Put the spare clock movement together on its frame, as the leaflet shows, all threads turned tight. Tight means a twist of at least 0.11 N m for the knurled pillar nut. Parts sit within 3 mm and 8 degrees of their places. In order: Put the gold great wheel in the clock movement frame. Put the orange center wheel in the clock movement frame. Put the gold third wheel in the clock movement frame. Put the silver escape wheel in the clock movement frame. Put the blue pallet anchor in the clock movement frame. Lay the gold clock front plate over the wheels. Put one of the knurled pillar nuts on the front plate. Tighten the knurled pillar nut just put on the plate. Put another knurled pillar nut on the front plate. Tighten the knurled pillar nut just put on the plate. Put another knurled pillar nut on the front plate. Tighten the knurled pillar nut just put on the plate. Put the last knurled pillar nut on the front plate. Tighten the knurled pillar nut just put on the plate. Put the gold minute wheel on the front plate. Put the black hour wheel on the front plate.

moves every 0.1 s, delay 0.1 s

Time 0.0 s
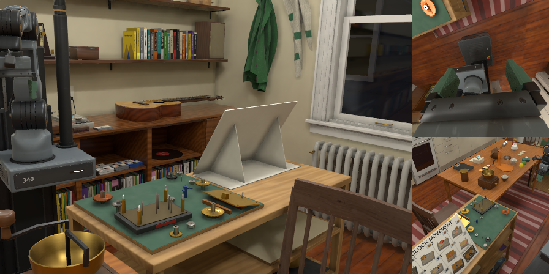C512 R369535519500600500420500440094e344483600

hold
B500500504
B500500516
B500500533
R501500501 B500500549
B500500560
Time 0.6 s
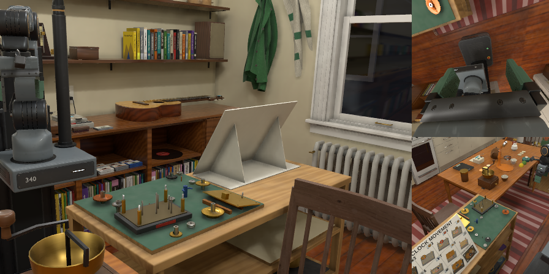C512 R377535522500600500425500434094e345483601

B500500568
B500500573
R501500500 B500500573
B500500569
R500500500 B500500562
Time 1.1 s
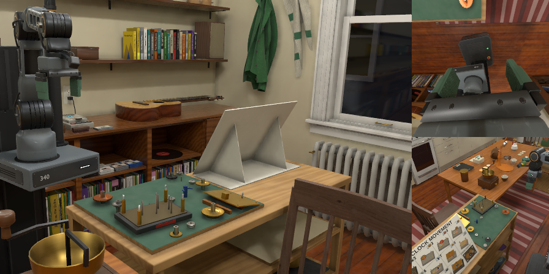C512 R401535537500600500445500417094e350483605

B500500551
B500500537
R499500499 B500500521
B503500508
B515500505
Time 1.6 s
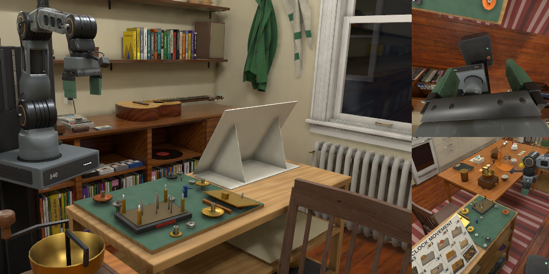C512 R410535546500600500455500411094e351483607

R501500499 B531500511
B545501518
B550501520
B548501519
B538501514
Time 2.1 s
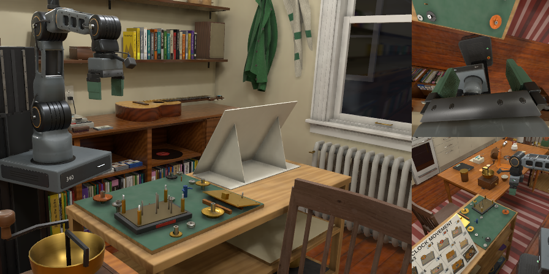C512 R434535541500600500460500408094e371483599

B523500509
B509500498
B505500484
B509500468
R501501499 B514499451
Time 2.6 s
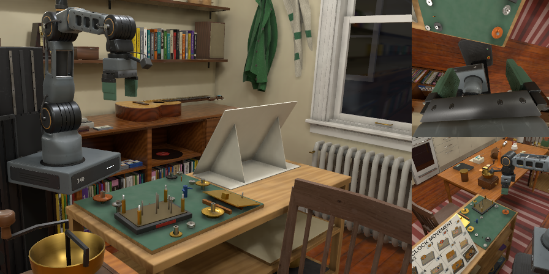C512 R439535536500600500458500409094e378483596

B518499440
R499500499 B521499433
B522499430
R500500499 B521499429
B521499436
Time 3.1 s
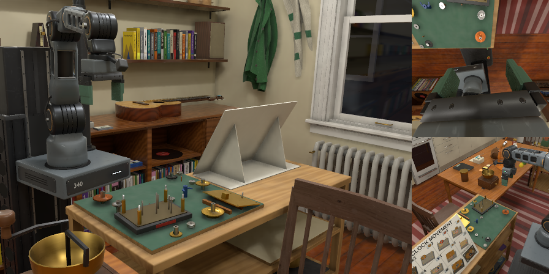C512 R427534514500600500437500423094e383483586

B519499448
B515500461
B509500476
R501503496
R511504499
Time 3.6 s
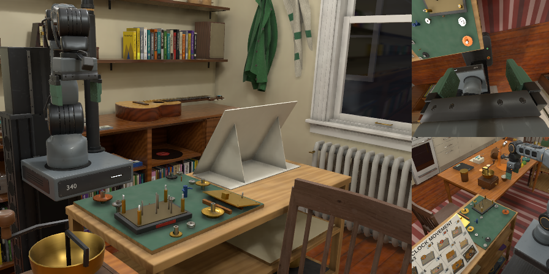C512 R417534502501600500428501431094e386483578

hold
R500501498
hold
hold
hold
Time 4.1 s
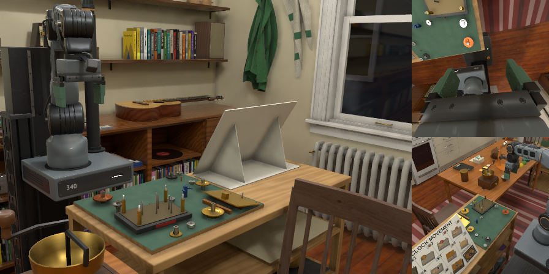C512 R420535502500600500428500431094e387484577

hold
hold
R504501501500498500460
R508501504500495500460
R515501509500490500460
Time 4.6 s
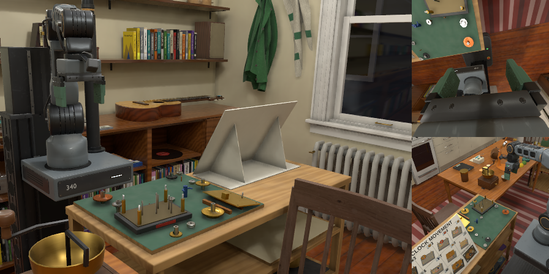C512 R422535503500600500430500429094e387484577

R521501513500485500500
R528502518500480500460
R533502521500477500460
R534501521500476500460
R531501519500478500500
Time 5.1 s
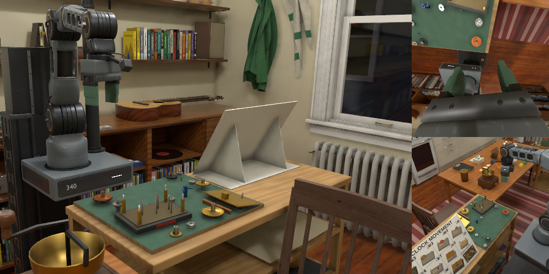C512 R436535513500600500460500408055e389484579

R525501515501483500500
R519501511501488500500
R512501506500492500500
R507501503500496500500
hold
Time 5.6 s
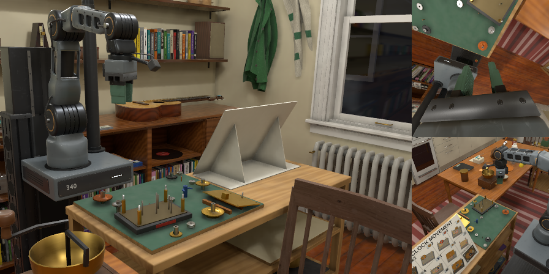C512 R444535518500600500479500402033e390484578

hold
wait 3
R502501499
R503502498
hold
hold
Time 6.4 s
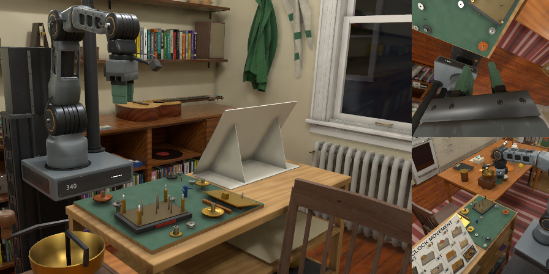C512 R445535518500600500480500402033e391484578

hold
R505504499
R510508498
R518514496
R526520494
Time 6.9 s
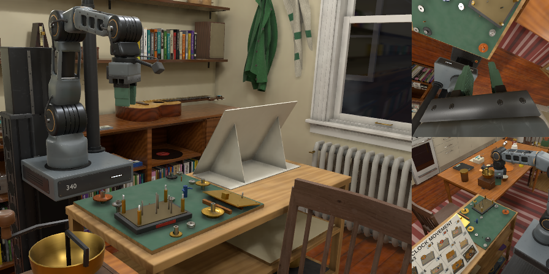C512 R447537517500600500480500402033e392484577

R535527492
R542533490500501499500
R547536490
R548538490500501500500
R549538490500501500500
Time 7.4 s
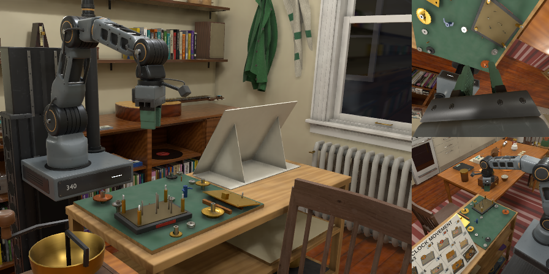C512 R469554512500600500478500402033e409491564

R549538489
R549537489500501499500
R549538490
R550538489499501499500
R549538489499501499500
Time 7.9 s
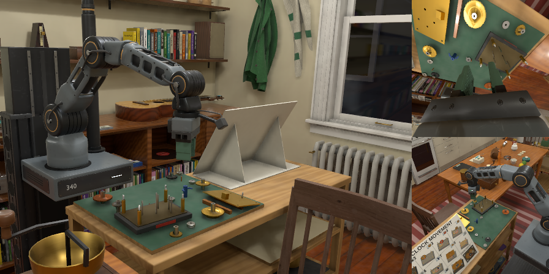C512 R494574506500600500477500403033e429508553

R545537490
R538534491500501499500
R527530493
R516524495
R509516497
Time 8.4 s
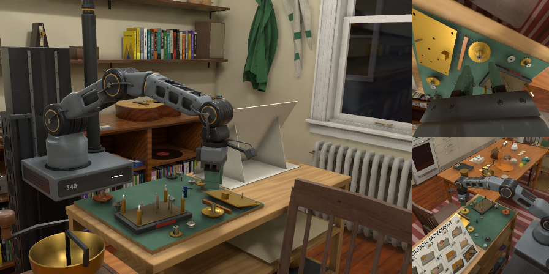C512 R509590502500600500476500403033e442529547

R505510498
R504505498
R503502498
hold
hold
hold
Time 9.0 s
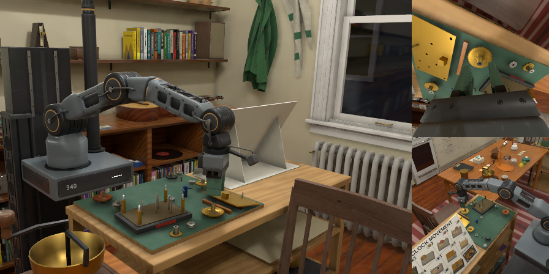C512 R509592502501600500476500403033e442530547

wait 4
R504502498
hold
hold
hold
R503507499500500501492
R503513499
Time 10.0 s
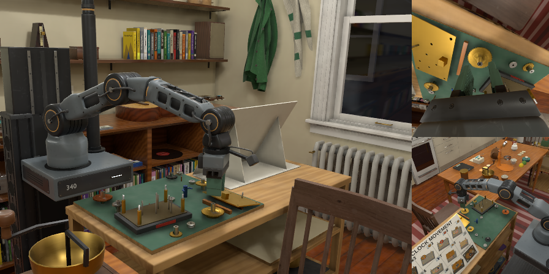C512 R509593502500600500476500403033e442530547

R503521500
R503525500
R503523500
R503517499
R503510498
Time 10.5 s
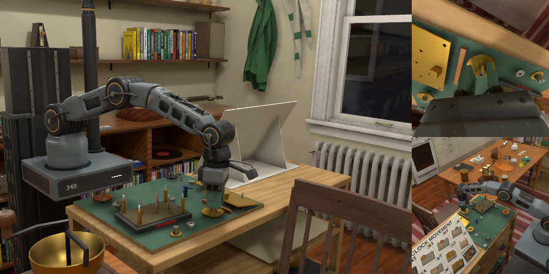C512 R509603503500600500476500403025e443533547

hold
R503501498
R503501498500500500475
R503501498
hold
hold
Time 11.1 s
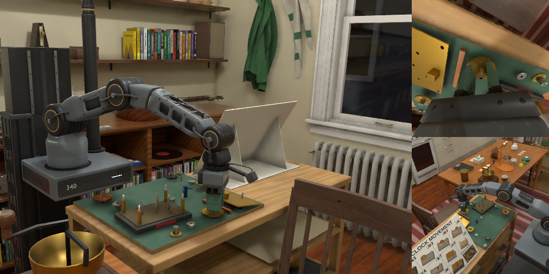C512 R509604503500600500476500403025e444534546

hold
hold
hold
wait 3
R503497499
R503492499
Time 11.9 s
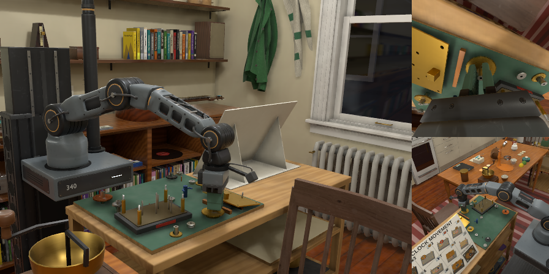C512 R509604503500600500476500403012e444533546

R503483498
R502475498
R497466496
R490462494
R478466490501501500500
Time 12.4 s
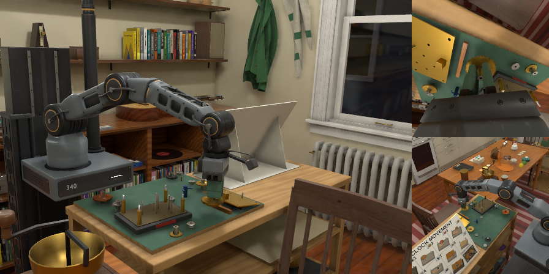C512 R509593503500600500476500403012e442529547

R468473487
R457484484500501501500
R450494482500501501500
R447499480
R447500480500501500500
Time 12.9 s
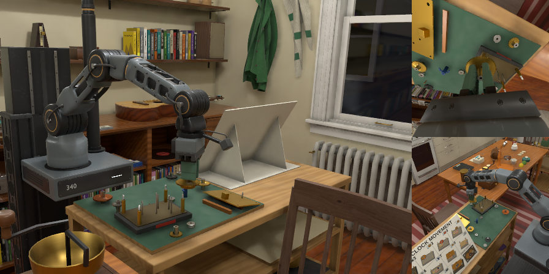C512 R486581496500600500474501403012e425509548

R452502482500502501500
R459505485
R472509488
R483512492
R493511496
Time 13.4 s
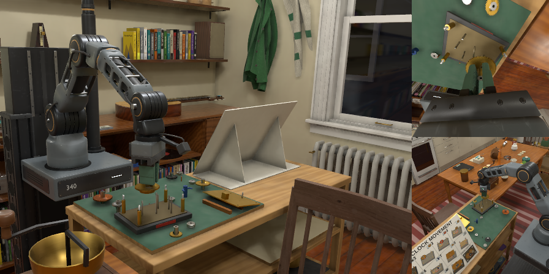C512 R465583490500600500472501404012e416503547

R499508498
R502504499
hold
R502501499
hold
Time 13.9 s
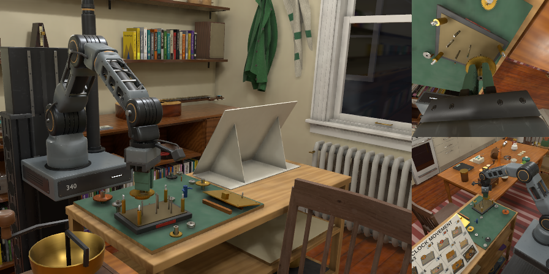C512 R463586489500600500472500404012e416503546

hold
R501501499
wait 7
R502504499
R502506498
R502507498
R502505498
R502505499
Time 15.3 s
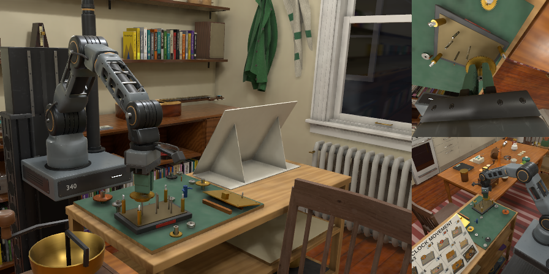C512 R463588489500600500472500404012e417504546

R502506499
hold
hold
hold
R501505499
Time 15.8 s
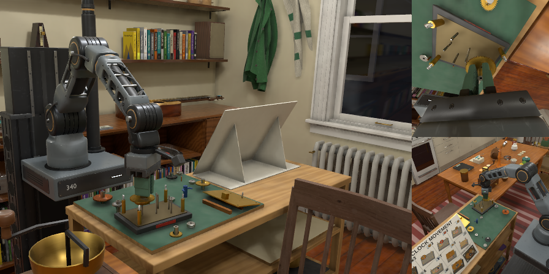C512 R463590489500600500472500404012e417505545

R501510499
R501518499
R502521499
R502518499
R502513499500500500510
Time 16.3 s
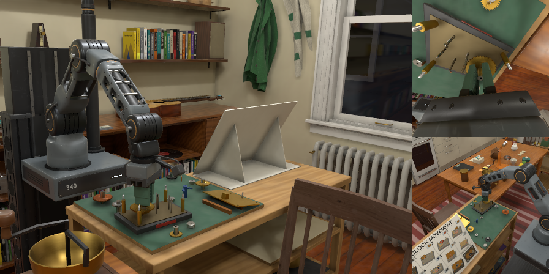C512 R463597489500600501472500404012e419507543

R502507499500500499507
hold
R502502499500500500500
hold
hold
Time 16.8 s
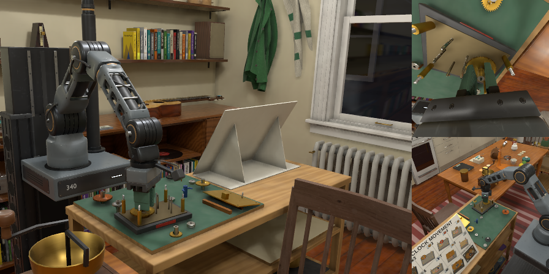C512 R463599489500600500472500404019e419508543

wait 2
R501497499
R501491499
R499482501500501500500
R496477504500503500514
R488481511500506500500
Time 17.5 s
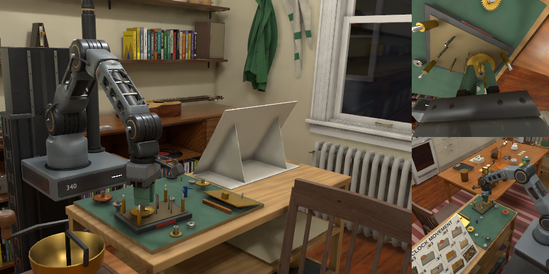C512 R463593489500600500471500404019e417504546

R479489518500509500500
R469497526500513501500
R462500532500516501500
R458501536501518500500
R457502537501518500500
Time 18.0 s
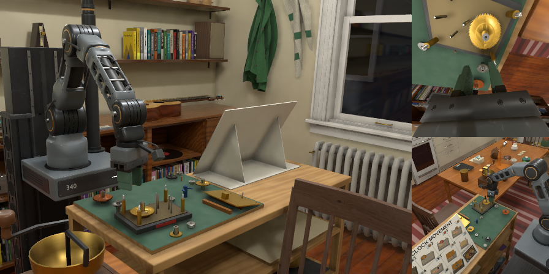C512 R448589503500600500451500413033e405492558

R461503534501516501500
R467505529500514501500
R475509522500511501500
R485513514501507501500
R494512505
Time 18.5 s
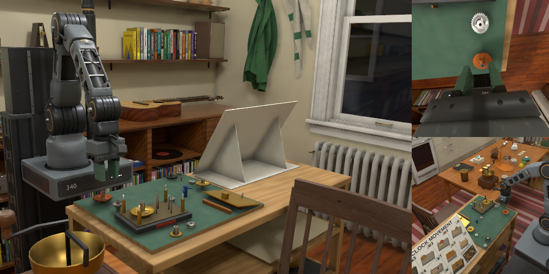C512 R431590518500600500431500427033e396486568

R499509501500501500500
R501505499
hold
hold
hold
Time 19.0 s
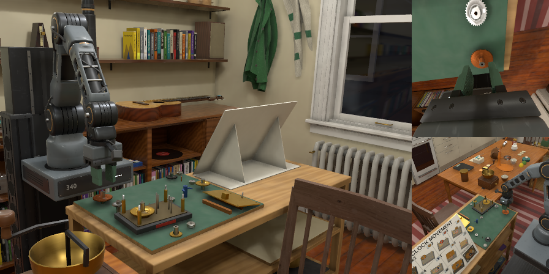C512 R430594520500600500429500429033e396486568

hold
hold
R501501499
R500501499
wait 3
R501506499501500500492
R501511498
R500518498
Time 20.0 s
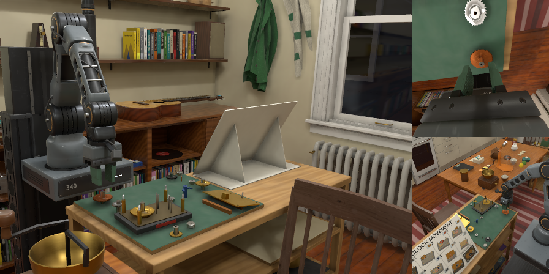C512 R429595520500600501429501429033e397487567

R500522498
R500520499
R501514499
R501508500
hold
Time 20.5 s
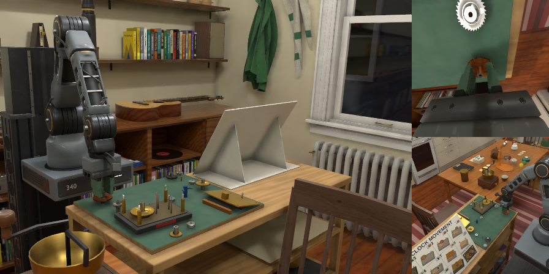C512 R429603519500600501429501429025e400489561

hold
R501501499500500500475
hold
hold
hold
hold
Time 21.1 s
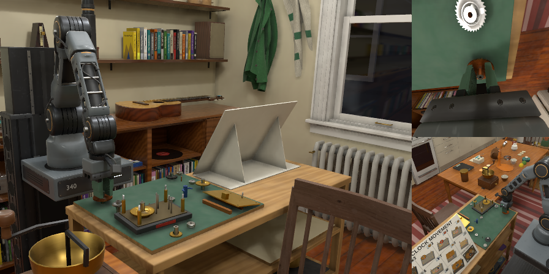C512 R429603519500600501429501429013e400489561

hold
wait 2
R501497499
R501491499
R501482499
R502474499
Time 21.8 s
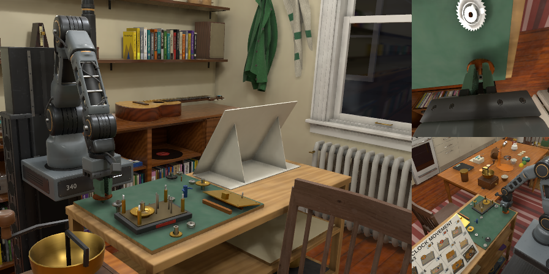C512 R429601519500600501429501429012e398488564

R507466496
R513462492
R523464485500501501500
R533472480
R544483473500501500500
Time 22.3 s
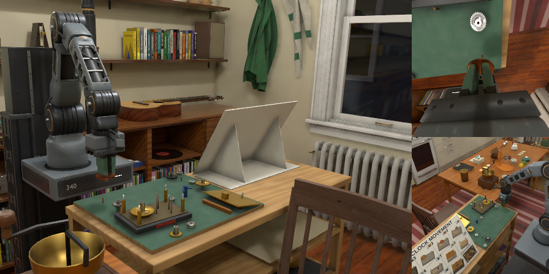C512 R434584516500600500429500430012e395486570

R550492469500501500500
R552498468500501500500
R552501468500502500500
R548502471
R541503475
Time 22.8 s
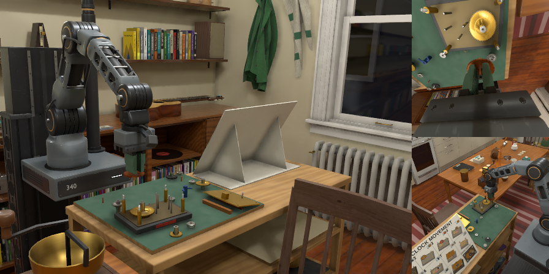C512 R460579499499600501427500432012e413498553

R532505481
R522508486499501499500
R512509492
R505507496
hold
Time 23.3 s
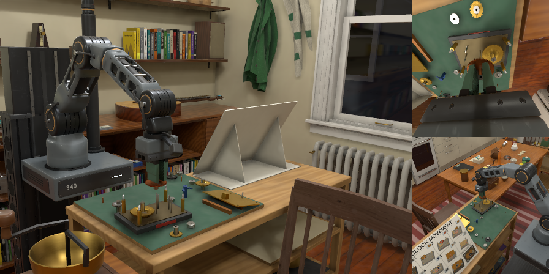C512 R471581491500600500426500432012e419504548

R501502499
hold
hold
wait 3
R501503499
R501504500
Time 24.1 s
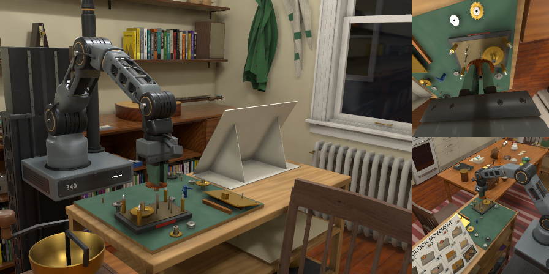C512 R471582491500600500426500432012e419505547

R501505500
R502505499
R502506499
R502506498
hold
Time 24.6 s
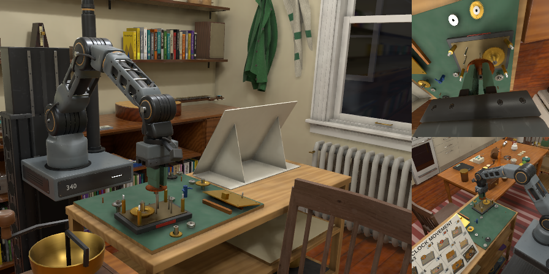C512 R471585491500600500426500432012e420505547

hold
hold
R502505499
R502510499
R501517499
R501522499
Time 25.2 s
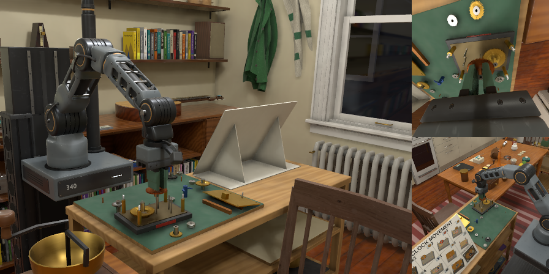C512 R471587491500600500426500432012e421506546

R501525499
R502524499
R502518499
R501512499500500501510
R501506499500500500507
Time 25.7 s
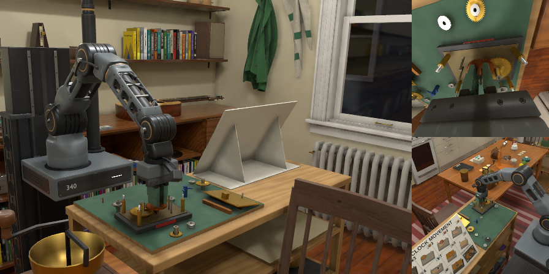C512 R471598491500600500426500432012e423510544

hold
hold
hold
hold
hold
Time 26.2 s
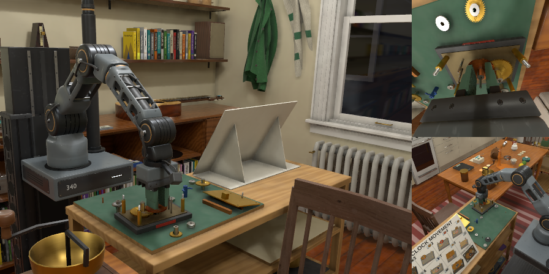C512 R471599491500600500426500432019e423510544

hold
R502496499
R502490499
R502480500
R503474501500499500514
R506476508500498500500
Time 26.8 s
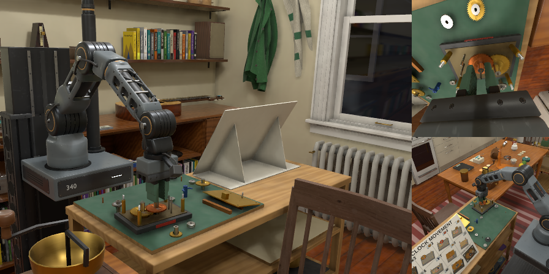C512 R471591492500600500427500432019e421507546

R510484518500495501500
R516493531500492501500
R521498541500490500500
R524502549501488500500
R527502554501487500500
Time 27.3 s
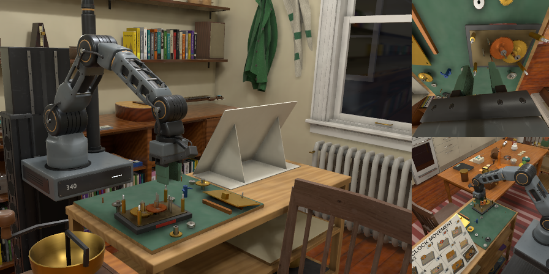C512 R479586506500600500436500423033e422503553

R528501555500486500500
R527501555500486500500
R527501556501486500500
R527502555501486500500
R525504549500488500500
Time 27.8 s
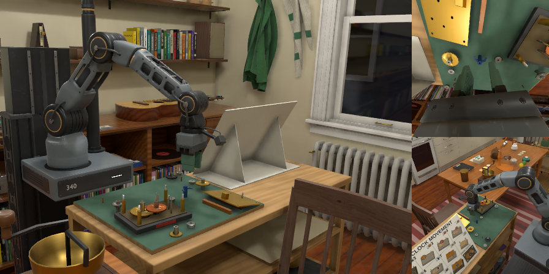C512 R495586538499600500460500409033e428500567

R522507542500490500500
R516512529501493500500
R509517516501495500500
R505516506
R503511502
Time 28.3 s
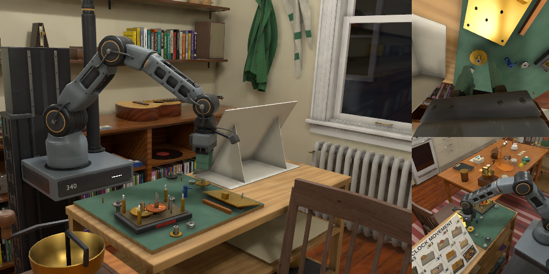C512 R502591552499600500471500404033e432503572

hold
R501502499
hold
hold
R502507499500500500492
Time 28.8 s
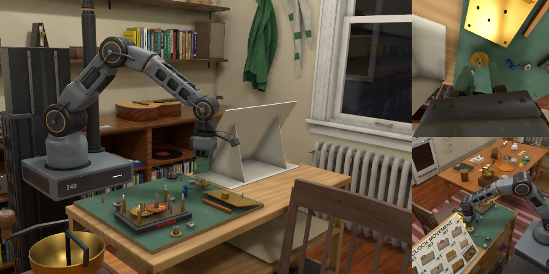C512 R502593552499600500471500404033e433504572

R502513500
R501520501
R501523501
R502521500
R502516500
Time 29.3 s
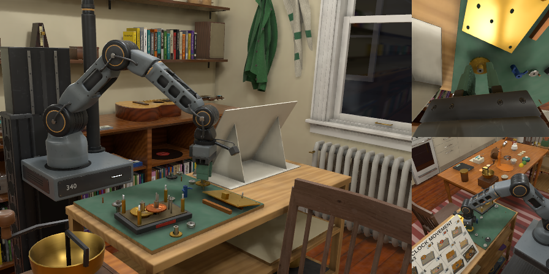C512 R502601553499600500471500404025e437507571

R501509500
hold
hold
R502501499500500500475
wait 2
R501502499
hold
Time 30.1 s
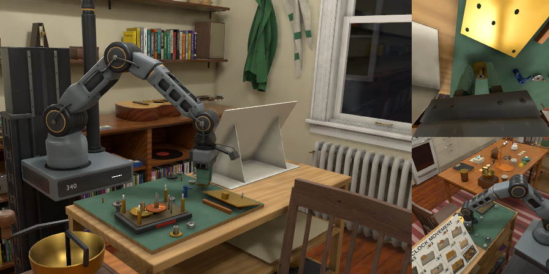C512 R502603553500600500471500404022e437507571

hold
hold
hold
R501496499
R501490499
R501480499
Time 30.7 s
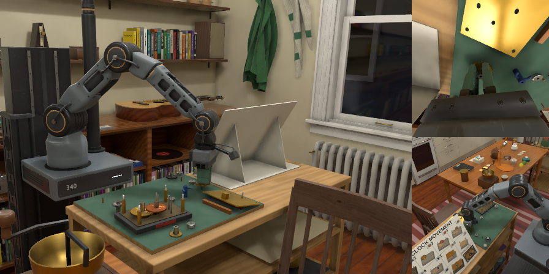C512 R502602553500600500471500404011e436506571

R500472497
R496465489500499500500
R492465480
R485473467501498500500
R478485456500497500500
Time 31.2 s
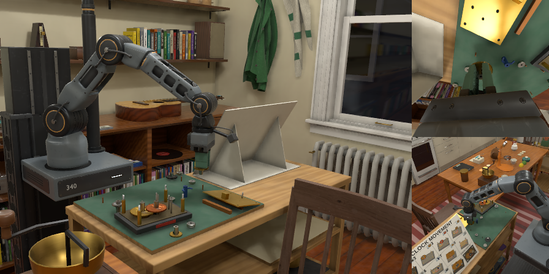C512 R500587548500600500472500404011e430501571

R474495447500496501500
R472500444500496501500
R473501443500496500500
R472501443499496500500
R474501447499497500500
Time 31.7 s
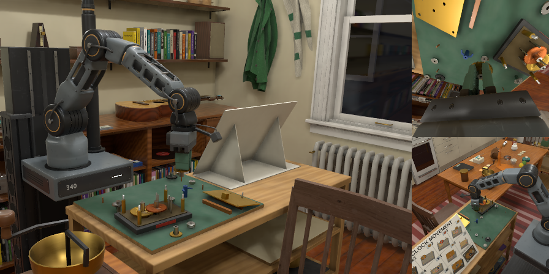C512 R483583520501600501479501402011e421499559

R477503453499497501500
R483505464500497501500
R489508475
R495508486
R500508494
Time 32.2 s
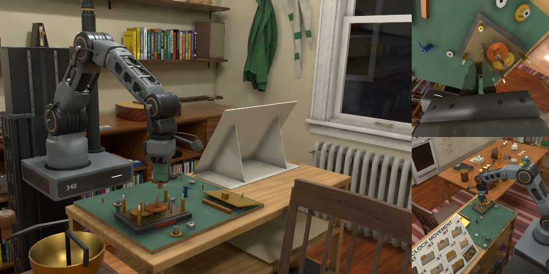C512 R472585501500600501483501401011e419501552

hold
hold
hold
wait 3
R501503499
R501504499
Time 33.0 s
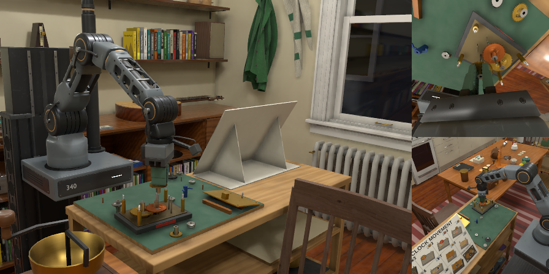C512 R472586500500600501483501401011e419502551

R501505499
R501505499
R502506499
R502506499
hold
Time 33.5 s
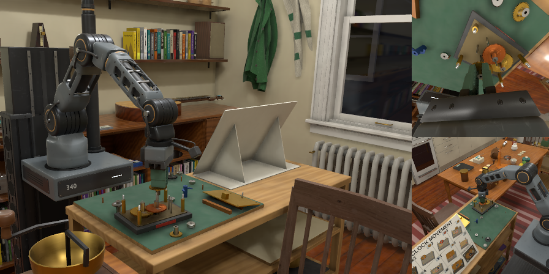C512 R472588500500600501483501401011e420503551

hold
hold
R501506499
R501511499
R502518499
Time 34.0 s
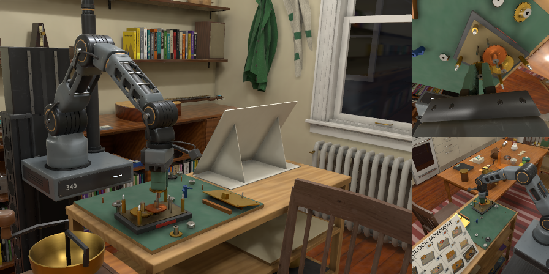C512 R472591500500600501483501401011e420503550

R502522500
R502519500
R501513499500500500510
R501507499500500500508
hold
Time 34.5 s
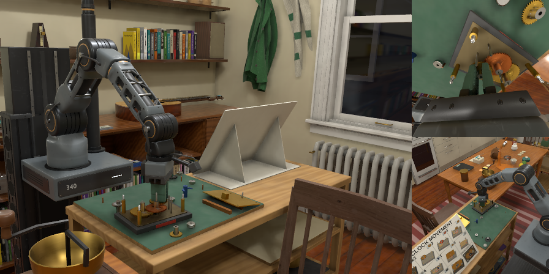C512 R472598500500600501483500401011e422506549

hold
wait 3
R502501499
hold
hold
R501496499
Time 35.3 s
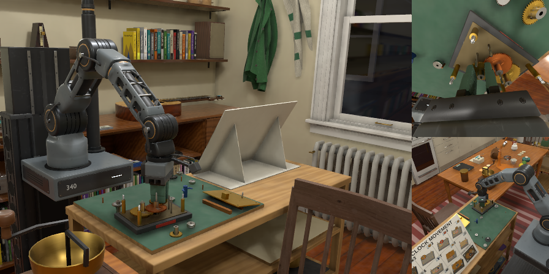C512 R472598500500600501483500401019e422506549

R501490499
R501481499
R499476499500500500514
R490479500
R480486501
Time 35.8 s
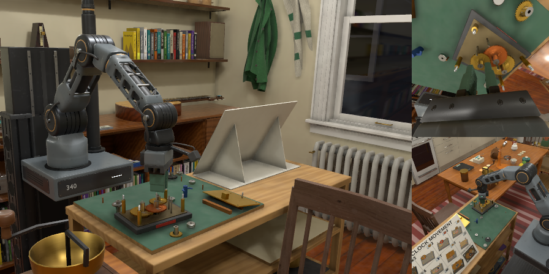C512 R470588501500600500483500401019e419501552

R467494502500499500500
R457499502
R453504502
R458508502
R471513502
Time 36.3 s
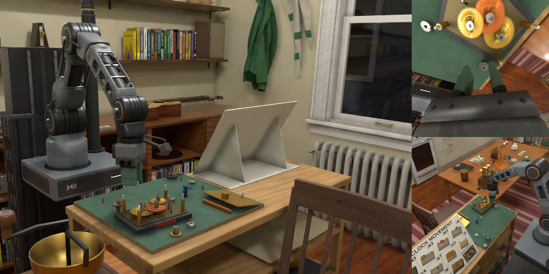C512 R450587503500600500484500401033e409494556

R484517501
R494515500
R499510499
R501505499
R502503499
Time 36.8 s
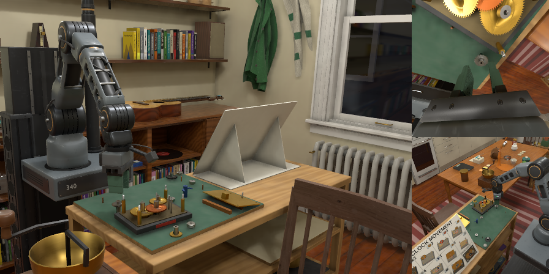C512 R444593504500600500484500401033e406493556

hold
hold
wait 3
R501505499500500500492
R501510498
R502516498
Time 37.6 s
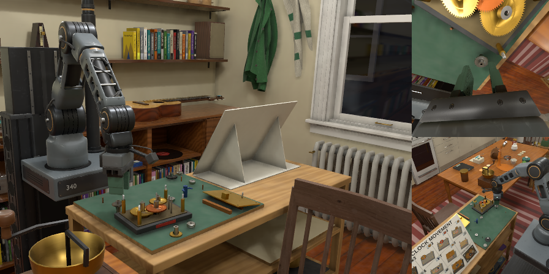C512 R444595503500600500484500401033e407494555

R502520498500499500500
R502518499
R502513499
R502507499
hold
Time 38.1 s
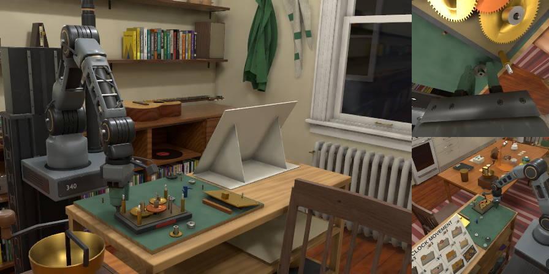C512 R444602503500600500485500401025e409497552

hold
R501501499500500500475
hold
hold
hold
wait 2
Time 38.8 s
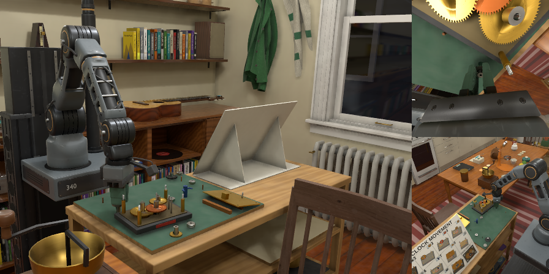C512 R444602503500600500485500401012e409497552

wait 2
R501497499
R501492499
R501484499
R503477499
R508470499500499500500
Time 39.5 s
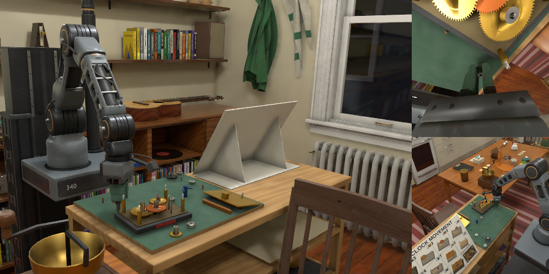C512 R444597503500600500485500401012e407494554

R514467499500497501500
R526471498500494501500
R537479497501492500500
R548490496501489500500
R552497496500488500500
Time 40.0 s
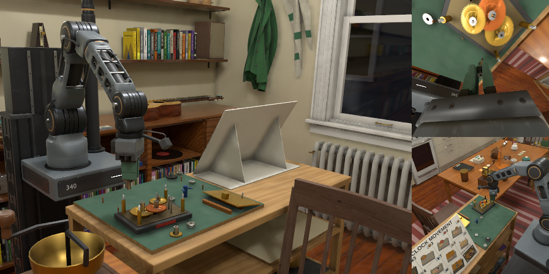C512 R457582502500600501494501400012e411495556

R550501497500489500500
R543503497500490499500
R532506497500493499500
R522508498500495499500
R512508499
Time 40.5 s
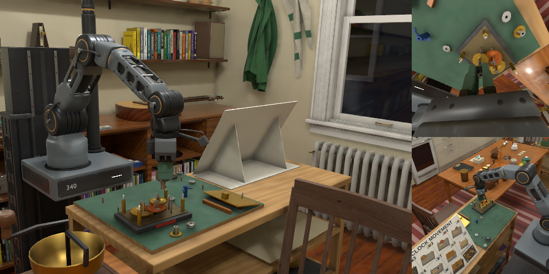C512 R478583500500600501512501401012e422504551

R505507499
hold
hold
hold
R501501498
hold
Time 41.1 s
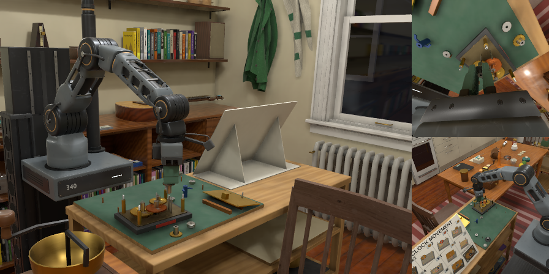C512 R479585500500600501513500401012e423505551

hold
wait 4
R502503499
R502504499
R502505499500500501500
R502505499
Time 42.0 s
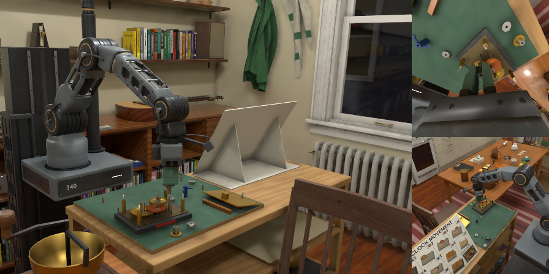C512 R479586500500600501513501401012e423505550

R502506499
R502506499
R502505499
hold
hold
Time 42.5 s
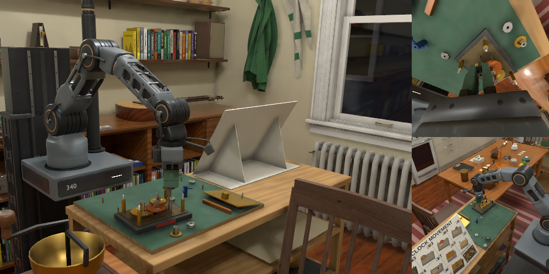C512 R479588500500600500513500401012e424506550

R501501499
R501502499
R501505499
R502511499
R502517499
R502522499
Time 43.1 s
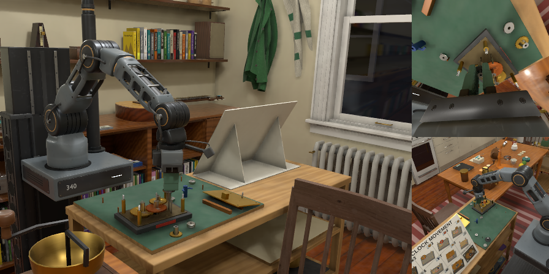C512 R479591500500600501513501401012e424507549

R501519499
R501513499500500500510
R502506499500500500507
R502503499
hold
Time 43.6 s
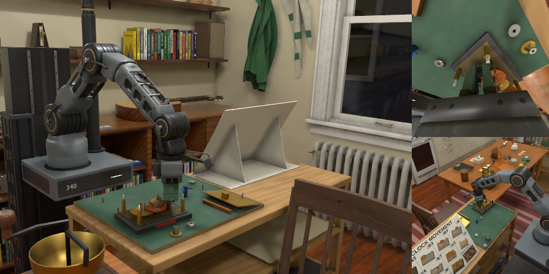C512 R479597500500600500513500401017e426509548

hold
hold
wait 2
R501496499
R502491500500499500514
R502485504500492500500
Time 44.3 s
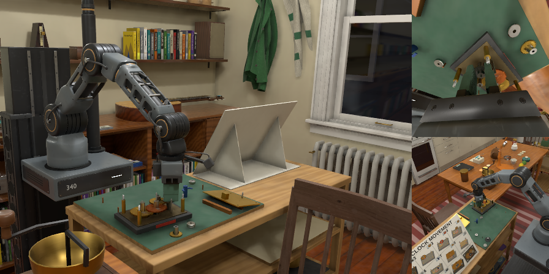C512 R479596500500600500513500401019e426508548

R503483510500482500500
R504488518500469500500
R505496525500457500500
R506500530500449500500
R506501532500446500500
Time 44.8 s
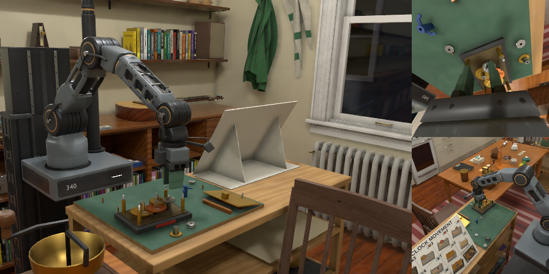C512 R481590507500600500553500415033e424504553

R506501532500445500500
R506501533500443500500
R506502533500444500500
R506502532500445500500
R506503530500449500500
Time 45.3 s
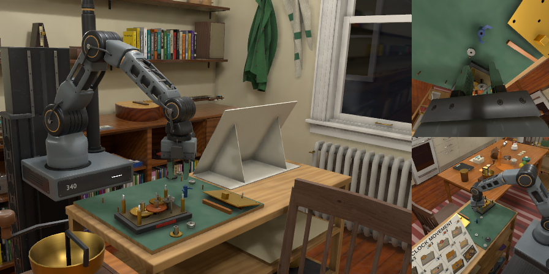C512 R484589525500600500600500500033e423499562

R505503526500455500500
R504505520501465501500
R503507513501476501500
R502508506500487500500
R502507502
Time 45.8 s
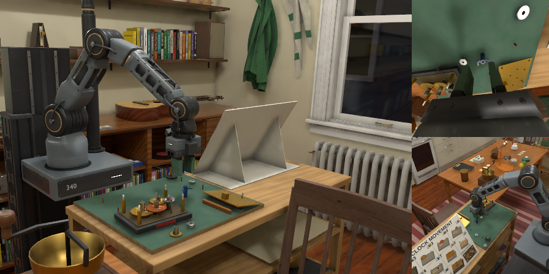C512 R486592538500600500573500568033e424498567

R501505500
hold
hold
R502501499
R502502499500500500492
R502506499
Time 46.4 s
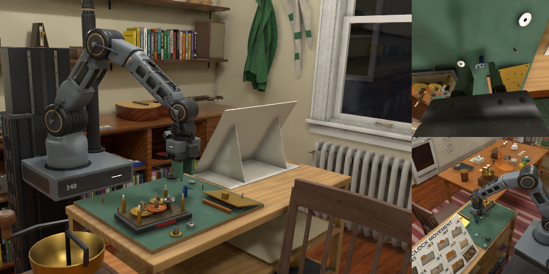C512 R486593538500600500572500569033e424498567

R501511499
R501517500501501500500
R501521500
R502519499
R502514499
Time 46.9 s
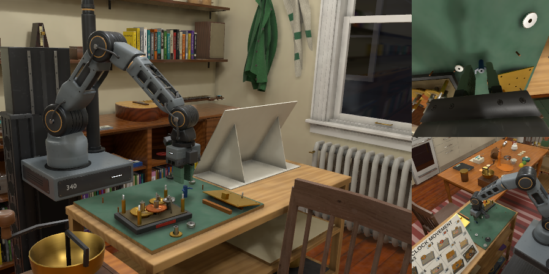C512 R486600538500600501572499569025e427501565

R502507499
hold
hold
R501502500500500501475
hold
R501501499500500500500
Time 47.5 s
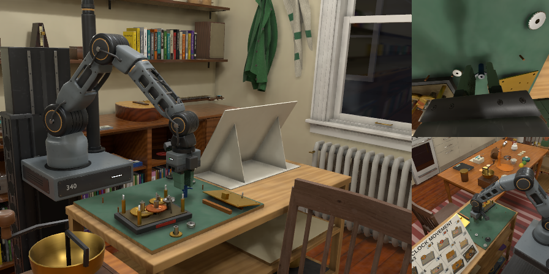C512 R486602538500600501572499569025e428501565

hold
hold
hold
hold
hold
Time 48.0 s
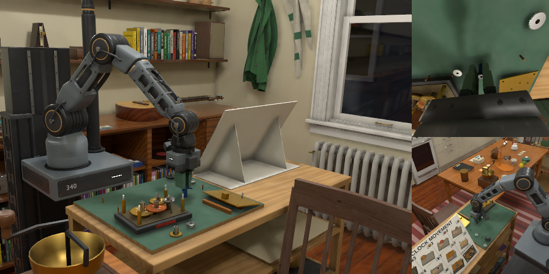C512 R486602538500600501573499569012e428501565

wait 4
R502502500
hold
hold
hold
R501498500
R501492500
R501482499500501500500
R502474497500504500500
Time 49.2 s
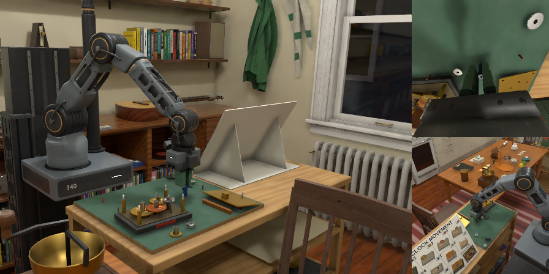C512 R486599538500600500573500569012e426500566

R501469492500515500500
R501469486500528500500
R500475480500541501500
R500483476500550501500
R500491474500555500500
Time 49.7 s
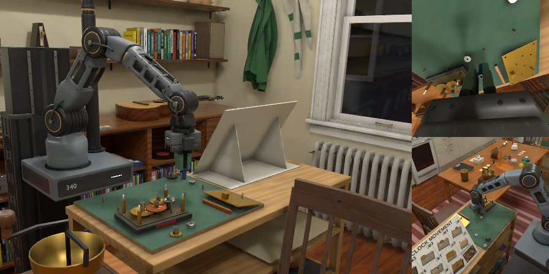C512 R485585533500600500593500537012e422497566

R500496474500556500500
R500499474500555500500
R500500474500555500500
R500501474500556500500
R500501473500556501500
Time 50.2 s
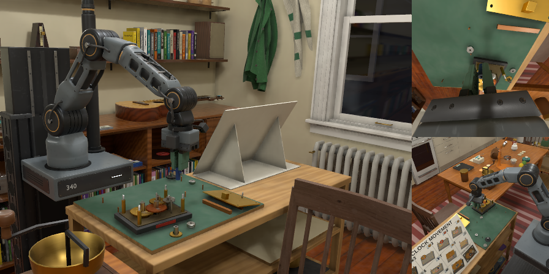C512 R484582520500600500581500441012e422499561

R500502473500555501500
R501502474500555500500
R500501474500555500500
R500501474500555500500
R500502474499555500500
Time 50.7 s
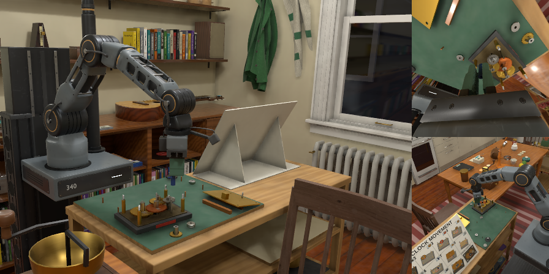C512 R482582505500600501483501401012e424504552

R501502474499555500500
R501502475500551500500
R500503478500545500500
R500505483500535500500
R501507488500525500500
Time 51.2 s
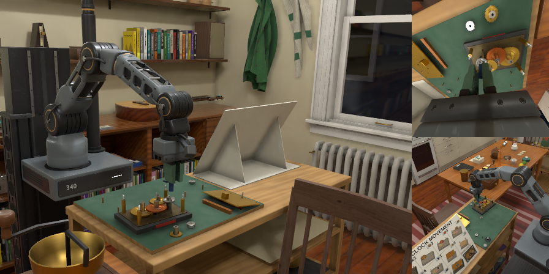C512 R481583493500600500412500453012e425510546

R502507493500513500500
R502507496
hold
R502503499500500500500
hold
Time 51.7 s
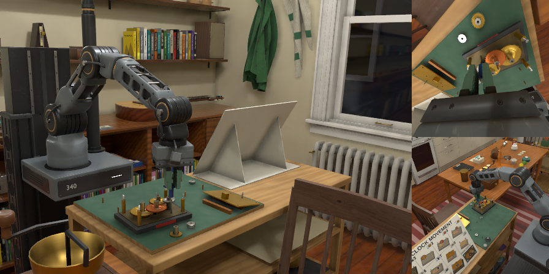C512 R481585491500600500405500468012e426511545

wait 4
R502500498
hold
R502501499
hold
hold
hold
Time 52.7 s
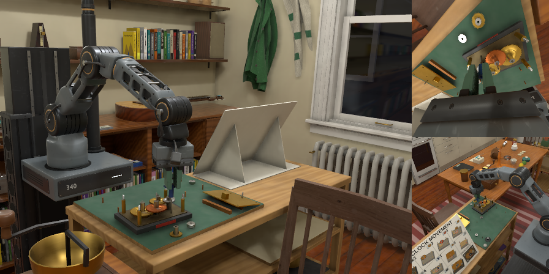C512 R481585491500600500405500468012e426511545

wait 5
R502503499500501500500
R502504499500501499500
R502505499
R502505499
R502506498
R502506498
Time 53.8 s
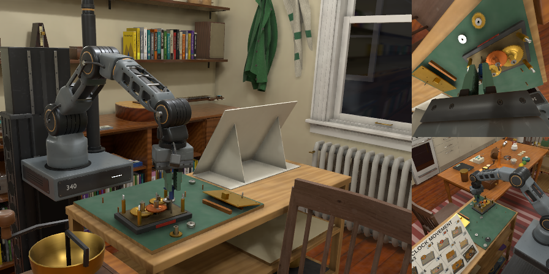C512 R481587491501600500405501469012e426511545

hold
hold
hold
R502506499
R502511499
R502518499
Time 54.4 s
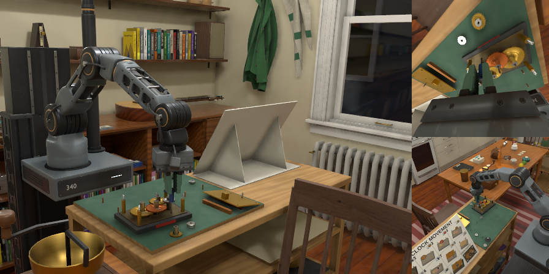C512 R481590491501600500405501469012e426512544

R502522499
R502519499
R502513499500500500510
R502507499500500500507
hold
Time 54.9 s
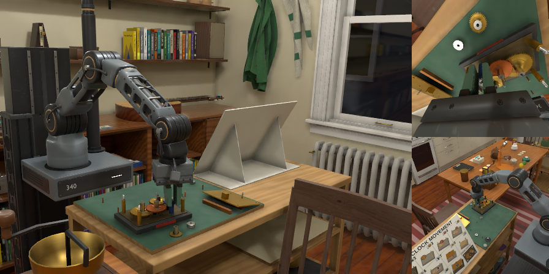C512 R481597491501600500405501469017e428515543

hold
hold
hold
R501496499
R501491499
R502486499
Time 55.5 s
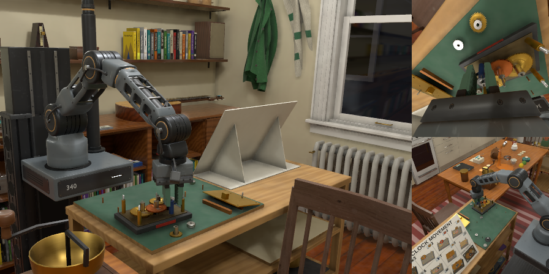C512 R481595491501600500405501469019e427514544

R504484500500500500515
R509488505500498501500
R515495511499496501500
R523500519498493502500
R530501526498491502500
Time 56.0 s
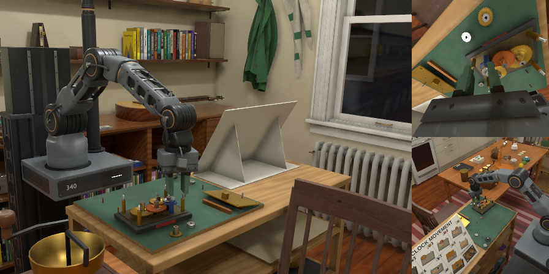C512 R485590494500600499406500465033e428512546

R536501532498489503500
R540502536498487504500
R543502538498487504500
R543502538498487503500
R539502533498489503500
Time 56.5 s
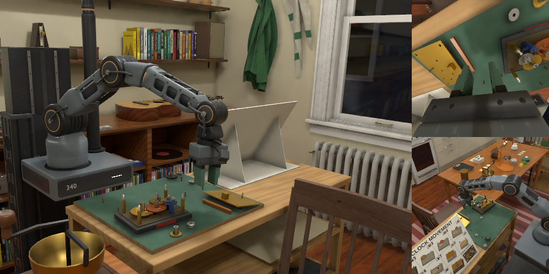C512 R507590514494600494418492444034e441520555

R533503527498490503500
R525506520499493502500
R518508513500495501500
R511508505
R506507500500499500500
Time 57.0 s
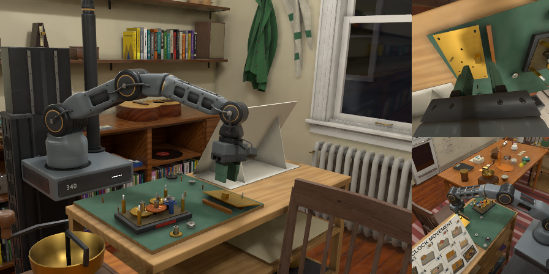C512 R518592524491599492425488435034e448528559

R503505499
hold
hold
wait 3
R503505499499500501492
R503509499
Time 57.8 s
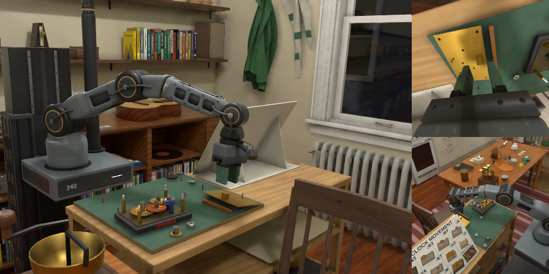C512 R518593524491599492426488434034e448529559

R503515499498500502500
R502519499498501503500
R502522499
R501520497
R501515497
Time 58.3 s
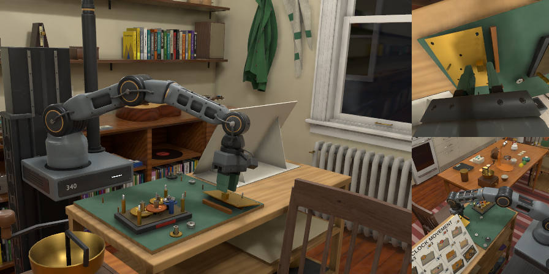C512 R518601524488599489425484435026e450533559

R502511497
R502507498
hold
R503501499
R504501499500500500474
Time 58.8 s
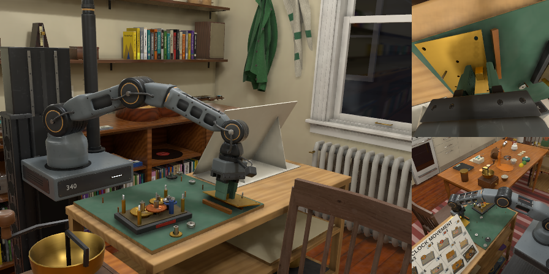C512 R517605523488599489425484435026e450534559

hold
R503502499
hold
hold
hold
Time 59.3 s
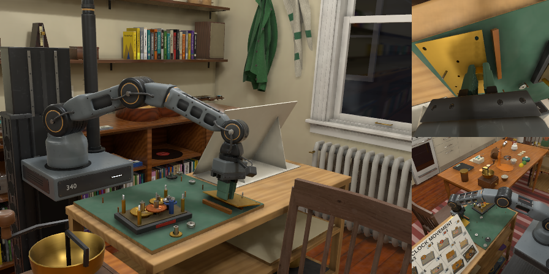C512 R517605524488599489425484435014e450534559

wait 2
R503496499
R503489499
R501476497500502500500
R498467495500505499500
R490460489500513498500
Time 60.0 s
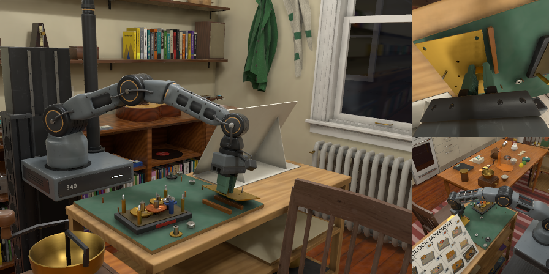C512 R516596523488599489423484438014e449530559

R480461482500522496500
R469472473499532494500
R461483467499541493500
R455493463501547494500
R454497461501549494500
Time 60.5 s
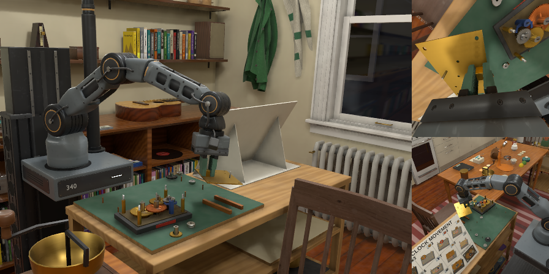C512 R501583512492599493401491486014e438516556

R454500462501548494500
R456500464501546495500
R461501468502540496500
R469502473502533497500
R478503480501525498500
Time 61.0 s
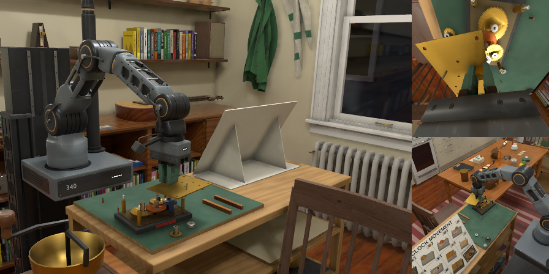C512 R476584494498600500422499562014e424507549

R485505486500518498500
R493507492500509499500
R498507496
R501504499500500500500
R502501499
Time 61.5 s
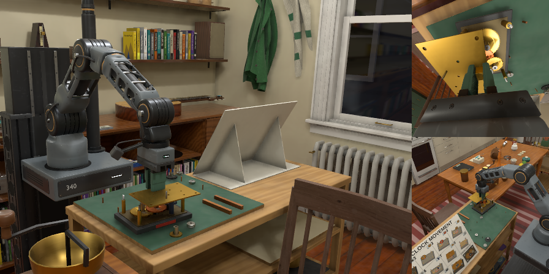C512 R470586490500600501438499578014e420506546

hold
hold
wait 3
R499500503
R494500508
R488500514
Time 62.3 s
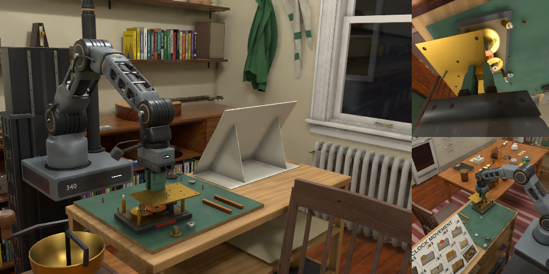C512 R469586491500600501438499578014e419505547

R484500518
R484500519
R488501515
R494503508
R498504503
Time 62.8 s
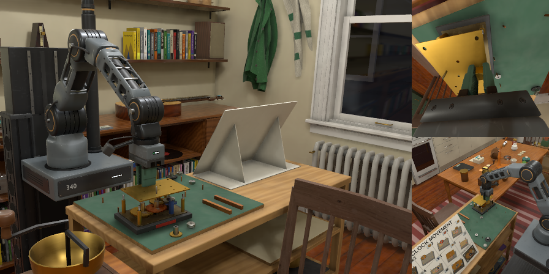C512 R462587500500600501438499578014e414498553

R500504500
R501504499
R502506499
R502506499
R501506499499500499500
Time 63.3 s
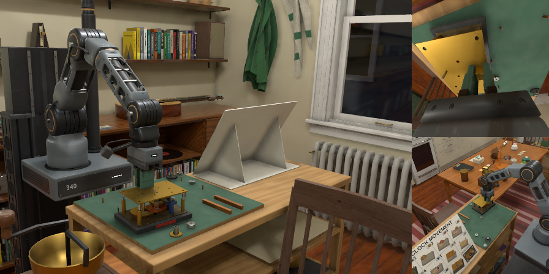C512 R462589500500600501438499578014e414499552

R501506499
hold
R502501499
hold
hold
R502502499
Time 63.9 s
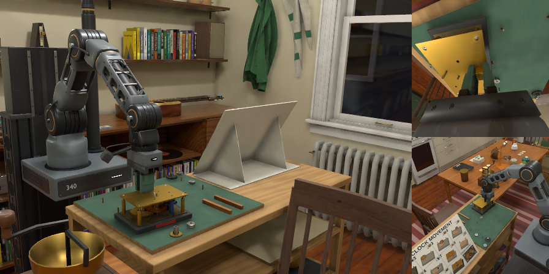C512 R462591500500600500438500578014e415499552

R502504499
R502505499
R501505500
R501505500
R502505499
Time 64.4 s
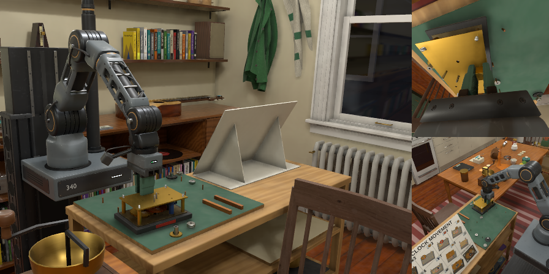C512 R462594500500600500438500578014e415500551

R502503499
hold
hold
R502503499500500500510
R502503499500500500506
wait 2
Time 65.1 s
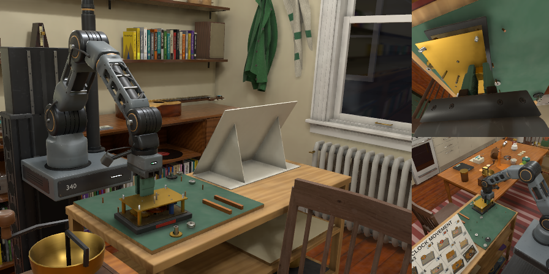C512 R462594500500600500438500578018e416500551

hold
hold
R501501499
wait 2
R501497499
R501491499501500500522
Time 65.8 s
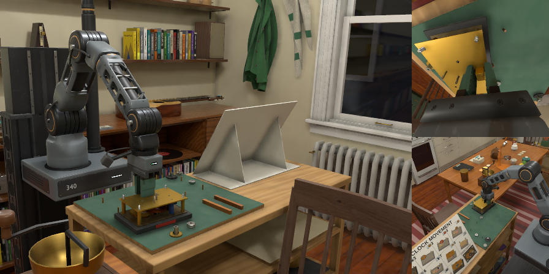C512 R462594500500600500438500578020e416500551

R502484501501498500500
R502482504500495500500
R504486512500488501500
R505494521500479501500
R507500531500469500500
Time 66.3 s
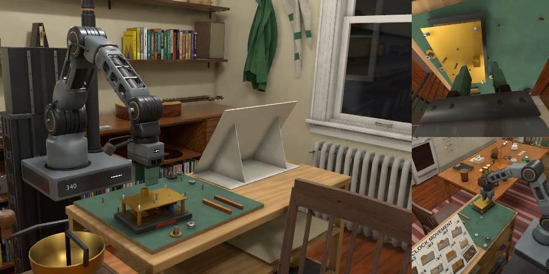C512 R463586505500600500425500566042e413496556

R508502538500461500500
R510501546500454500500
R511501550500449500500
R510501553500446500500
R511502554501445501500
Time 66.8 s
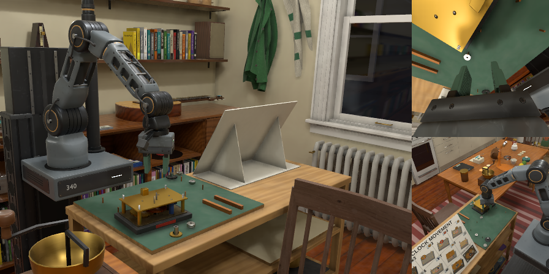C512 R468586527500600500400500497042e412492565

R511502553501446501500
R511501554501446500500
R510501554501446500500
R511502553500446500500
R512502554500445500500
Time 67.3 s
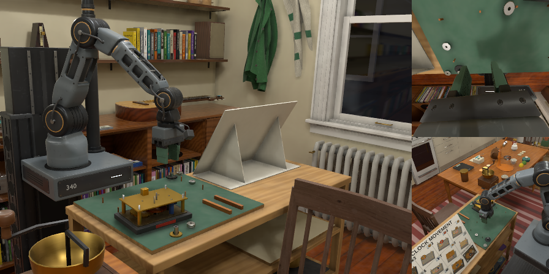C512 R474586555500600500448500415042e411489576

R511501554501445500500
R510503550501448500500
R510506547501452500500
R509515537501462500500
R507524528501472500500
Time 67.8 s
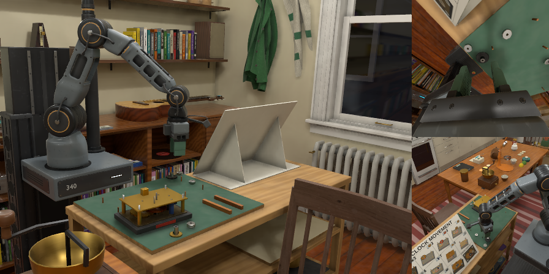C512 R480589584500600500543500410042e414489585

R505527516500484500500
R503524507500493500500
R502517501
R501511499
R501505499500500500500
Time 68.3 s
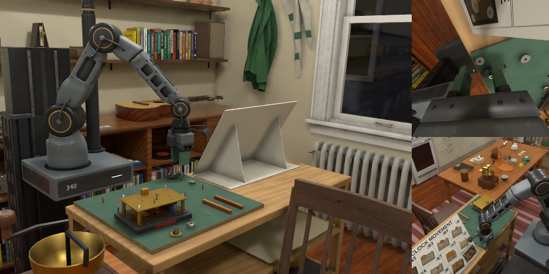C512 R481599588500600500556500417042e420493587

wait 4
R501502500
hold
hold
hold
R501505500500500500492
R501510500
R500517500
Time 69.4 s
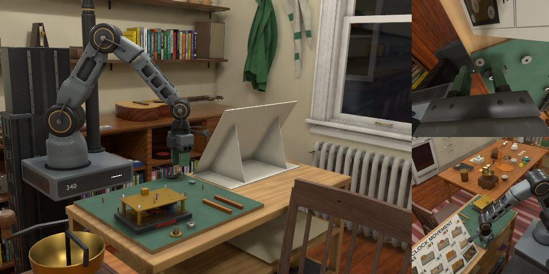C512 R481600588500600500556500417042e422493587

R500522500
R500520500
R501514499
R501507499
hold
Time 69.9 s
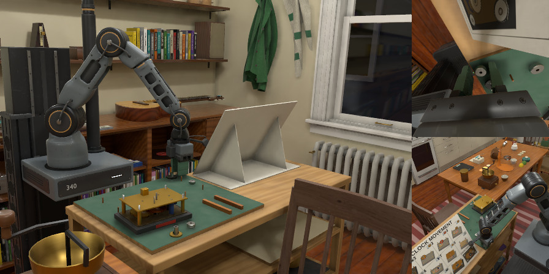C512 R481608588500600500556500417034e426496587

hold
R501501500500500500476
hold
hold
hold
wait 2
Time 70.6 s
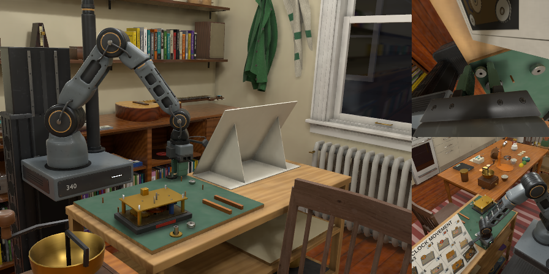C512 R481608588500600500556500417022e426496587

hold
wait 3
R502497499
R501490499
R500478497500499500500
R499469494500497500500
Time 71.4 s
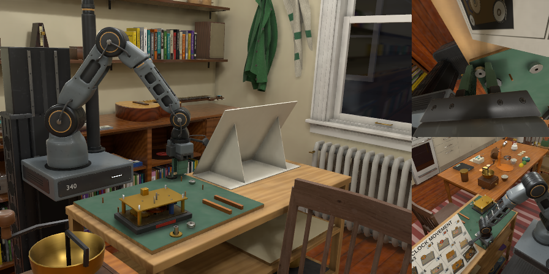C512 R481605588500600500556500417021e423494587

R497463485500494501500
R494462474500490501500
R490470460500485500500
R487481449500480500500
R485492442500477501500
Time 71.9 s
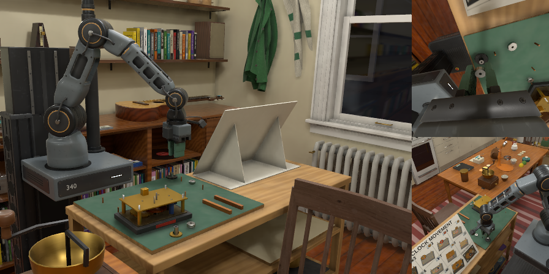C512 R476587575501600500571500429021e410488582

R485499439499475501500
R484502438499475501500
R484502438499475500500
R485502439500475500500
R485502438499475500500
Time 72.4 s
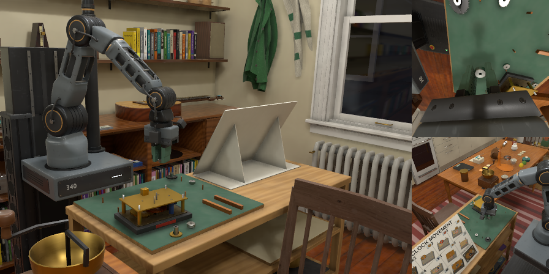C512 R466585544501600501594500467021e407488573

R485502438499475500500
R484502438499475500500
R485502438499476501500
R485502439499476501500
R486502444499478500500
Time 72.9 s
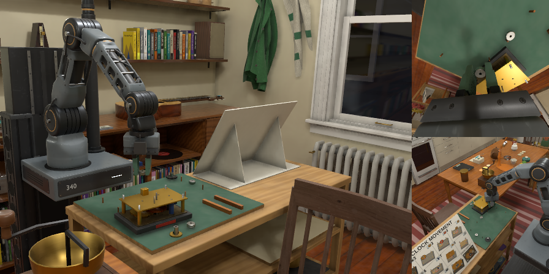C512 R457585515500600501600500506021e408491563

R488503451499480500500
R492506463500485500500
R495508474500490500500
R498509485499495500500
R501508494
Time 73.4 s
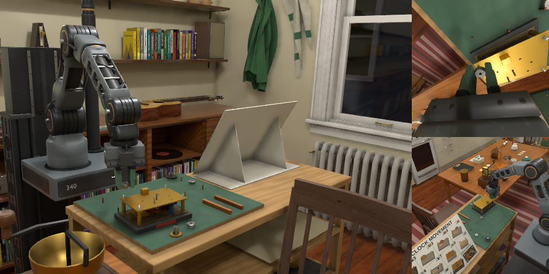C512 R449587493501600501593499538021e409497550

hold
hold
R501502499
hold
hold
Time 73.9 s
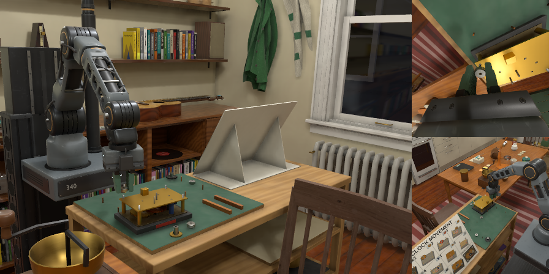C512 R449589492500600500592500538021e409498550

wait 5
R501502498501500501500
R501503498
R501505498
R501505499
R501505499
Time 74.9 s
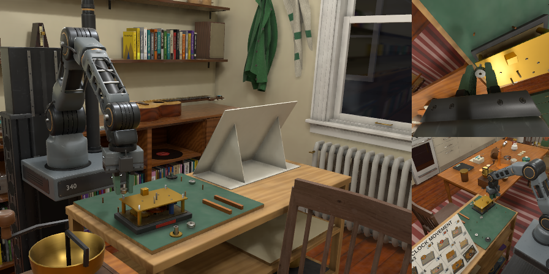C512 R449590492500600501592500538021e409498549

R501505499
R501505499
R502504499
hold
hold
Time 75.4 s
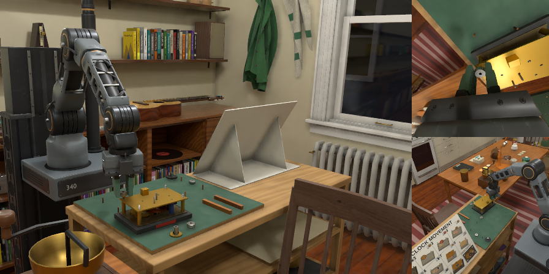C512 R449592492500600501592500538021e410499548

hold
R501503499
R501505499499504499500
R501505499499525499500
R501502499500548500500
R501502499501559500500
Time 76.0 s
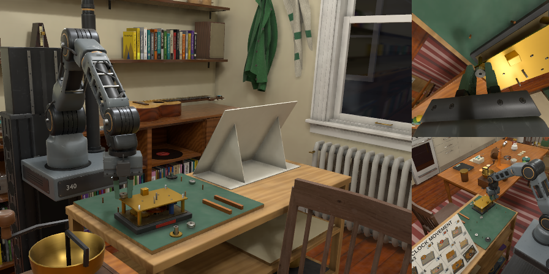C512 R449593492500600500599500515021e410499549

R501502499500561500500
R502502499500562500500
R502502499500562500500
R502502499500562500500
R502502499500561500500
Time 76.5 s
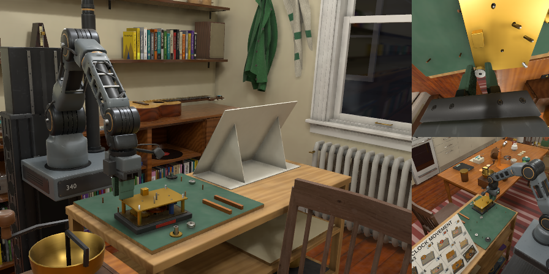C512 R449593492500600500547500412021e410499548

R502502499500562500500
R502502499500561500500
R502502499500561500500
R501502499500562500500
R501502499500562500500
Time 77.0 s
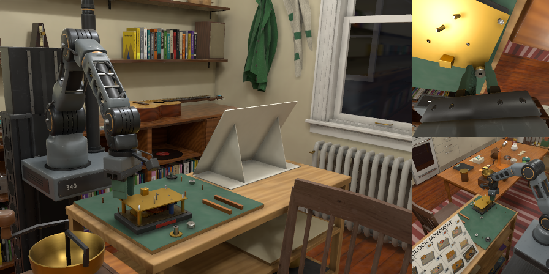C512 R449593492499600500450500413021e410499548

R501502499500561500500
R501502499500561500500
R501502499500562500500
R501502499500562500500
R501502499500562500500
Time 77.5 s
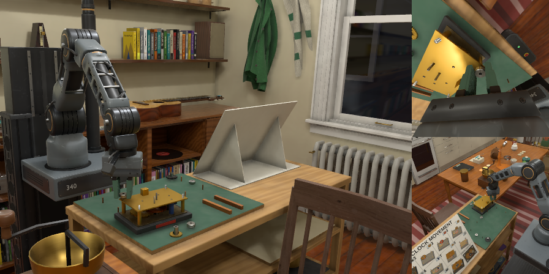C512 R449593492500600501402500518021e410499548

R501502499500562500500
R501502499500561500500
R501502499500562500500
R501502499500562500500
R501502499500562500500
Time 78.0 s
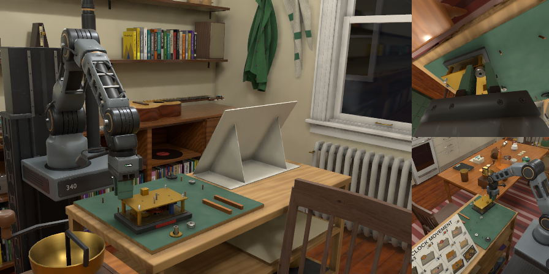C512 R449593492500600501463500593021e410499548

R501502499500562500500
R501502499500562500500
R501502499500557500510
R501502499500536501508
R501501499500509501500
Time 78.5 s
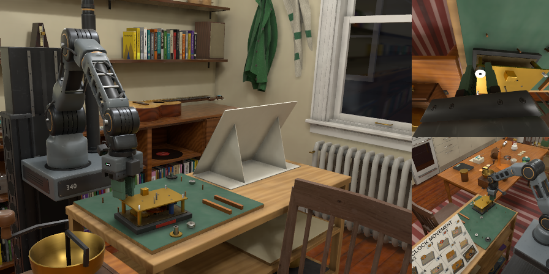C512 R449593492501600500564499577021e410499548

R501501499500477500500
R501501499500453500500
R501501499500441500500
R502501499500438500500
R502501499500439500500
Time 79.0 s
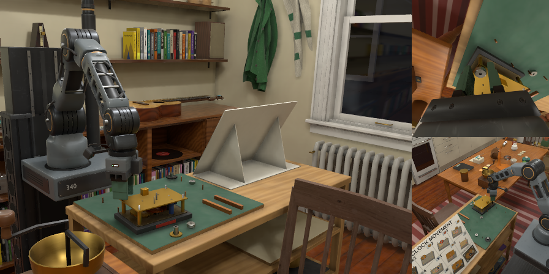C512 R449593492500600500494500600029e410499548

R502501499500439500500
R501502499500438500500
R501502499500439500500
R501501499500439500500
R501501499500438500500
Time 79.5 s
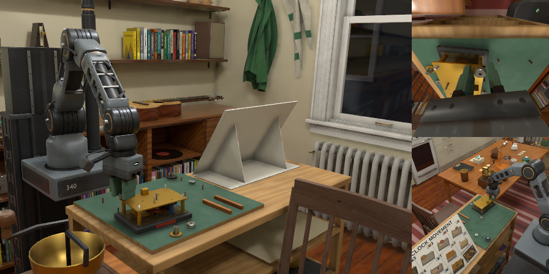C512 R449593492500600500413500549029e410499548

R501501499500438500500
R501502499500438501500
R502501499500438501500
R502501499500438500500
R501501499500438500500
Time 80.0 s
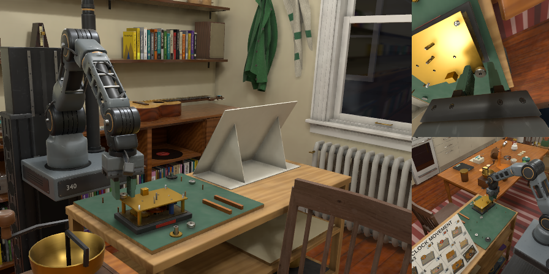C512 R449593492500600500426500433029e410499548

R501502499500438500500
R501502499500439500500
R501502499500438500500
R501501499500438500500
R502501499500438500500
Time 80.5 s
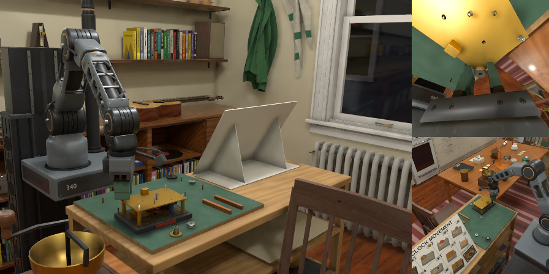C512 R449593492500600500528500404029e410499548

R502501499500438500500
R501501499500439500500
R501501499500439500500
R501501499500443500483
R502502499500464500500
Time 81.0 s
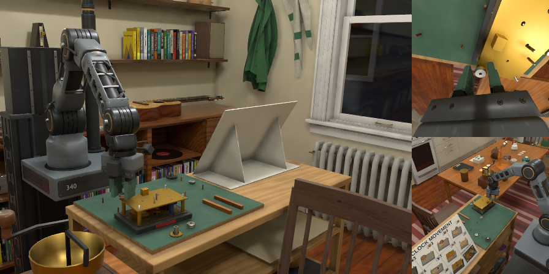C512 R449593492500600500596500473029e410499548

R502502499500491500500
R501501499500523500500
R501501499500547500500
R501501499500558500500
R501501499500561500500
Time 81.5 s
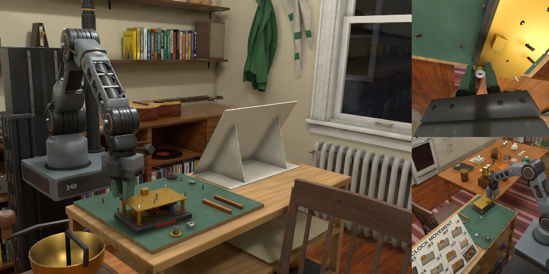C512 R449593492500600500581500441021e410499548

R501501499500562501500
R501501499500562501500
R502501499500561500500
R502501499500561500500
R502501499500562500500
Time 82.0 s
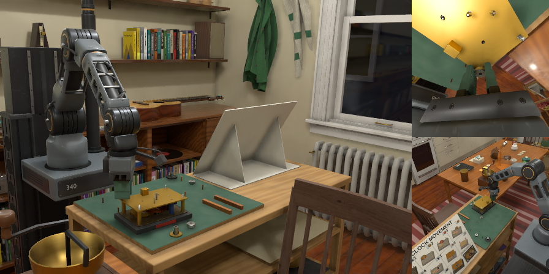C512 R449593492500600500482500402020e410499548

R502501499500562500500
R502501499500562500500
R501501499500561500500
R501501499500562500500
R501501499500562500500
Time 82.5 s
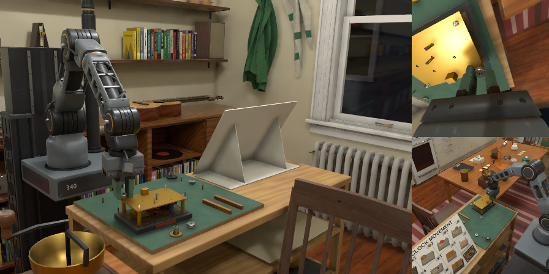C512 R449593492500600501407500462020e410499548

R501501499500562500500
R501501499500561500500
R501501499500562500500
R501501499500562500500
R501501499500562500500
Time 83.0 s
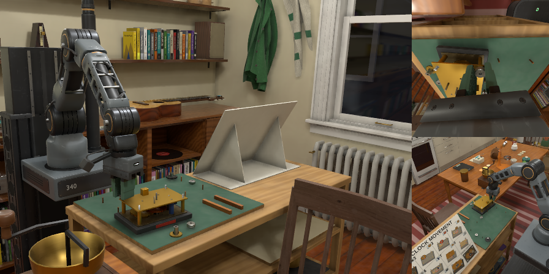C512 R449593492500600501435500576020e410499548

R501501499500562500500
R501501499500562500500
R501501499500562500500
R501501499500561500500
R501501499500557500500
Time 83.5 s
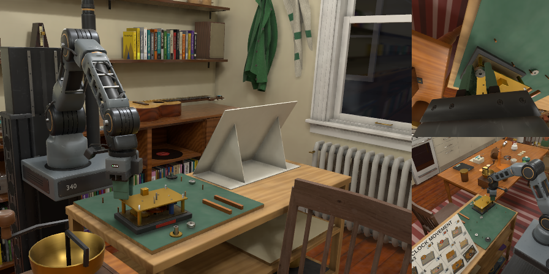C512 R449593492500600500540500592020e410499548

R501501499500537500500
R501501499500514500500
hold
hold
R501501499500500500510
R501501499500495500509
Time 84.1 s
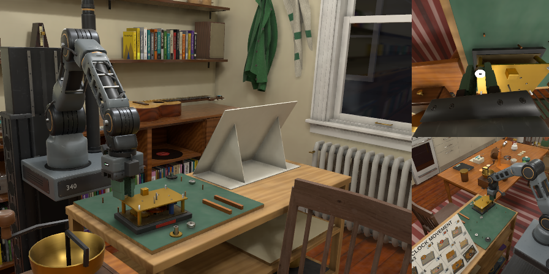C512 R449593492500600500567500574020e410499548

R501501499500475500500
R501501499500453500500
R501501499500441500500
R501501499500439500500
R501501499500439500500
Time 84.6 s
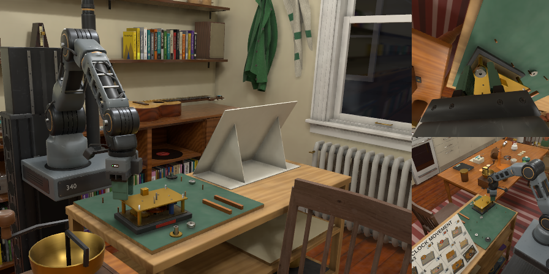C512 R449593492501600500494500600029e410499548

R502502499500439500500
R502502499500438500500
R501501499500438501500
R501501499500438501500
R502501499500438500500
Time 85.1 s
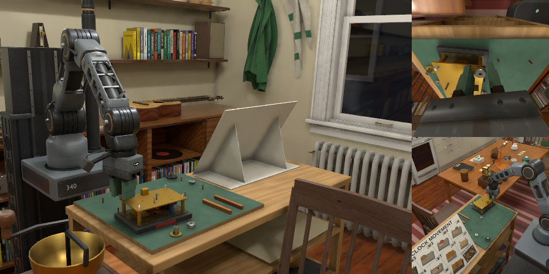C512 R449593492500600500412500548029e410499548

R501502499500438500500
R501502499500439500500
R501501499500439500500
R502501499500438500500
R501501499500438500500
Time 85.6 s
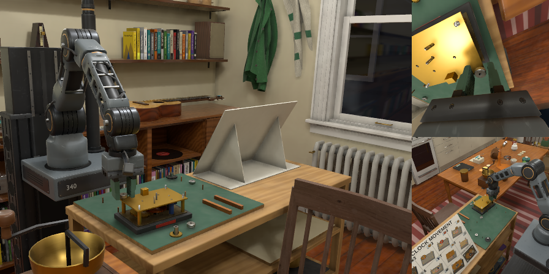C512 R449593492500600500418500442029e410499548

R501502499500438501500
R501502499500438501500
R502501499500439500500
R502501499500438500500
R501501499500438500500
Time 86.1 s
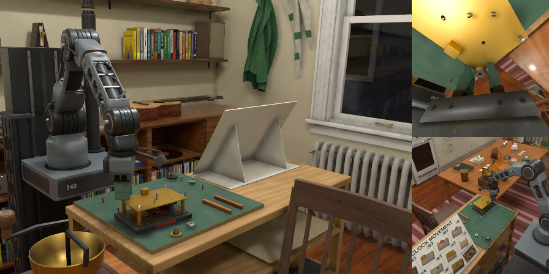C512 R449593492500600500528500404029e410499548

R501501500500439500500
R501501499500438500500
R501501499500438500500
R501502499500442500484
R501502499500464500500
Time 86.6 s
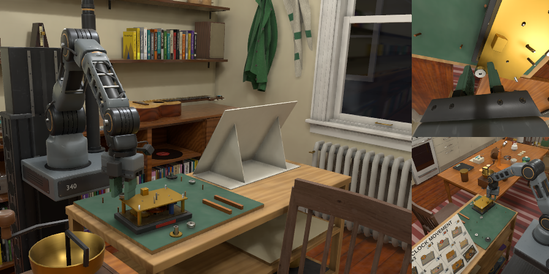C512 R449593492500600500598500482029e410499548

R502501499500491500500
R502501499500523500500
R501501499500547500500
R501501499500559500500
R501501499500561500500
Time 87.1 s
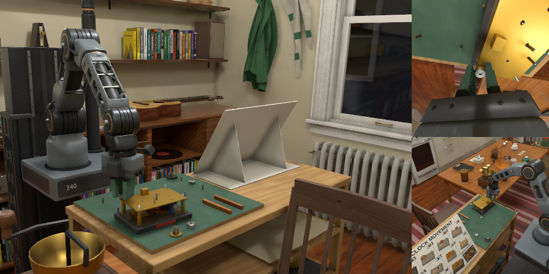C512 R449593492500600500581500441021e410499548

R501501499500562500500
R501501499500561500500
R501501499500561500500
R501501499500562500500
R501501499500562500500
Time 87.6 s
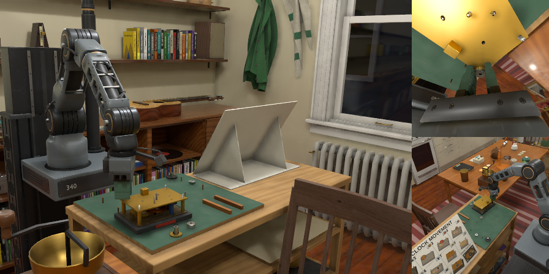C512 R449593492500600500482500402021e410499548

R501501499500562500500
R501501499500562500500
R501501499500561500500
R501501499500562500500
R501501499500561500500
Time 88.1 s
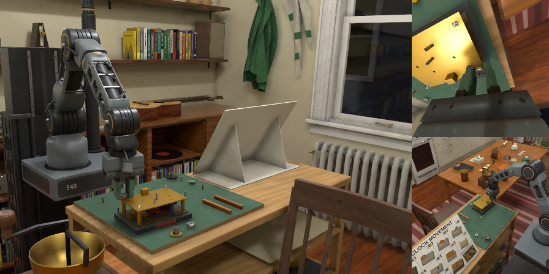C512 R449593492500600500407500463021e410499548

R501501499500561500500
R501501499500562500500
R501501499500562500500
R501501499500562500500
R501501499500561500500
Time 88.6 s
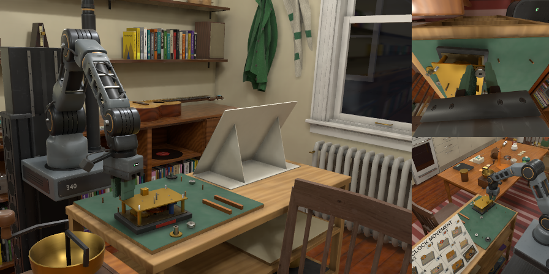C512 R449593492500600501435499576021e410499548

R501501499500562500500
R501501499500561500500
R501501499500562500500
R501501499500562500500
R501501499500557500510
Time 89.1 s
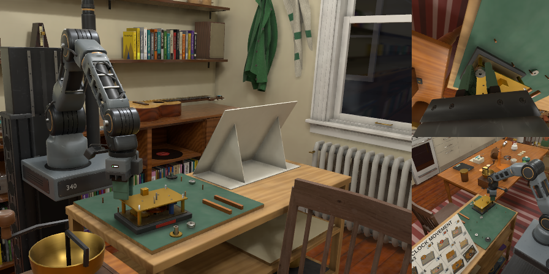C512 R449593492500600501540499592021e410499548

R501501499500536500508
R501501499500509500500
R502501499500477500500
R502502499500453500500
R501502499500441500500
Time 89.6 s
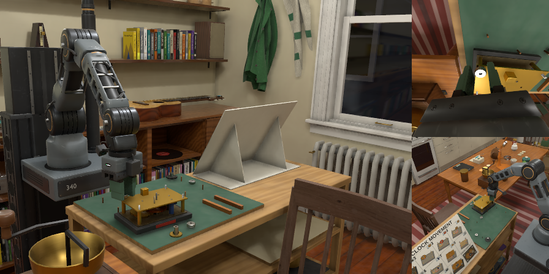C512 R449593492500600501538499593029e410499548

R501501499500439500500
R501501499500439500500
R502501499500438500500
R502502499500438500500
R501501499500438500500
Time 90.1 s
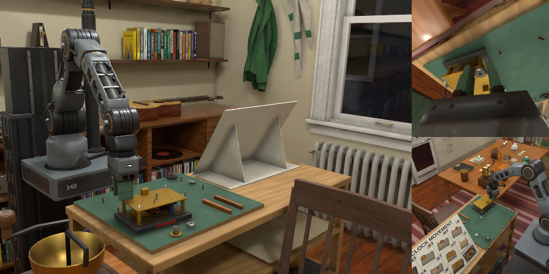C512 R449593492500600500433500575029e410499548

R501501499500438500500
R501501499500438500500
R501502499500439500500
R501502499500439500500
R501501499500438500500
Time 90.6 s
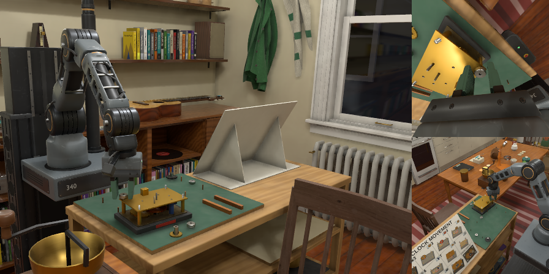C512 R449593492500600500401500483029e410499548

R502501499500439500500
R502501499500439501500
R502501499500438501500
R501502499500438500500
R501502499500438500500
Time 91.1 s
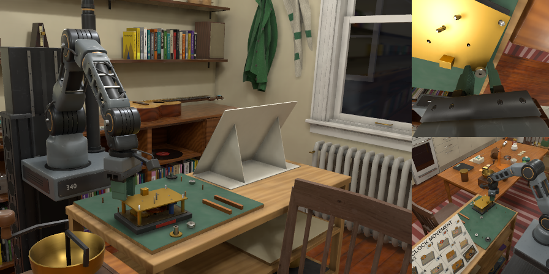C512 R449593492500600500484500401029e410499548

R501501499500439500500
R502501499500438500500
R501501499500438500500
R501501499500438500500
R501501499500438500500
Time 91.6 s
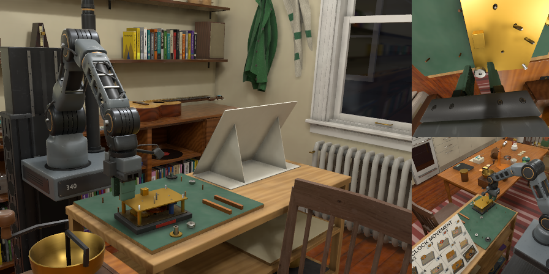C512 R449593492500600500575500434029e410499548

R501502499500442500500
R501502499500464500500
R502501499500487500500
R502501499
R502501499500500500500
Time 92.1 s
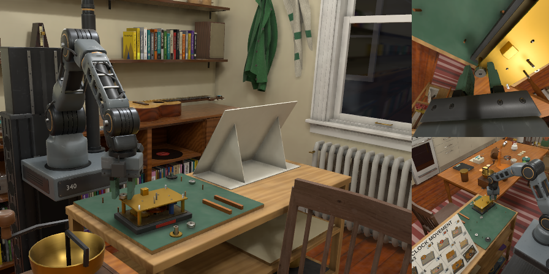C512 R449593492500600500600500494029e410499548

hold
R501501499500500500484
R501502499500501500500
R501502499500505500500
R501501499500525500500
R501501499500547500500
R501501499500559500500
R501501499500560500500
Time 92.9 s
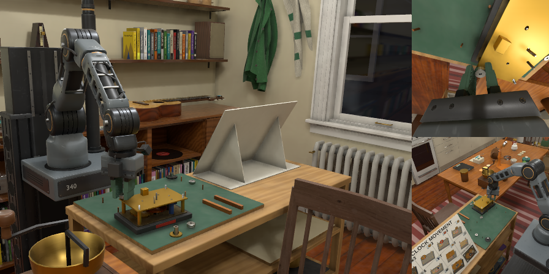C512 R449593492500600500587500450021e410499548

R502501499500561500500
R502501499500562500490
R502501499500562500500
R502501499500562500500
R502501499500561500500
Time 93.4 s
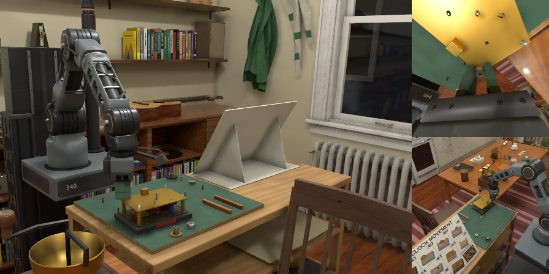C512 R449593492500600500493500400021e410499548

R502501499500562500500
R501501499500562500500
R501501499500562500500
R501501499500562500500
R501501499500562500500
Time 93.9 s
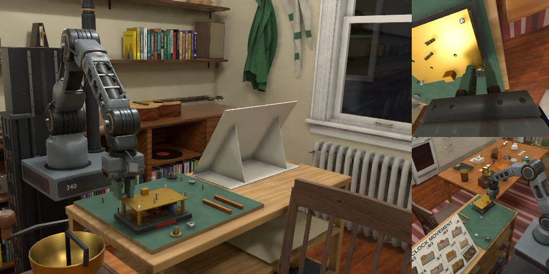C512 R449593492499600500412500453021e410499548

R501501499500562500500
R501501499500562500500
R501501499500561500500
R501501499500561500500
R501501499500562500500
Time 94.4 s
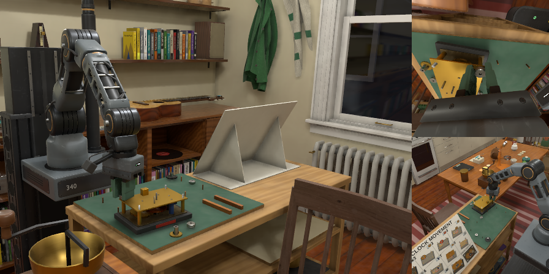C512 R449593492500600501419499559021e410499548

R501501499500562500500
R501501499499562500500
R501501499499562500500
R501501499500562500500
R501501499500558500510
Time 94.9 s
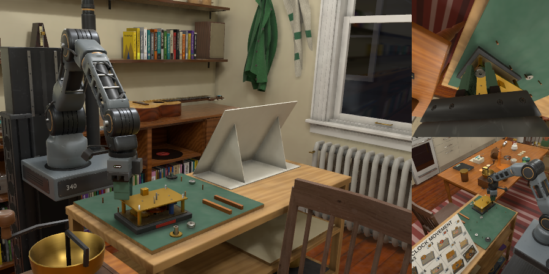C512 R449593492500600500518500598021e410499548

R501501499500536500508
R501501499500509500500
R501501499500477500500
R501501499500453500500
R502501499500442500500
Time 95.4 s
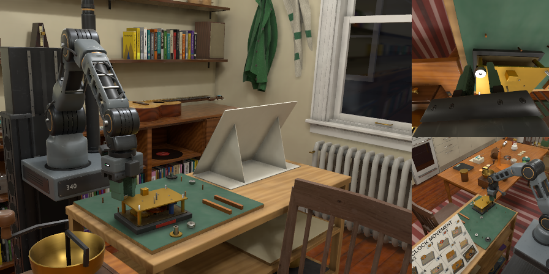C512 R449593492501600500547500588029e410499548

R502501499500439500500
R502502499500438500500
R501502499500438501500
R501501499500439501500
R501501499500438500500
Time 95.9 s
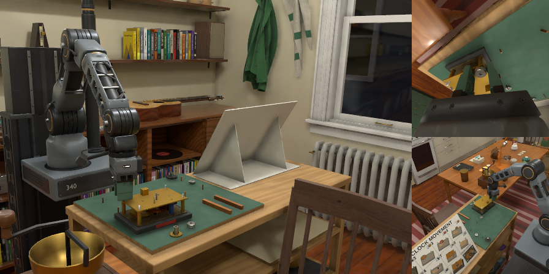C512 R449593492500600500442500582029e410499548

R501502499500438500500
R501502499500438500500
R502501499500439500500
R501501499500438500500
R501501499500438501500
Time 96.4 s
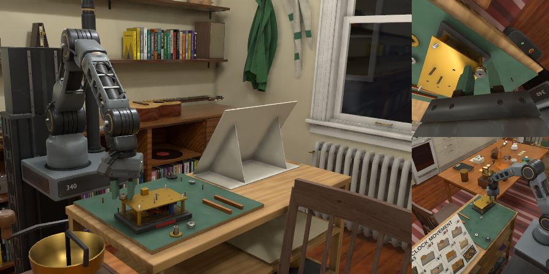C512 R449593492500600500401500484029e410499548

R501501499500438501500
R502501499500438500500
R501502499500439500500
R501502499500439500500
R502501499500438500500
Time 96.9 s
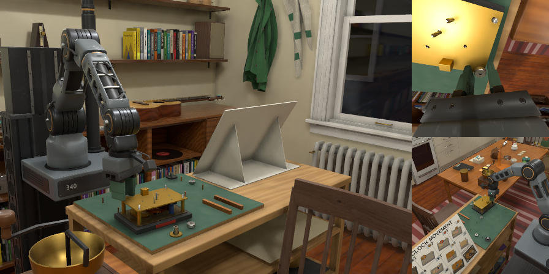C512 R449593492500600500472500404029e410499548

R502501499500438500500
R501501499500439501500
R501502499500438501500
R501502499500438500500
R501501499500438500500
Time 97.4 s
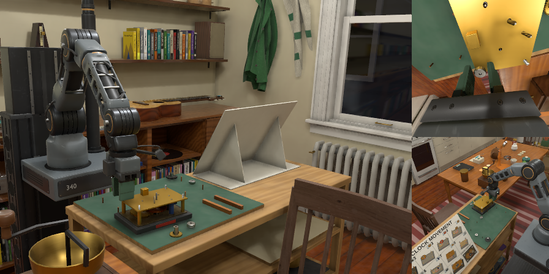C512 R449593492500600500575500434029e410499548

R501501499500439500500
R502501499500438500500
R502501499500442500484
R501501499500464500500
R501501499500491500500
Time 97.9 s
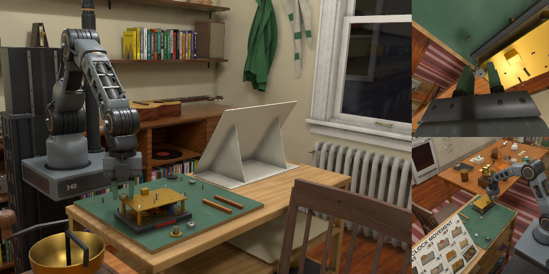C512 R449593492500600500594500533029e410499548

R501502499500523500500
R501502499500547500500
R501502499500559500500
R501502499500561500500
R501502499500562500500
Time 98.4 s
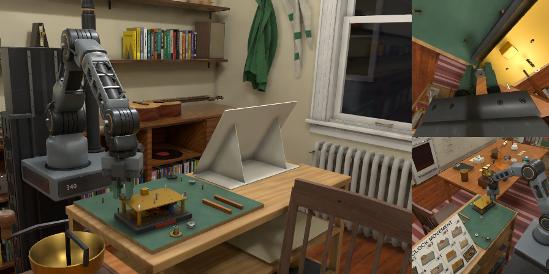C512 R449593492500600500596500471021e410499548

R501502499500561500500
R501502499500562500500
R501502499500561500500
R501502499500561500500
R501502499500561500500
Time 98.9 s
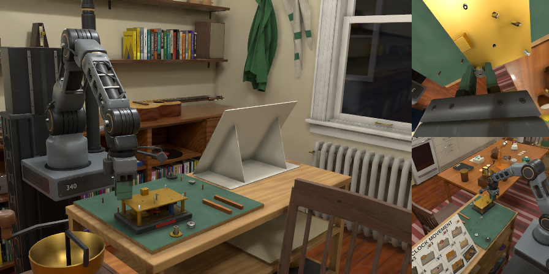C512 R449593492500600500516500401021e410499548

R501502499500562500500
R501502499500562500500
R501502499500563500500
R501502499500562500500
R501502499500562500500
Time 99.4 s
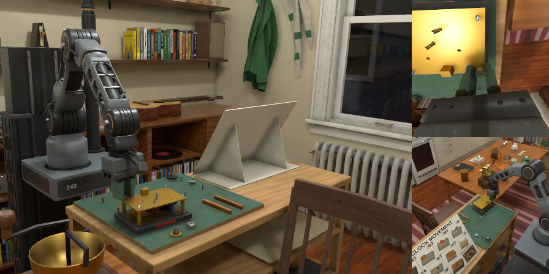C512 R449593492500600500417500444021e410499548

R501502499500561500500
R501502499500562500500
R501502499500562500500
R501502499500562500500
R501502499500561500500
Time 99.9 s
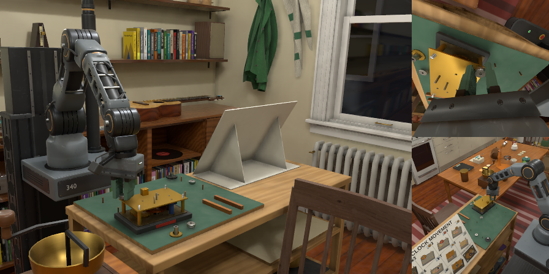C512 R449593492500600501413499550021e410499548

R501502499500562500500
R501501499500558500500
R502501499500537500500
R502501499500514500500
hold
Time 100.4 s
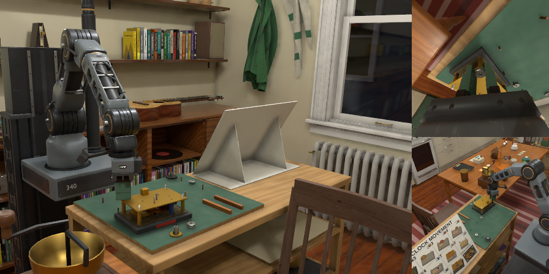C512 R449593492500600501484499599020e410499548

hold
R502501499500500500490
hold
R502501499500513500500
R502501499500537500500
R502501499500555500500
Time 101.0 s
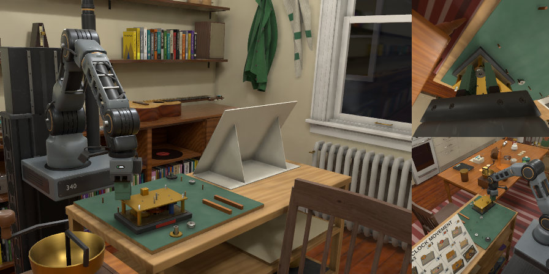C512 R449593492500600501507499600020e410499548

R501501499500562500500
R501501499500550500508
R501501499500526500500
hold
hold
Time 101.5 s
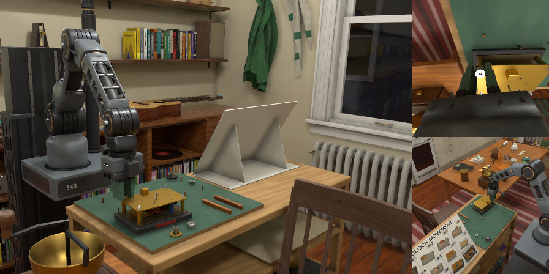C512 R449593492501600500567499574020e410499548

R501501499500500500500
hold
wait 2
R502497499
R502492499500499500513
R505486499500493500500
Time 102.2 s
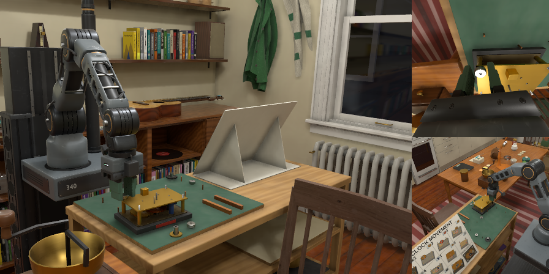C512 R449593492501600500567499574029e410499548

R509484498500484501500
R516488497500471501500
R522495497500459500500
R525500496500452500500
R527501496500448500500
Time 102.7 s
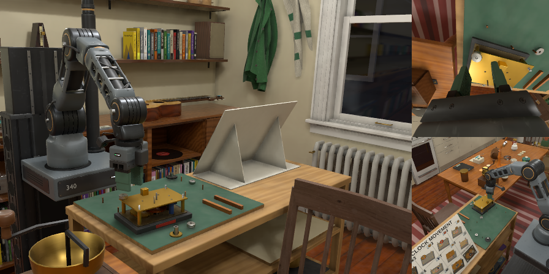C512 R456586491500600500525500597042e413500549

R528501496500446500500
R528501496500446500500
R528501495500446500500
R528502495500446500500
R528502495500446500500
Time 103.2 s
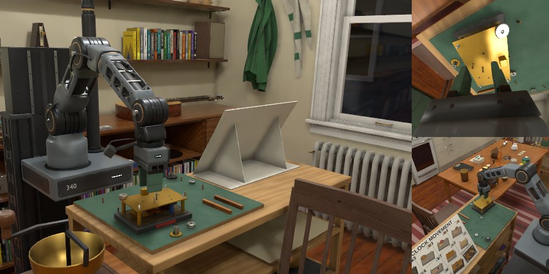C512 R470586489500600500433500574042e421507545

R528501496500447500500
R528501496500446500500
R528503496500446500500
R528506495500446500500
R528510495500448500500
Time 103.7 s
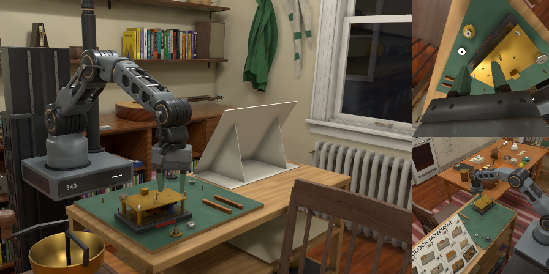C512 R482586487500600500400500495042e427515543

R525517495500454500500
R521523495500463500500
R514525496500476500500
R509522498500488500500
R505516498
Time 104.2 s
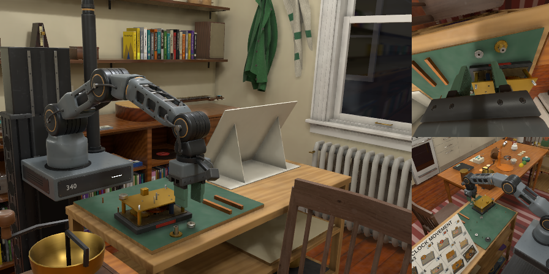C512 R493596485499600500431500428042e435528539

R503510498
R502505498
R502502498500500500500
hold
hold
hold
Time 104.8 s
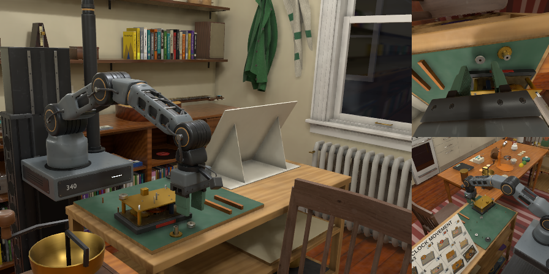C512 R493599485500600500432500427042e435529539

R503502498
hold
hold
R503501498
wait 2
R503506498500500500492
R504511497
R504518497
R504522496
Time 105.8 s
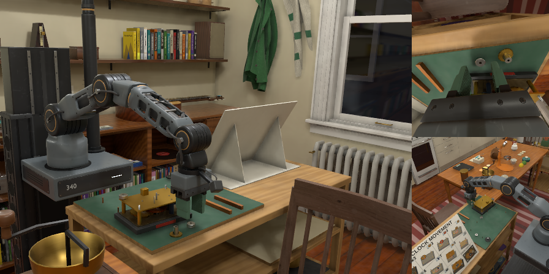C512 R493603484500600500432500427040e436532538

R503520497
R503514497
R503507498
hold
hold
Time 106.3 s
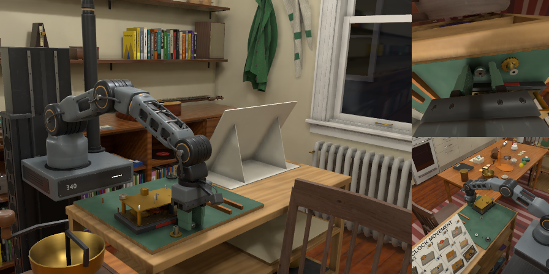C512 R493608484500600500432500427034e437535537

R503502498500499500475
hold
hold
hold
hold
hold
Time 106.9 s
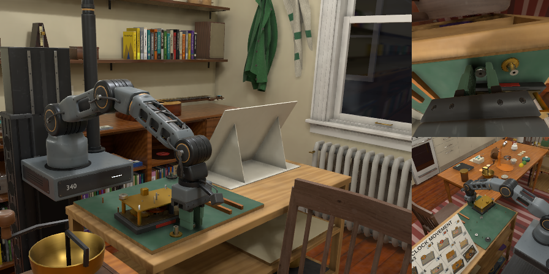C512 R494609484500600500432500426020e437535537

hold
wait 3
R502496498
R502490498
R502479499500497500500
R502471500500491500500
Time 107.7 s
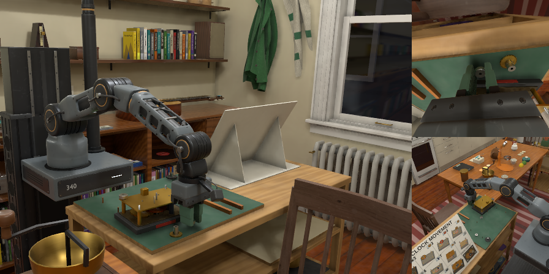C512 R493604484500600500434500425019e436532538

R501466502501477501500
R500465503501463501500
R499472505500452500500
R498481506500447500500
R498489506500445500500
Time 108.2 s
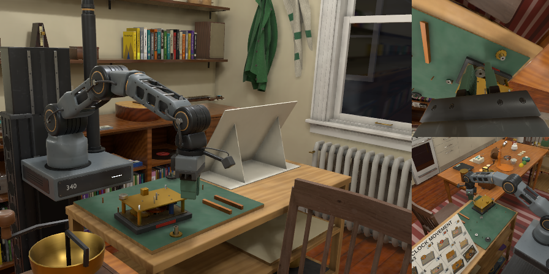C512 R492588487500600500496500400019e433523541

R499494506500445500500
R498498506500445500500
R498499506500445500500
R498501506500444501500
R498501506500444500500
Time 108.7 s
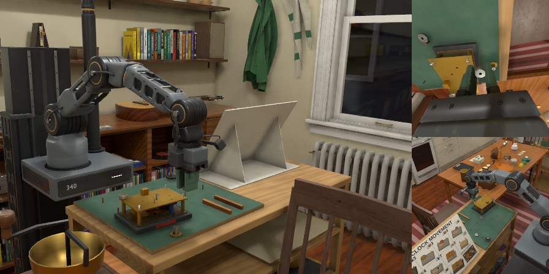C512 R490586491500600500576500435019e431518543

R498502507500444500500
R498501507500445500500
R498503506500448500500
R498504505500452500500
R499505504500461500500
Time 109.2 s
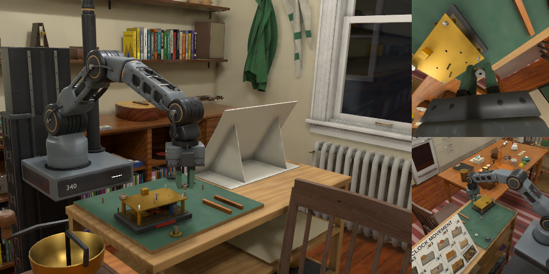C512 R488586495500600500593500536019e429513546

R501506503500472500500
R501507501500485501500
R501507499
R502505499500499500500
hold
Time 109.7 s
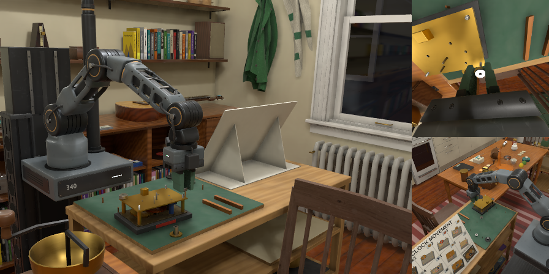C512 R488589496500600500581500559019e429513547

hold
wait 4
R501502500
R501503500501500500500
R501504500
R502504499
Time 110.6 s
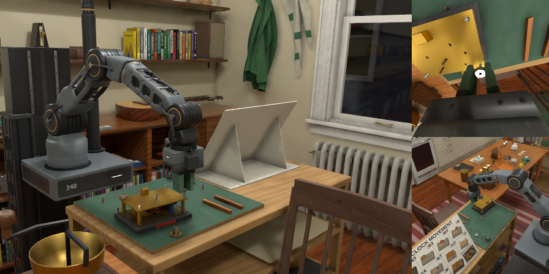C512 R487589497500600501581499559019e429513547

R502505499
R502505499
R502506499
R502505499
R502504499
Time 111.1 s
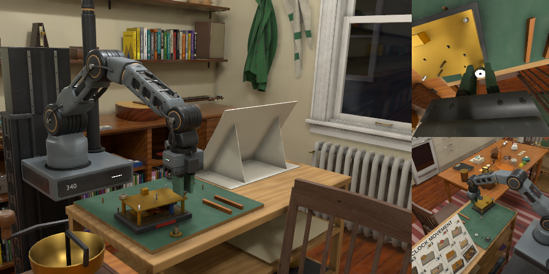C512 R488591497500600501581499559019e430513546

hold
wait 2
R502503499
R502505499499504500500
R502505499499525500500
R502503499500547500500
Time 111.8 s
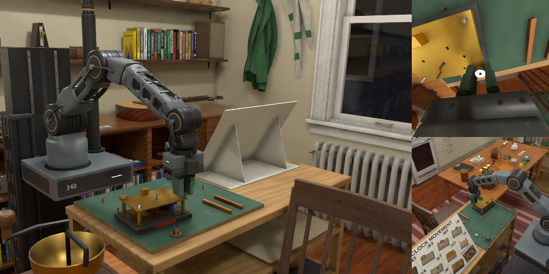C512 R487592497500600500584500554020e430514547

R502503499500559500500
R502503499500562500500
R503503498500562500500
R503503498500561500500
R503503498500561500500
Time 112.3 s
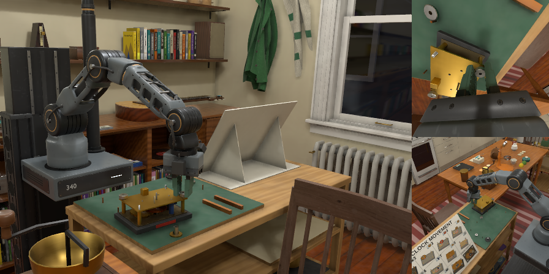C512 R488593497500600500588500452019e430514547

R503502498500561500500
R502502498500561500500
R502503498500562500500
R502503498500562500500
R502503498500562500500
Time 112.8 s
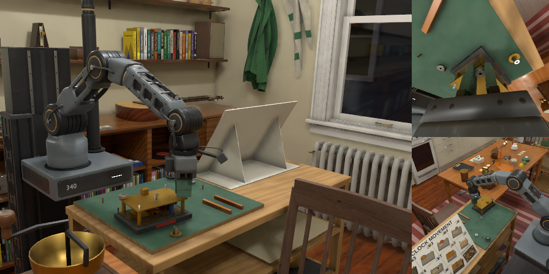C512 R488593497499600500495500400019e430514546

R502503498500561500500
R502503498500562500500
R502503498500562500500
R502503498500562500500
R502503498500562500500
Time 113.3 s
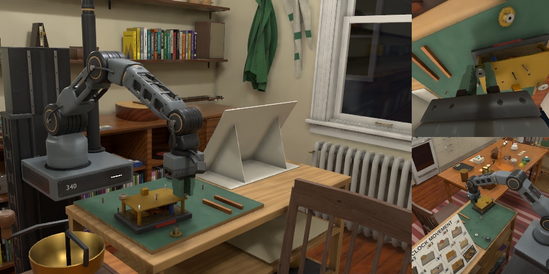C512 R488593497499600501413500451019e430514546

R502502498499562500500
R501503498499562500500
R501503498500562500500
R501503498500562500500
R502502499500562500500
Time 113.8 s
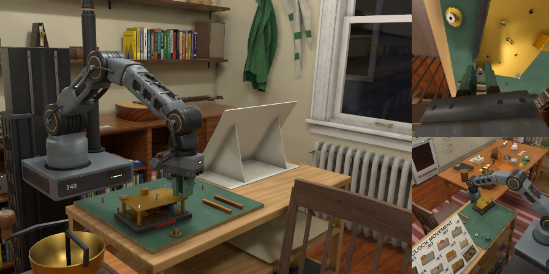C512 R487593497500600501418499558019e430514546

R502502499500562500500
R502503499500562500500
R502502499500562500500
R502503499500558500510
R502502499500536500509
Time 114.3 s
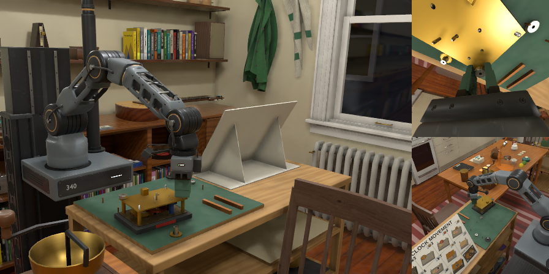C512 R487593497500600501527499596019e430514546

R502502498500509500500
R502502498500477500500
R502502498500453500500
R502502499500441500500
R502501499500438500500
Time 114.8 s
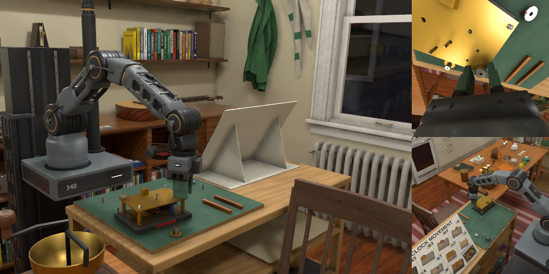C512 R487593497500600501504499600028e430514546

R502501499500439500500
R502501499500439500500
R502502499500438500500
R502502499500438500500
R502501498500438500500
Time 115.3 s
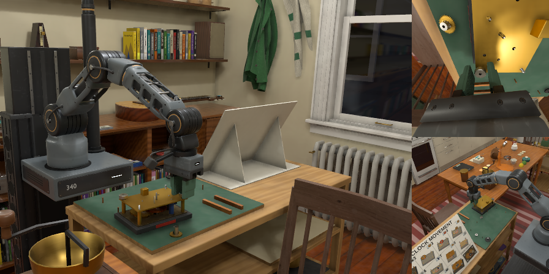C512 R487593497500600501411500546028e430514546

R502501498500439500500
R502501499500438500500
R502502499500438501500
R502501499500439500500
R502502499500438500500
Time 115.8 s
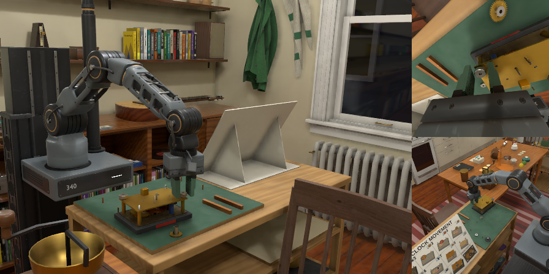C512 R488593497500600500414500450028e430514546

R502501499500439500500
R502502499500438500500
R502502498500439500500
R502501498500439500500
R502501499500438501500
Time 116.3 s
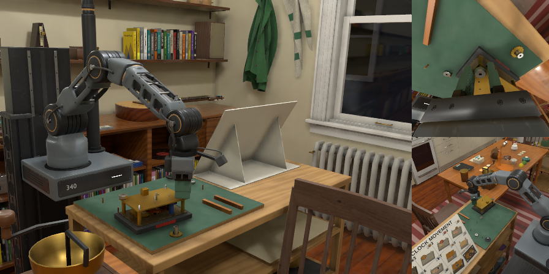C512 R488593497500600500519500402028e430514546

R502501499500438500500
R502502499500438500500
R501501499500438500500
R502502499500439500500
R502501499500443500484
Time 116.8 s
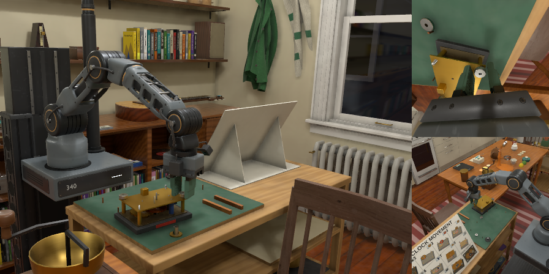C512 R488593497500600500597500475028e430514546

R502502498500464500500
R502501499500491500500
R502501499500523500500
R502501499500547500500
R502502499500558500500
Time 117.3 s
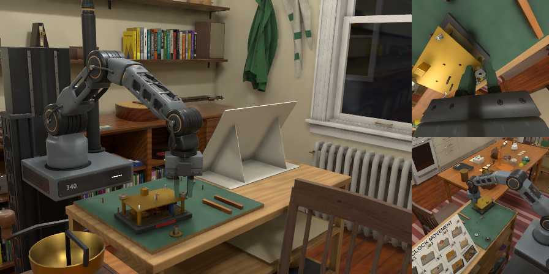C512 R488593497500600500600500503021e430514546

R502502499500561500500
R502502499500561500500
R502502499500562500500
R502502499500562500500
R502502498500562500500
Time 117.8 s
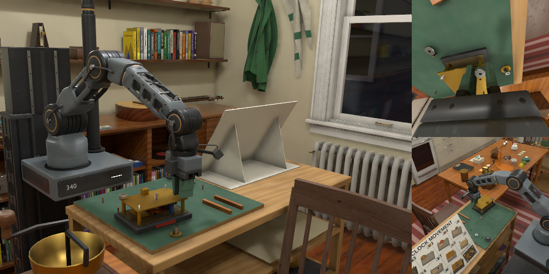C512 R487593497500600500549500413021e430514546

R502502498500562500500
R502502498500562500500
R502502498500561500500
R502502498500561500500
R502502498500561500500
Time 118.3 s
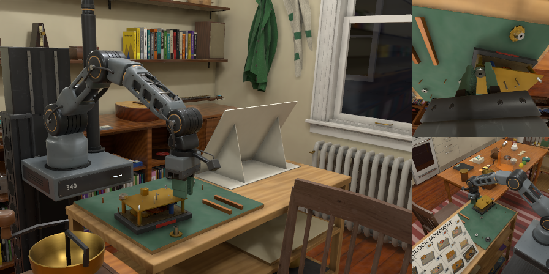C512 R487593497500600500434500425021e430514546

R502502498500561500500
R502502498500562500500
R502502498500563500500
R502502498500562500500
R502502498500562500500
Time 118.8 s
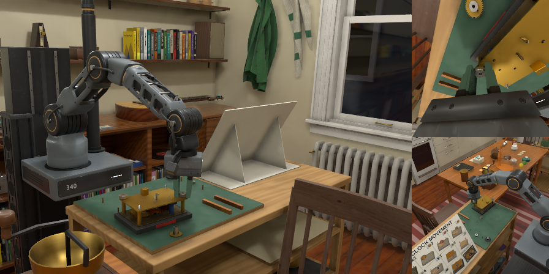C512 R488593497500600501404500527021e430514546

R502502498500562500500
R502502498500562500500
R502502498500562500500
R502502498500562500500
R502502498500561500500
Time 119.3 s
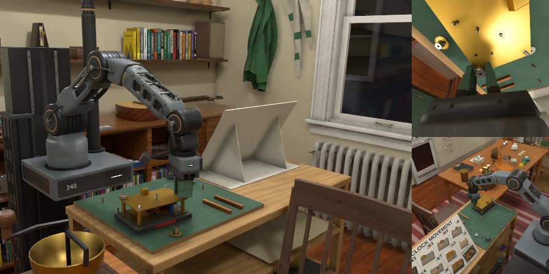C512 R488593497500600501483499599021e430514546

R502502498500557500500
R502502498500536501500
R502502499500514501500
hold
hold
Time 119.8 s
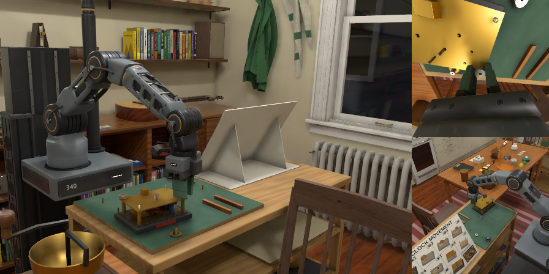C512 R488593497500600501548499588021e430514546

R502502498500499500510
R502502498500494500508
R502502498500475500500
R501501499500453500500
R502501499500441500500
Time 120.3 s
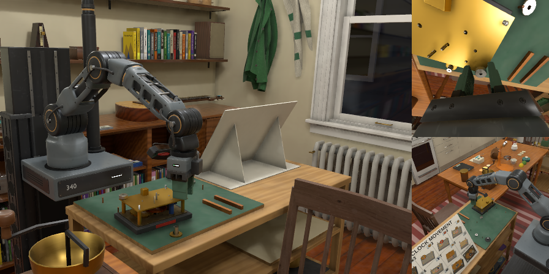C512 R488593497500600501525499597031e430514546

R502501499500439500500
R502502499500438500500
R502501499500439500500
R502501499500438500500
R502501499500438500500
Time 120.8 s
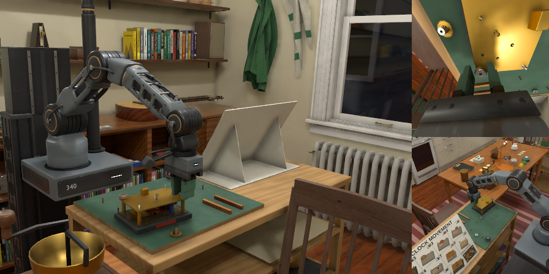C512 R488593497500600500417500556029e430514546

R502501499500438500500
R502501499500438501500
R502502499500438501500
R502502499500439500500
R501502498500438500500
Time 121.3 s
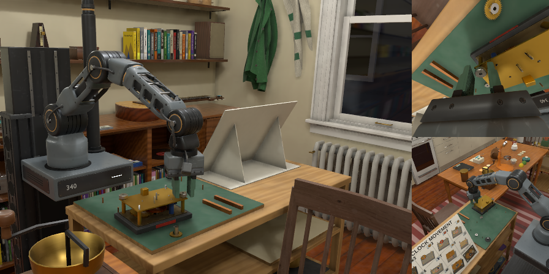C512 R488593497500600500409500460029e430514546

R501501498500438500500
R502501499500438501500
R502501499500439501500
R502502499500438500500
R502502498500438500500
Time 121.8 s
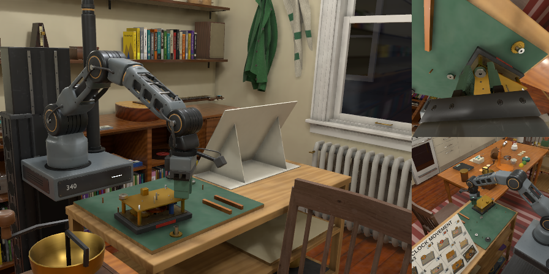C512 R488593497500600500508500400029e430514546

R502501499500438500500
R502501499500438501500
R502501499500438501500
R502502499500438500500
R502502499500439500500
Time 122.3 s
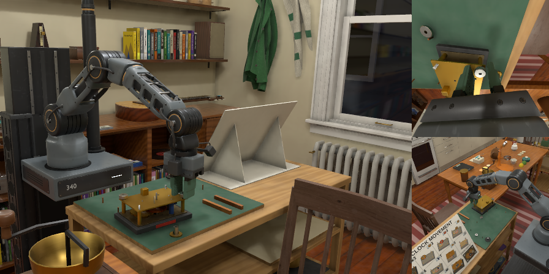C512 R488593497500600500593500464029e430514546

R502501498500443500484
R502501499500464500500
R502502499500491500500
R502502499500523500500
R502502499500547500500
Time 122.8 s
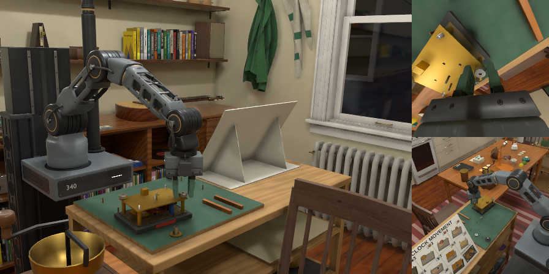C512 R488593497500600500600500503022e430514546

R502501499500558500500
R502501499500561500500
R502501499500561500500
R502501499500562500500
R502501499500562500500
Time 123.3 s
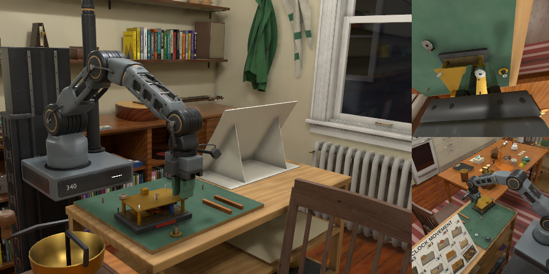C512 R487593497500600500549500413021e430514546

R502501499500562500500
R502501498500561500500
R502501498500562499500
R502501498500562499500
R502501498500562500500
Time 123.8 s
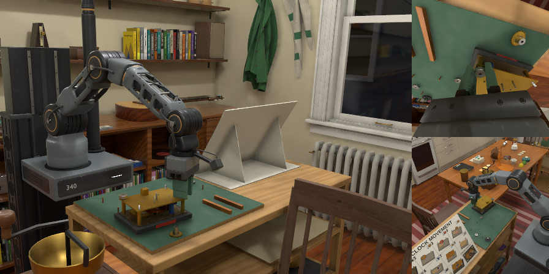C512 R487593497500600500443500418021e430514546

R502501498500562500500
R502501498500562500500
R502501498500562500500
R502501498500562500500
R502501498500562500500
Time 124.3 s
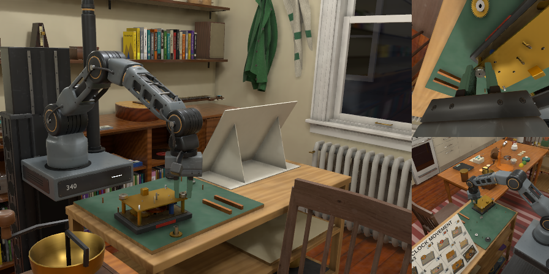C512 R488593497500600501400500505021e430514546

R502501498500562500500
R502501498500561500500
R502501498500562500500
R502501498500562500500
R502501498500562500500
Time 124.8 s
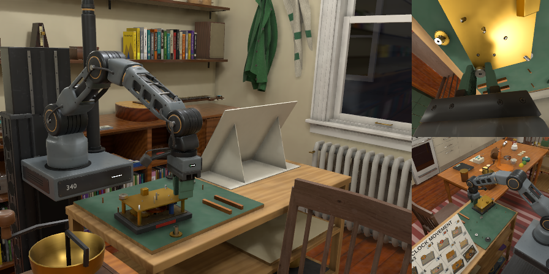C512 R488593497500600501472499596021e430514546

R502501498500561500500
R502501498500558500510
R502501498500537500508
R502501499500509500500
R502501499500477500500
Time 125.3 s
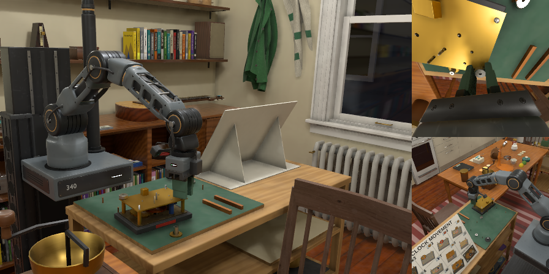C512 R488593497501600500547500588021e430514546

R502501499500453500500
R501502499500441501500
R501502499500438501500
R502502499500438500500
R502501499500438500500
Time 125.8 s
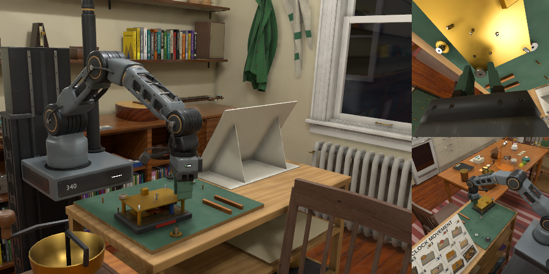C512 R487593497500600500460500592029e430514546

R502501499500438500500
R502501499501438500500
R502502498501439501500
R502502498500438500500
R502502499500438500500
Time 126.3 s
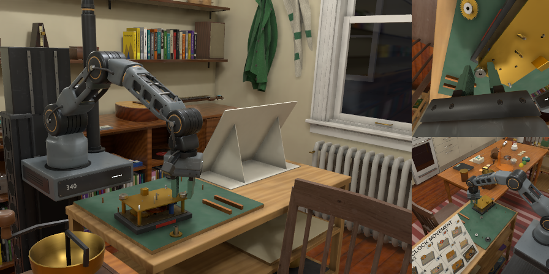C512 R488593497500600501400500492029e430515546

R501501499500439500500
R502501499500438500500
R502501499500439500500
R502501499500438500500
R502502499500438500500
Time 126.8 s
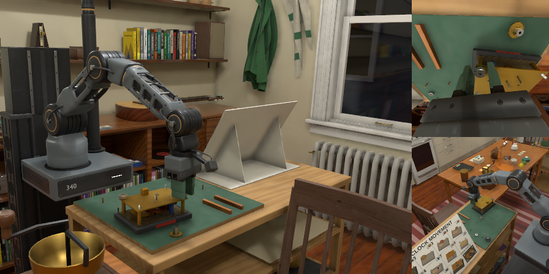C512 R488593497500600500454500411029e430514546

R502502498500439500500
R502501498500439500500
R502501499500438500500
R502501499500438500500
R502502499500439500500
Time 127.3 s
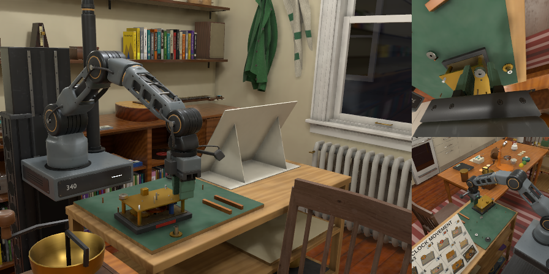C512 R488593497500600500569500427029e430514546

R502502499499438500500
R502501499499439500500
R502501499500442500500
R502501498500463501500
R501502498500486501500
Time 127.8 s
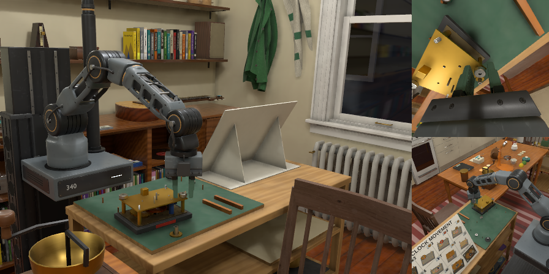C512 R488593497500600500599500517029e430514546

R502501499500498500500
hold
R502501499500501500483
hold
R502502499500505500500
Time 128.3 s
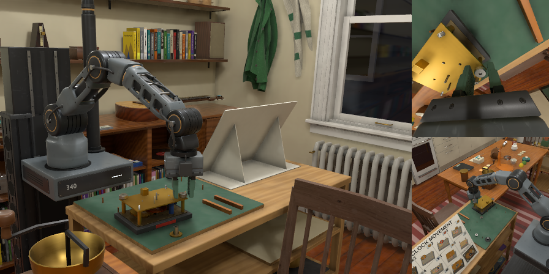C512 R488593497500600500598500518029e430514546

R502502499500525500500
R502502499500547500500
R502502499500558500500
R502502499500561500500
R502502499500562500491
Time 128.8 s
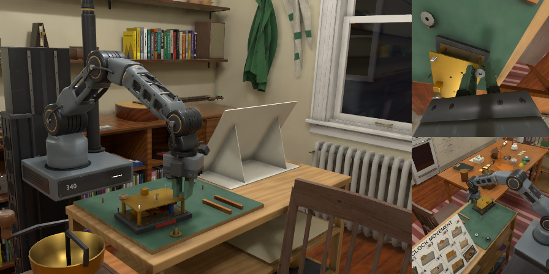C512 R487593497500600500582500443020e430514546

R502502499500562500500
R502502499500562500500
R502502499500561500500
R502502498500562500500
R502502498500562500500
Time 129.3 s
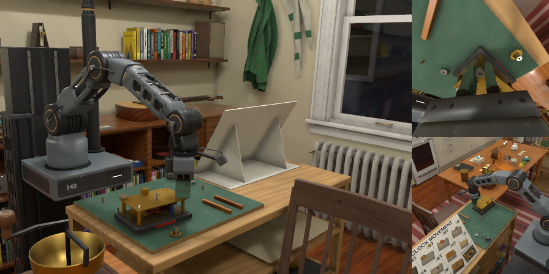C512 R487593497499600500495500400020e430514546

R502502498500561500500
R502502498500561500500
R502502498500562500500
R502502498500562500500
R502502498500562500500
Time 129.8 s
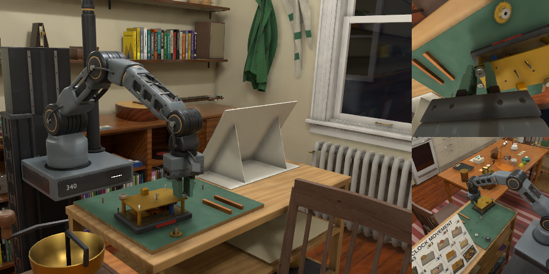C512 R487593497500600501404500471020e430514546

R502502498500562500500
R502502498499562500500
R502502498499561500500
R502502498500562500500
R502502498500562500500
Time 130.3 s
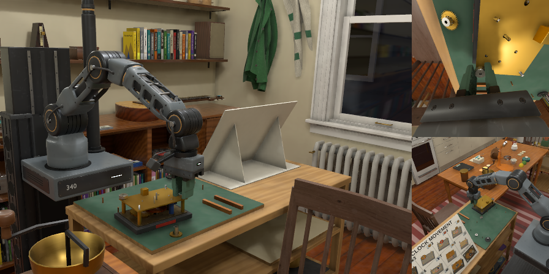C512 R488593497500600501433500574020e430514546

R502502498500562500500
R502502498500561500500
R502502498500561500500
R502502498500558500510
R502502498500537500509
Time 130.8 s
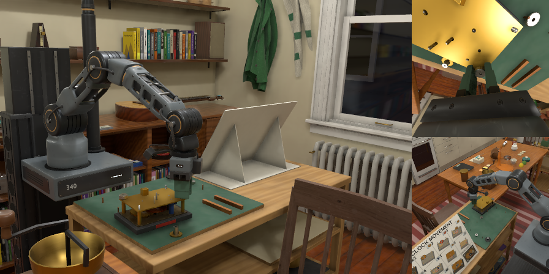C512 R488593497500600500527499596020e430514546

R502502499500509500500
R502501499500477500500
R502501499500453500500
R502501499500441500500
R502502499500438500500
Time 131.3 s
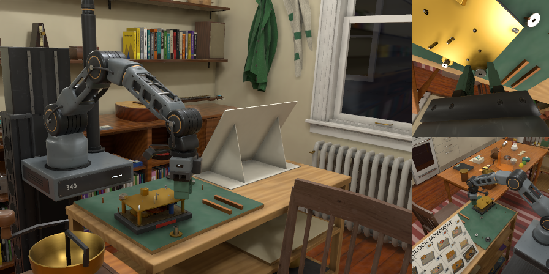C512 R488593497500600500493500600029e430514546

R502501499500438500500
R502501499500438500500
R502501498500439501500
R501502498500439501500
R502502499500439500500
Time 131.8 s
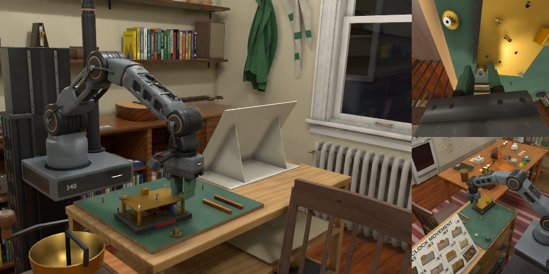C512 R488593497499600500407499536029e430515546

R502501499500439500500
R502501499500438500500
R502502499500438500500
R501502499500438500500
R502501499500438501500
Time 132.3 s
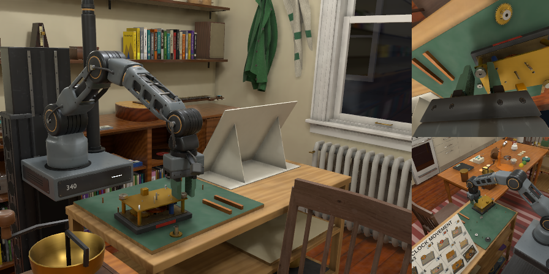C512 R488594497500600500427500432029e430514546

R502501498500438501500
R502502499500438501500
R501502499500439500500
R502501499500438500500
R502501498500439500500
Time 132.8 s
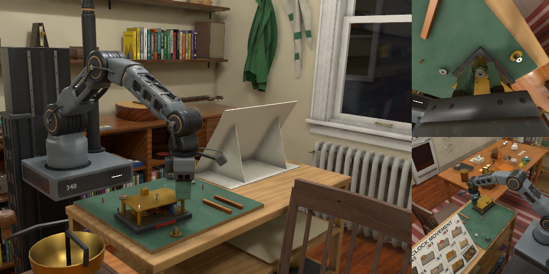C512 R487594497500600500519500402029e430514546

R502501499500439501500
R502502499500438501500
R502502499500438500500
R502502498501438500500
R502501499500439500500
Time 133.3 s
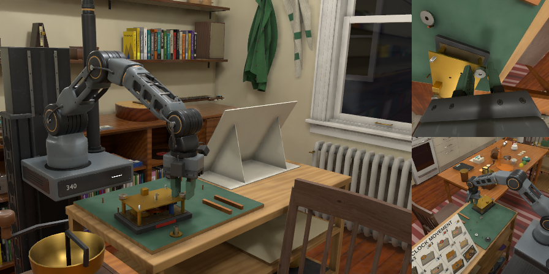C512 R488594497500600500599500486029e430514546

R502501499500438500500
R502501499500442500484
R502501498500464500500
R502502499500492500500
R502501499500523500500
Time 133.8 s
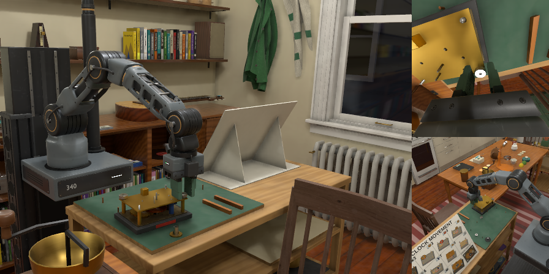C512 R488593497500600500582500557023e430514546

R502501499500546500500
R502501499500558500500
R502501499500561500500
R502501499500562500500
R502501499500562500500
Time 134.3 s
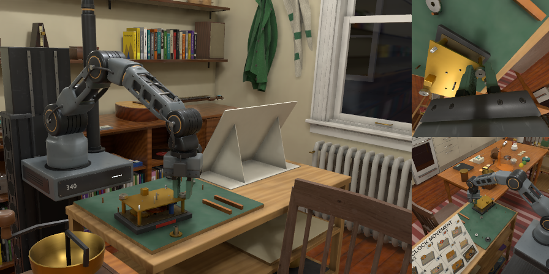C512 R488594497500600500596500473021e430514546

R502501499500562500500
R502501499500562500500
R502501499500561500500
R502501499500561500500
R502501498500562500500
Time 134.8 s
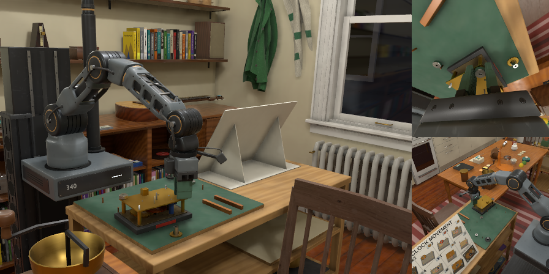C512 R487594497499600500506500400021e430514546

R502501498500562500500
R502501498500562500500
R503501498500562500500
R503501498500562500500
R502501498499561500500
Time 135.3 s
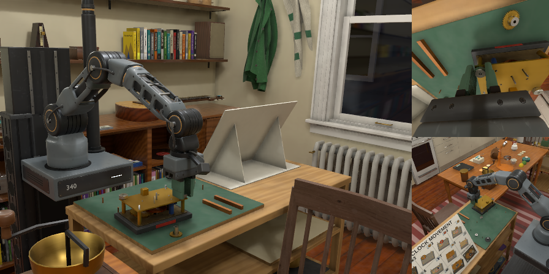C512 R487594497499600501419500442021e430515546

R502501498499562500500
R502501499500562500500
R502501499500562500490
R502501499500562500500
R502501499500562500500
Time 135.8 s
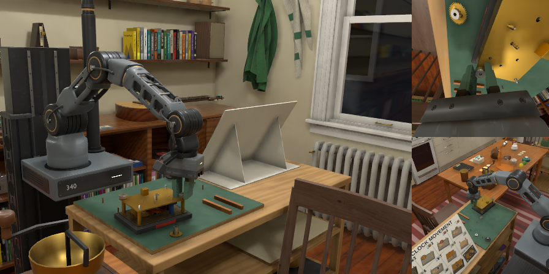C512 R487594497499600501412499547020e430515546

R502501499500558500500
R502501499500538500500
hold
hold
R502501498500501500500
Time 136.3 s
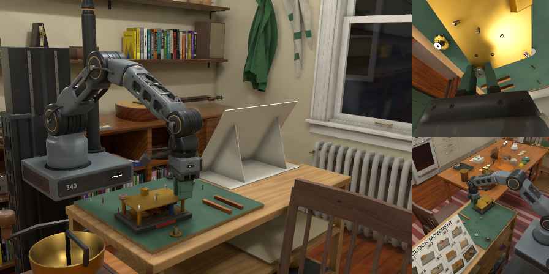C512 R488594497500600501460499592021e430514546

hold
hold
R502501498500501500510
R502501499500501500508
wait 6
R502497498
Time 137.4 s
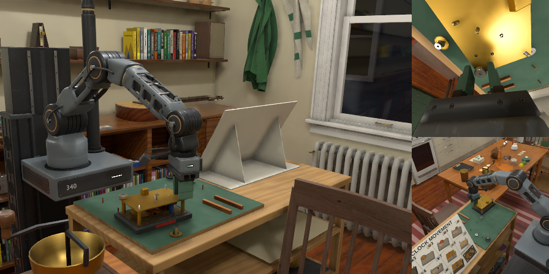C512 R488593497500600501461499592029e430514546

R502492499500499500513
R502488504500494500500
R502488510500488500500
R502493519500479500500
R503498527500470501500
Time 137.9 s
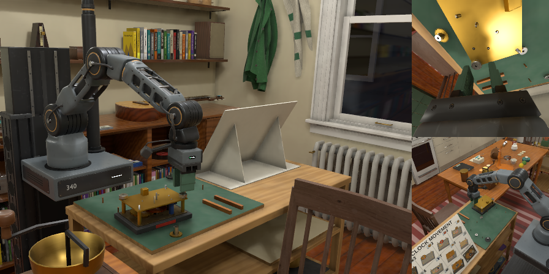C512 R488588501500600501446500584042e429510549

R504501537500460501500
R503502544500453500500
R502502548500449500500
R503501549501447500500
R504501551501445501500
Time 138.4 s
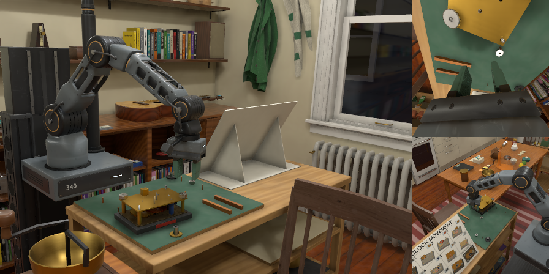C512 R490588524500600500401500514042e427502561

R503501550500445500500
R503502550500445500500
R503502550501446500500
R504502548501448501500
R503504545500451501500
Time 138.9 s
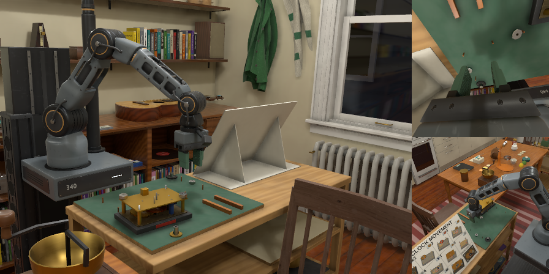C512 R492588551500600500434500425042e425497573

R503512538500459500500
R502520529501468500500
R502524516501481500500
R502524508501491500500
R502517502500497500500
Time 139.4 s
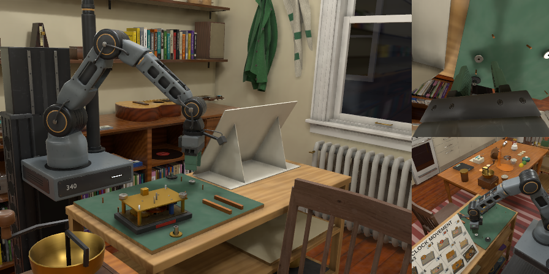C512 R493597565500600500478500402042e428498577

R501511500
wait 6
R501502500
hold
hold
hold
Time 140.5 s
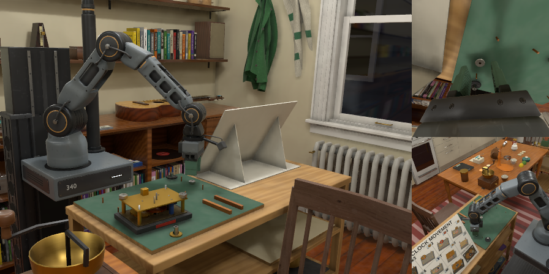C512 R493599565500600500479500402042e429499577

R501505500500500500492
R501510500
R500517500
R500521500
R500519500
R501514500501500500500
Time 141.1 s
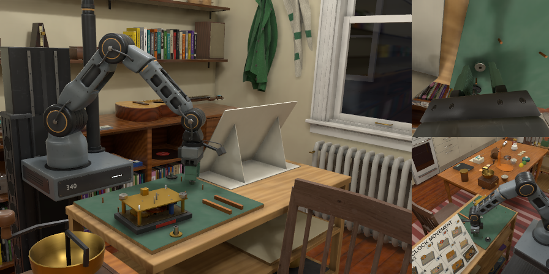C512 R492606565500600500479500402034e433502577

R501508500
hold
hold
R502501499500500500476
hold
hold
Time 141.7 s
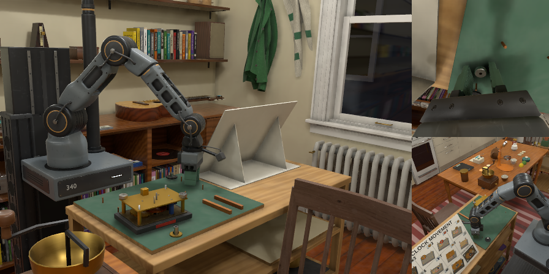C512 R492609565500600501479501402034e433503576

R501502500
hold
hold
hold
hold
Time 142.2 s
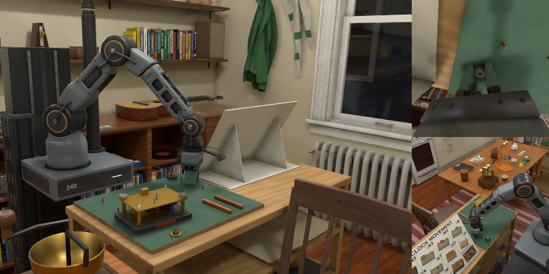C512 R492609565500600501479501402021e433503576

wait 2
R501496499
R501489499500499501500
R501478497500497500500
R500469494500492500500
R497463485500481500500
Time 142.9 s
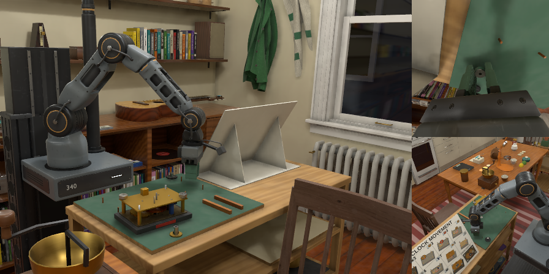C512 R492600564500600501484501401021e429499577

R494463475500469500500
R492471465500456501500
R490481459500447501500
R489492457500444500500
R489497457499443500500
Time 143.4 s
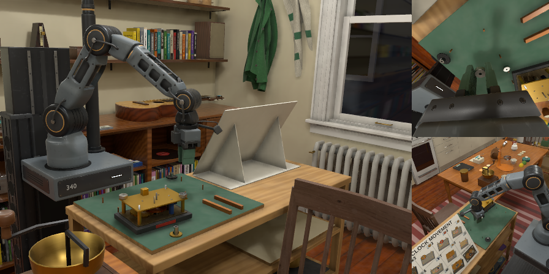C512 R486586547500600501560501420021e421494572

R489500457499443500500
R490502456500443500500
R489502456500442500500
R490502457500443500500
R490502462500448500500
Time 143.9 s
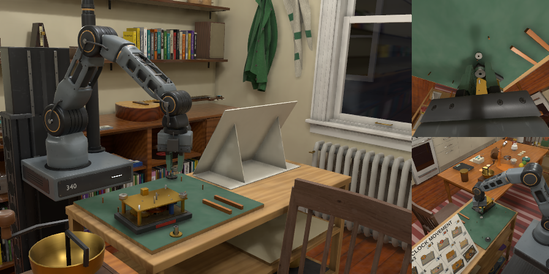C512 R479586525500600501599500511021e419496563

R492503467500456500500
R494505474499466500500
R497507481499476500500
R499508490500487500500
R501507496
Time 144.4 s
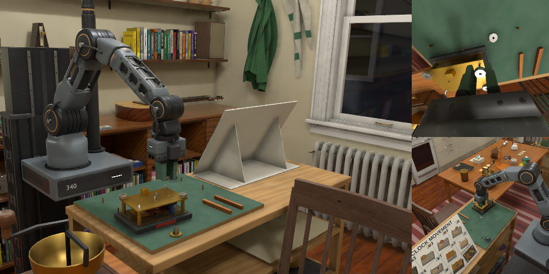C512 R475588513500600501579500562021e419499557

R502505499
hold
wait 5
R501503499
R502504499499500500500
R502505499
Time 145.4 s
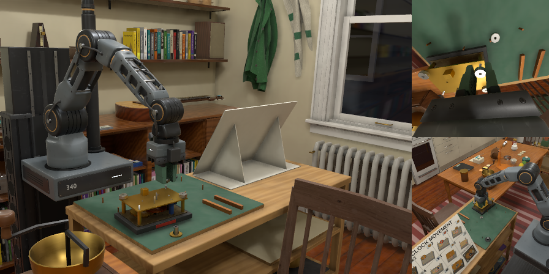C512 R475589513500600501578500562021e420499557

R502506499
R501507499
R501506499
hold
hold
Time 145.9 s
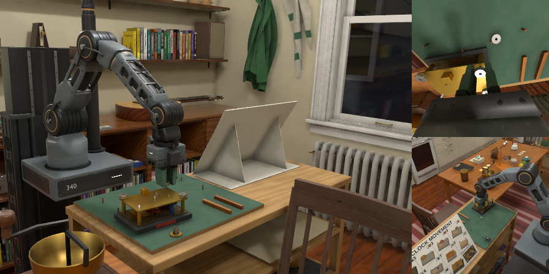C512 R475592513500600500578500562021e421500557

hold
R502504499
R502506499500504500500
R501505499500525500500
R501502500500547499500
R501502500500559499500
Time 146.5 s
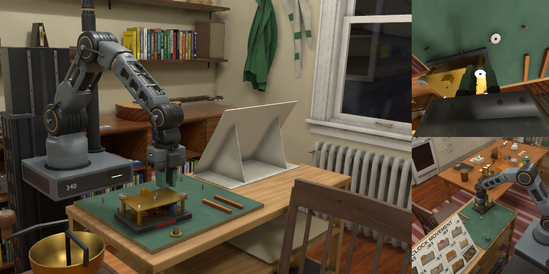C512 R475593513500600500591500542021e421500556

R501502500501562500500
R501502500501562500500
R502502500500562500500
R502502499500562500500
R502502499500561500500
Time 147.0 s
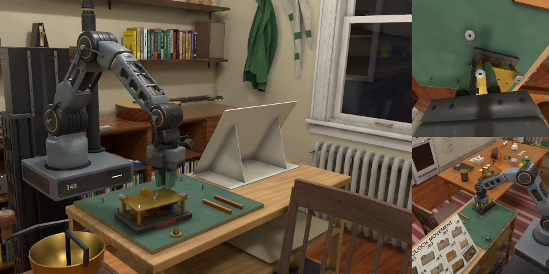C512 R475593513500600500584500446021e421500556

R502502499500561500500
R502502499500562500500
R502502499500562500500
R502502499500562500500
R502502499500561500500
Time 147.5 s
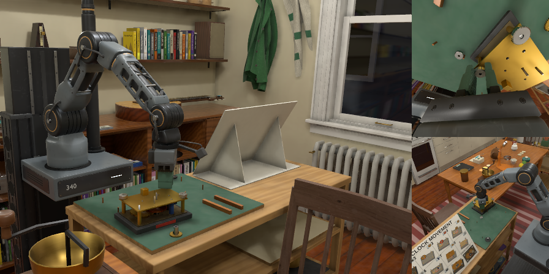C512 R475593513499600500487500401021e421500556

R502502499500561500500
R502502499500562500500
R502502499499562500500
R502502499499561500500
R502502499500561500500
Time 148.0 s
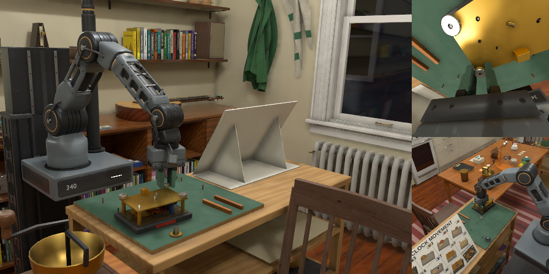C512 R475593513499600500402499479021e421500556

R501502499500562500500
R501502499500562500500
R501502499500561500500
R501502499500562500500
R501502499500562500500
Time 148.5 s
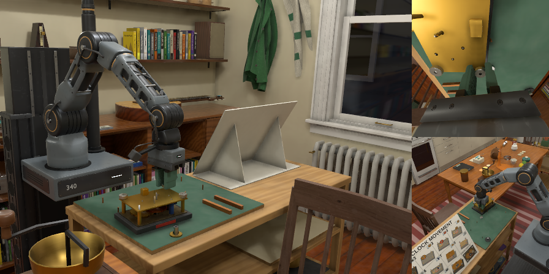C512 R475593513500600501439499579021e421500556

R501502499500562500500
R501502499500562500500
R501502499500558500510
R501502499500537500508
R501501500500509501500
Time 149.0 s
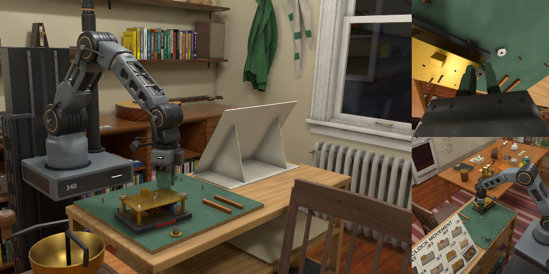C512 R475593513501600501540499592021e421500556

R501501500500477501500
R502501499500453500500
R502501499500441500500
R502501499500439500500
R502501499500438500500
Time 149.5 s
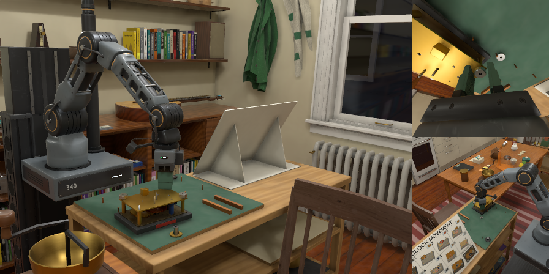C512 R475593513500600500478500598029e421500556

R501501499500438500500
R501501499500438500500
R501501499500438500500
R502502499500438500500
R502502499500439501500
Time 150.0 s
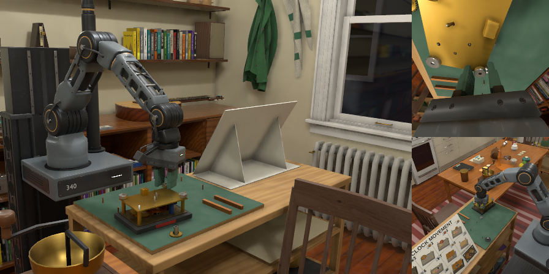C512 R475593513500600500403500522029e421500556

R502502499500438501500
R501501499501438500500
R501501499501438500500
R501501499500438500500
R502502499500438500500
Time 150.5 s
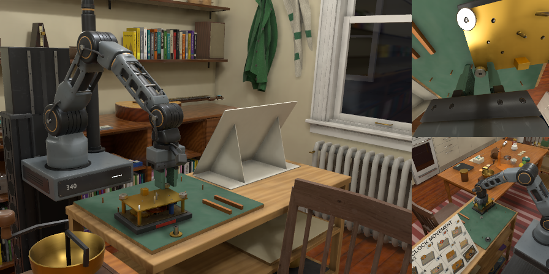C512 R475593513500600500438500421029e421500556

R502502499500439500500
R502502499500439500500
R501501500500438500500
R501501500500438500500
R501501499500438500500
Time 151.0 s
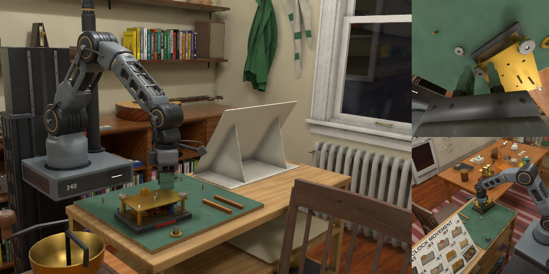C512 R475593513500600500544500410029e421500556

R502501499499439500500
R502501499499438500500
R502502499500438500500
R501502499500442501484
R501502499500464501500
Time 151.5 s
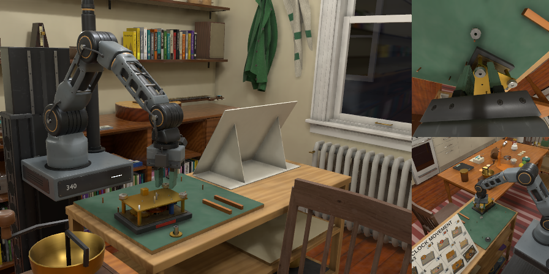C512 R475593513500600500600500500029e421500556

R501501499500491500500
R502501499500523500500
R501501499500547500500
R502502499500559500500
R502502499500561500500
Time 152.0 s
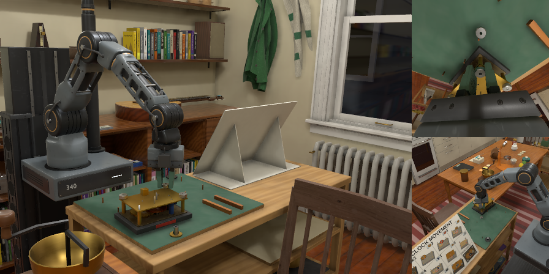C512 R475593513500600500599500487020e421500556

R502502499500561500500
R502502499500561500500
R502502499500562500500
R502502499500562500500
R502502499500561500500
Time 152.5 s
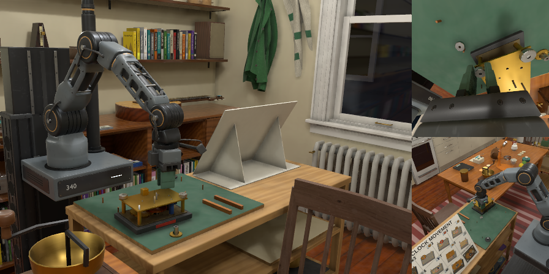C512 R475593513499600500520500402020e421500556

R502502499500561500500
R502502499500562500500
R502502499500563500500
R502502499500562500500
R501502499500561500500
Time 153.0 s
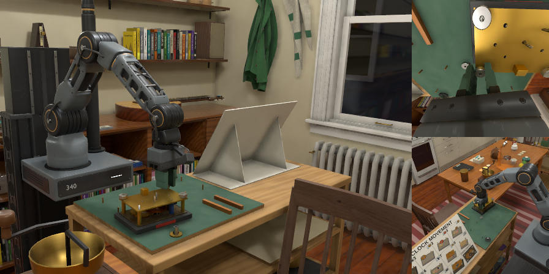C512 R475593513500600501428500431020e421500556

R501502499499561500500
R502502499500561500500
R502502499500562500500
R502502499500562500500
R502502499500561500500
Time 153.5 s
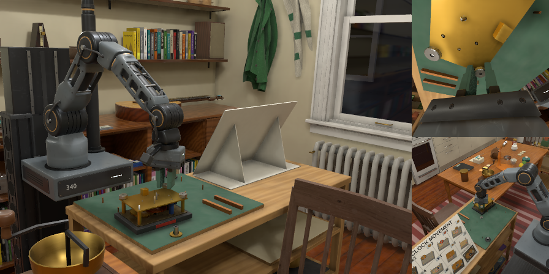C512 R475593513500600500406500535020e421500556

R501502499500561500500
R501502499500562500500
R501502499500562500500
R501502499500562500500
R502502499500557500500
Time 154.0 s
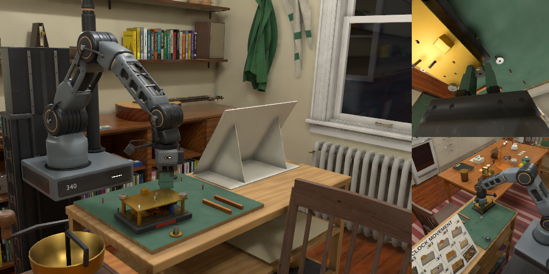C512 R475593513500600500502500600020e421500556

R502502499500537500500
R502502499500514500500
hold
hold
R501502499500499500510
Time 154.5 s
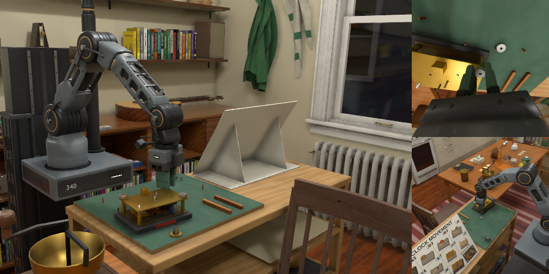C512 R475593513500600500545500589020e421500556

R501502499500495500509
R501502499500475500500
R501502499500453500500
R502501499500441500500
R502501500500439500500
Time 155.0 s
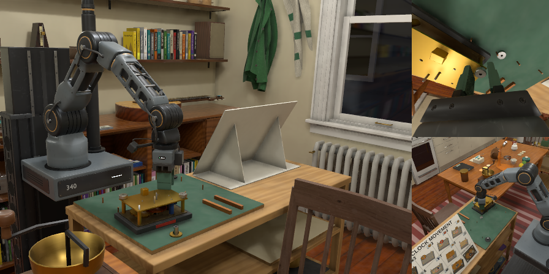C512 R475593513500600500489500599029e421500556

R502501500500438500500
R501501499500438500500
R501501499500439501500
R501501499500438501500
R502502499500438500500
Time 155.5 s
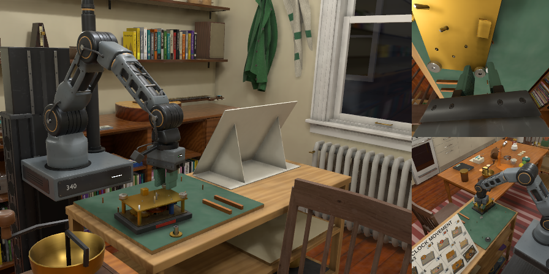C512 R475593513499600500406499533029e421500556

R502502499500438500500
R501501499500439500500
R501501499500438500500
R501501499500438500500
R502502499500438501500
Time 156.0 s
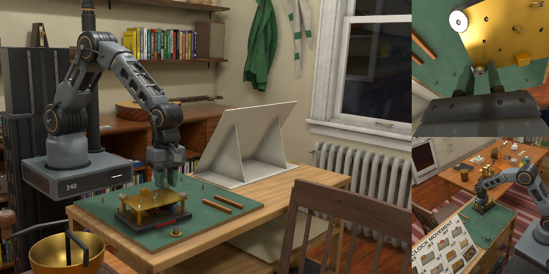C512 R475593513500600500429500429029e421500556

R502502499500438501500
R502502499500438501500
R501501499500439500500
R501501499500439500500
R501501499500439500500
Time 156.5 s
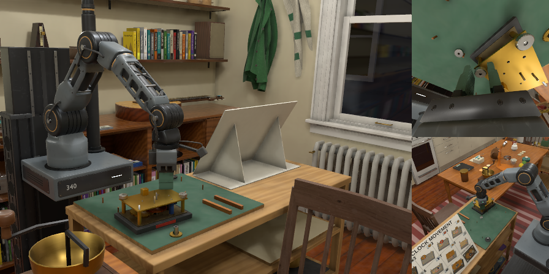C512 R475593513500600500533500406029e421500556

R502502499500438501500
R502501499500438501500
R502501499500438500500
R501501499500439500500
R501502500500443500484
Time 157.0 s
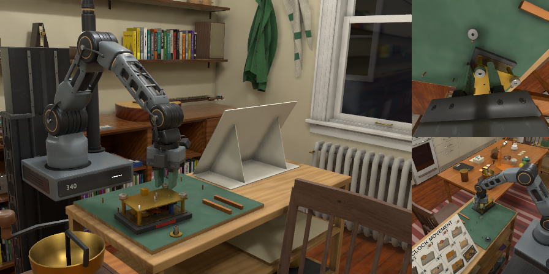C512 R475593513500600500599500489029e421500556

R502502500500464500500
R502501499500491500500
R501501499500523500500
R501502499501547500500
R502502499501559500500
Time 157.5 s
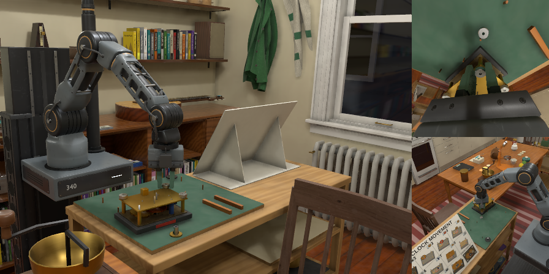C512 R475593513501600500599499487021e421500556

R501502499500561501500
R501502499500562501500
R501502499500561500500
R501502499500561500500
R501502499500562500500
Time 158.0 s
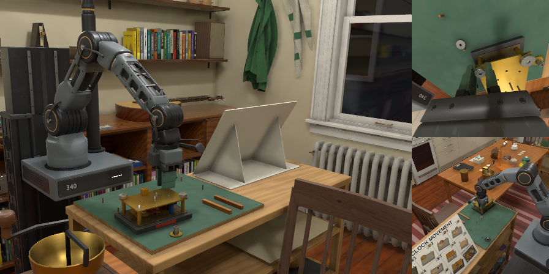C512 R475593513500600500542500409021e421500556

R501502499500562500500
R501502499500562500500
R501502499500562500500
R501502499500562500500
R501502499500562500500
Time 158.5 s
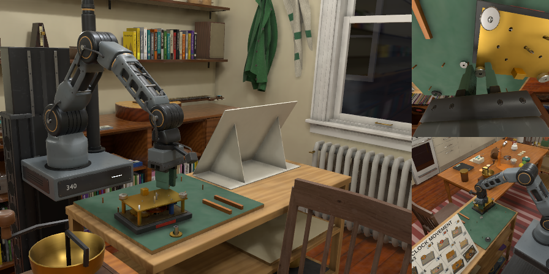C512 R475593513500600500428500431021e421500556

R501502499500561500500
R501502500500562500500
R502502500500562500500
R502502499500562500500
R501502499500562500500
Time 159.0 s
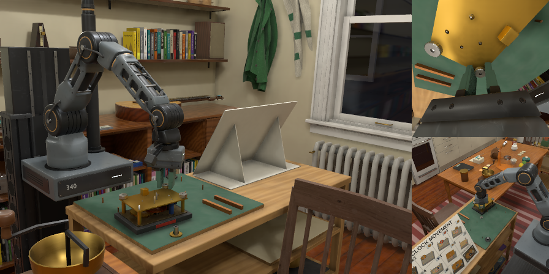C512 R475593513499600500406499534021e421500556

R501502499500562500500
R501502499500561500500
R502502499500562500500
R502502499500562500500
R502502499500562500490
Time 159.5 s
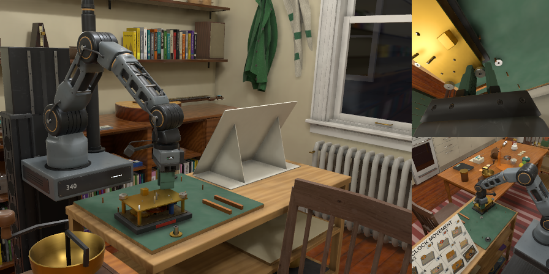C512 R475593513500600501491499600021e421501556

R502502499500558500510
R502502499499536500508
R502502499499508500500
R502502499500477500500
R501501499500453500500
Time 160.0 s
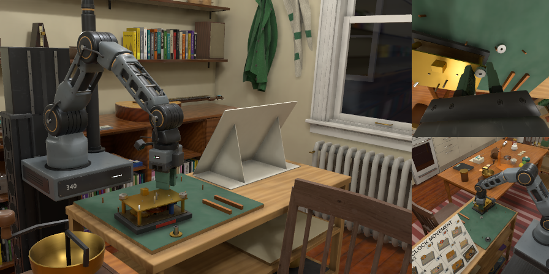C512 R475593513500600500538500592029e421500556

R501501499500441500500
R501501499500439500500
R502502499500438501500
R502501499500438500500
R502501500501439500500
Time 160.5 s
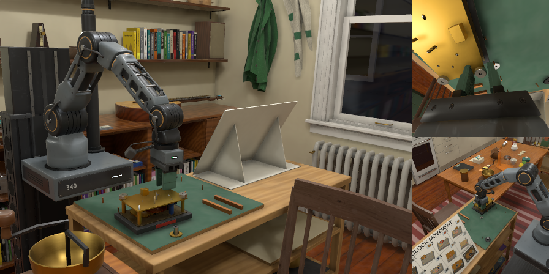C512 R475593513500600500429500570029e421500556

R501501499500439500500
R501502499500438501500
R501502499500439501500
R502502499500438500500
R501501499500439500500
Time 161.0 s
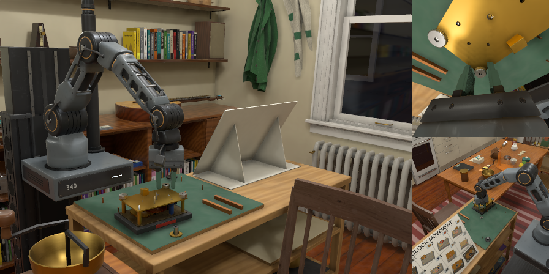C512 R475593513500600500406500467029e421500556

R501501499500438500500
R502501499500438501500
R502502499500439501500
R502502500500439500500
R501501499500439500500
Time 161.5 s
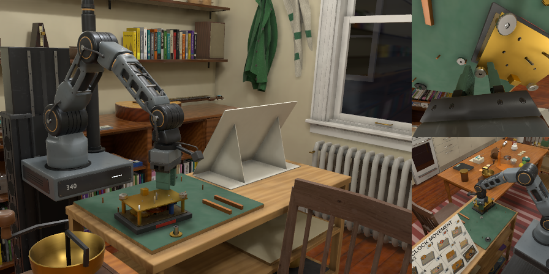C512 R475593513500600500488500401029e421500556

R501501499500438500500
R501501499500438501500
R501502499500438501500
R502501499500439500500
R502501499500439500500
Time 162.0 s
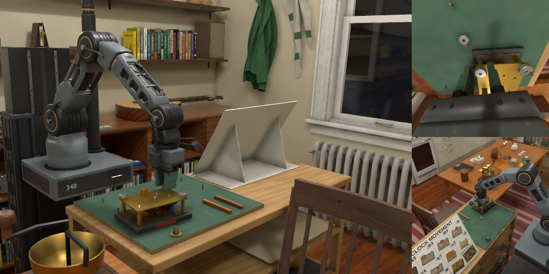C512 R475593513500600500585500447029e421500556

R501501499500439500500
R501502500500443501500
R502502499500463500500
R502501499500486500500
R501501499
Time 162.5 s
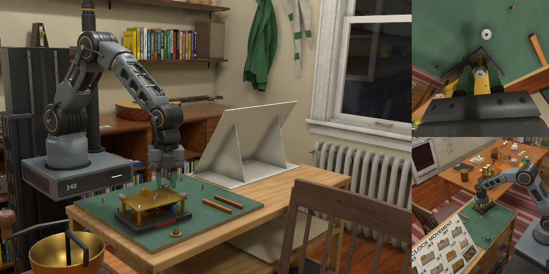C512 R475593513500600500598500522029e421500556

hold
R502502499500500500484
R502502499500501500500
R501501499500505500500
R501501499500525500500
R501501499500547500500
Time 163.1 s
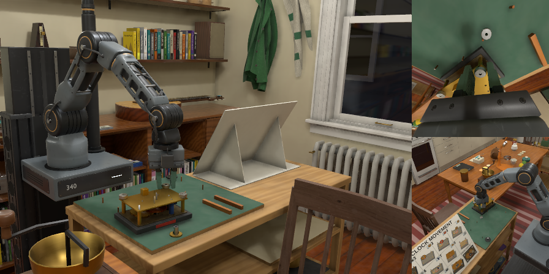C512 R475593513500600500599500515023e421500556

R502502499501558500500
R502502499501561500500
R502502499500562500500
R501502499500562500500
R501502499500562500500
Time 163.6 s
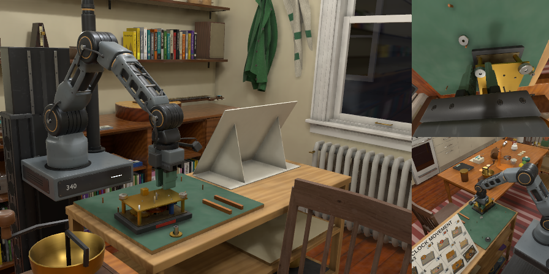C512 R475593513500600500561500421021e421500556

R501502499500562500500
R501502499500562500500
R501502499500562500500
R501502499500562500500
R501502499500562500500
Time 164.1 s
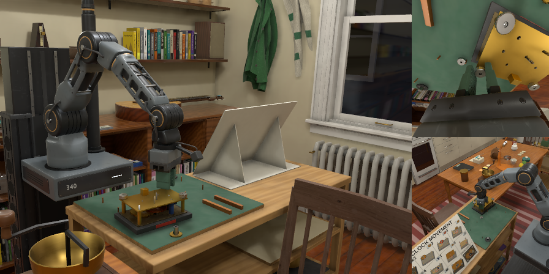C512 R475593513500600500446500416021e421500556

R501502499500562500500
R501502499500561500500
R501502500500561500500
R502502500500561500500
R502502500500562500500
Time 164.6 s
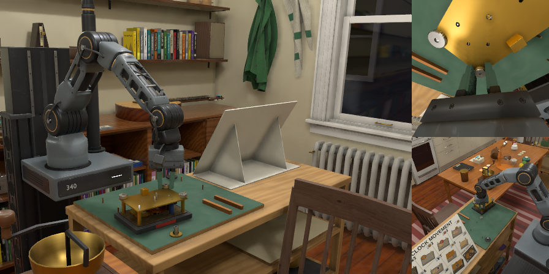C512 R475593513500600500401500512021e421500556

R502502499500562500500
R501502499500562500500
R501502499500562500500
R501502499500562500500
R502502499500562500500
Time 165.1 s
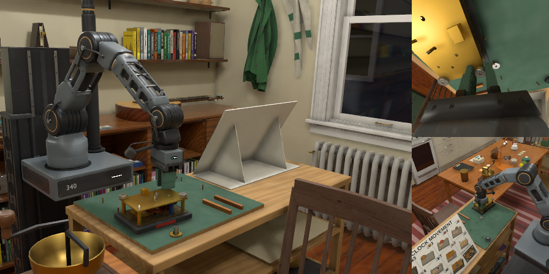C512 R475593513500600500458499591021e421500556

R502502499500562500500
R502502499500557500510
R502502499500536500508
R502502499500509500500
R502502499500477500500
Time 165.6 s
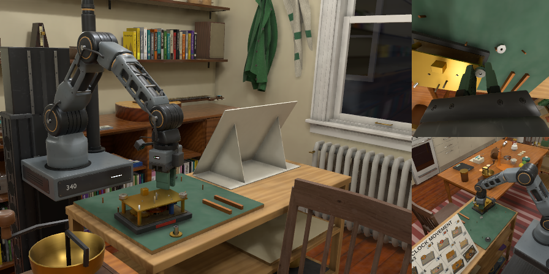C512 R475593513500600501543499590025e421501556

R501501499500453500500
R501501500500441500500
R501501499500439500500
R502501499500439500500
R502501499500439500500
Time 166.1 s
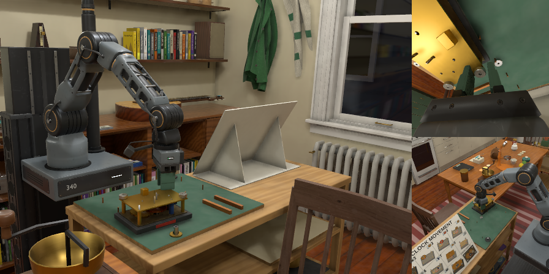C512 R475593513500600500447500585029e421500556

R502502499500439500500
R501502499500438500500
R501502499500438500500
R501501499500438501500
R501501499500439501500
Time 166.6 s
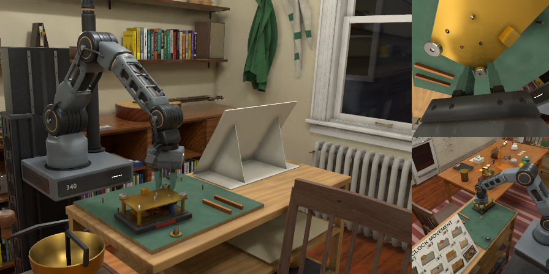C512 R475593513500600500400500499029e421500556

R502501499501439500500
R502501499501438500500
R502502499500438500500
R501502500500438500500
R501501500500438500500
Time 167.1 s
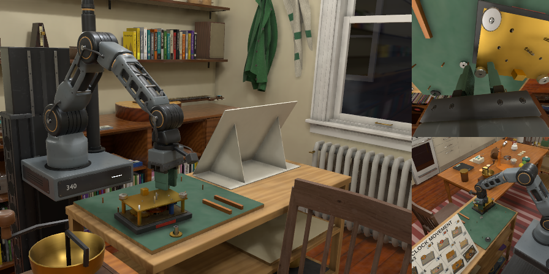C512 R475593513500600500456500410029e421500556

R501501499500438500500
R502502499500438500500
R502502499500438500500
R502501499499439500500
R501501499499439500500
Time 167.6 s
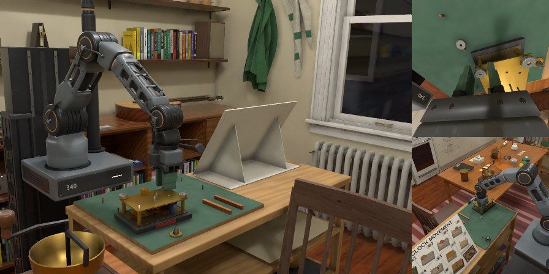C512 R475593513500600500563500422029e421500556

R501501499500439501500
R501502499500438501500
R502502499500438500500
R502501499500438500500
R501501499500443500483
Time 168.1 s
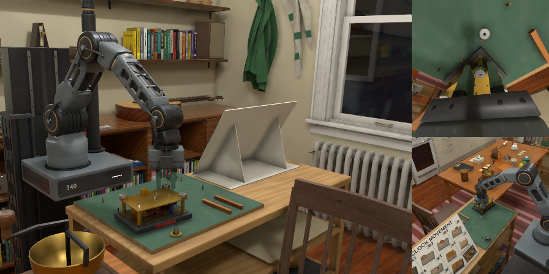C512 R475593513500600500594500534029e421500556

R501501499500464500500
R501501499500491500500
R502501499500523500500
R502502499500547500500
R501502499500559500500
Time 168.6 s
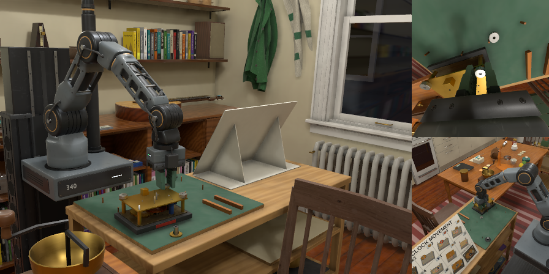C512 R475593513500600500595500531020e421500556

R501502500500561500500
R501502500500562500500
R502502500500562500500
R502502499501562500500
R502502499500562500500
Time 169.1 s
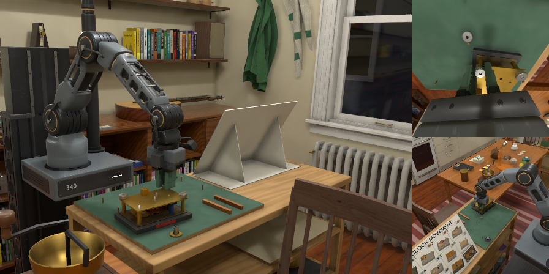C512 R475593513500600499577500437020e421500556

R502502499500562500500
R502502499500562500500
R502502499500561500500
R502502499500561500500
R502502499500562500500
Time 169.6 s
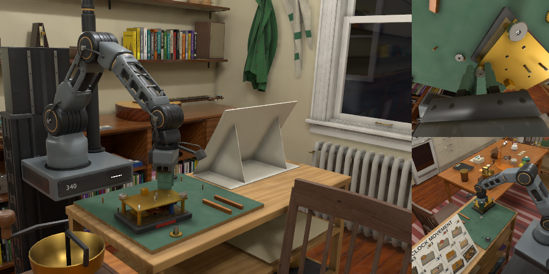C512 R475593513499600500476500403020e421501556

R502502499500562500500
R502502499499561500500
R502502499499562500500
R502502499500562500500
R502502499500562500500
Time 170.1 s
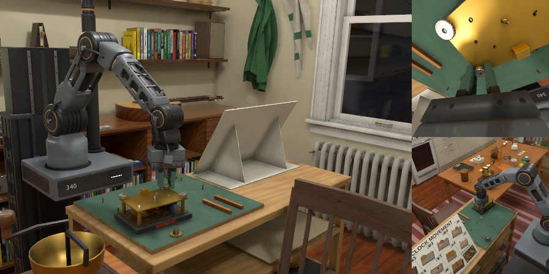C512 R475593513499600500400499491020e421501556

R502502499500562500500
R502502499500563500500
R501502499500562500490
R501502499499559500490
R501501499499538500500
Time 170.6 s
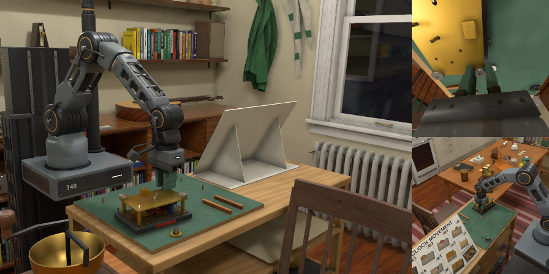C512 R475593513500600500446499584021e421501556

R502501500500515500500
hold
hold
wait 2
R502501499500517500500
R502501499500531500500
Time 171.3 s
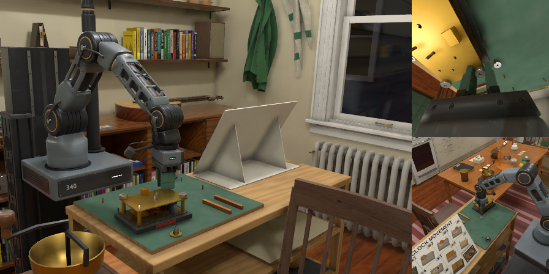C512 R475593513500600500457500591020e421501556

R501501499500525500500
R501501499500510500500
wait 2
R501501499500501500510
R501501499500501500508
hold
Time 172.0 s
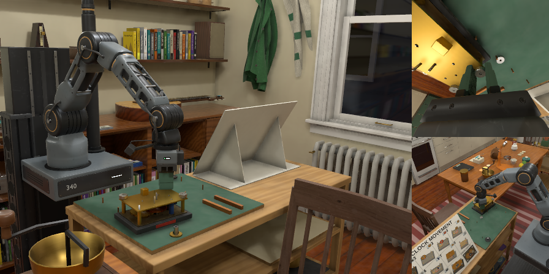C512 R475593513500600500486500599021e421500556

hold
hold
hold
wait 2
R502497500
R502491500500498500500
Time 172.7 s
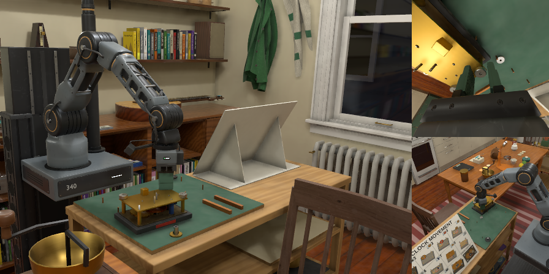C512 R475593513500600500487500599029e421500556

R502486501500488500500
R501486502500476500513
R502489503500462500500
R502492505500452501500
R503495506500446501500
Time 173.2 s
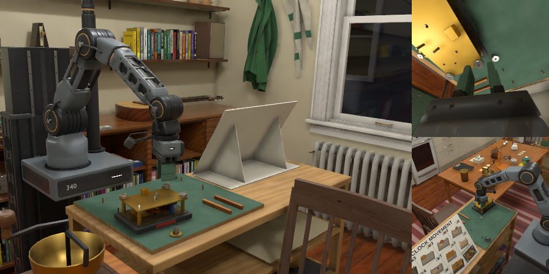C512 R475587514500600500455500589029e419498558

R503497506501444500500
R502499506501444500500
R502500506500444500500
R502500506500443500500
R503500505500444501500
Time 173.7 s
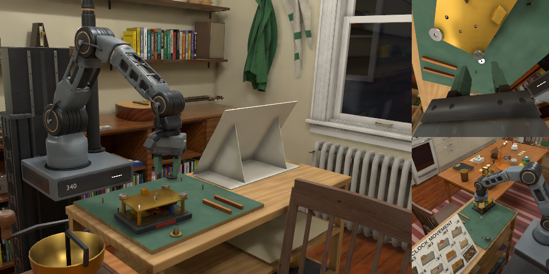C512 R476584518500600500400500499042e418496561

R503501505500444501500
R502502506500443500500
R502503506500443500500
R502503506500443500500
R503505506500443500500
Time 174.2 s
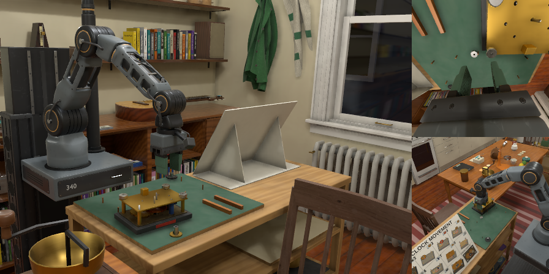C512 R476585521500600500449500414042e418496562

R502506506500444500500
R502509506500444501500
R503512506500445501500
R503517505500448500500
R502521504500454500500
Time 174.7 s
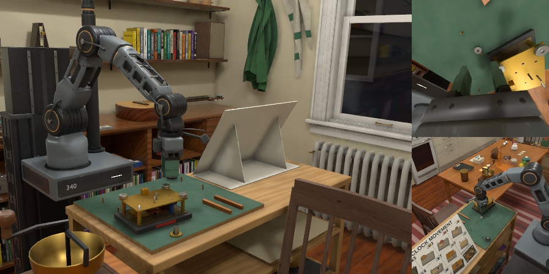C512 R477589525500600500547500412042e419496563

R502523503500468500500
R502523502500481500500
R501517500500492500500
R501511499
hold
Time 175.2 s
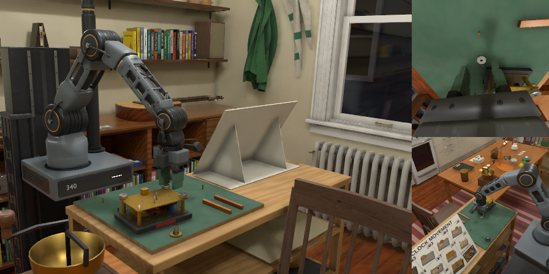C512 R477598526500600500579500438042e422499561

hold
hold
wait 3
R502506499500500500492
R502511499
R502518498
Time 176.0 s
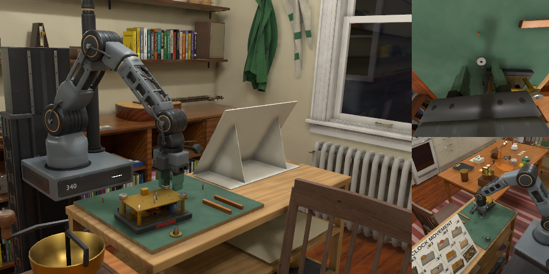C512 R477600526500600499579499438042e424500561

R502521498
R503519498
R502514499501500500500
R501508499
hold
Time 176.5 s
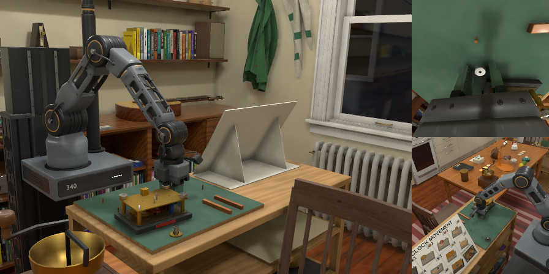C512 R478608526500600500579500438034e427503558

hold
R502501500500500500476
hold
hold
hold
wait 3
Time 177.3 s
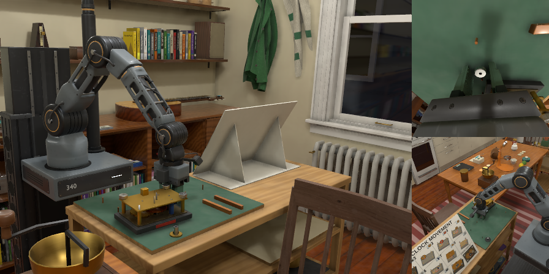C512 R478608526500600500579500438034e427503558

hold
hold
hold
hold
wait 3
R501496499
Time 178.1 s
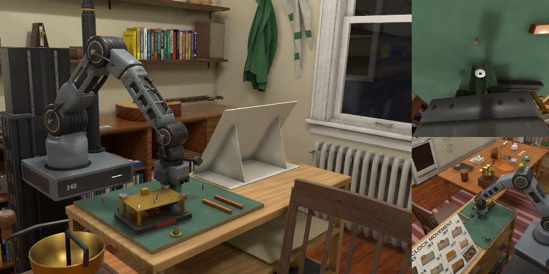C512 R478608526500600500579500438020e427503558

R501490499
R501479499
R501469498500499501500
R500461493500496501500
R498461486500492500500
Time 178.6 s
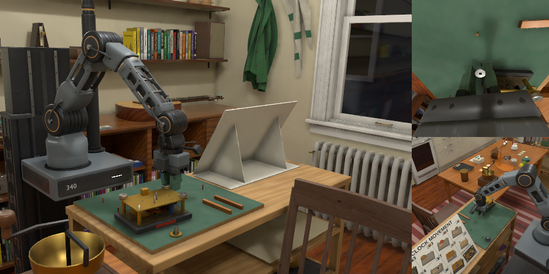C512 R477595525500600500580500440020e422498561

R494471474500485500500
R491482462500477500500
R488493450500470501500
R486498442500465501500
R485501440500464500500
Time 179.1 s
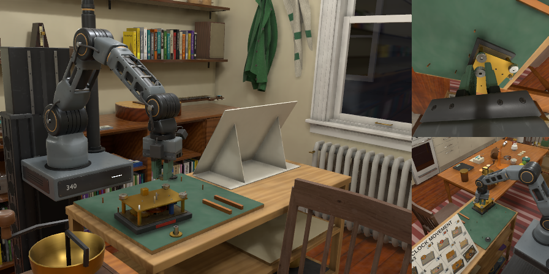C512 R471585504500600501598501480020e418500554

R486502440500464500500
R487502447499468500500
R490503455499473500500
R493505467499480500500
R496508476500486500500
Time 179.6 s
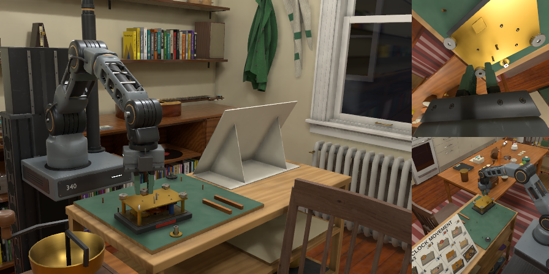C512 R463586481500600500595500530020e417507543

R499509487500493500500
R501508495
hold
hold
hold
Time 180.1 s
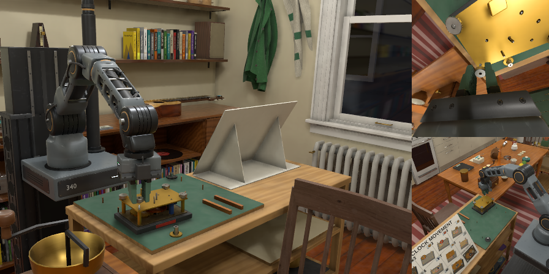C512 R462589476500600500592500539020e418511538

hold
hold
R502501498
hold
hold
R502502499500499500500
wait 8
R501502498
R501503497
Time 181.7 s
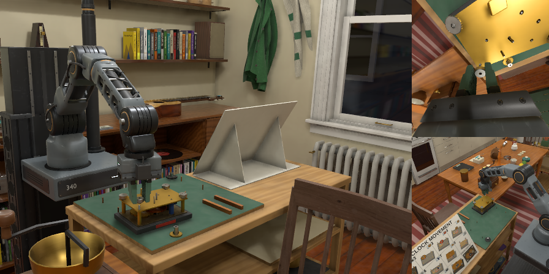C512 R462589476500600500592500539020e418511538

R502505498
R502505498
R502506499
R501506499
R501505499
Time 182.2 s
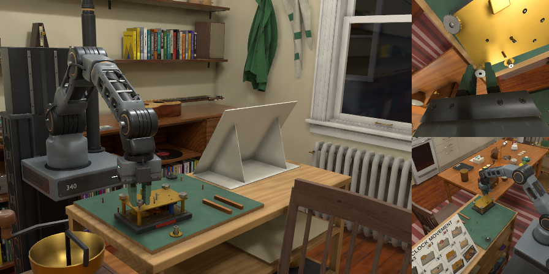C512 R462591476500600500592500539020e418512538

hold
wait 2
R502503499
R502505499500504500500
R502505499500525500500
R502503498500548500500
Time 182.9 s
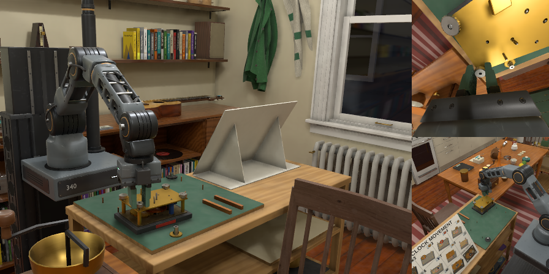C512 R462592476500600500593500538020e418512538

R502502498500559500500
R502502498500561500500
R502502498500562500500
R502502498500562500500
R502502498500562500500
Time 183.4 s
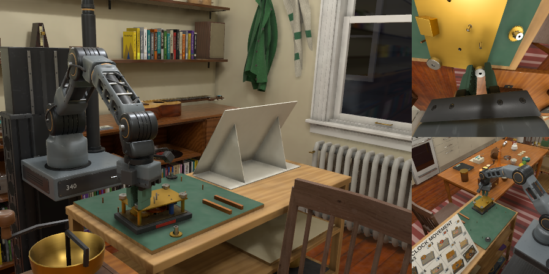C512 R462593476500600500575500434020e418512538

R502502498500562500500
R502502498500562500500
R502502498500561500500
R502502497500562500500
R502502497500562500500
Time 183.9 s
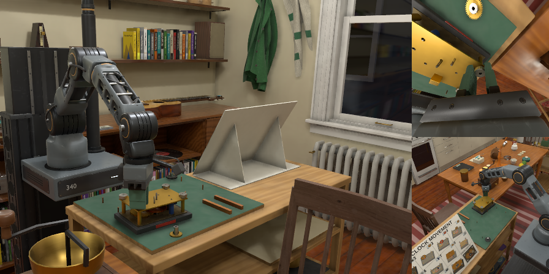C512 R462593476500600500484500401020e418512538

R502502497500562500500
R502502497500562500500
R502502497500562500500
R502502497500562500500
R502502497500562500500
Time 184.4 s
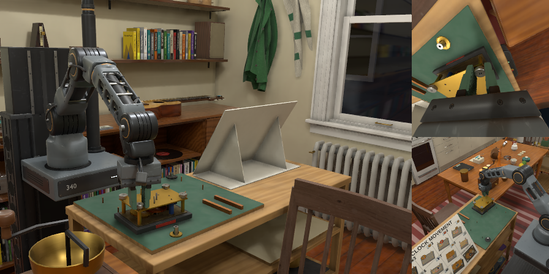C512 R462593476500600501401500483020e418512537

R502502497499562500500
R502502497499562500500
R502502497500562500500
R501502498500562500500
R501502498500561500500
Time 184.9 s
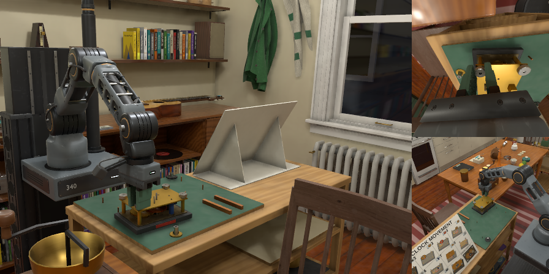C512 R462593476500600501434500575020e418512537

R501502498500561500500
R501502498500562500500
R501502498500562500500
R501502498500558500510
R502502498500536500509
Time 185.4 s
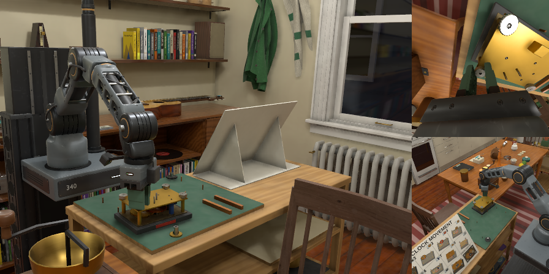C512 R462593476501600500539499592020e418512537

R502502498500509500500
R502502498500477500500
R502501499500453500500
R501501499500441500500
R501501499500439500500
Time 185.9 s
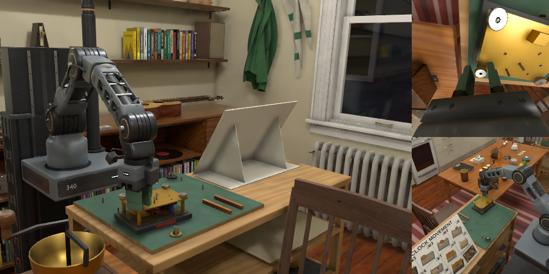C512 R462593476501600500526500596029e418512537

R502501498500439500500
R502501498500438500500
R502501499500438500500
R501501499500438500500
R502501499500438501500
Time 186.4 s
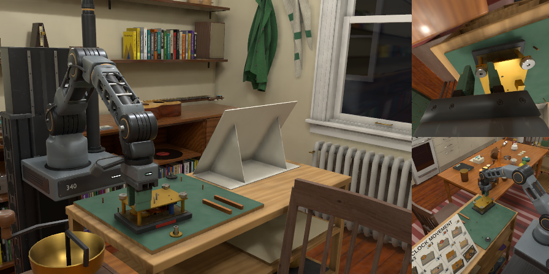C512 R462593476500600501424500565029e418512537

R502502498500439501500
R502502499500438500500
R501501499500438500500
R501501499500439500500
R502502498500439500500
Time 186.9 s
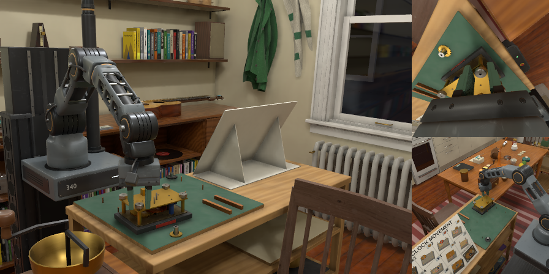C512 R462593476500600500404500471029e418512537

R502502498500438500500
R502501499500438500500
R501501499500439501500
R501501499500438501500
R502502498500439500500
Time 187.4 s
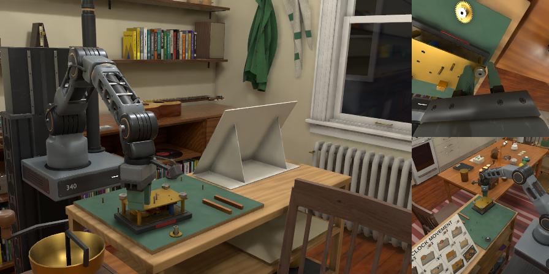C512 R462593476500600500496500400029e418512537

R502501499500438500500
R502501499500439500500
R502501499500438500500
R502502498500438500500
R501502498500443500484
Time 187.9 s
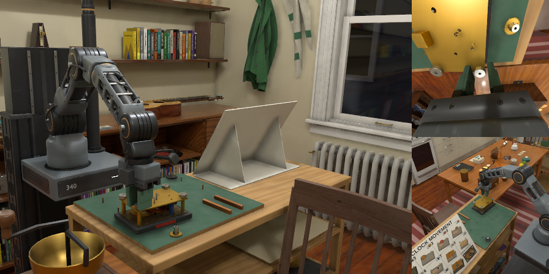C512 R462593476500600500589500454029e418512537

R501501499500464500500
R501501499500491500500
R502501499500523500500
R502502498500547500500
R502502498500559500500
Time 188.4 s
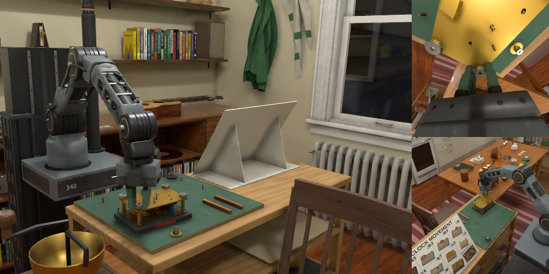C512 R462593476500600500596500472021e418512538

R502502498500562500500
R502502498500562500500
R502502498500562500500
R503502498500561500500
R503502498500562500500
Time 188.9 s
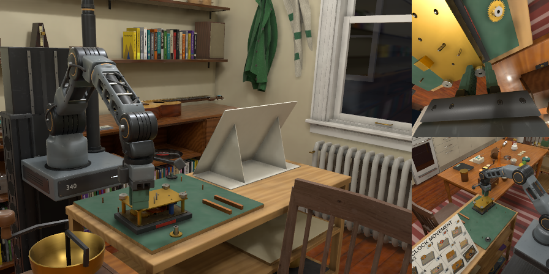C512 R462593476500600500517500402021e418512538

R503502498500562500500
R503502498500562500500
R503502497500562500500
R502502497500562500500
R502502497499562500500
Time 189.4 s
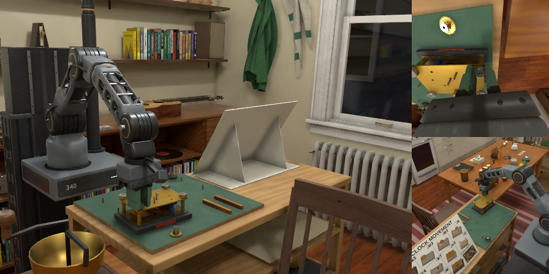C512 R462593476499600501426500433021e419512537

R502502498499562500500
R502502499500562500490
R502502499500561499500
R502502498500562499500
R502502498500562500500
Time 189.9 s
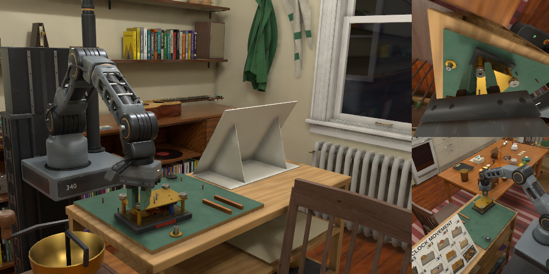C512 R462593476500600500413500548020e418512537

R502502498500561500500
R502502498500562500500
R502502498500562500500
R503502498500562500500
R503502498500562500500
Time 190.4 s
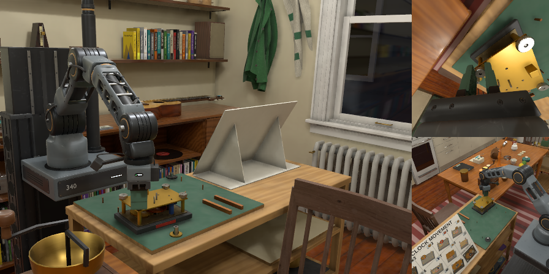C512 R462593476500600501495499600020e418512537

R503502498500558500500
R503502497499537500500
R502502497499514500500
hold
hold
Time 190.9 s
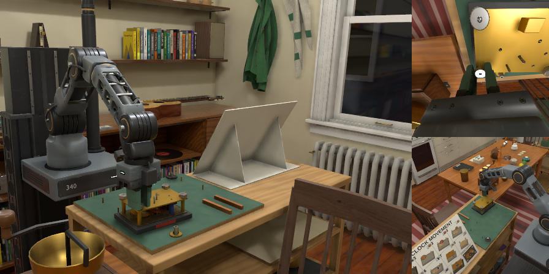C512 R462593476500600500567500575020e418512537

R503502497500499500510
R503502497500494500509
R503502497500474499500
R502502497500453499500
R502502498499441500500
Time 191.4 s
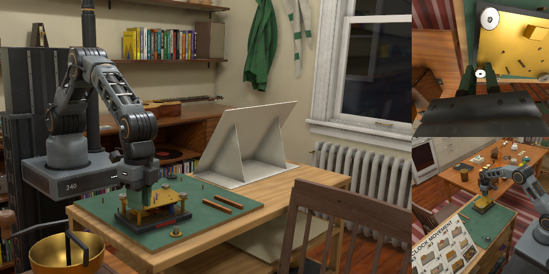C512 R462593476501600501537499593030e418513537

R502501499499438500500
R502500499500438500500
R501501498500439500500
R501502498500439500500
R502502499500438501500
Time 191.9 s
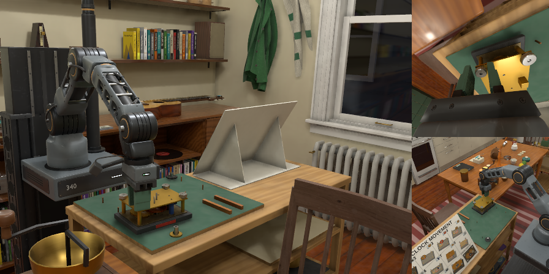C512 R462593476501600500432500574029e418512537

R502502499500438501500
R502501499500438500500
R501501499500438500500
R501501498500438500500
R502501498500439501500
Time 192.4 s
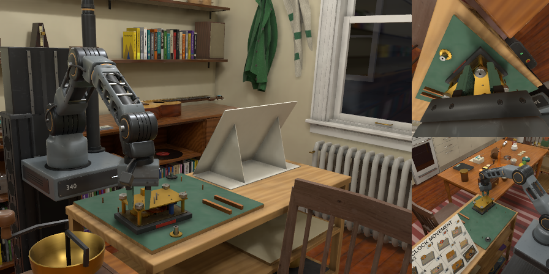C512 R462593476500600500402500481029e418512537

R502501499500439501500
R502502499500439500500
R501502499500438500500
R501501498500438501500
R502501499500438501500
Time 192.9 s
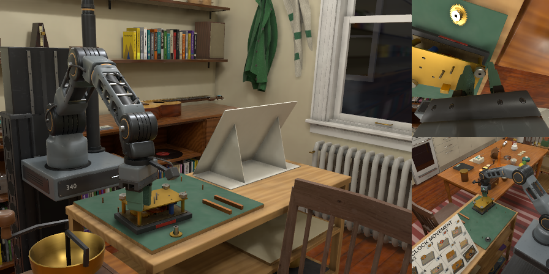C512 R462593476500600500485500401029e418512537

R502502499500439500500
R502502499500439500500
R502501498500438500500
R502501499500438500500
R501501499500439500500
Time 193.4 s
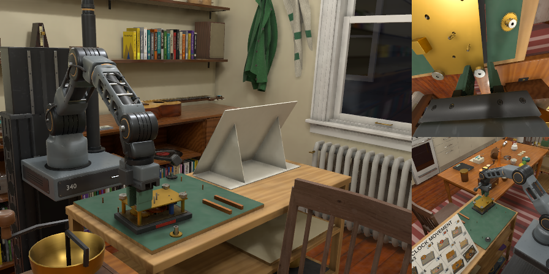C512 R462593476500600500576500435029e418512538

R501501499500442500484
R501502498500464501500
R502502498500491501500
R502501499500523500500
R502501499500547500500
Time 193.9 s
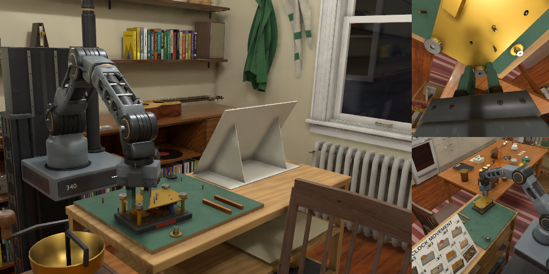C512 R462593476500600500599500489022e418512537

R502501499500559500500
R502501499500561500500
R502501499500561500500
R503501498500562500500
R503501498500562500500
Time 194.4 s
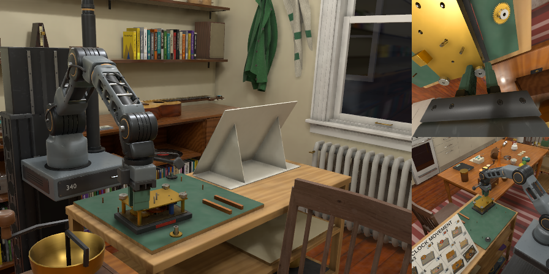C512 R461593476500600500538500408021e418512537

R503501498500561500500
R503501498499562500500
R503501498499562500500
R503501497499562499500
R503501497500561499500
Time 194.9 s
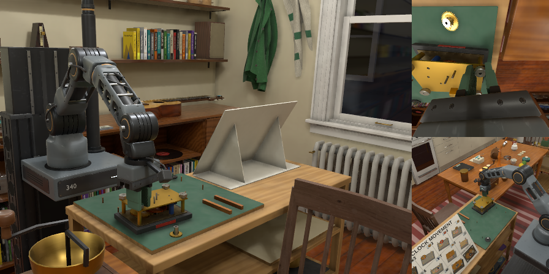C512 R462593476499600500426500433021e419512537

R503501497500562500500
R502501497500562500500
R502501497499562500500
R502501497499562500500
R502501497499562500500
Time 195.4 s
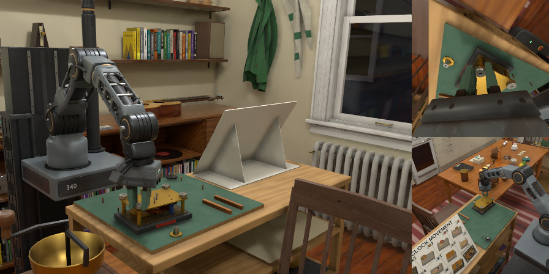C512 R462593476500600501408499538021e419513537

R502501497499562500500
R502501497500562500500
R501501497500562500500
R501501497499562500500
R501501498499561500500
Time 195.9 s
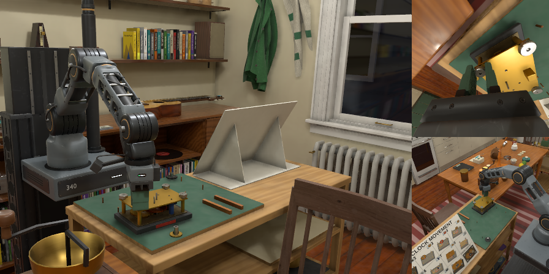C512 R462593476500600501495499600021e419513537

R501501498500562500500
R501501498500558500510
R501501498500536500508
R501501498500509500500
R501501498500477500500
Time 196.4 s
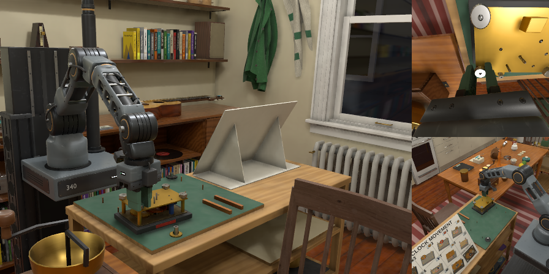C512 R462593476501600500565499576021e418512537

R501501498500453500500
R502502499500441500500
R502502499500439501500
R502501499500438501500
R502501499500438500500
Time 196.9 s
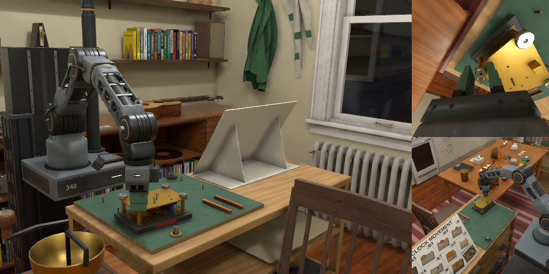C512 R462593476500600500482500598029e418513537

R502501499500438500500
R502501499500438500500
R501502499500438500500
R501502499500439500500
R501501498500439501500
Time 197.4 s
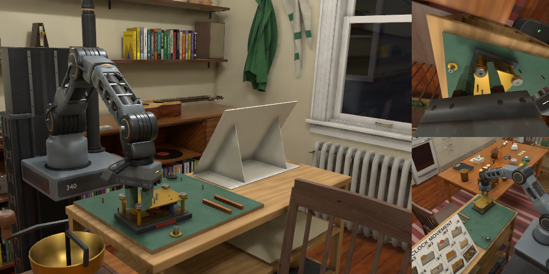C512 R462593476500600500401500516029e418512537

R502501498500438501500
R502502499500438500500
R502502499500438500500
R501501499500438501500
R501501498500438501500
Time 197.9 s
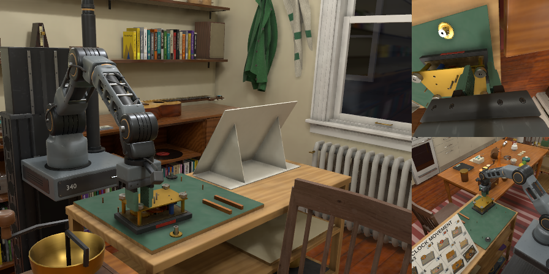C512 R462593476500600500443500418029e418512537

R502501498500438500500
R502501499500438500500
R502501499500438501500
R501502499500439501500
R501502498500438500500
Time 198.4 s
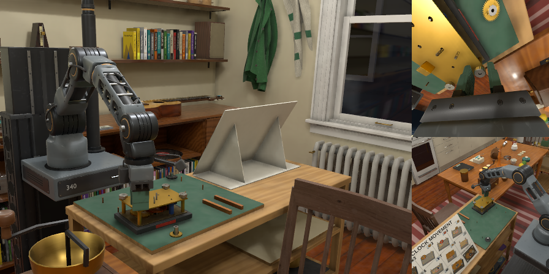C512 R462593476500600500550500413029e419512538

R502501498500438500500
R502501499500438500500
R502502499500442501500
R501502499500463500500
hold
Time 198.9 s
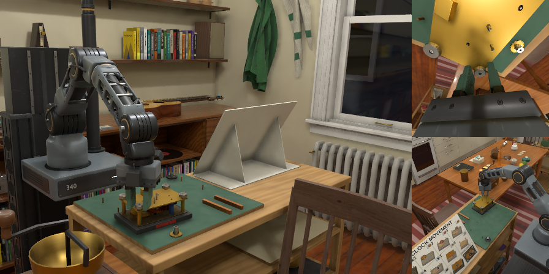C512 R462593476500600500600500491029e418512537

R501501499500498500500
hold
R502501498500500500484
R502501498500501500500
R502501499500505500500
R502502499500525500500
R502502499500547500500
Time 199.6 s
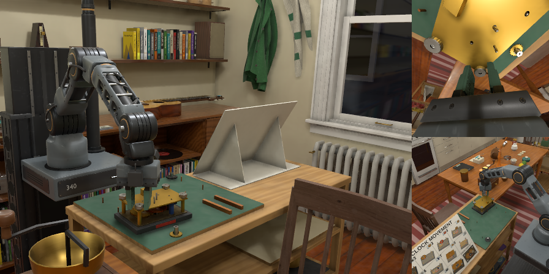C512 R462593476501600500600499493024e418512538

R502502499501558500500
R502502499501562500500
R502502498500562500500
R502502498500562500500
R502502498500562500500
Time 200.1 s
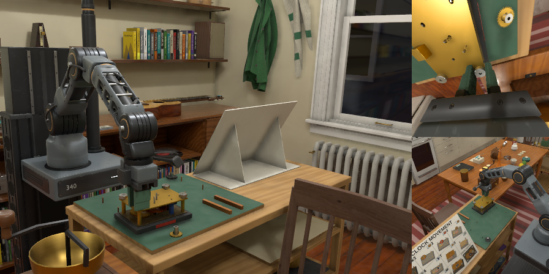C512 R462593476500600500539500408021e418512537

R503502498500562500500
R503502498500562500500
R503502498500562500500
R503502497500562500500
R503502497500562500500
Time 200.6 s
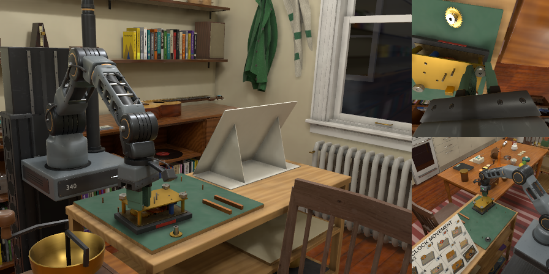C512 R462593476499600500433500425021e419513537

R502502497499562500500
R502502497499562500500
R502502497499562500500
R502502497500562500500
R502502497500562500500
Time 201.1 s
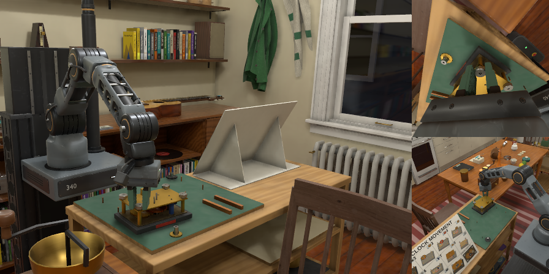C512 R462593476499600501404499528021e419513537

R502502497499561500500
R502502497499561500500
R501502497499562500500
R501502498500562500500
R501502498500562500500
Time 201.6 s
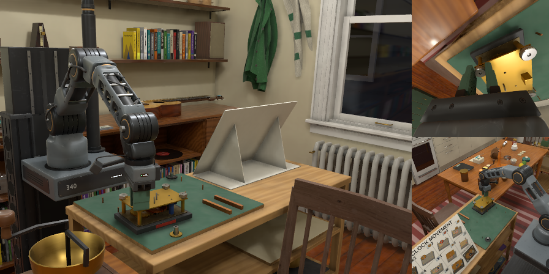C512 R462593476500600501473499596021e419513537

R501502498500562500500
R501502498500557500510
R501502498500537500508
R501502498500509500500
R501502498500477500500
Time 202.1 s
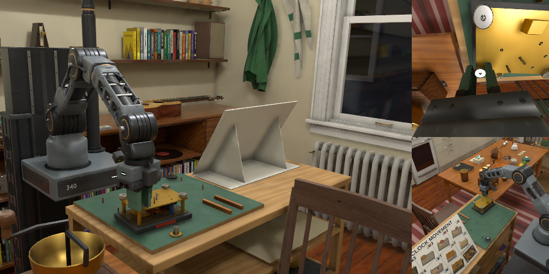C512 R462593476501600500565499576021e418512537

R501502498500453500500
R501502498500440500500
R502501499500438500500
R502501499500438500500
R502501499500438500500
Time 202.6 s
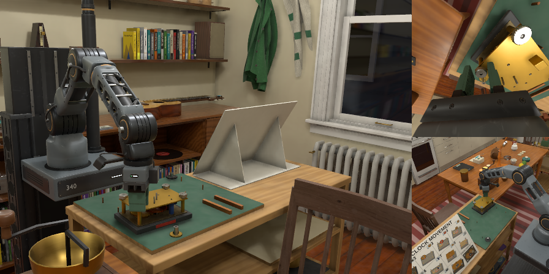C512 R462593476500600501482499598029e418513537

R501501498500439500500
R502501499500439500500
R502501499500439500500
R502502499500438500500
R501502498500438500500
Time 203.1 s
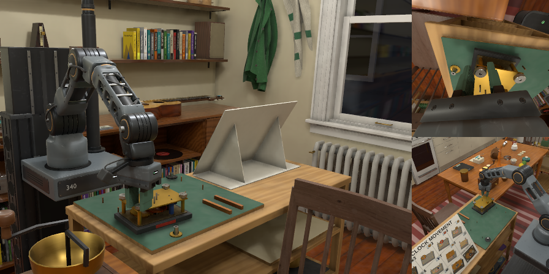C512 R462593476500600501404500527029e419513537

R501501498500438500500
R502501499500438500500
R502501499500439500500
R502502499500439501500
R501502498500438501500
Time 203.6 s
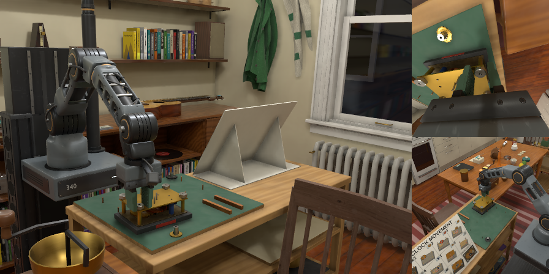C512 R462593476500600500427500432029e418513537

R502501499500438500500
R502501499500438500500
R502501499500439500500
R502502498500438500500
R501502498500439500500
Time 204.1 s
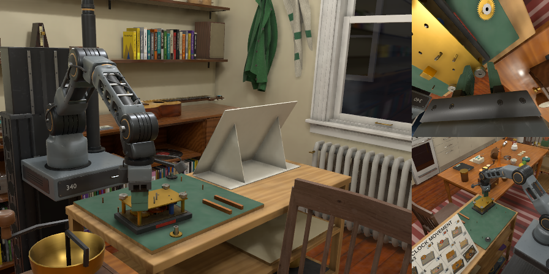C512 R462593476500600500540500408029e419513537

R501501499500438500500
R502501499500439500500
R502501499500438500500
R502502499500439500500
R501501499500443500483
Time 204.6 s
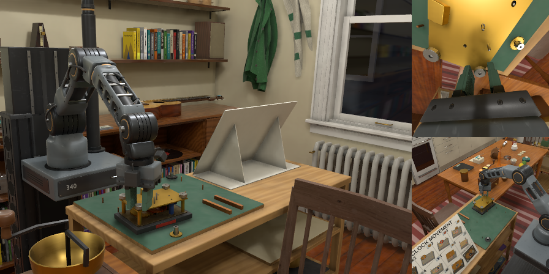C512 R462593476500600500599500486029e418512537

R501501498500464500500
R501501498500491500500
R502502499500523500500
R502502499500547500500
R502502499500558500500
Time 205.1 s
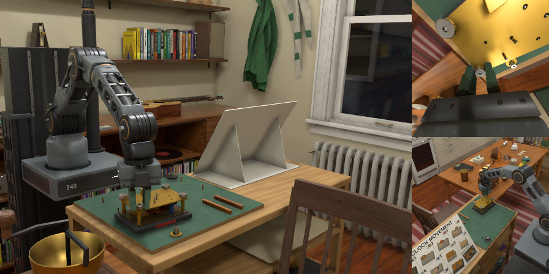C512 R462593476501600500597499525021e418512537

R502502499500561500500
R502502499500562500500
R502502498500562500500
R502502498500561500500
R502502498500562500500
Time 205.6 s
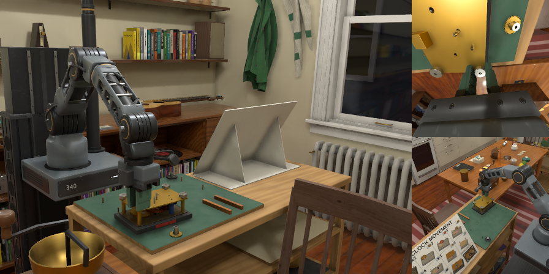C512 R462593476500600500567500426021e418512537

R502502498500562500500
R503502498500562500500
R503502498500561500500
R503502498500561500500
R503502497500562499500
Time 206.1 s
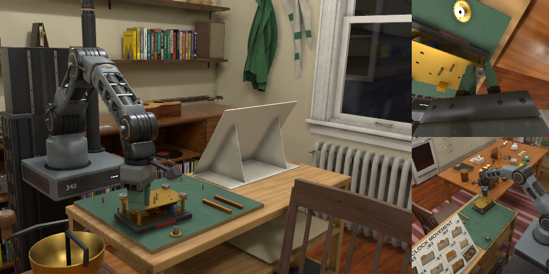C512 R462593476499600500462500408021e419512537

R502502497500562499500
R502502497499561500500
R502502497500561500500
R502502497500562500500
R502502497500563500500
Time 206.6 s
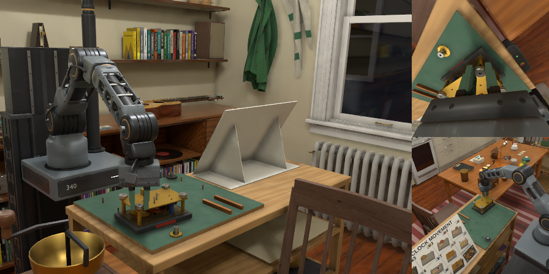C512 R462593476500600501400500505021e419513537

R502502497499563500500
R502502498499562500500
R502501499500561500500
R503501499500558500500
R502501498500538500500
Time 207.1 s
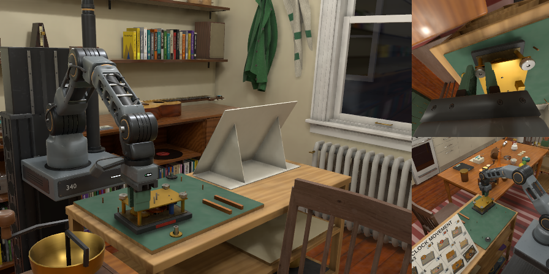C512 R462593476500600501461499592021e419513537

hold
hold
hold
R502501498500525500500
R502501498500550500500
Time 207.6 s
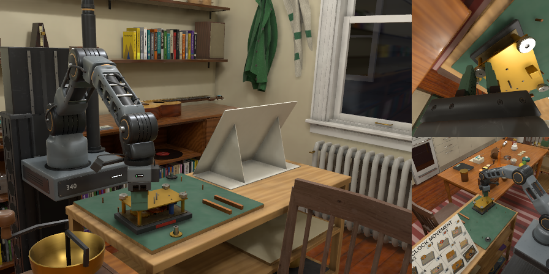C512 R462593476500600501486499599021e419513537

R502501498499561500500
R502502498499557500510
R501502498500537500508
R501502498500515500500
hold
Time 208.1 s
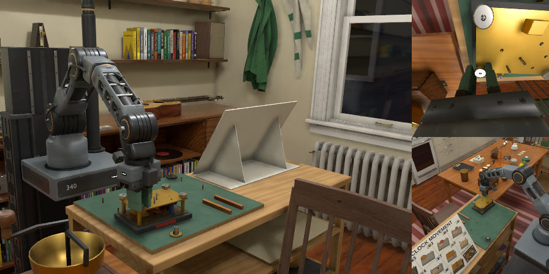C512 R462593476500600500566500575022e418512537

hold
hold
hold
R502501499
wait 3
R501497499
R502492499500499500504
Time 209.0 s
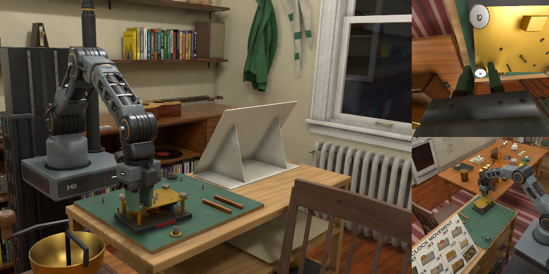C512 R462593476500600500566500575029e418512537

R506488498500495500500
R511488498501488500500
R518493497501477500500
R525498496500468500500
R532501495500460501500
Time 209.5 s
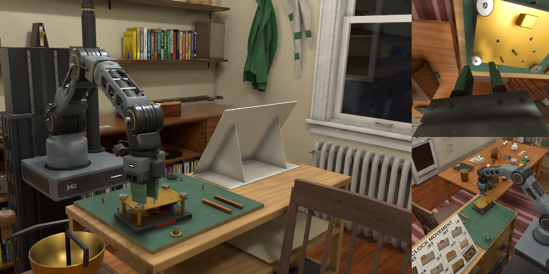C512 R468588475501600500540499592033e421515537

R535503495500455501500
R534508495500457500500
R529513495500465499500
R520518496500477499500
R511520497500488500500
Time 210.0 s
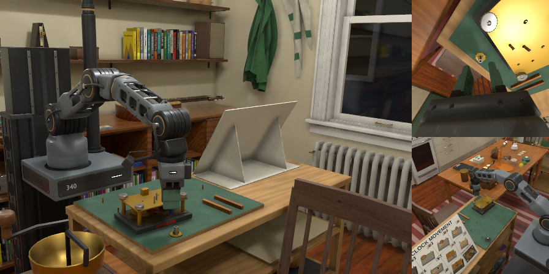C512 R482592473500600501475499597033e430529534

R505515497
R504509497500499500500
R503505498
hold
hold
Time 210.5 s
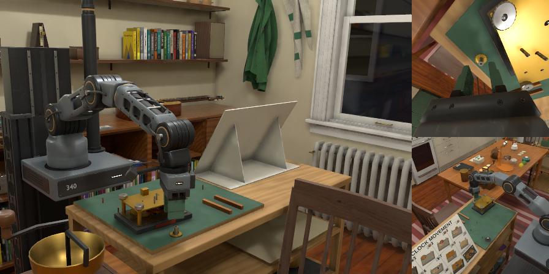C512 R483596473500600501471499596033e431531533

hold
R503506497500500500492
R503512498
R503520498
R504523499
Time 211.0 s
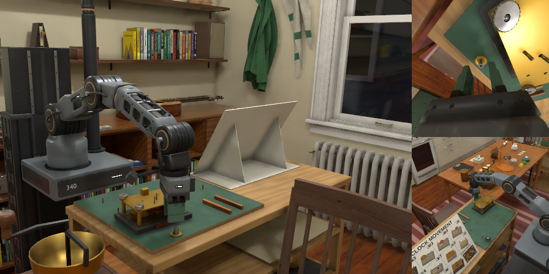C512 R483600473500600501471500596033e431532533

R504521498
R503515498
R502508498
R502504498
hold
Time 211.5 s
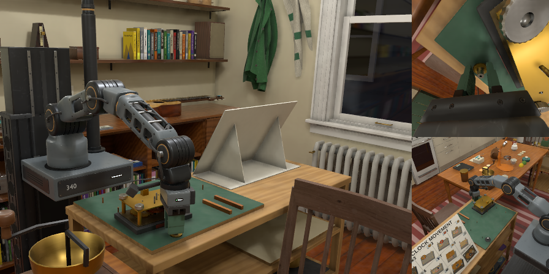C512 R483607473500600500471500596025e432535532

R503502498500500500475
hold
hold
hold
hold
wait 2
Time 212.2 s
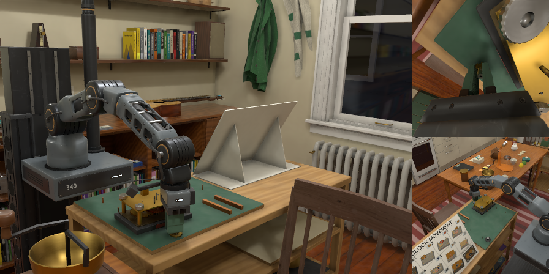C512 R483607473500600500471500596011e432535532

hold
R503496497
R503490497
R502481498
R501473499500499501500
R499464500500497501500
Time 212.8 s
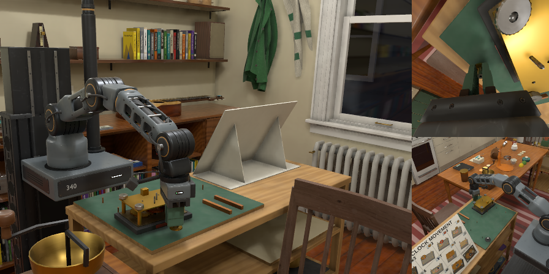C512 R483601473501600500471500596011e431533532

R497459502500493500500
R490462508500486500500
R483472513501479500500
R477485516501473501500
R475496517500470501500
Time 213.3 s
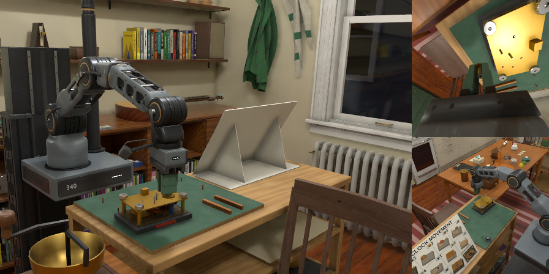C512 R476582479500600500444500583011e424515539

R479504515500474501500
R486507510501482500500
R494509504501491500500
R499508500500497500500
hold
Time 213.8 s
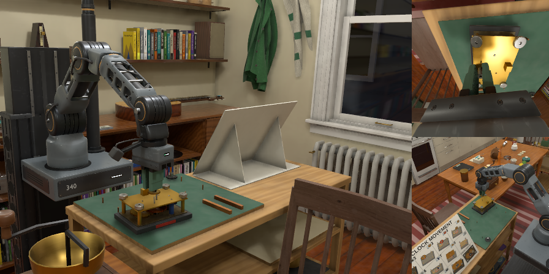C512 R469584485500600501423500564011e420508543

R502503499
hold
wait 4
R502502500
R503503500
R503504500
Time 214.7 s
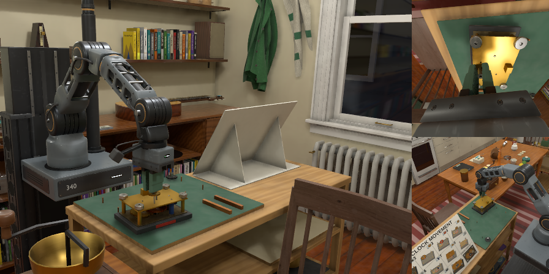C512 R469585485500600500423500563011e420508543

R502504499
R501504499
R501505499
R502506499
R502506498
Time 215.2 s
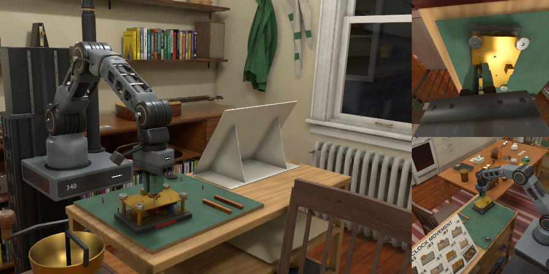C512 R469587485500600500423500563011e420508543

hold
hold
hold
R502505499
R502509499
R502511499
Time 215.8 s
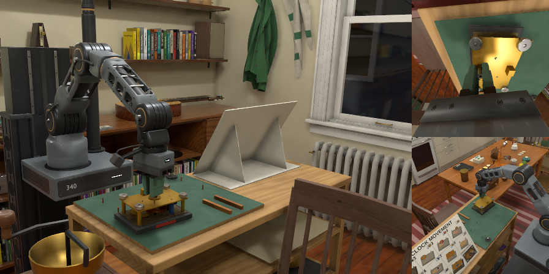C512 R469589485500600500423500563011e421509543

R501510499500500500510
R501507499500500500508
hold
hold
hold
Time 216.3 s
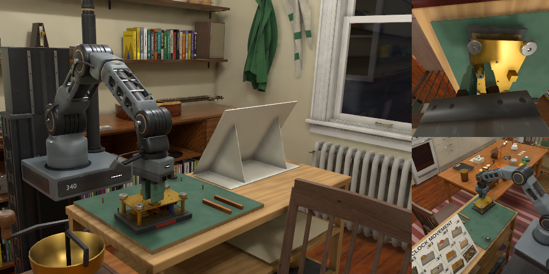C512 R469592485500600500423500563021e421510542

R502501499
hold
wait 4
R502497499
R502491499500500500514
R502486503500499500500
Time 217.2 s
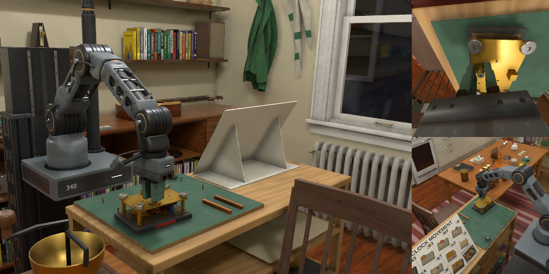C512 R469591485500600500423500563019e421510542

R502486509500498500500
R502491520500496500500
R502498532500495501500
R502501545500493501500
R502502553501491500500
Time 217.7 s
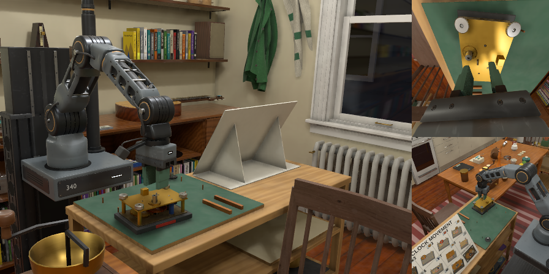C512 R470585496500600500419500559033e419504548

R502501558501489500500
R503501560500489500500
R503501560500489500500
R502502559501490500500
R502502560501490500500
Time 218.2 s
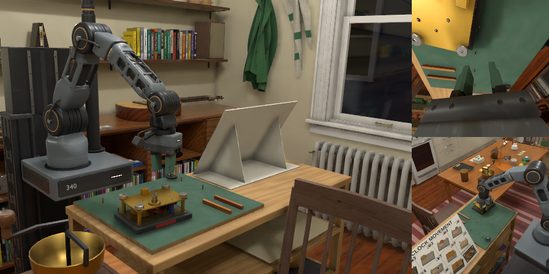C512 R472585527500600500409500542033e415494564

R503501560501490500500
R503501560501489500500
R503502559501489500500
R502502558501490500500
R503503555500491500500
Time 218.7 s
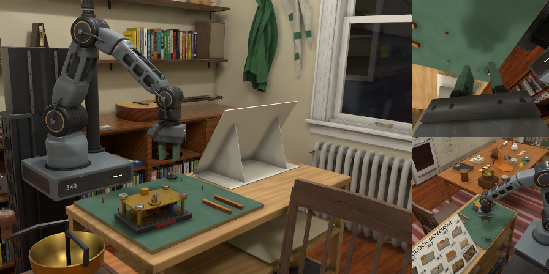C512 R474586562500600500402500522033e410488579

R503511545500492500500
R503519533501494500500
R502524519
R502523509501499500500
R502518502
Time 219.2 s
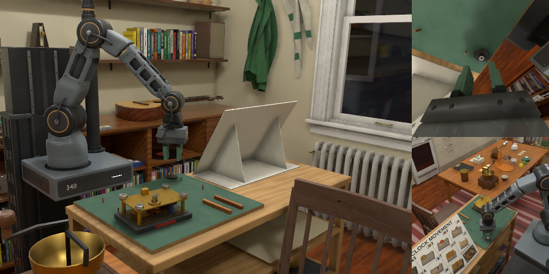C512 R475593577500600500401500513033e412489583

R502511500
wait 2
R501502499
hold
R501502499500500501492
R501506500
R500511500
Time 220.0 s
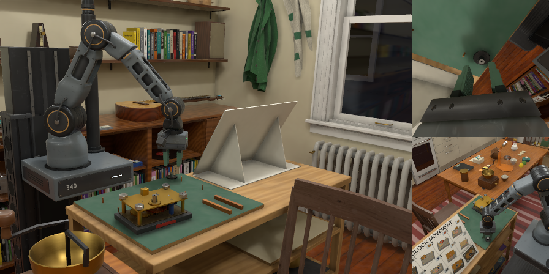C512 R475597578500600501401500513033e416491583

R500518501
R500522501
R500520500
R501514499
R501508499
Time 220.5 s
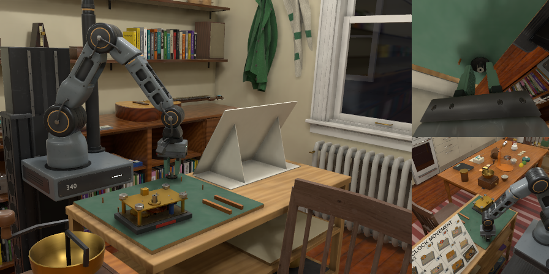C512 R475606578500600500401499513025e422493582

hold
hold
R501501500500499500475
hold
R501501499500500500500
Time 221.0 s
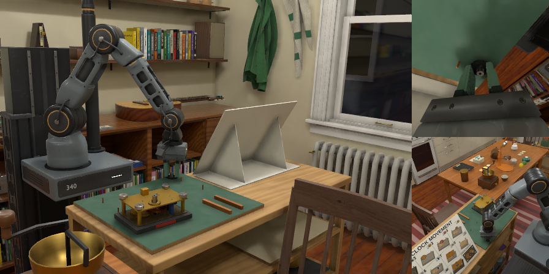C512 R475607578500600500401500512025e422494583

hold
hold
hold
hold
hold
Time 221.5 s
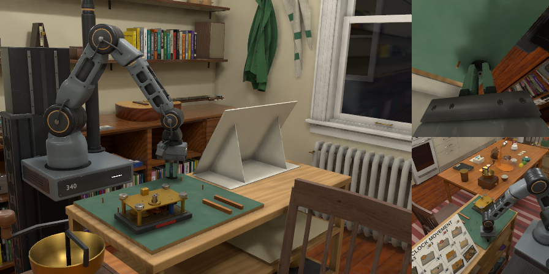C512 R475607578500600500401500513012e422494582

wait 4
R501502500
hold
hold
R501496500
R501490500
R501480499
R501472497
R501463491
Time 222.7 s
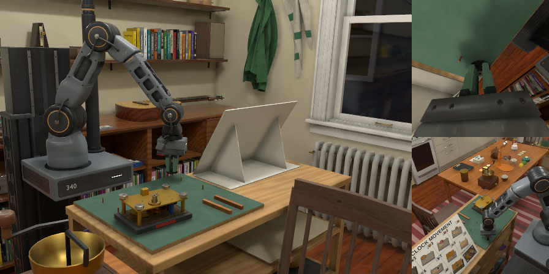C512 R475598578500600500401500513012e416490583

R501460482
R501465467
R501475453
R501487443
R502496438
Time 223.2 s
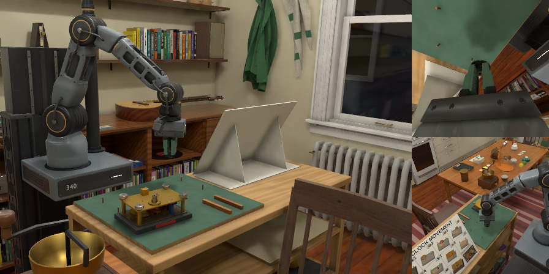C512 R474582562500600501401500513012e408487580

R502501436
R502502435
R501502436
R501502435
R502502434
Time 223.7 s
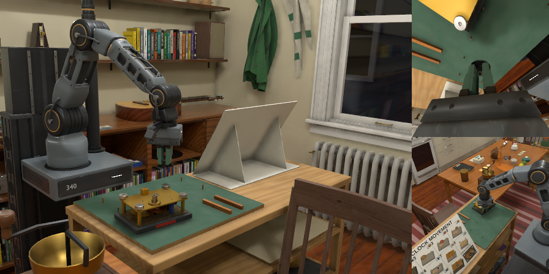C512 R472582526500600501401500513012e413492566

R502502435
R502503440
R502504446
R502506458
R502508470
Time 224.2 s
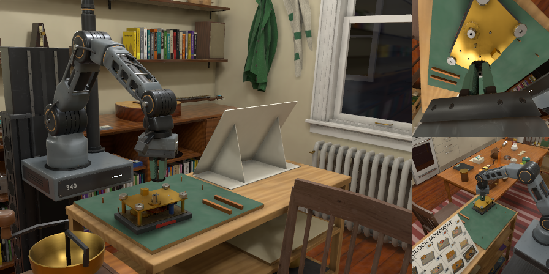C512 R471582497500600501401500512012e418502551

R502509484
R502508494
R502505498
hold
R502502499
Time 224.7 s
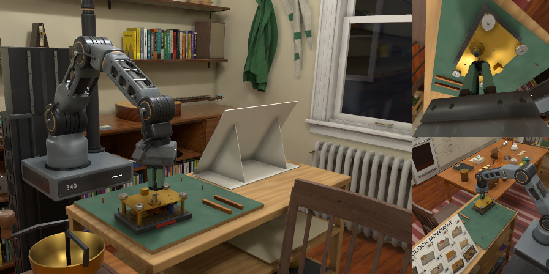C512 R470585493500600501401500512012e419504548

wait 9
R502503498
R502504498
R502505498
R501505499
R501506499
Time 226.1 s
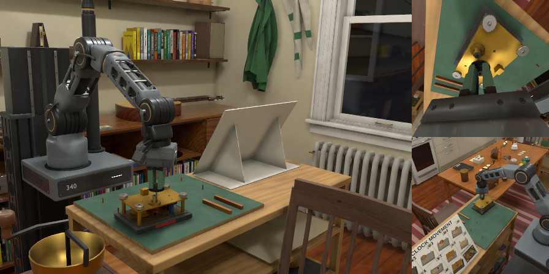C512 R471586493500600501401500513012e420505547

R502506499
hold
R502502499
hold
hold
R501505499
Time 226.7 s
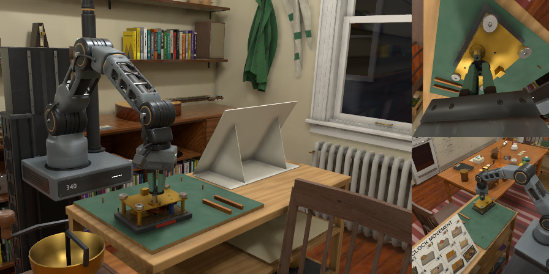C512 R471588493500600501401500513012e420505547

R501509499
R502511499
R502510499500500500510
R501507499500500500507
hold
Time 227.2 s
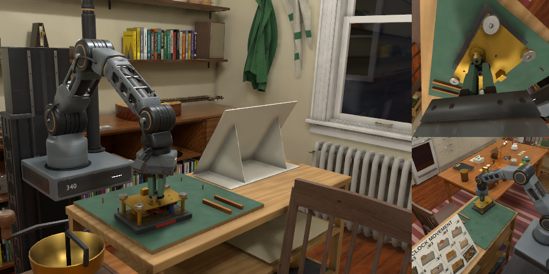C512 R471591493500600500401500513012e421506546

hold
R502502499
hold
hold
hold
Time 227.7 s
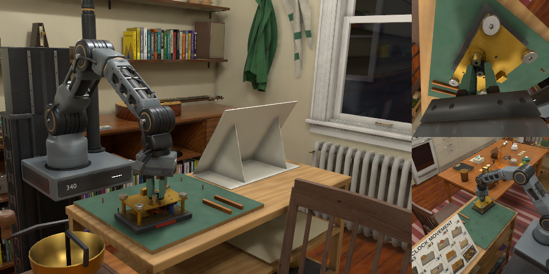C512 R471592493500600500401500513019e421506546

R502497499
R502492499500500500540
R501483499500500500540
R501476500500500500540
R500467503500500500540
R499462509500500500540
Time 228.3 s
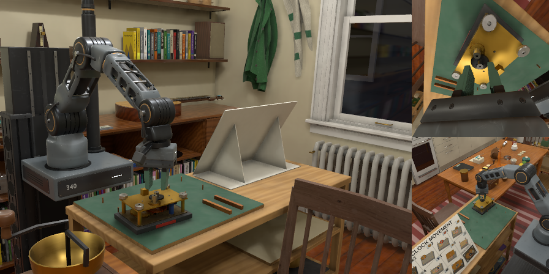C512 R471583493500600500401500513038e418503549

R497462517500500500540
R496465524500500501540
R495469527500500501535
R495472525
R496478520
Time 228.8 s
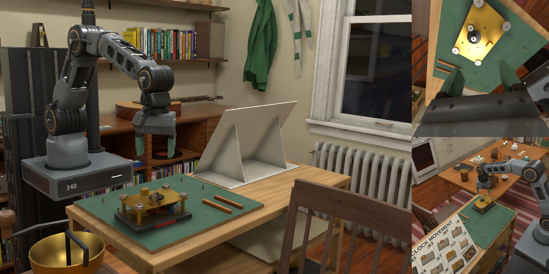C512 R468564504500600500401500512080e411493560

R497484514
R499491508
R500495505
R501499502501500500500
hold
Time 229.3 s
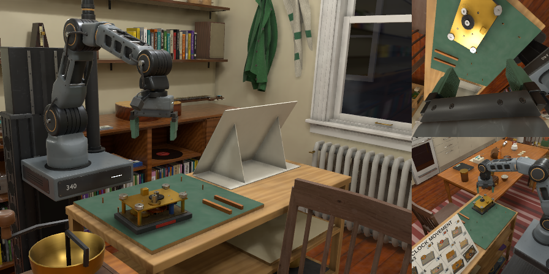C512 R467557511500600500401500512094e408491564

hold
R502501498
hold
hold
hold
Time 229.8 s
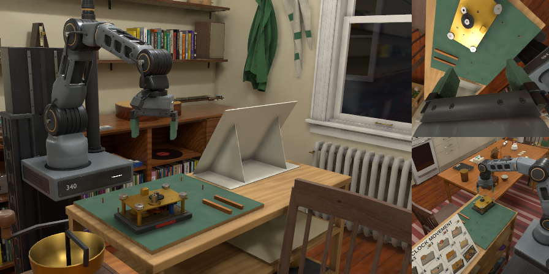C512 R467557510500600501401500513094e408491564

hold
hold
hold
hold
hold
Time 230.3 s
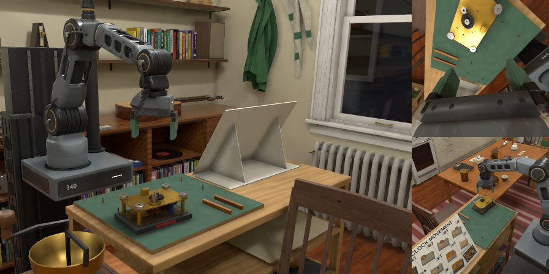C512 R467557510500600501401500512094e408491564

done
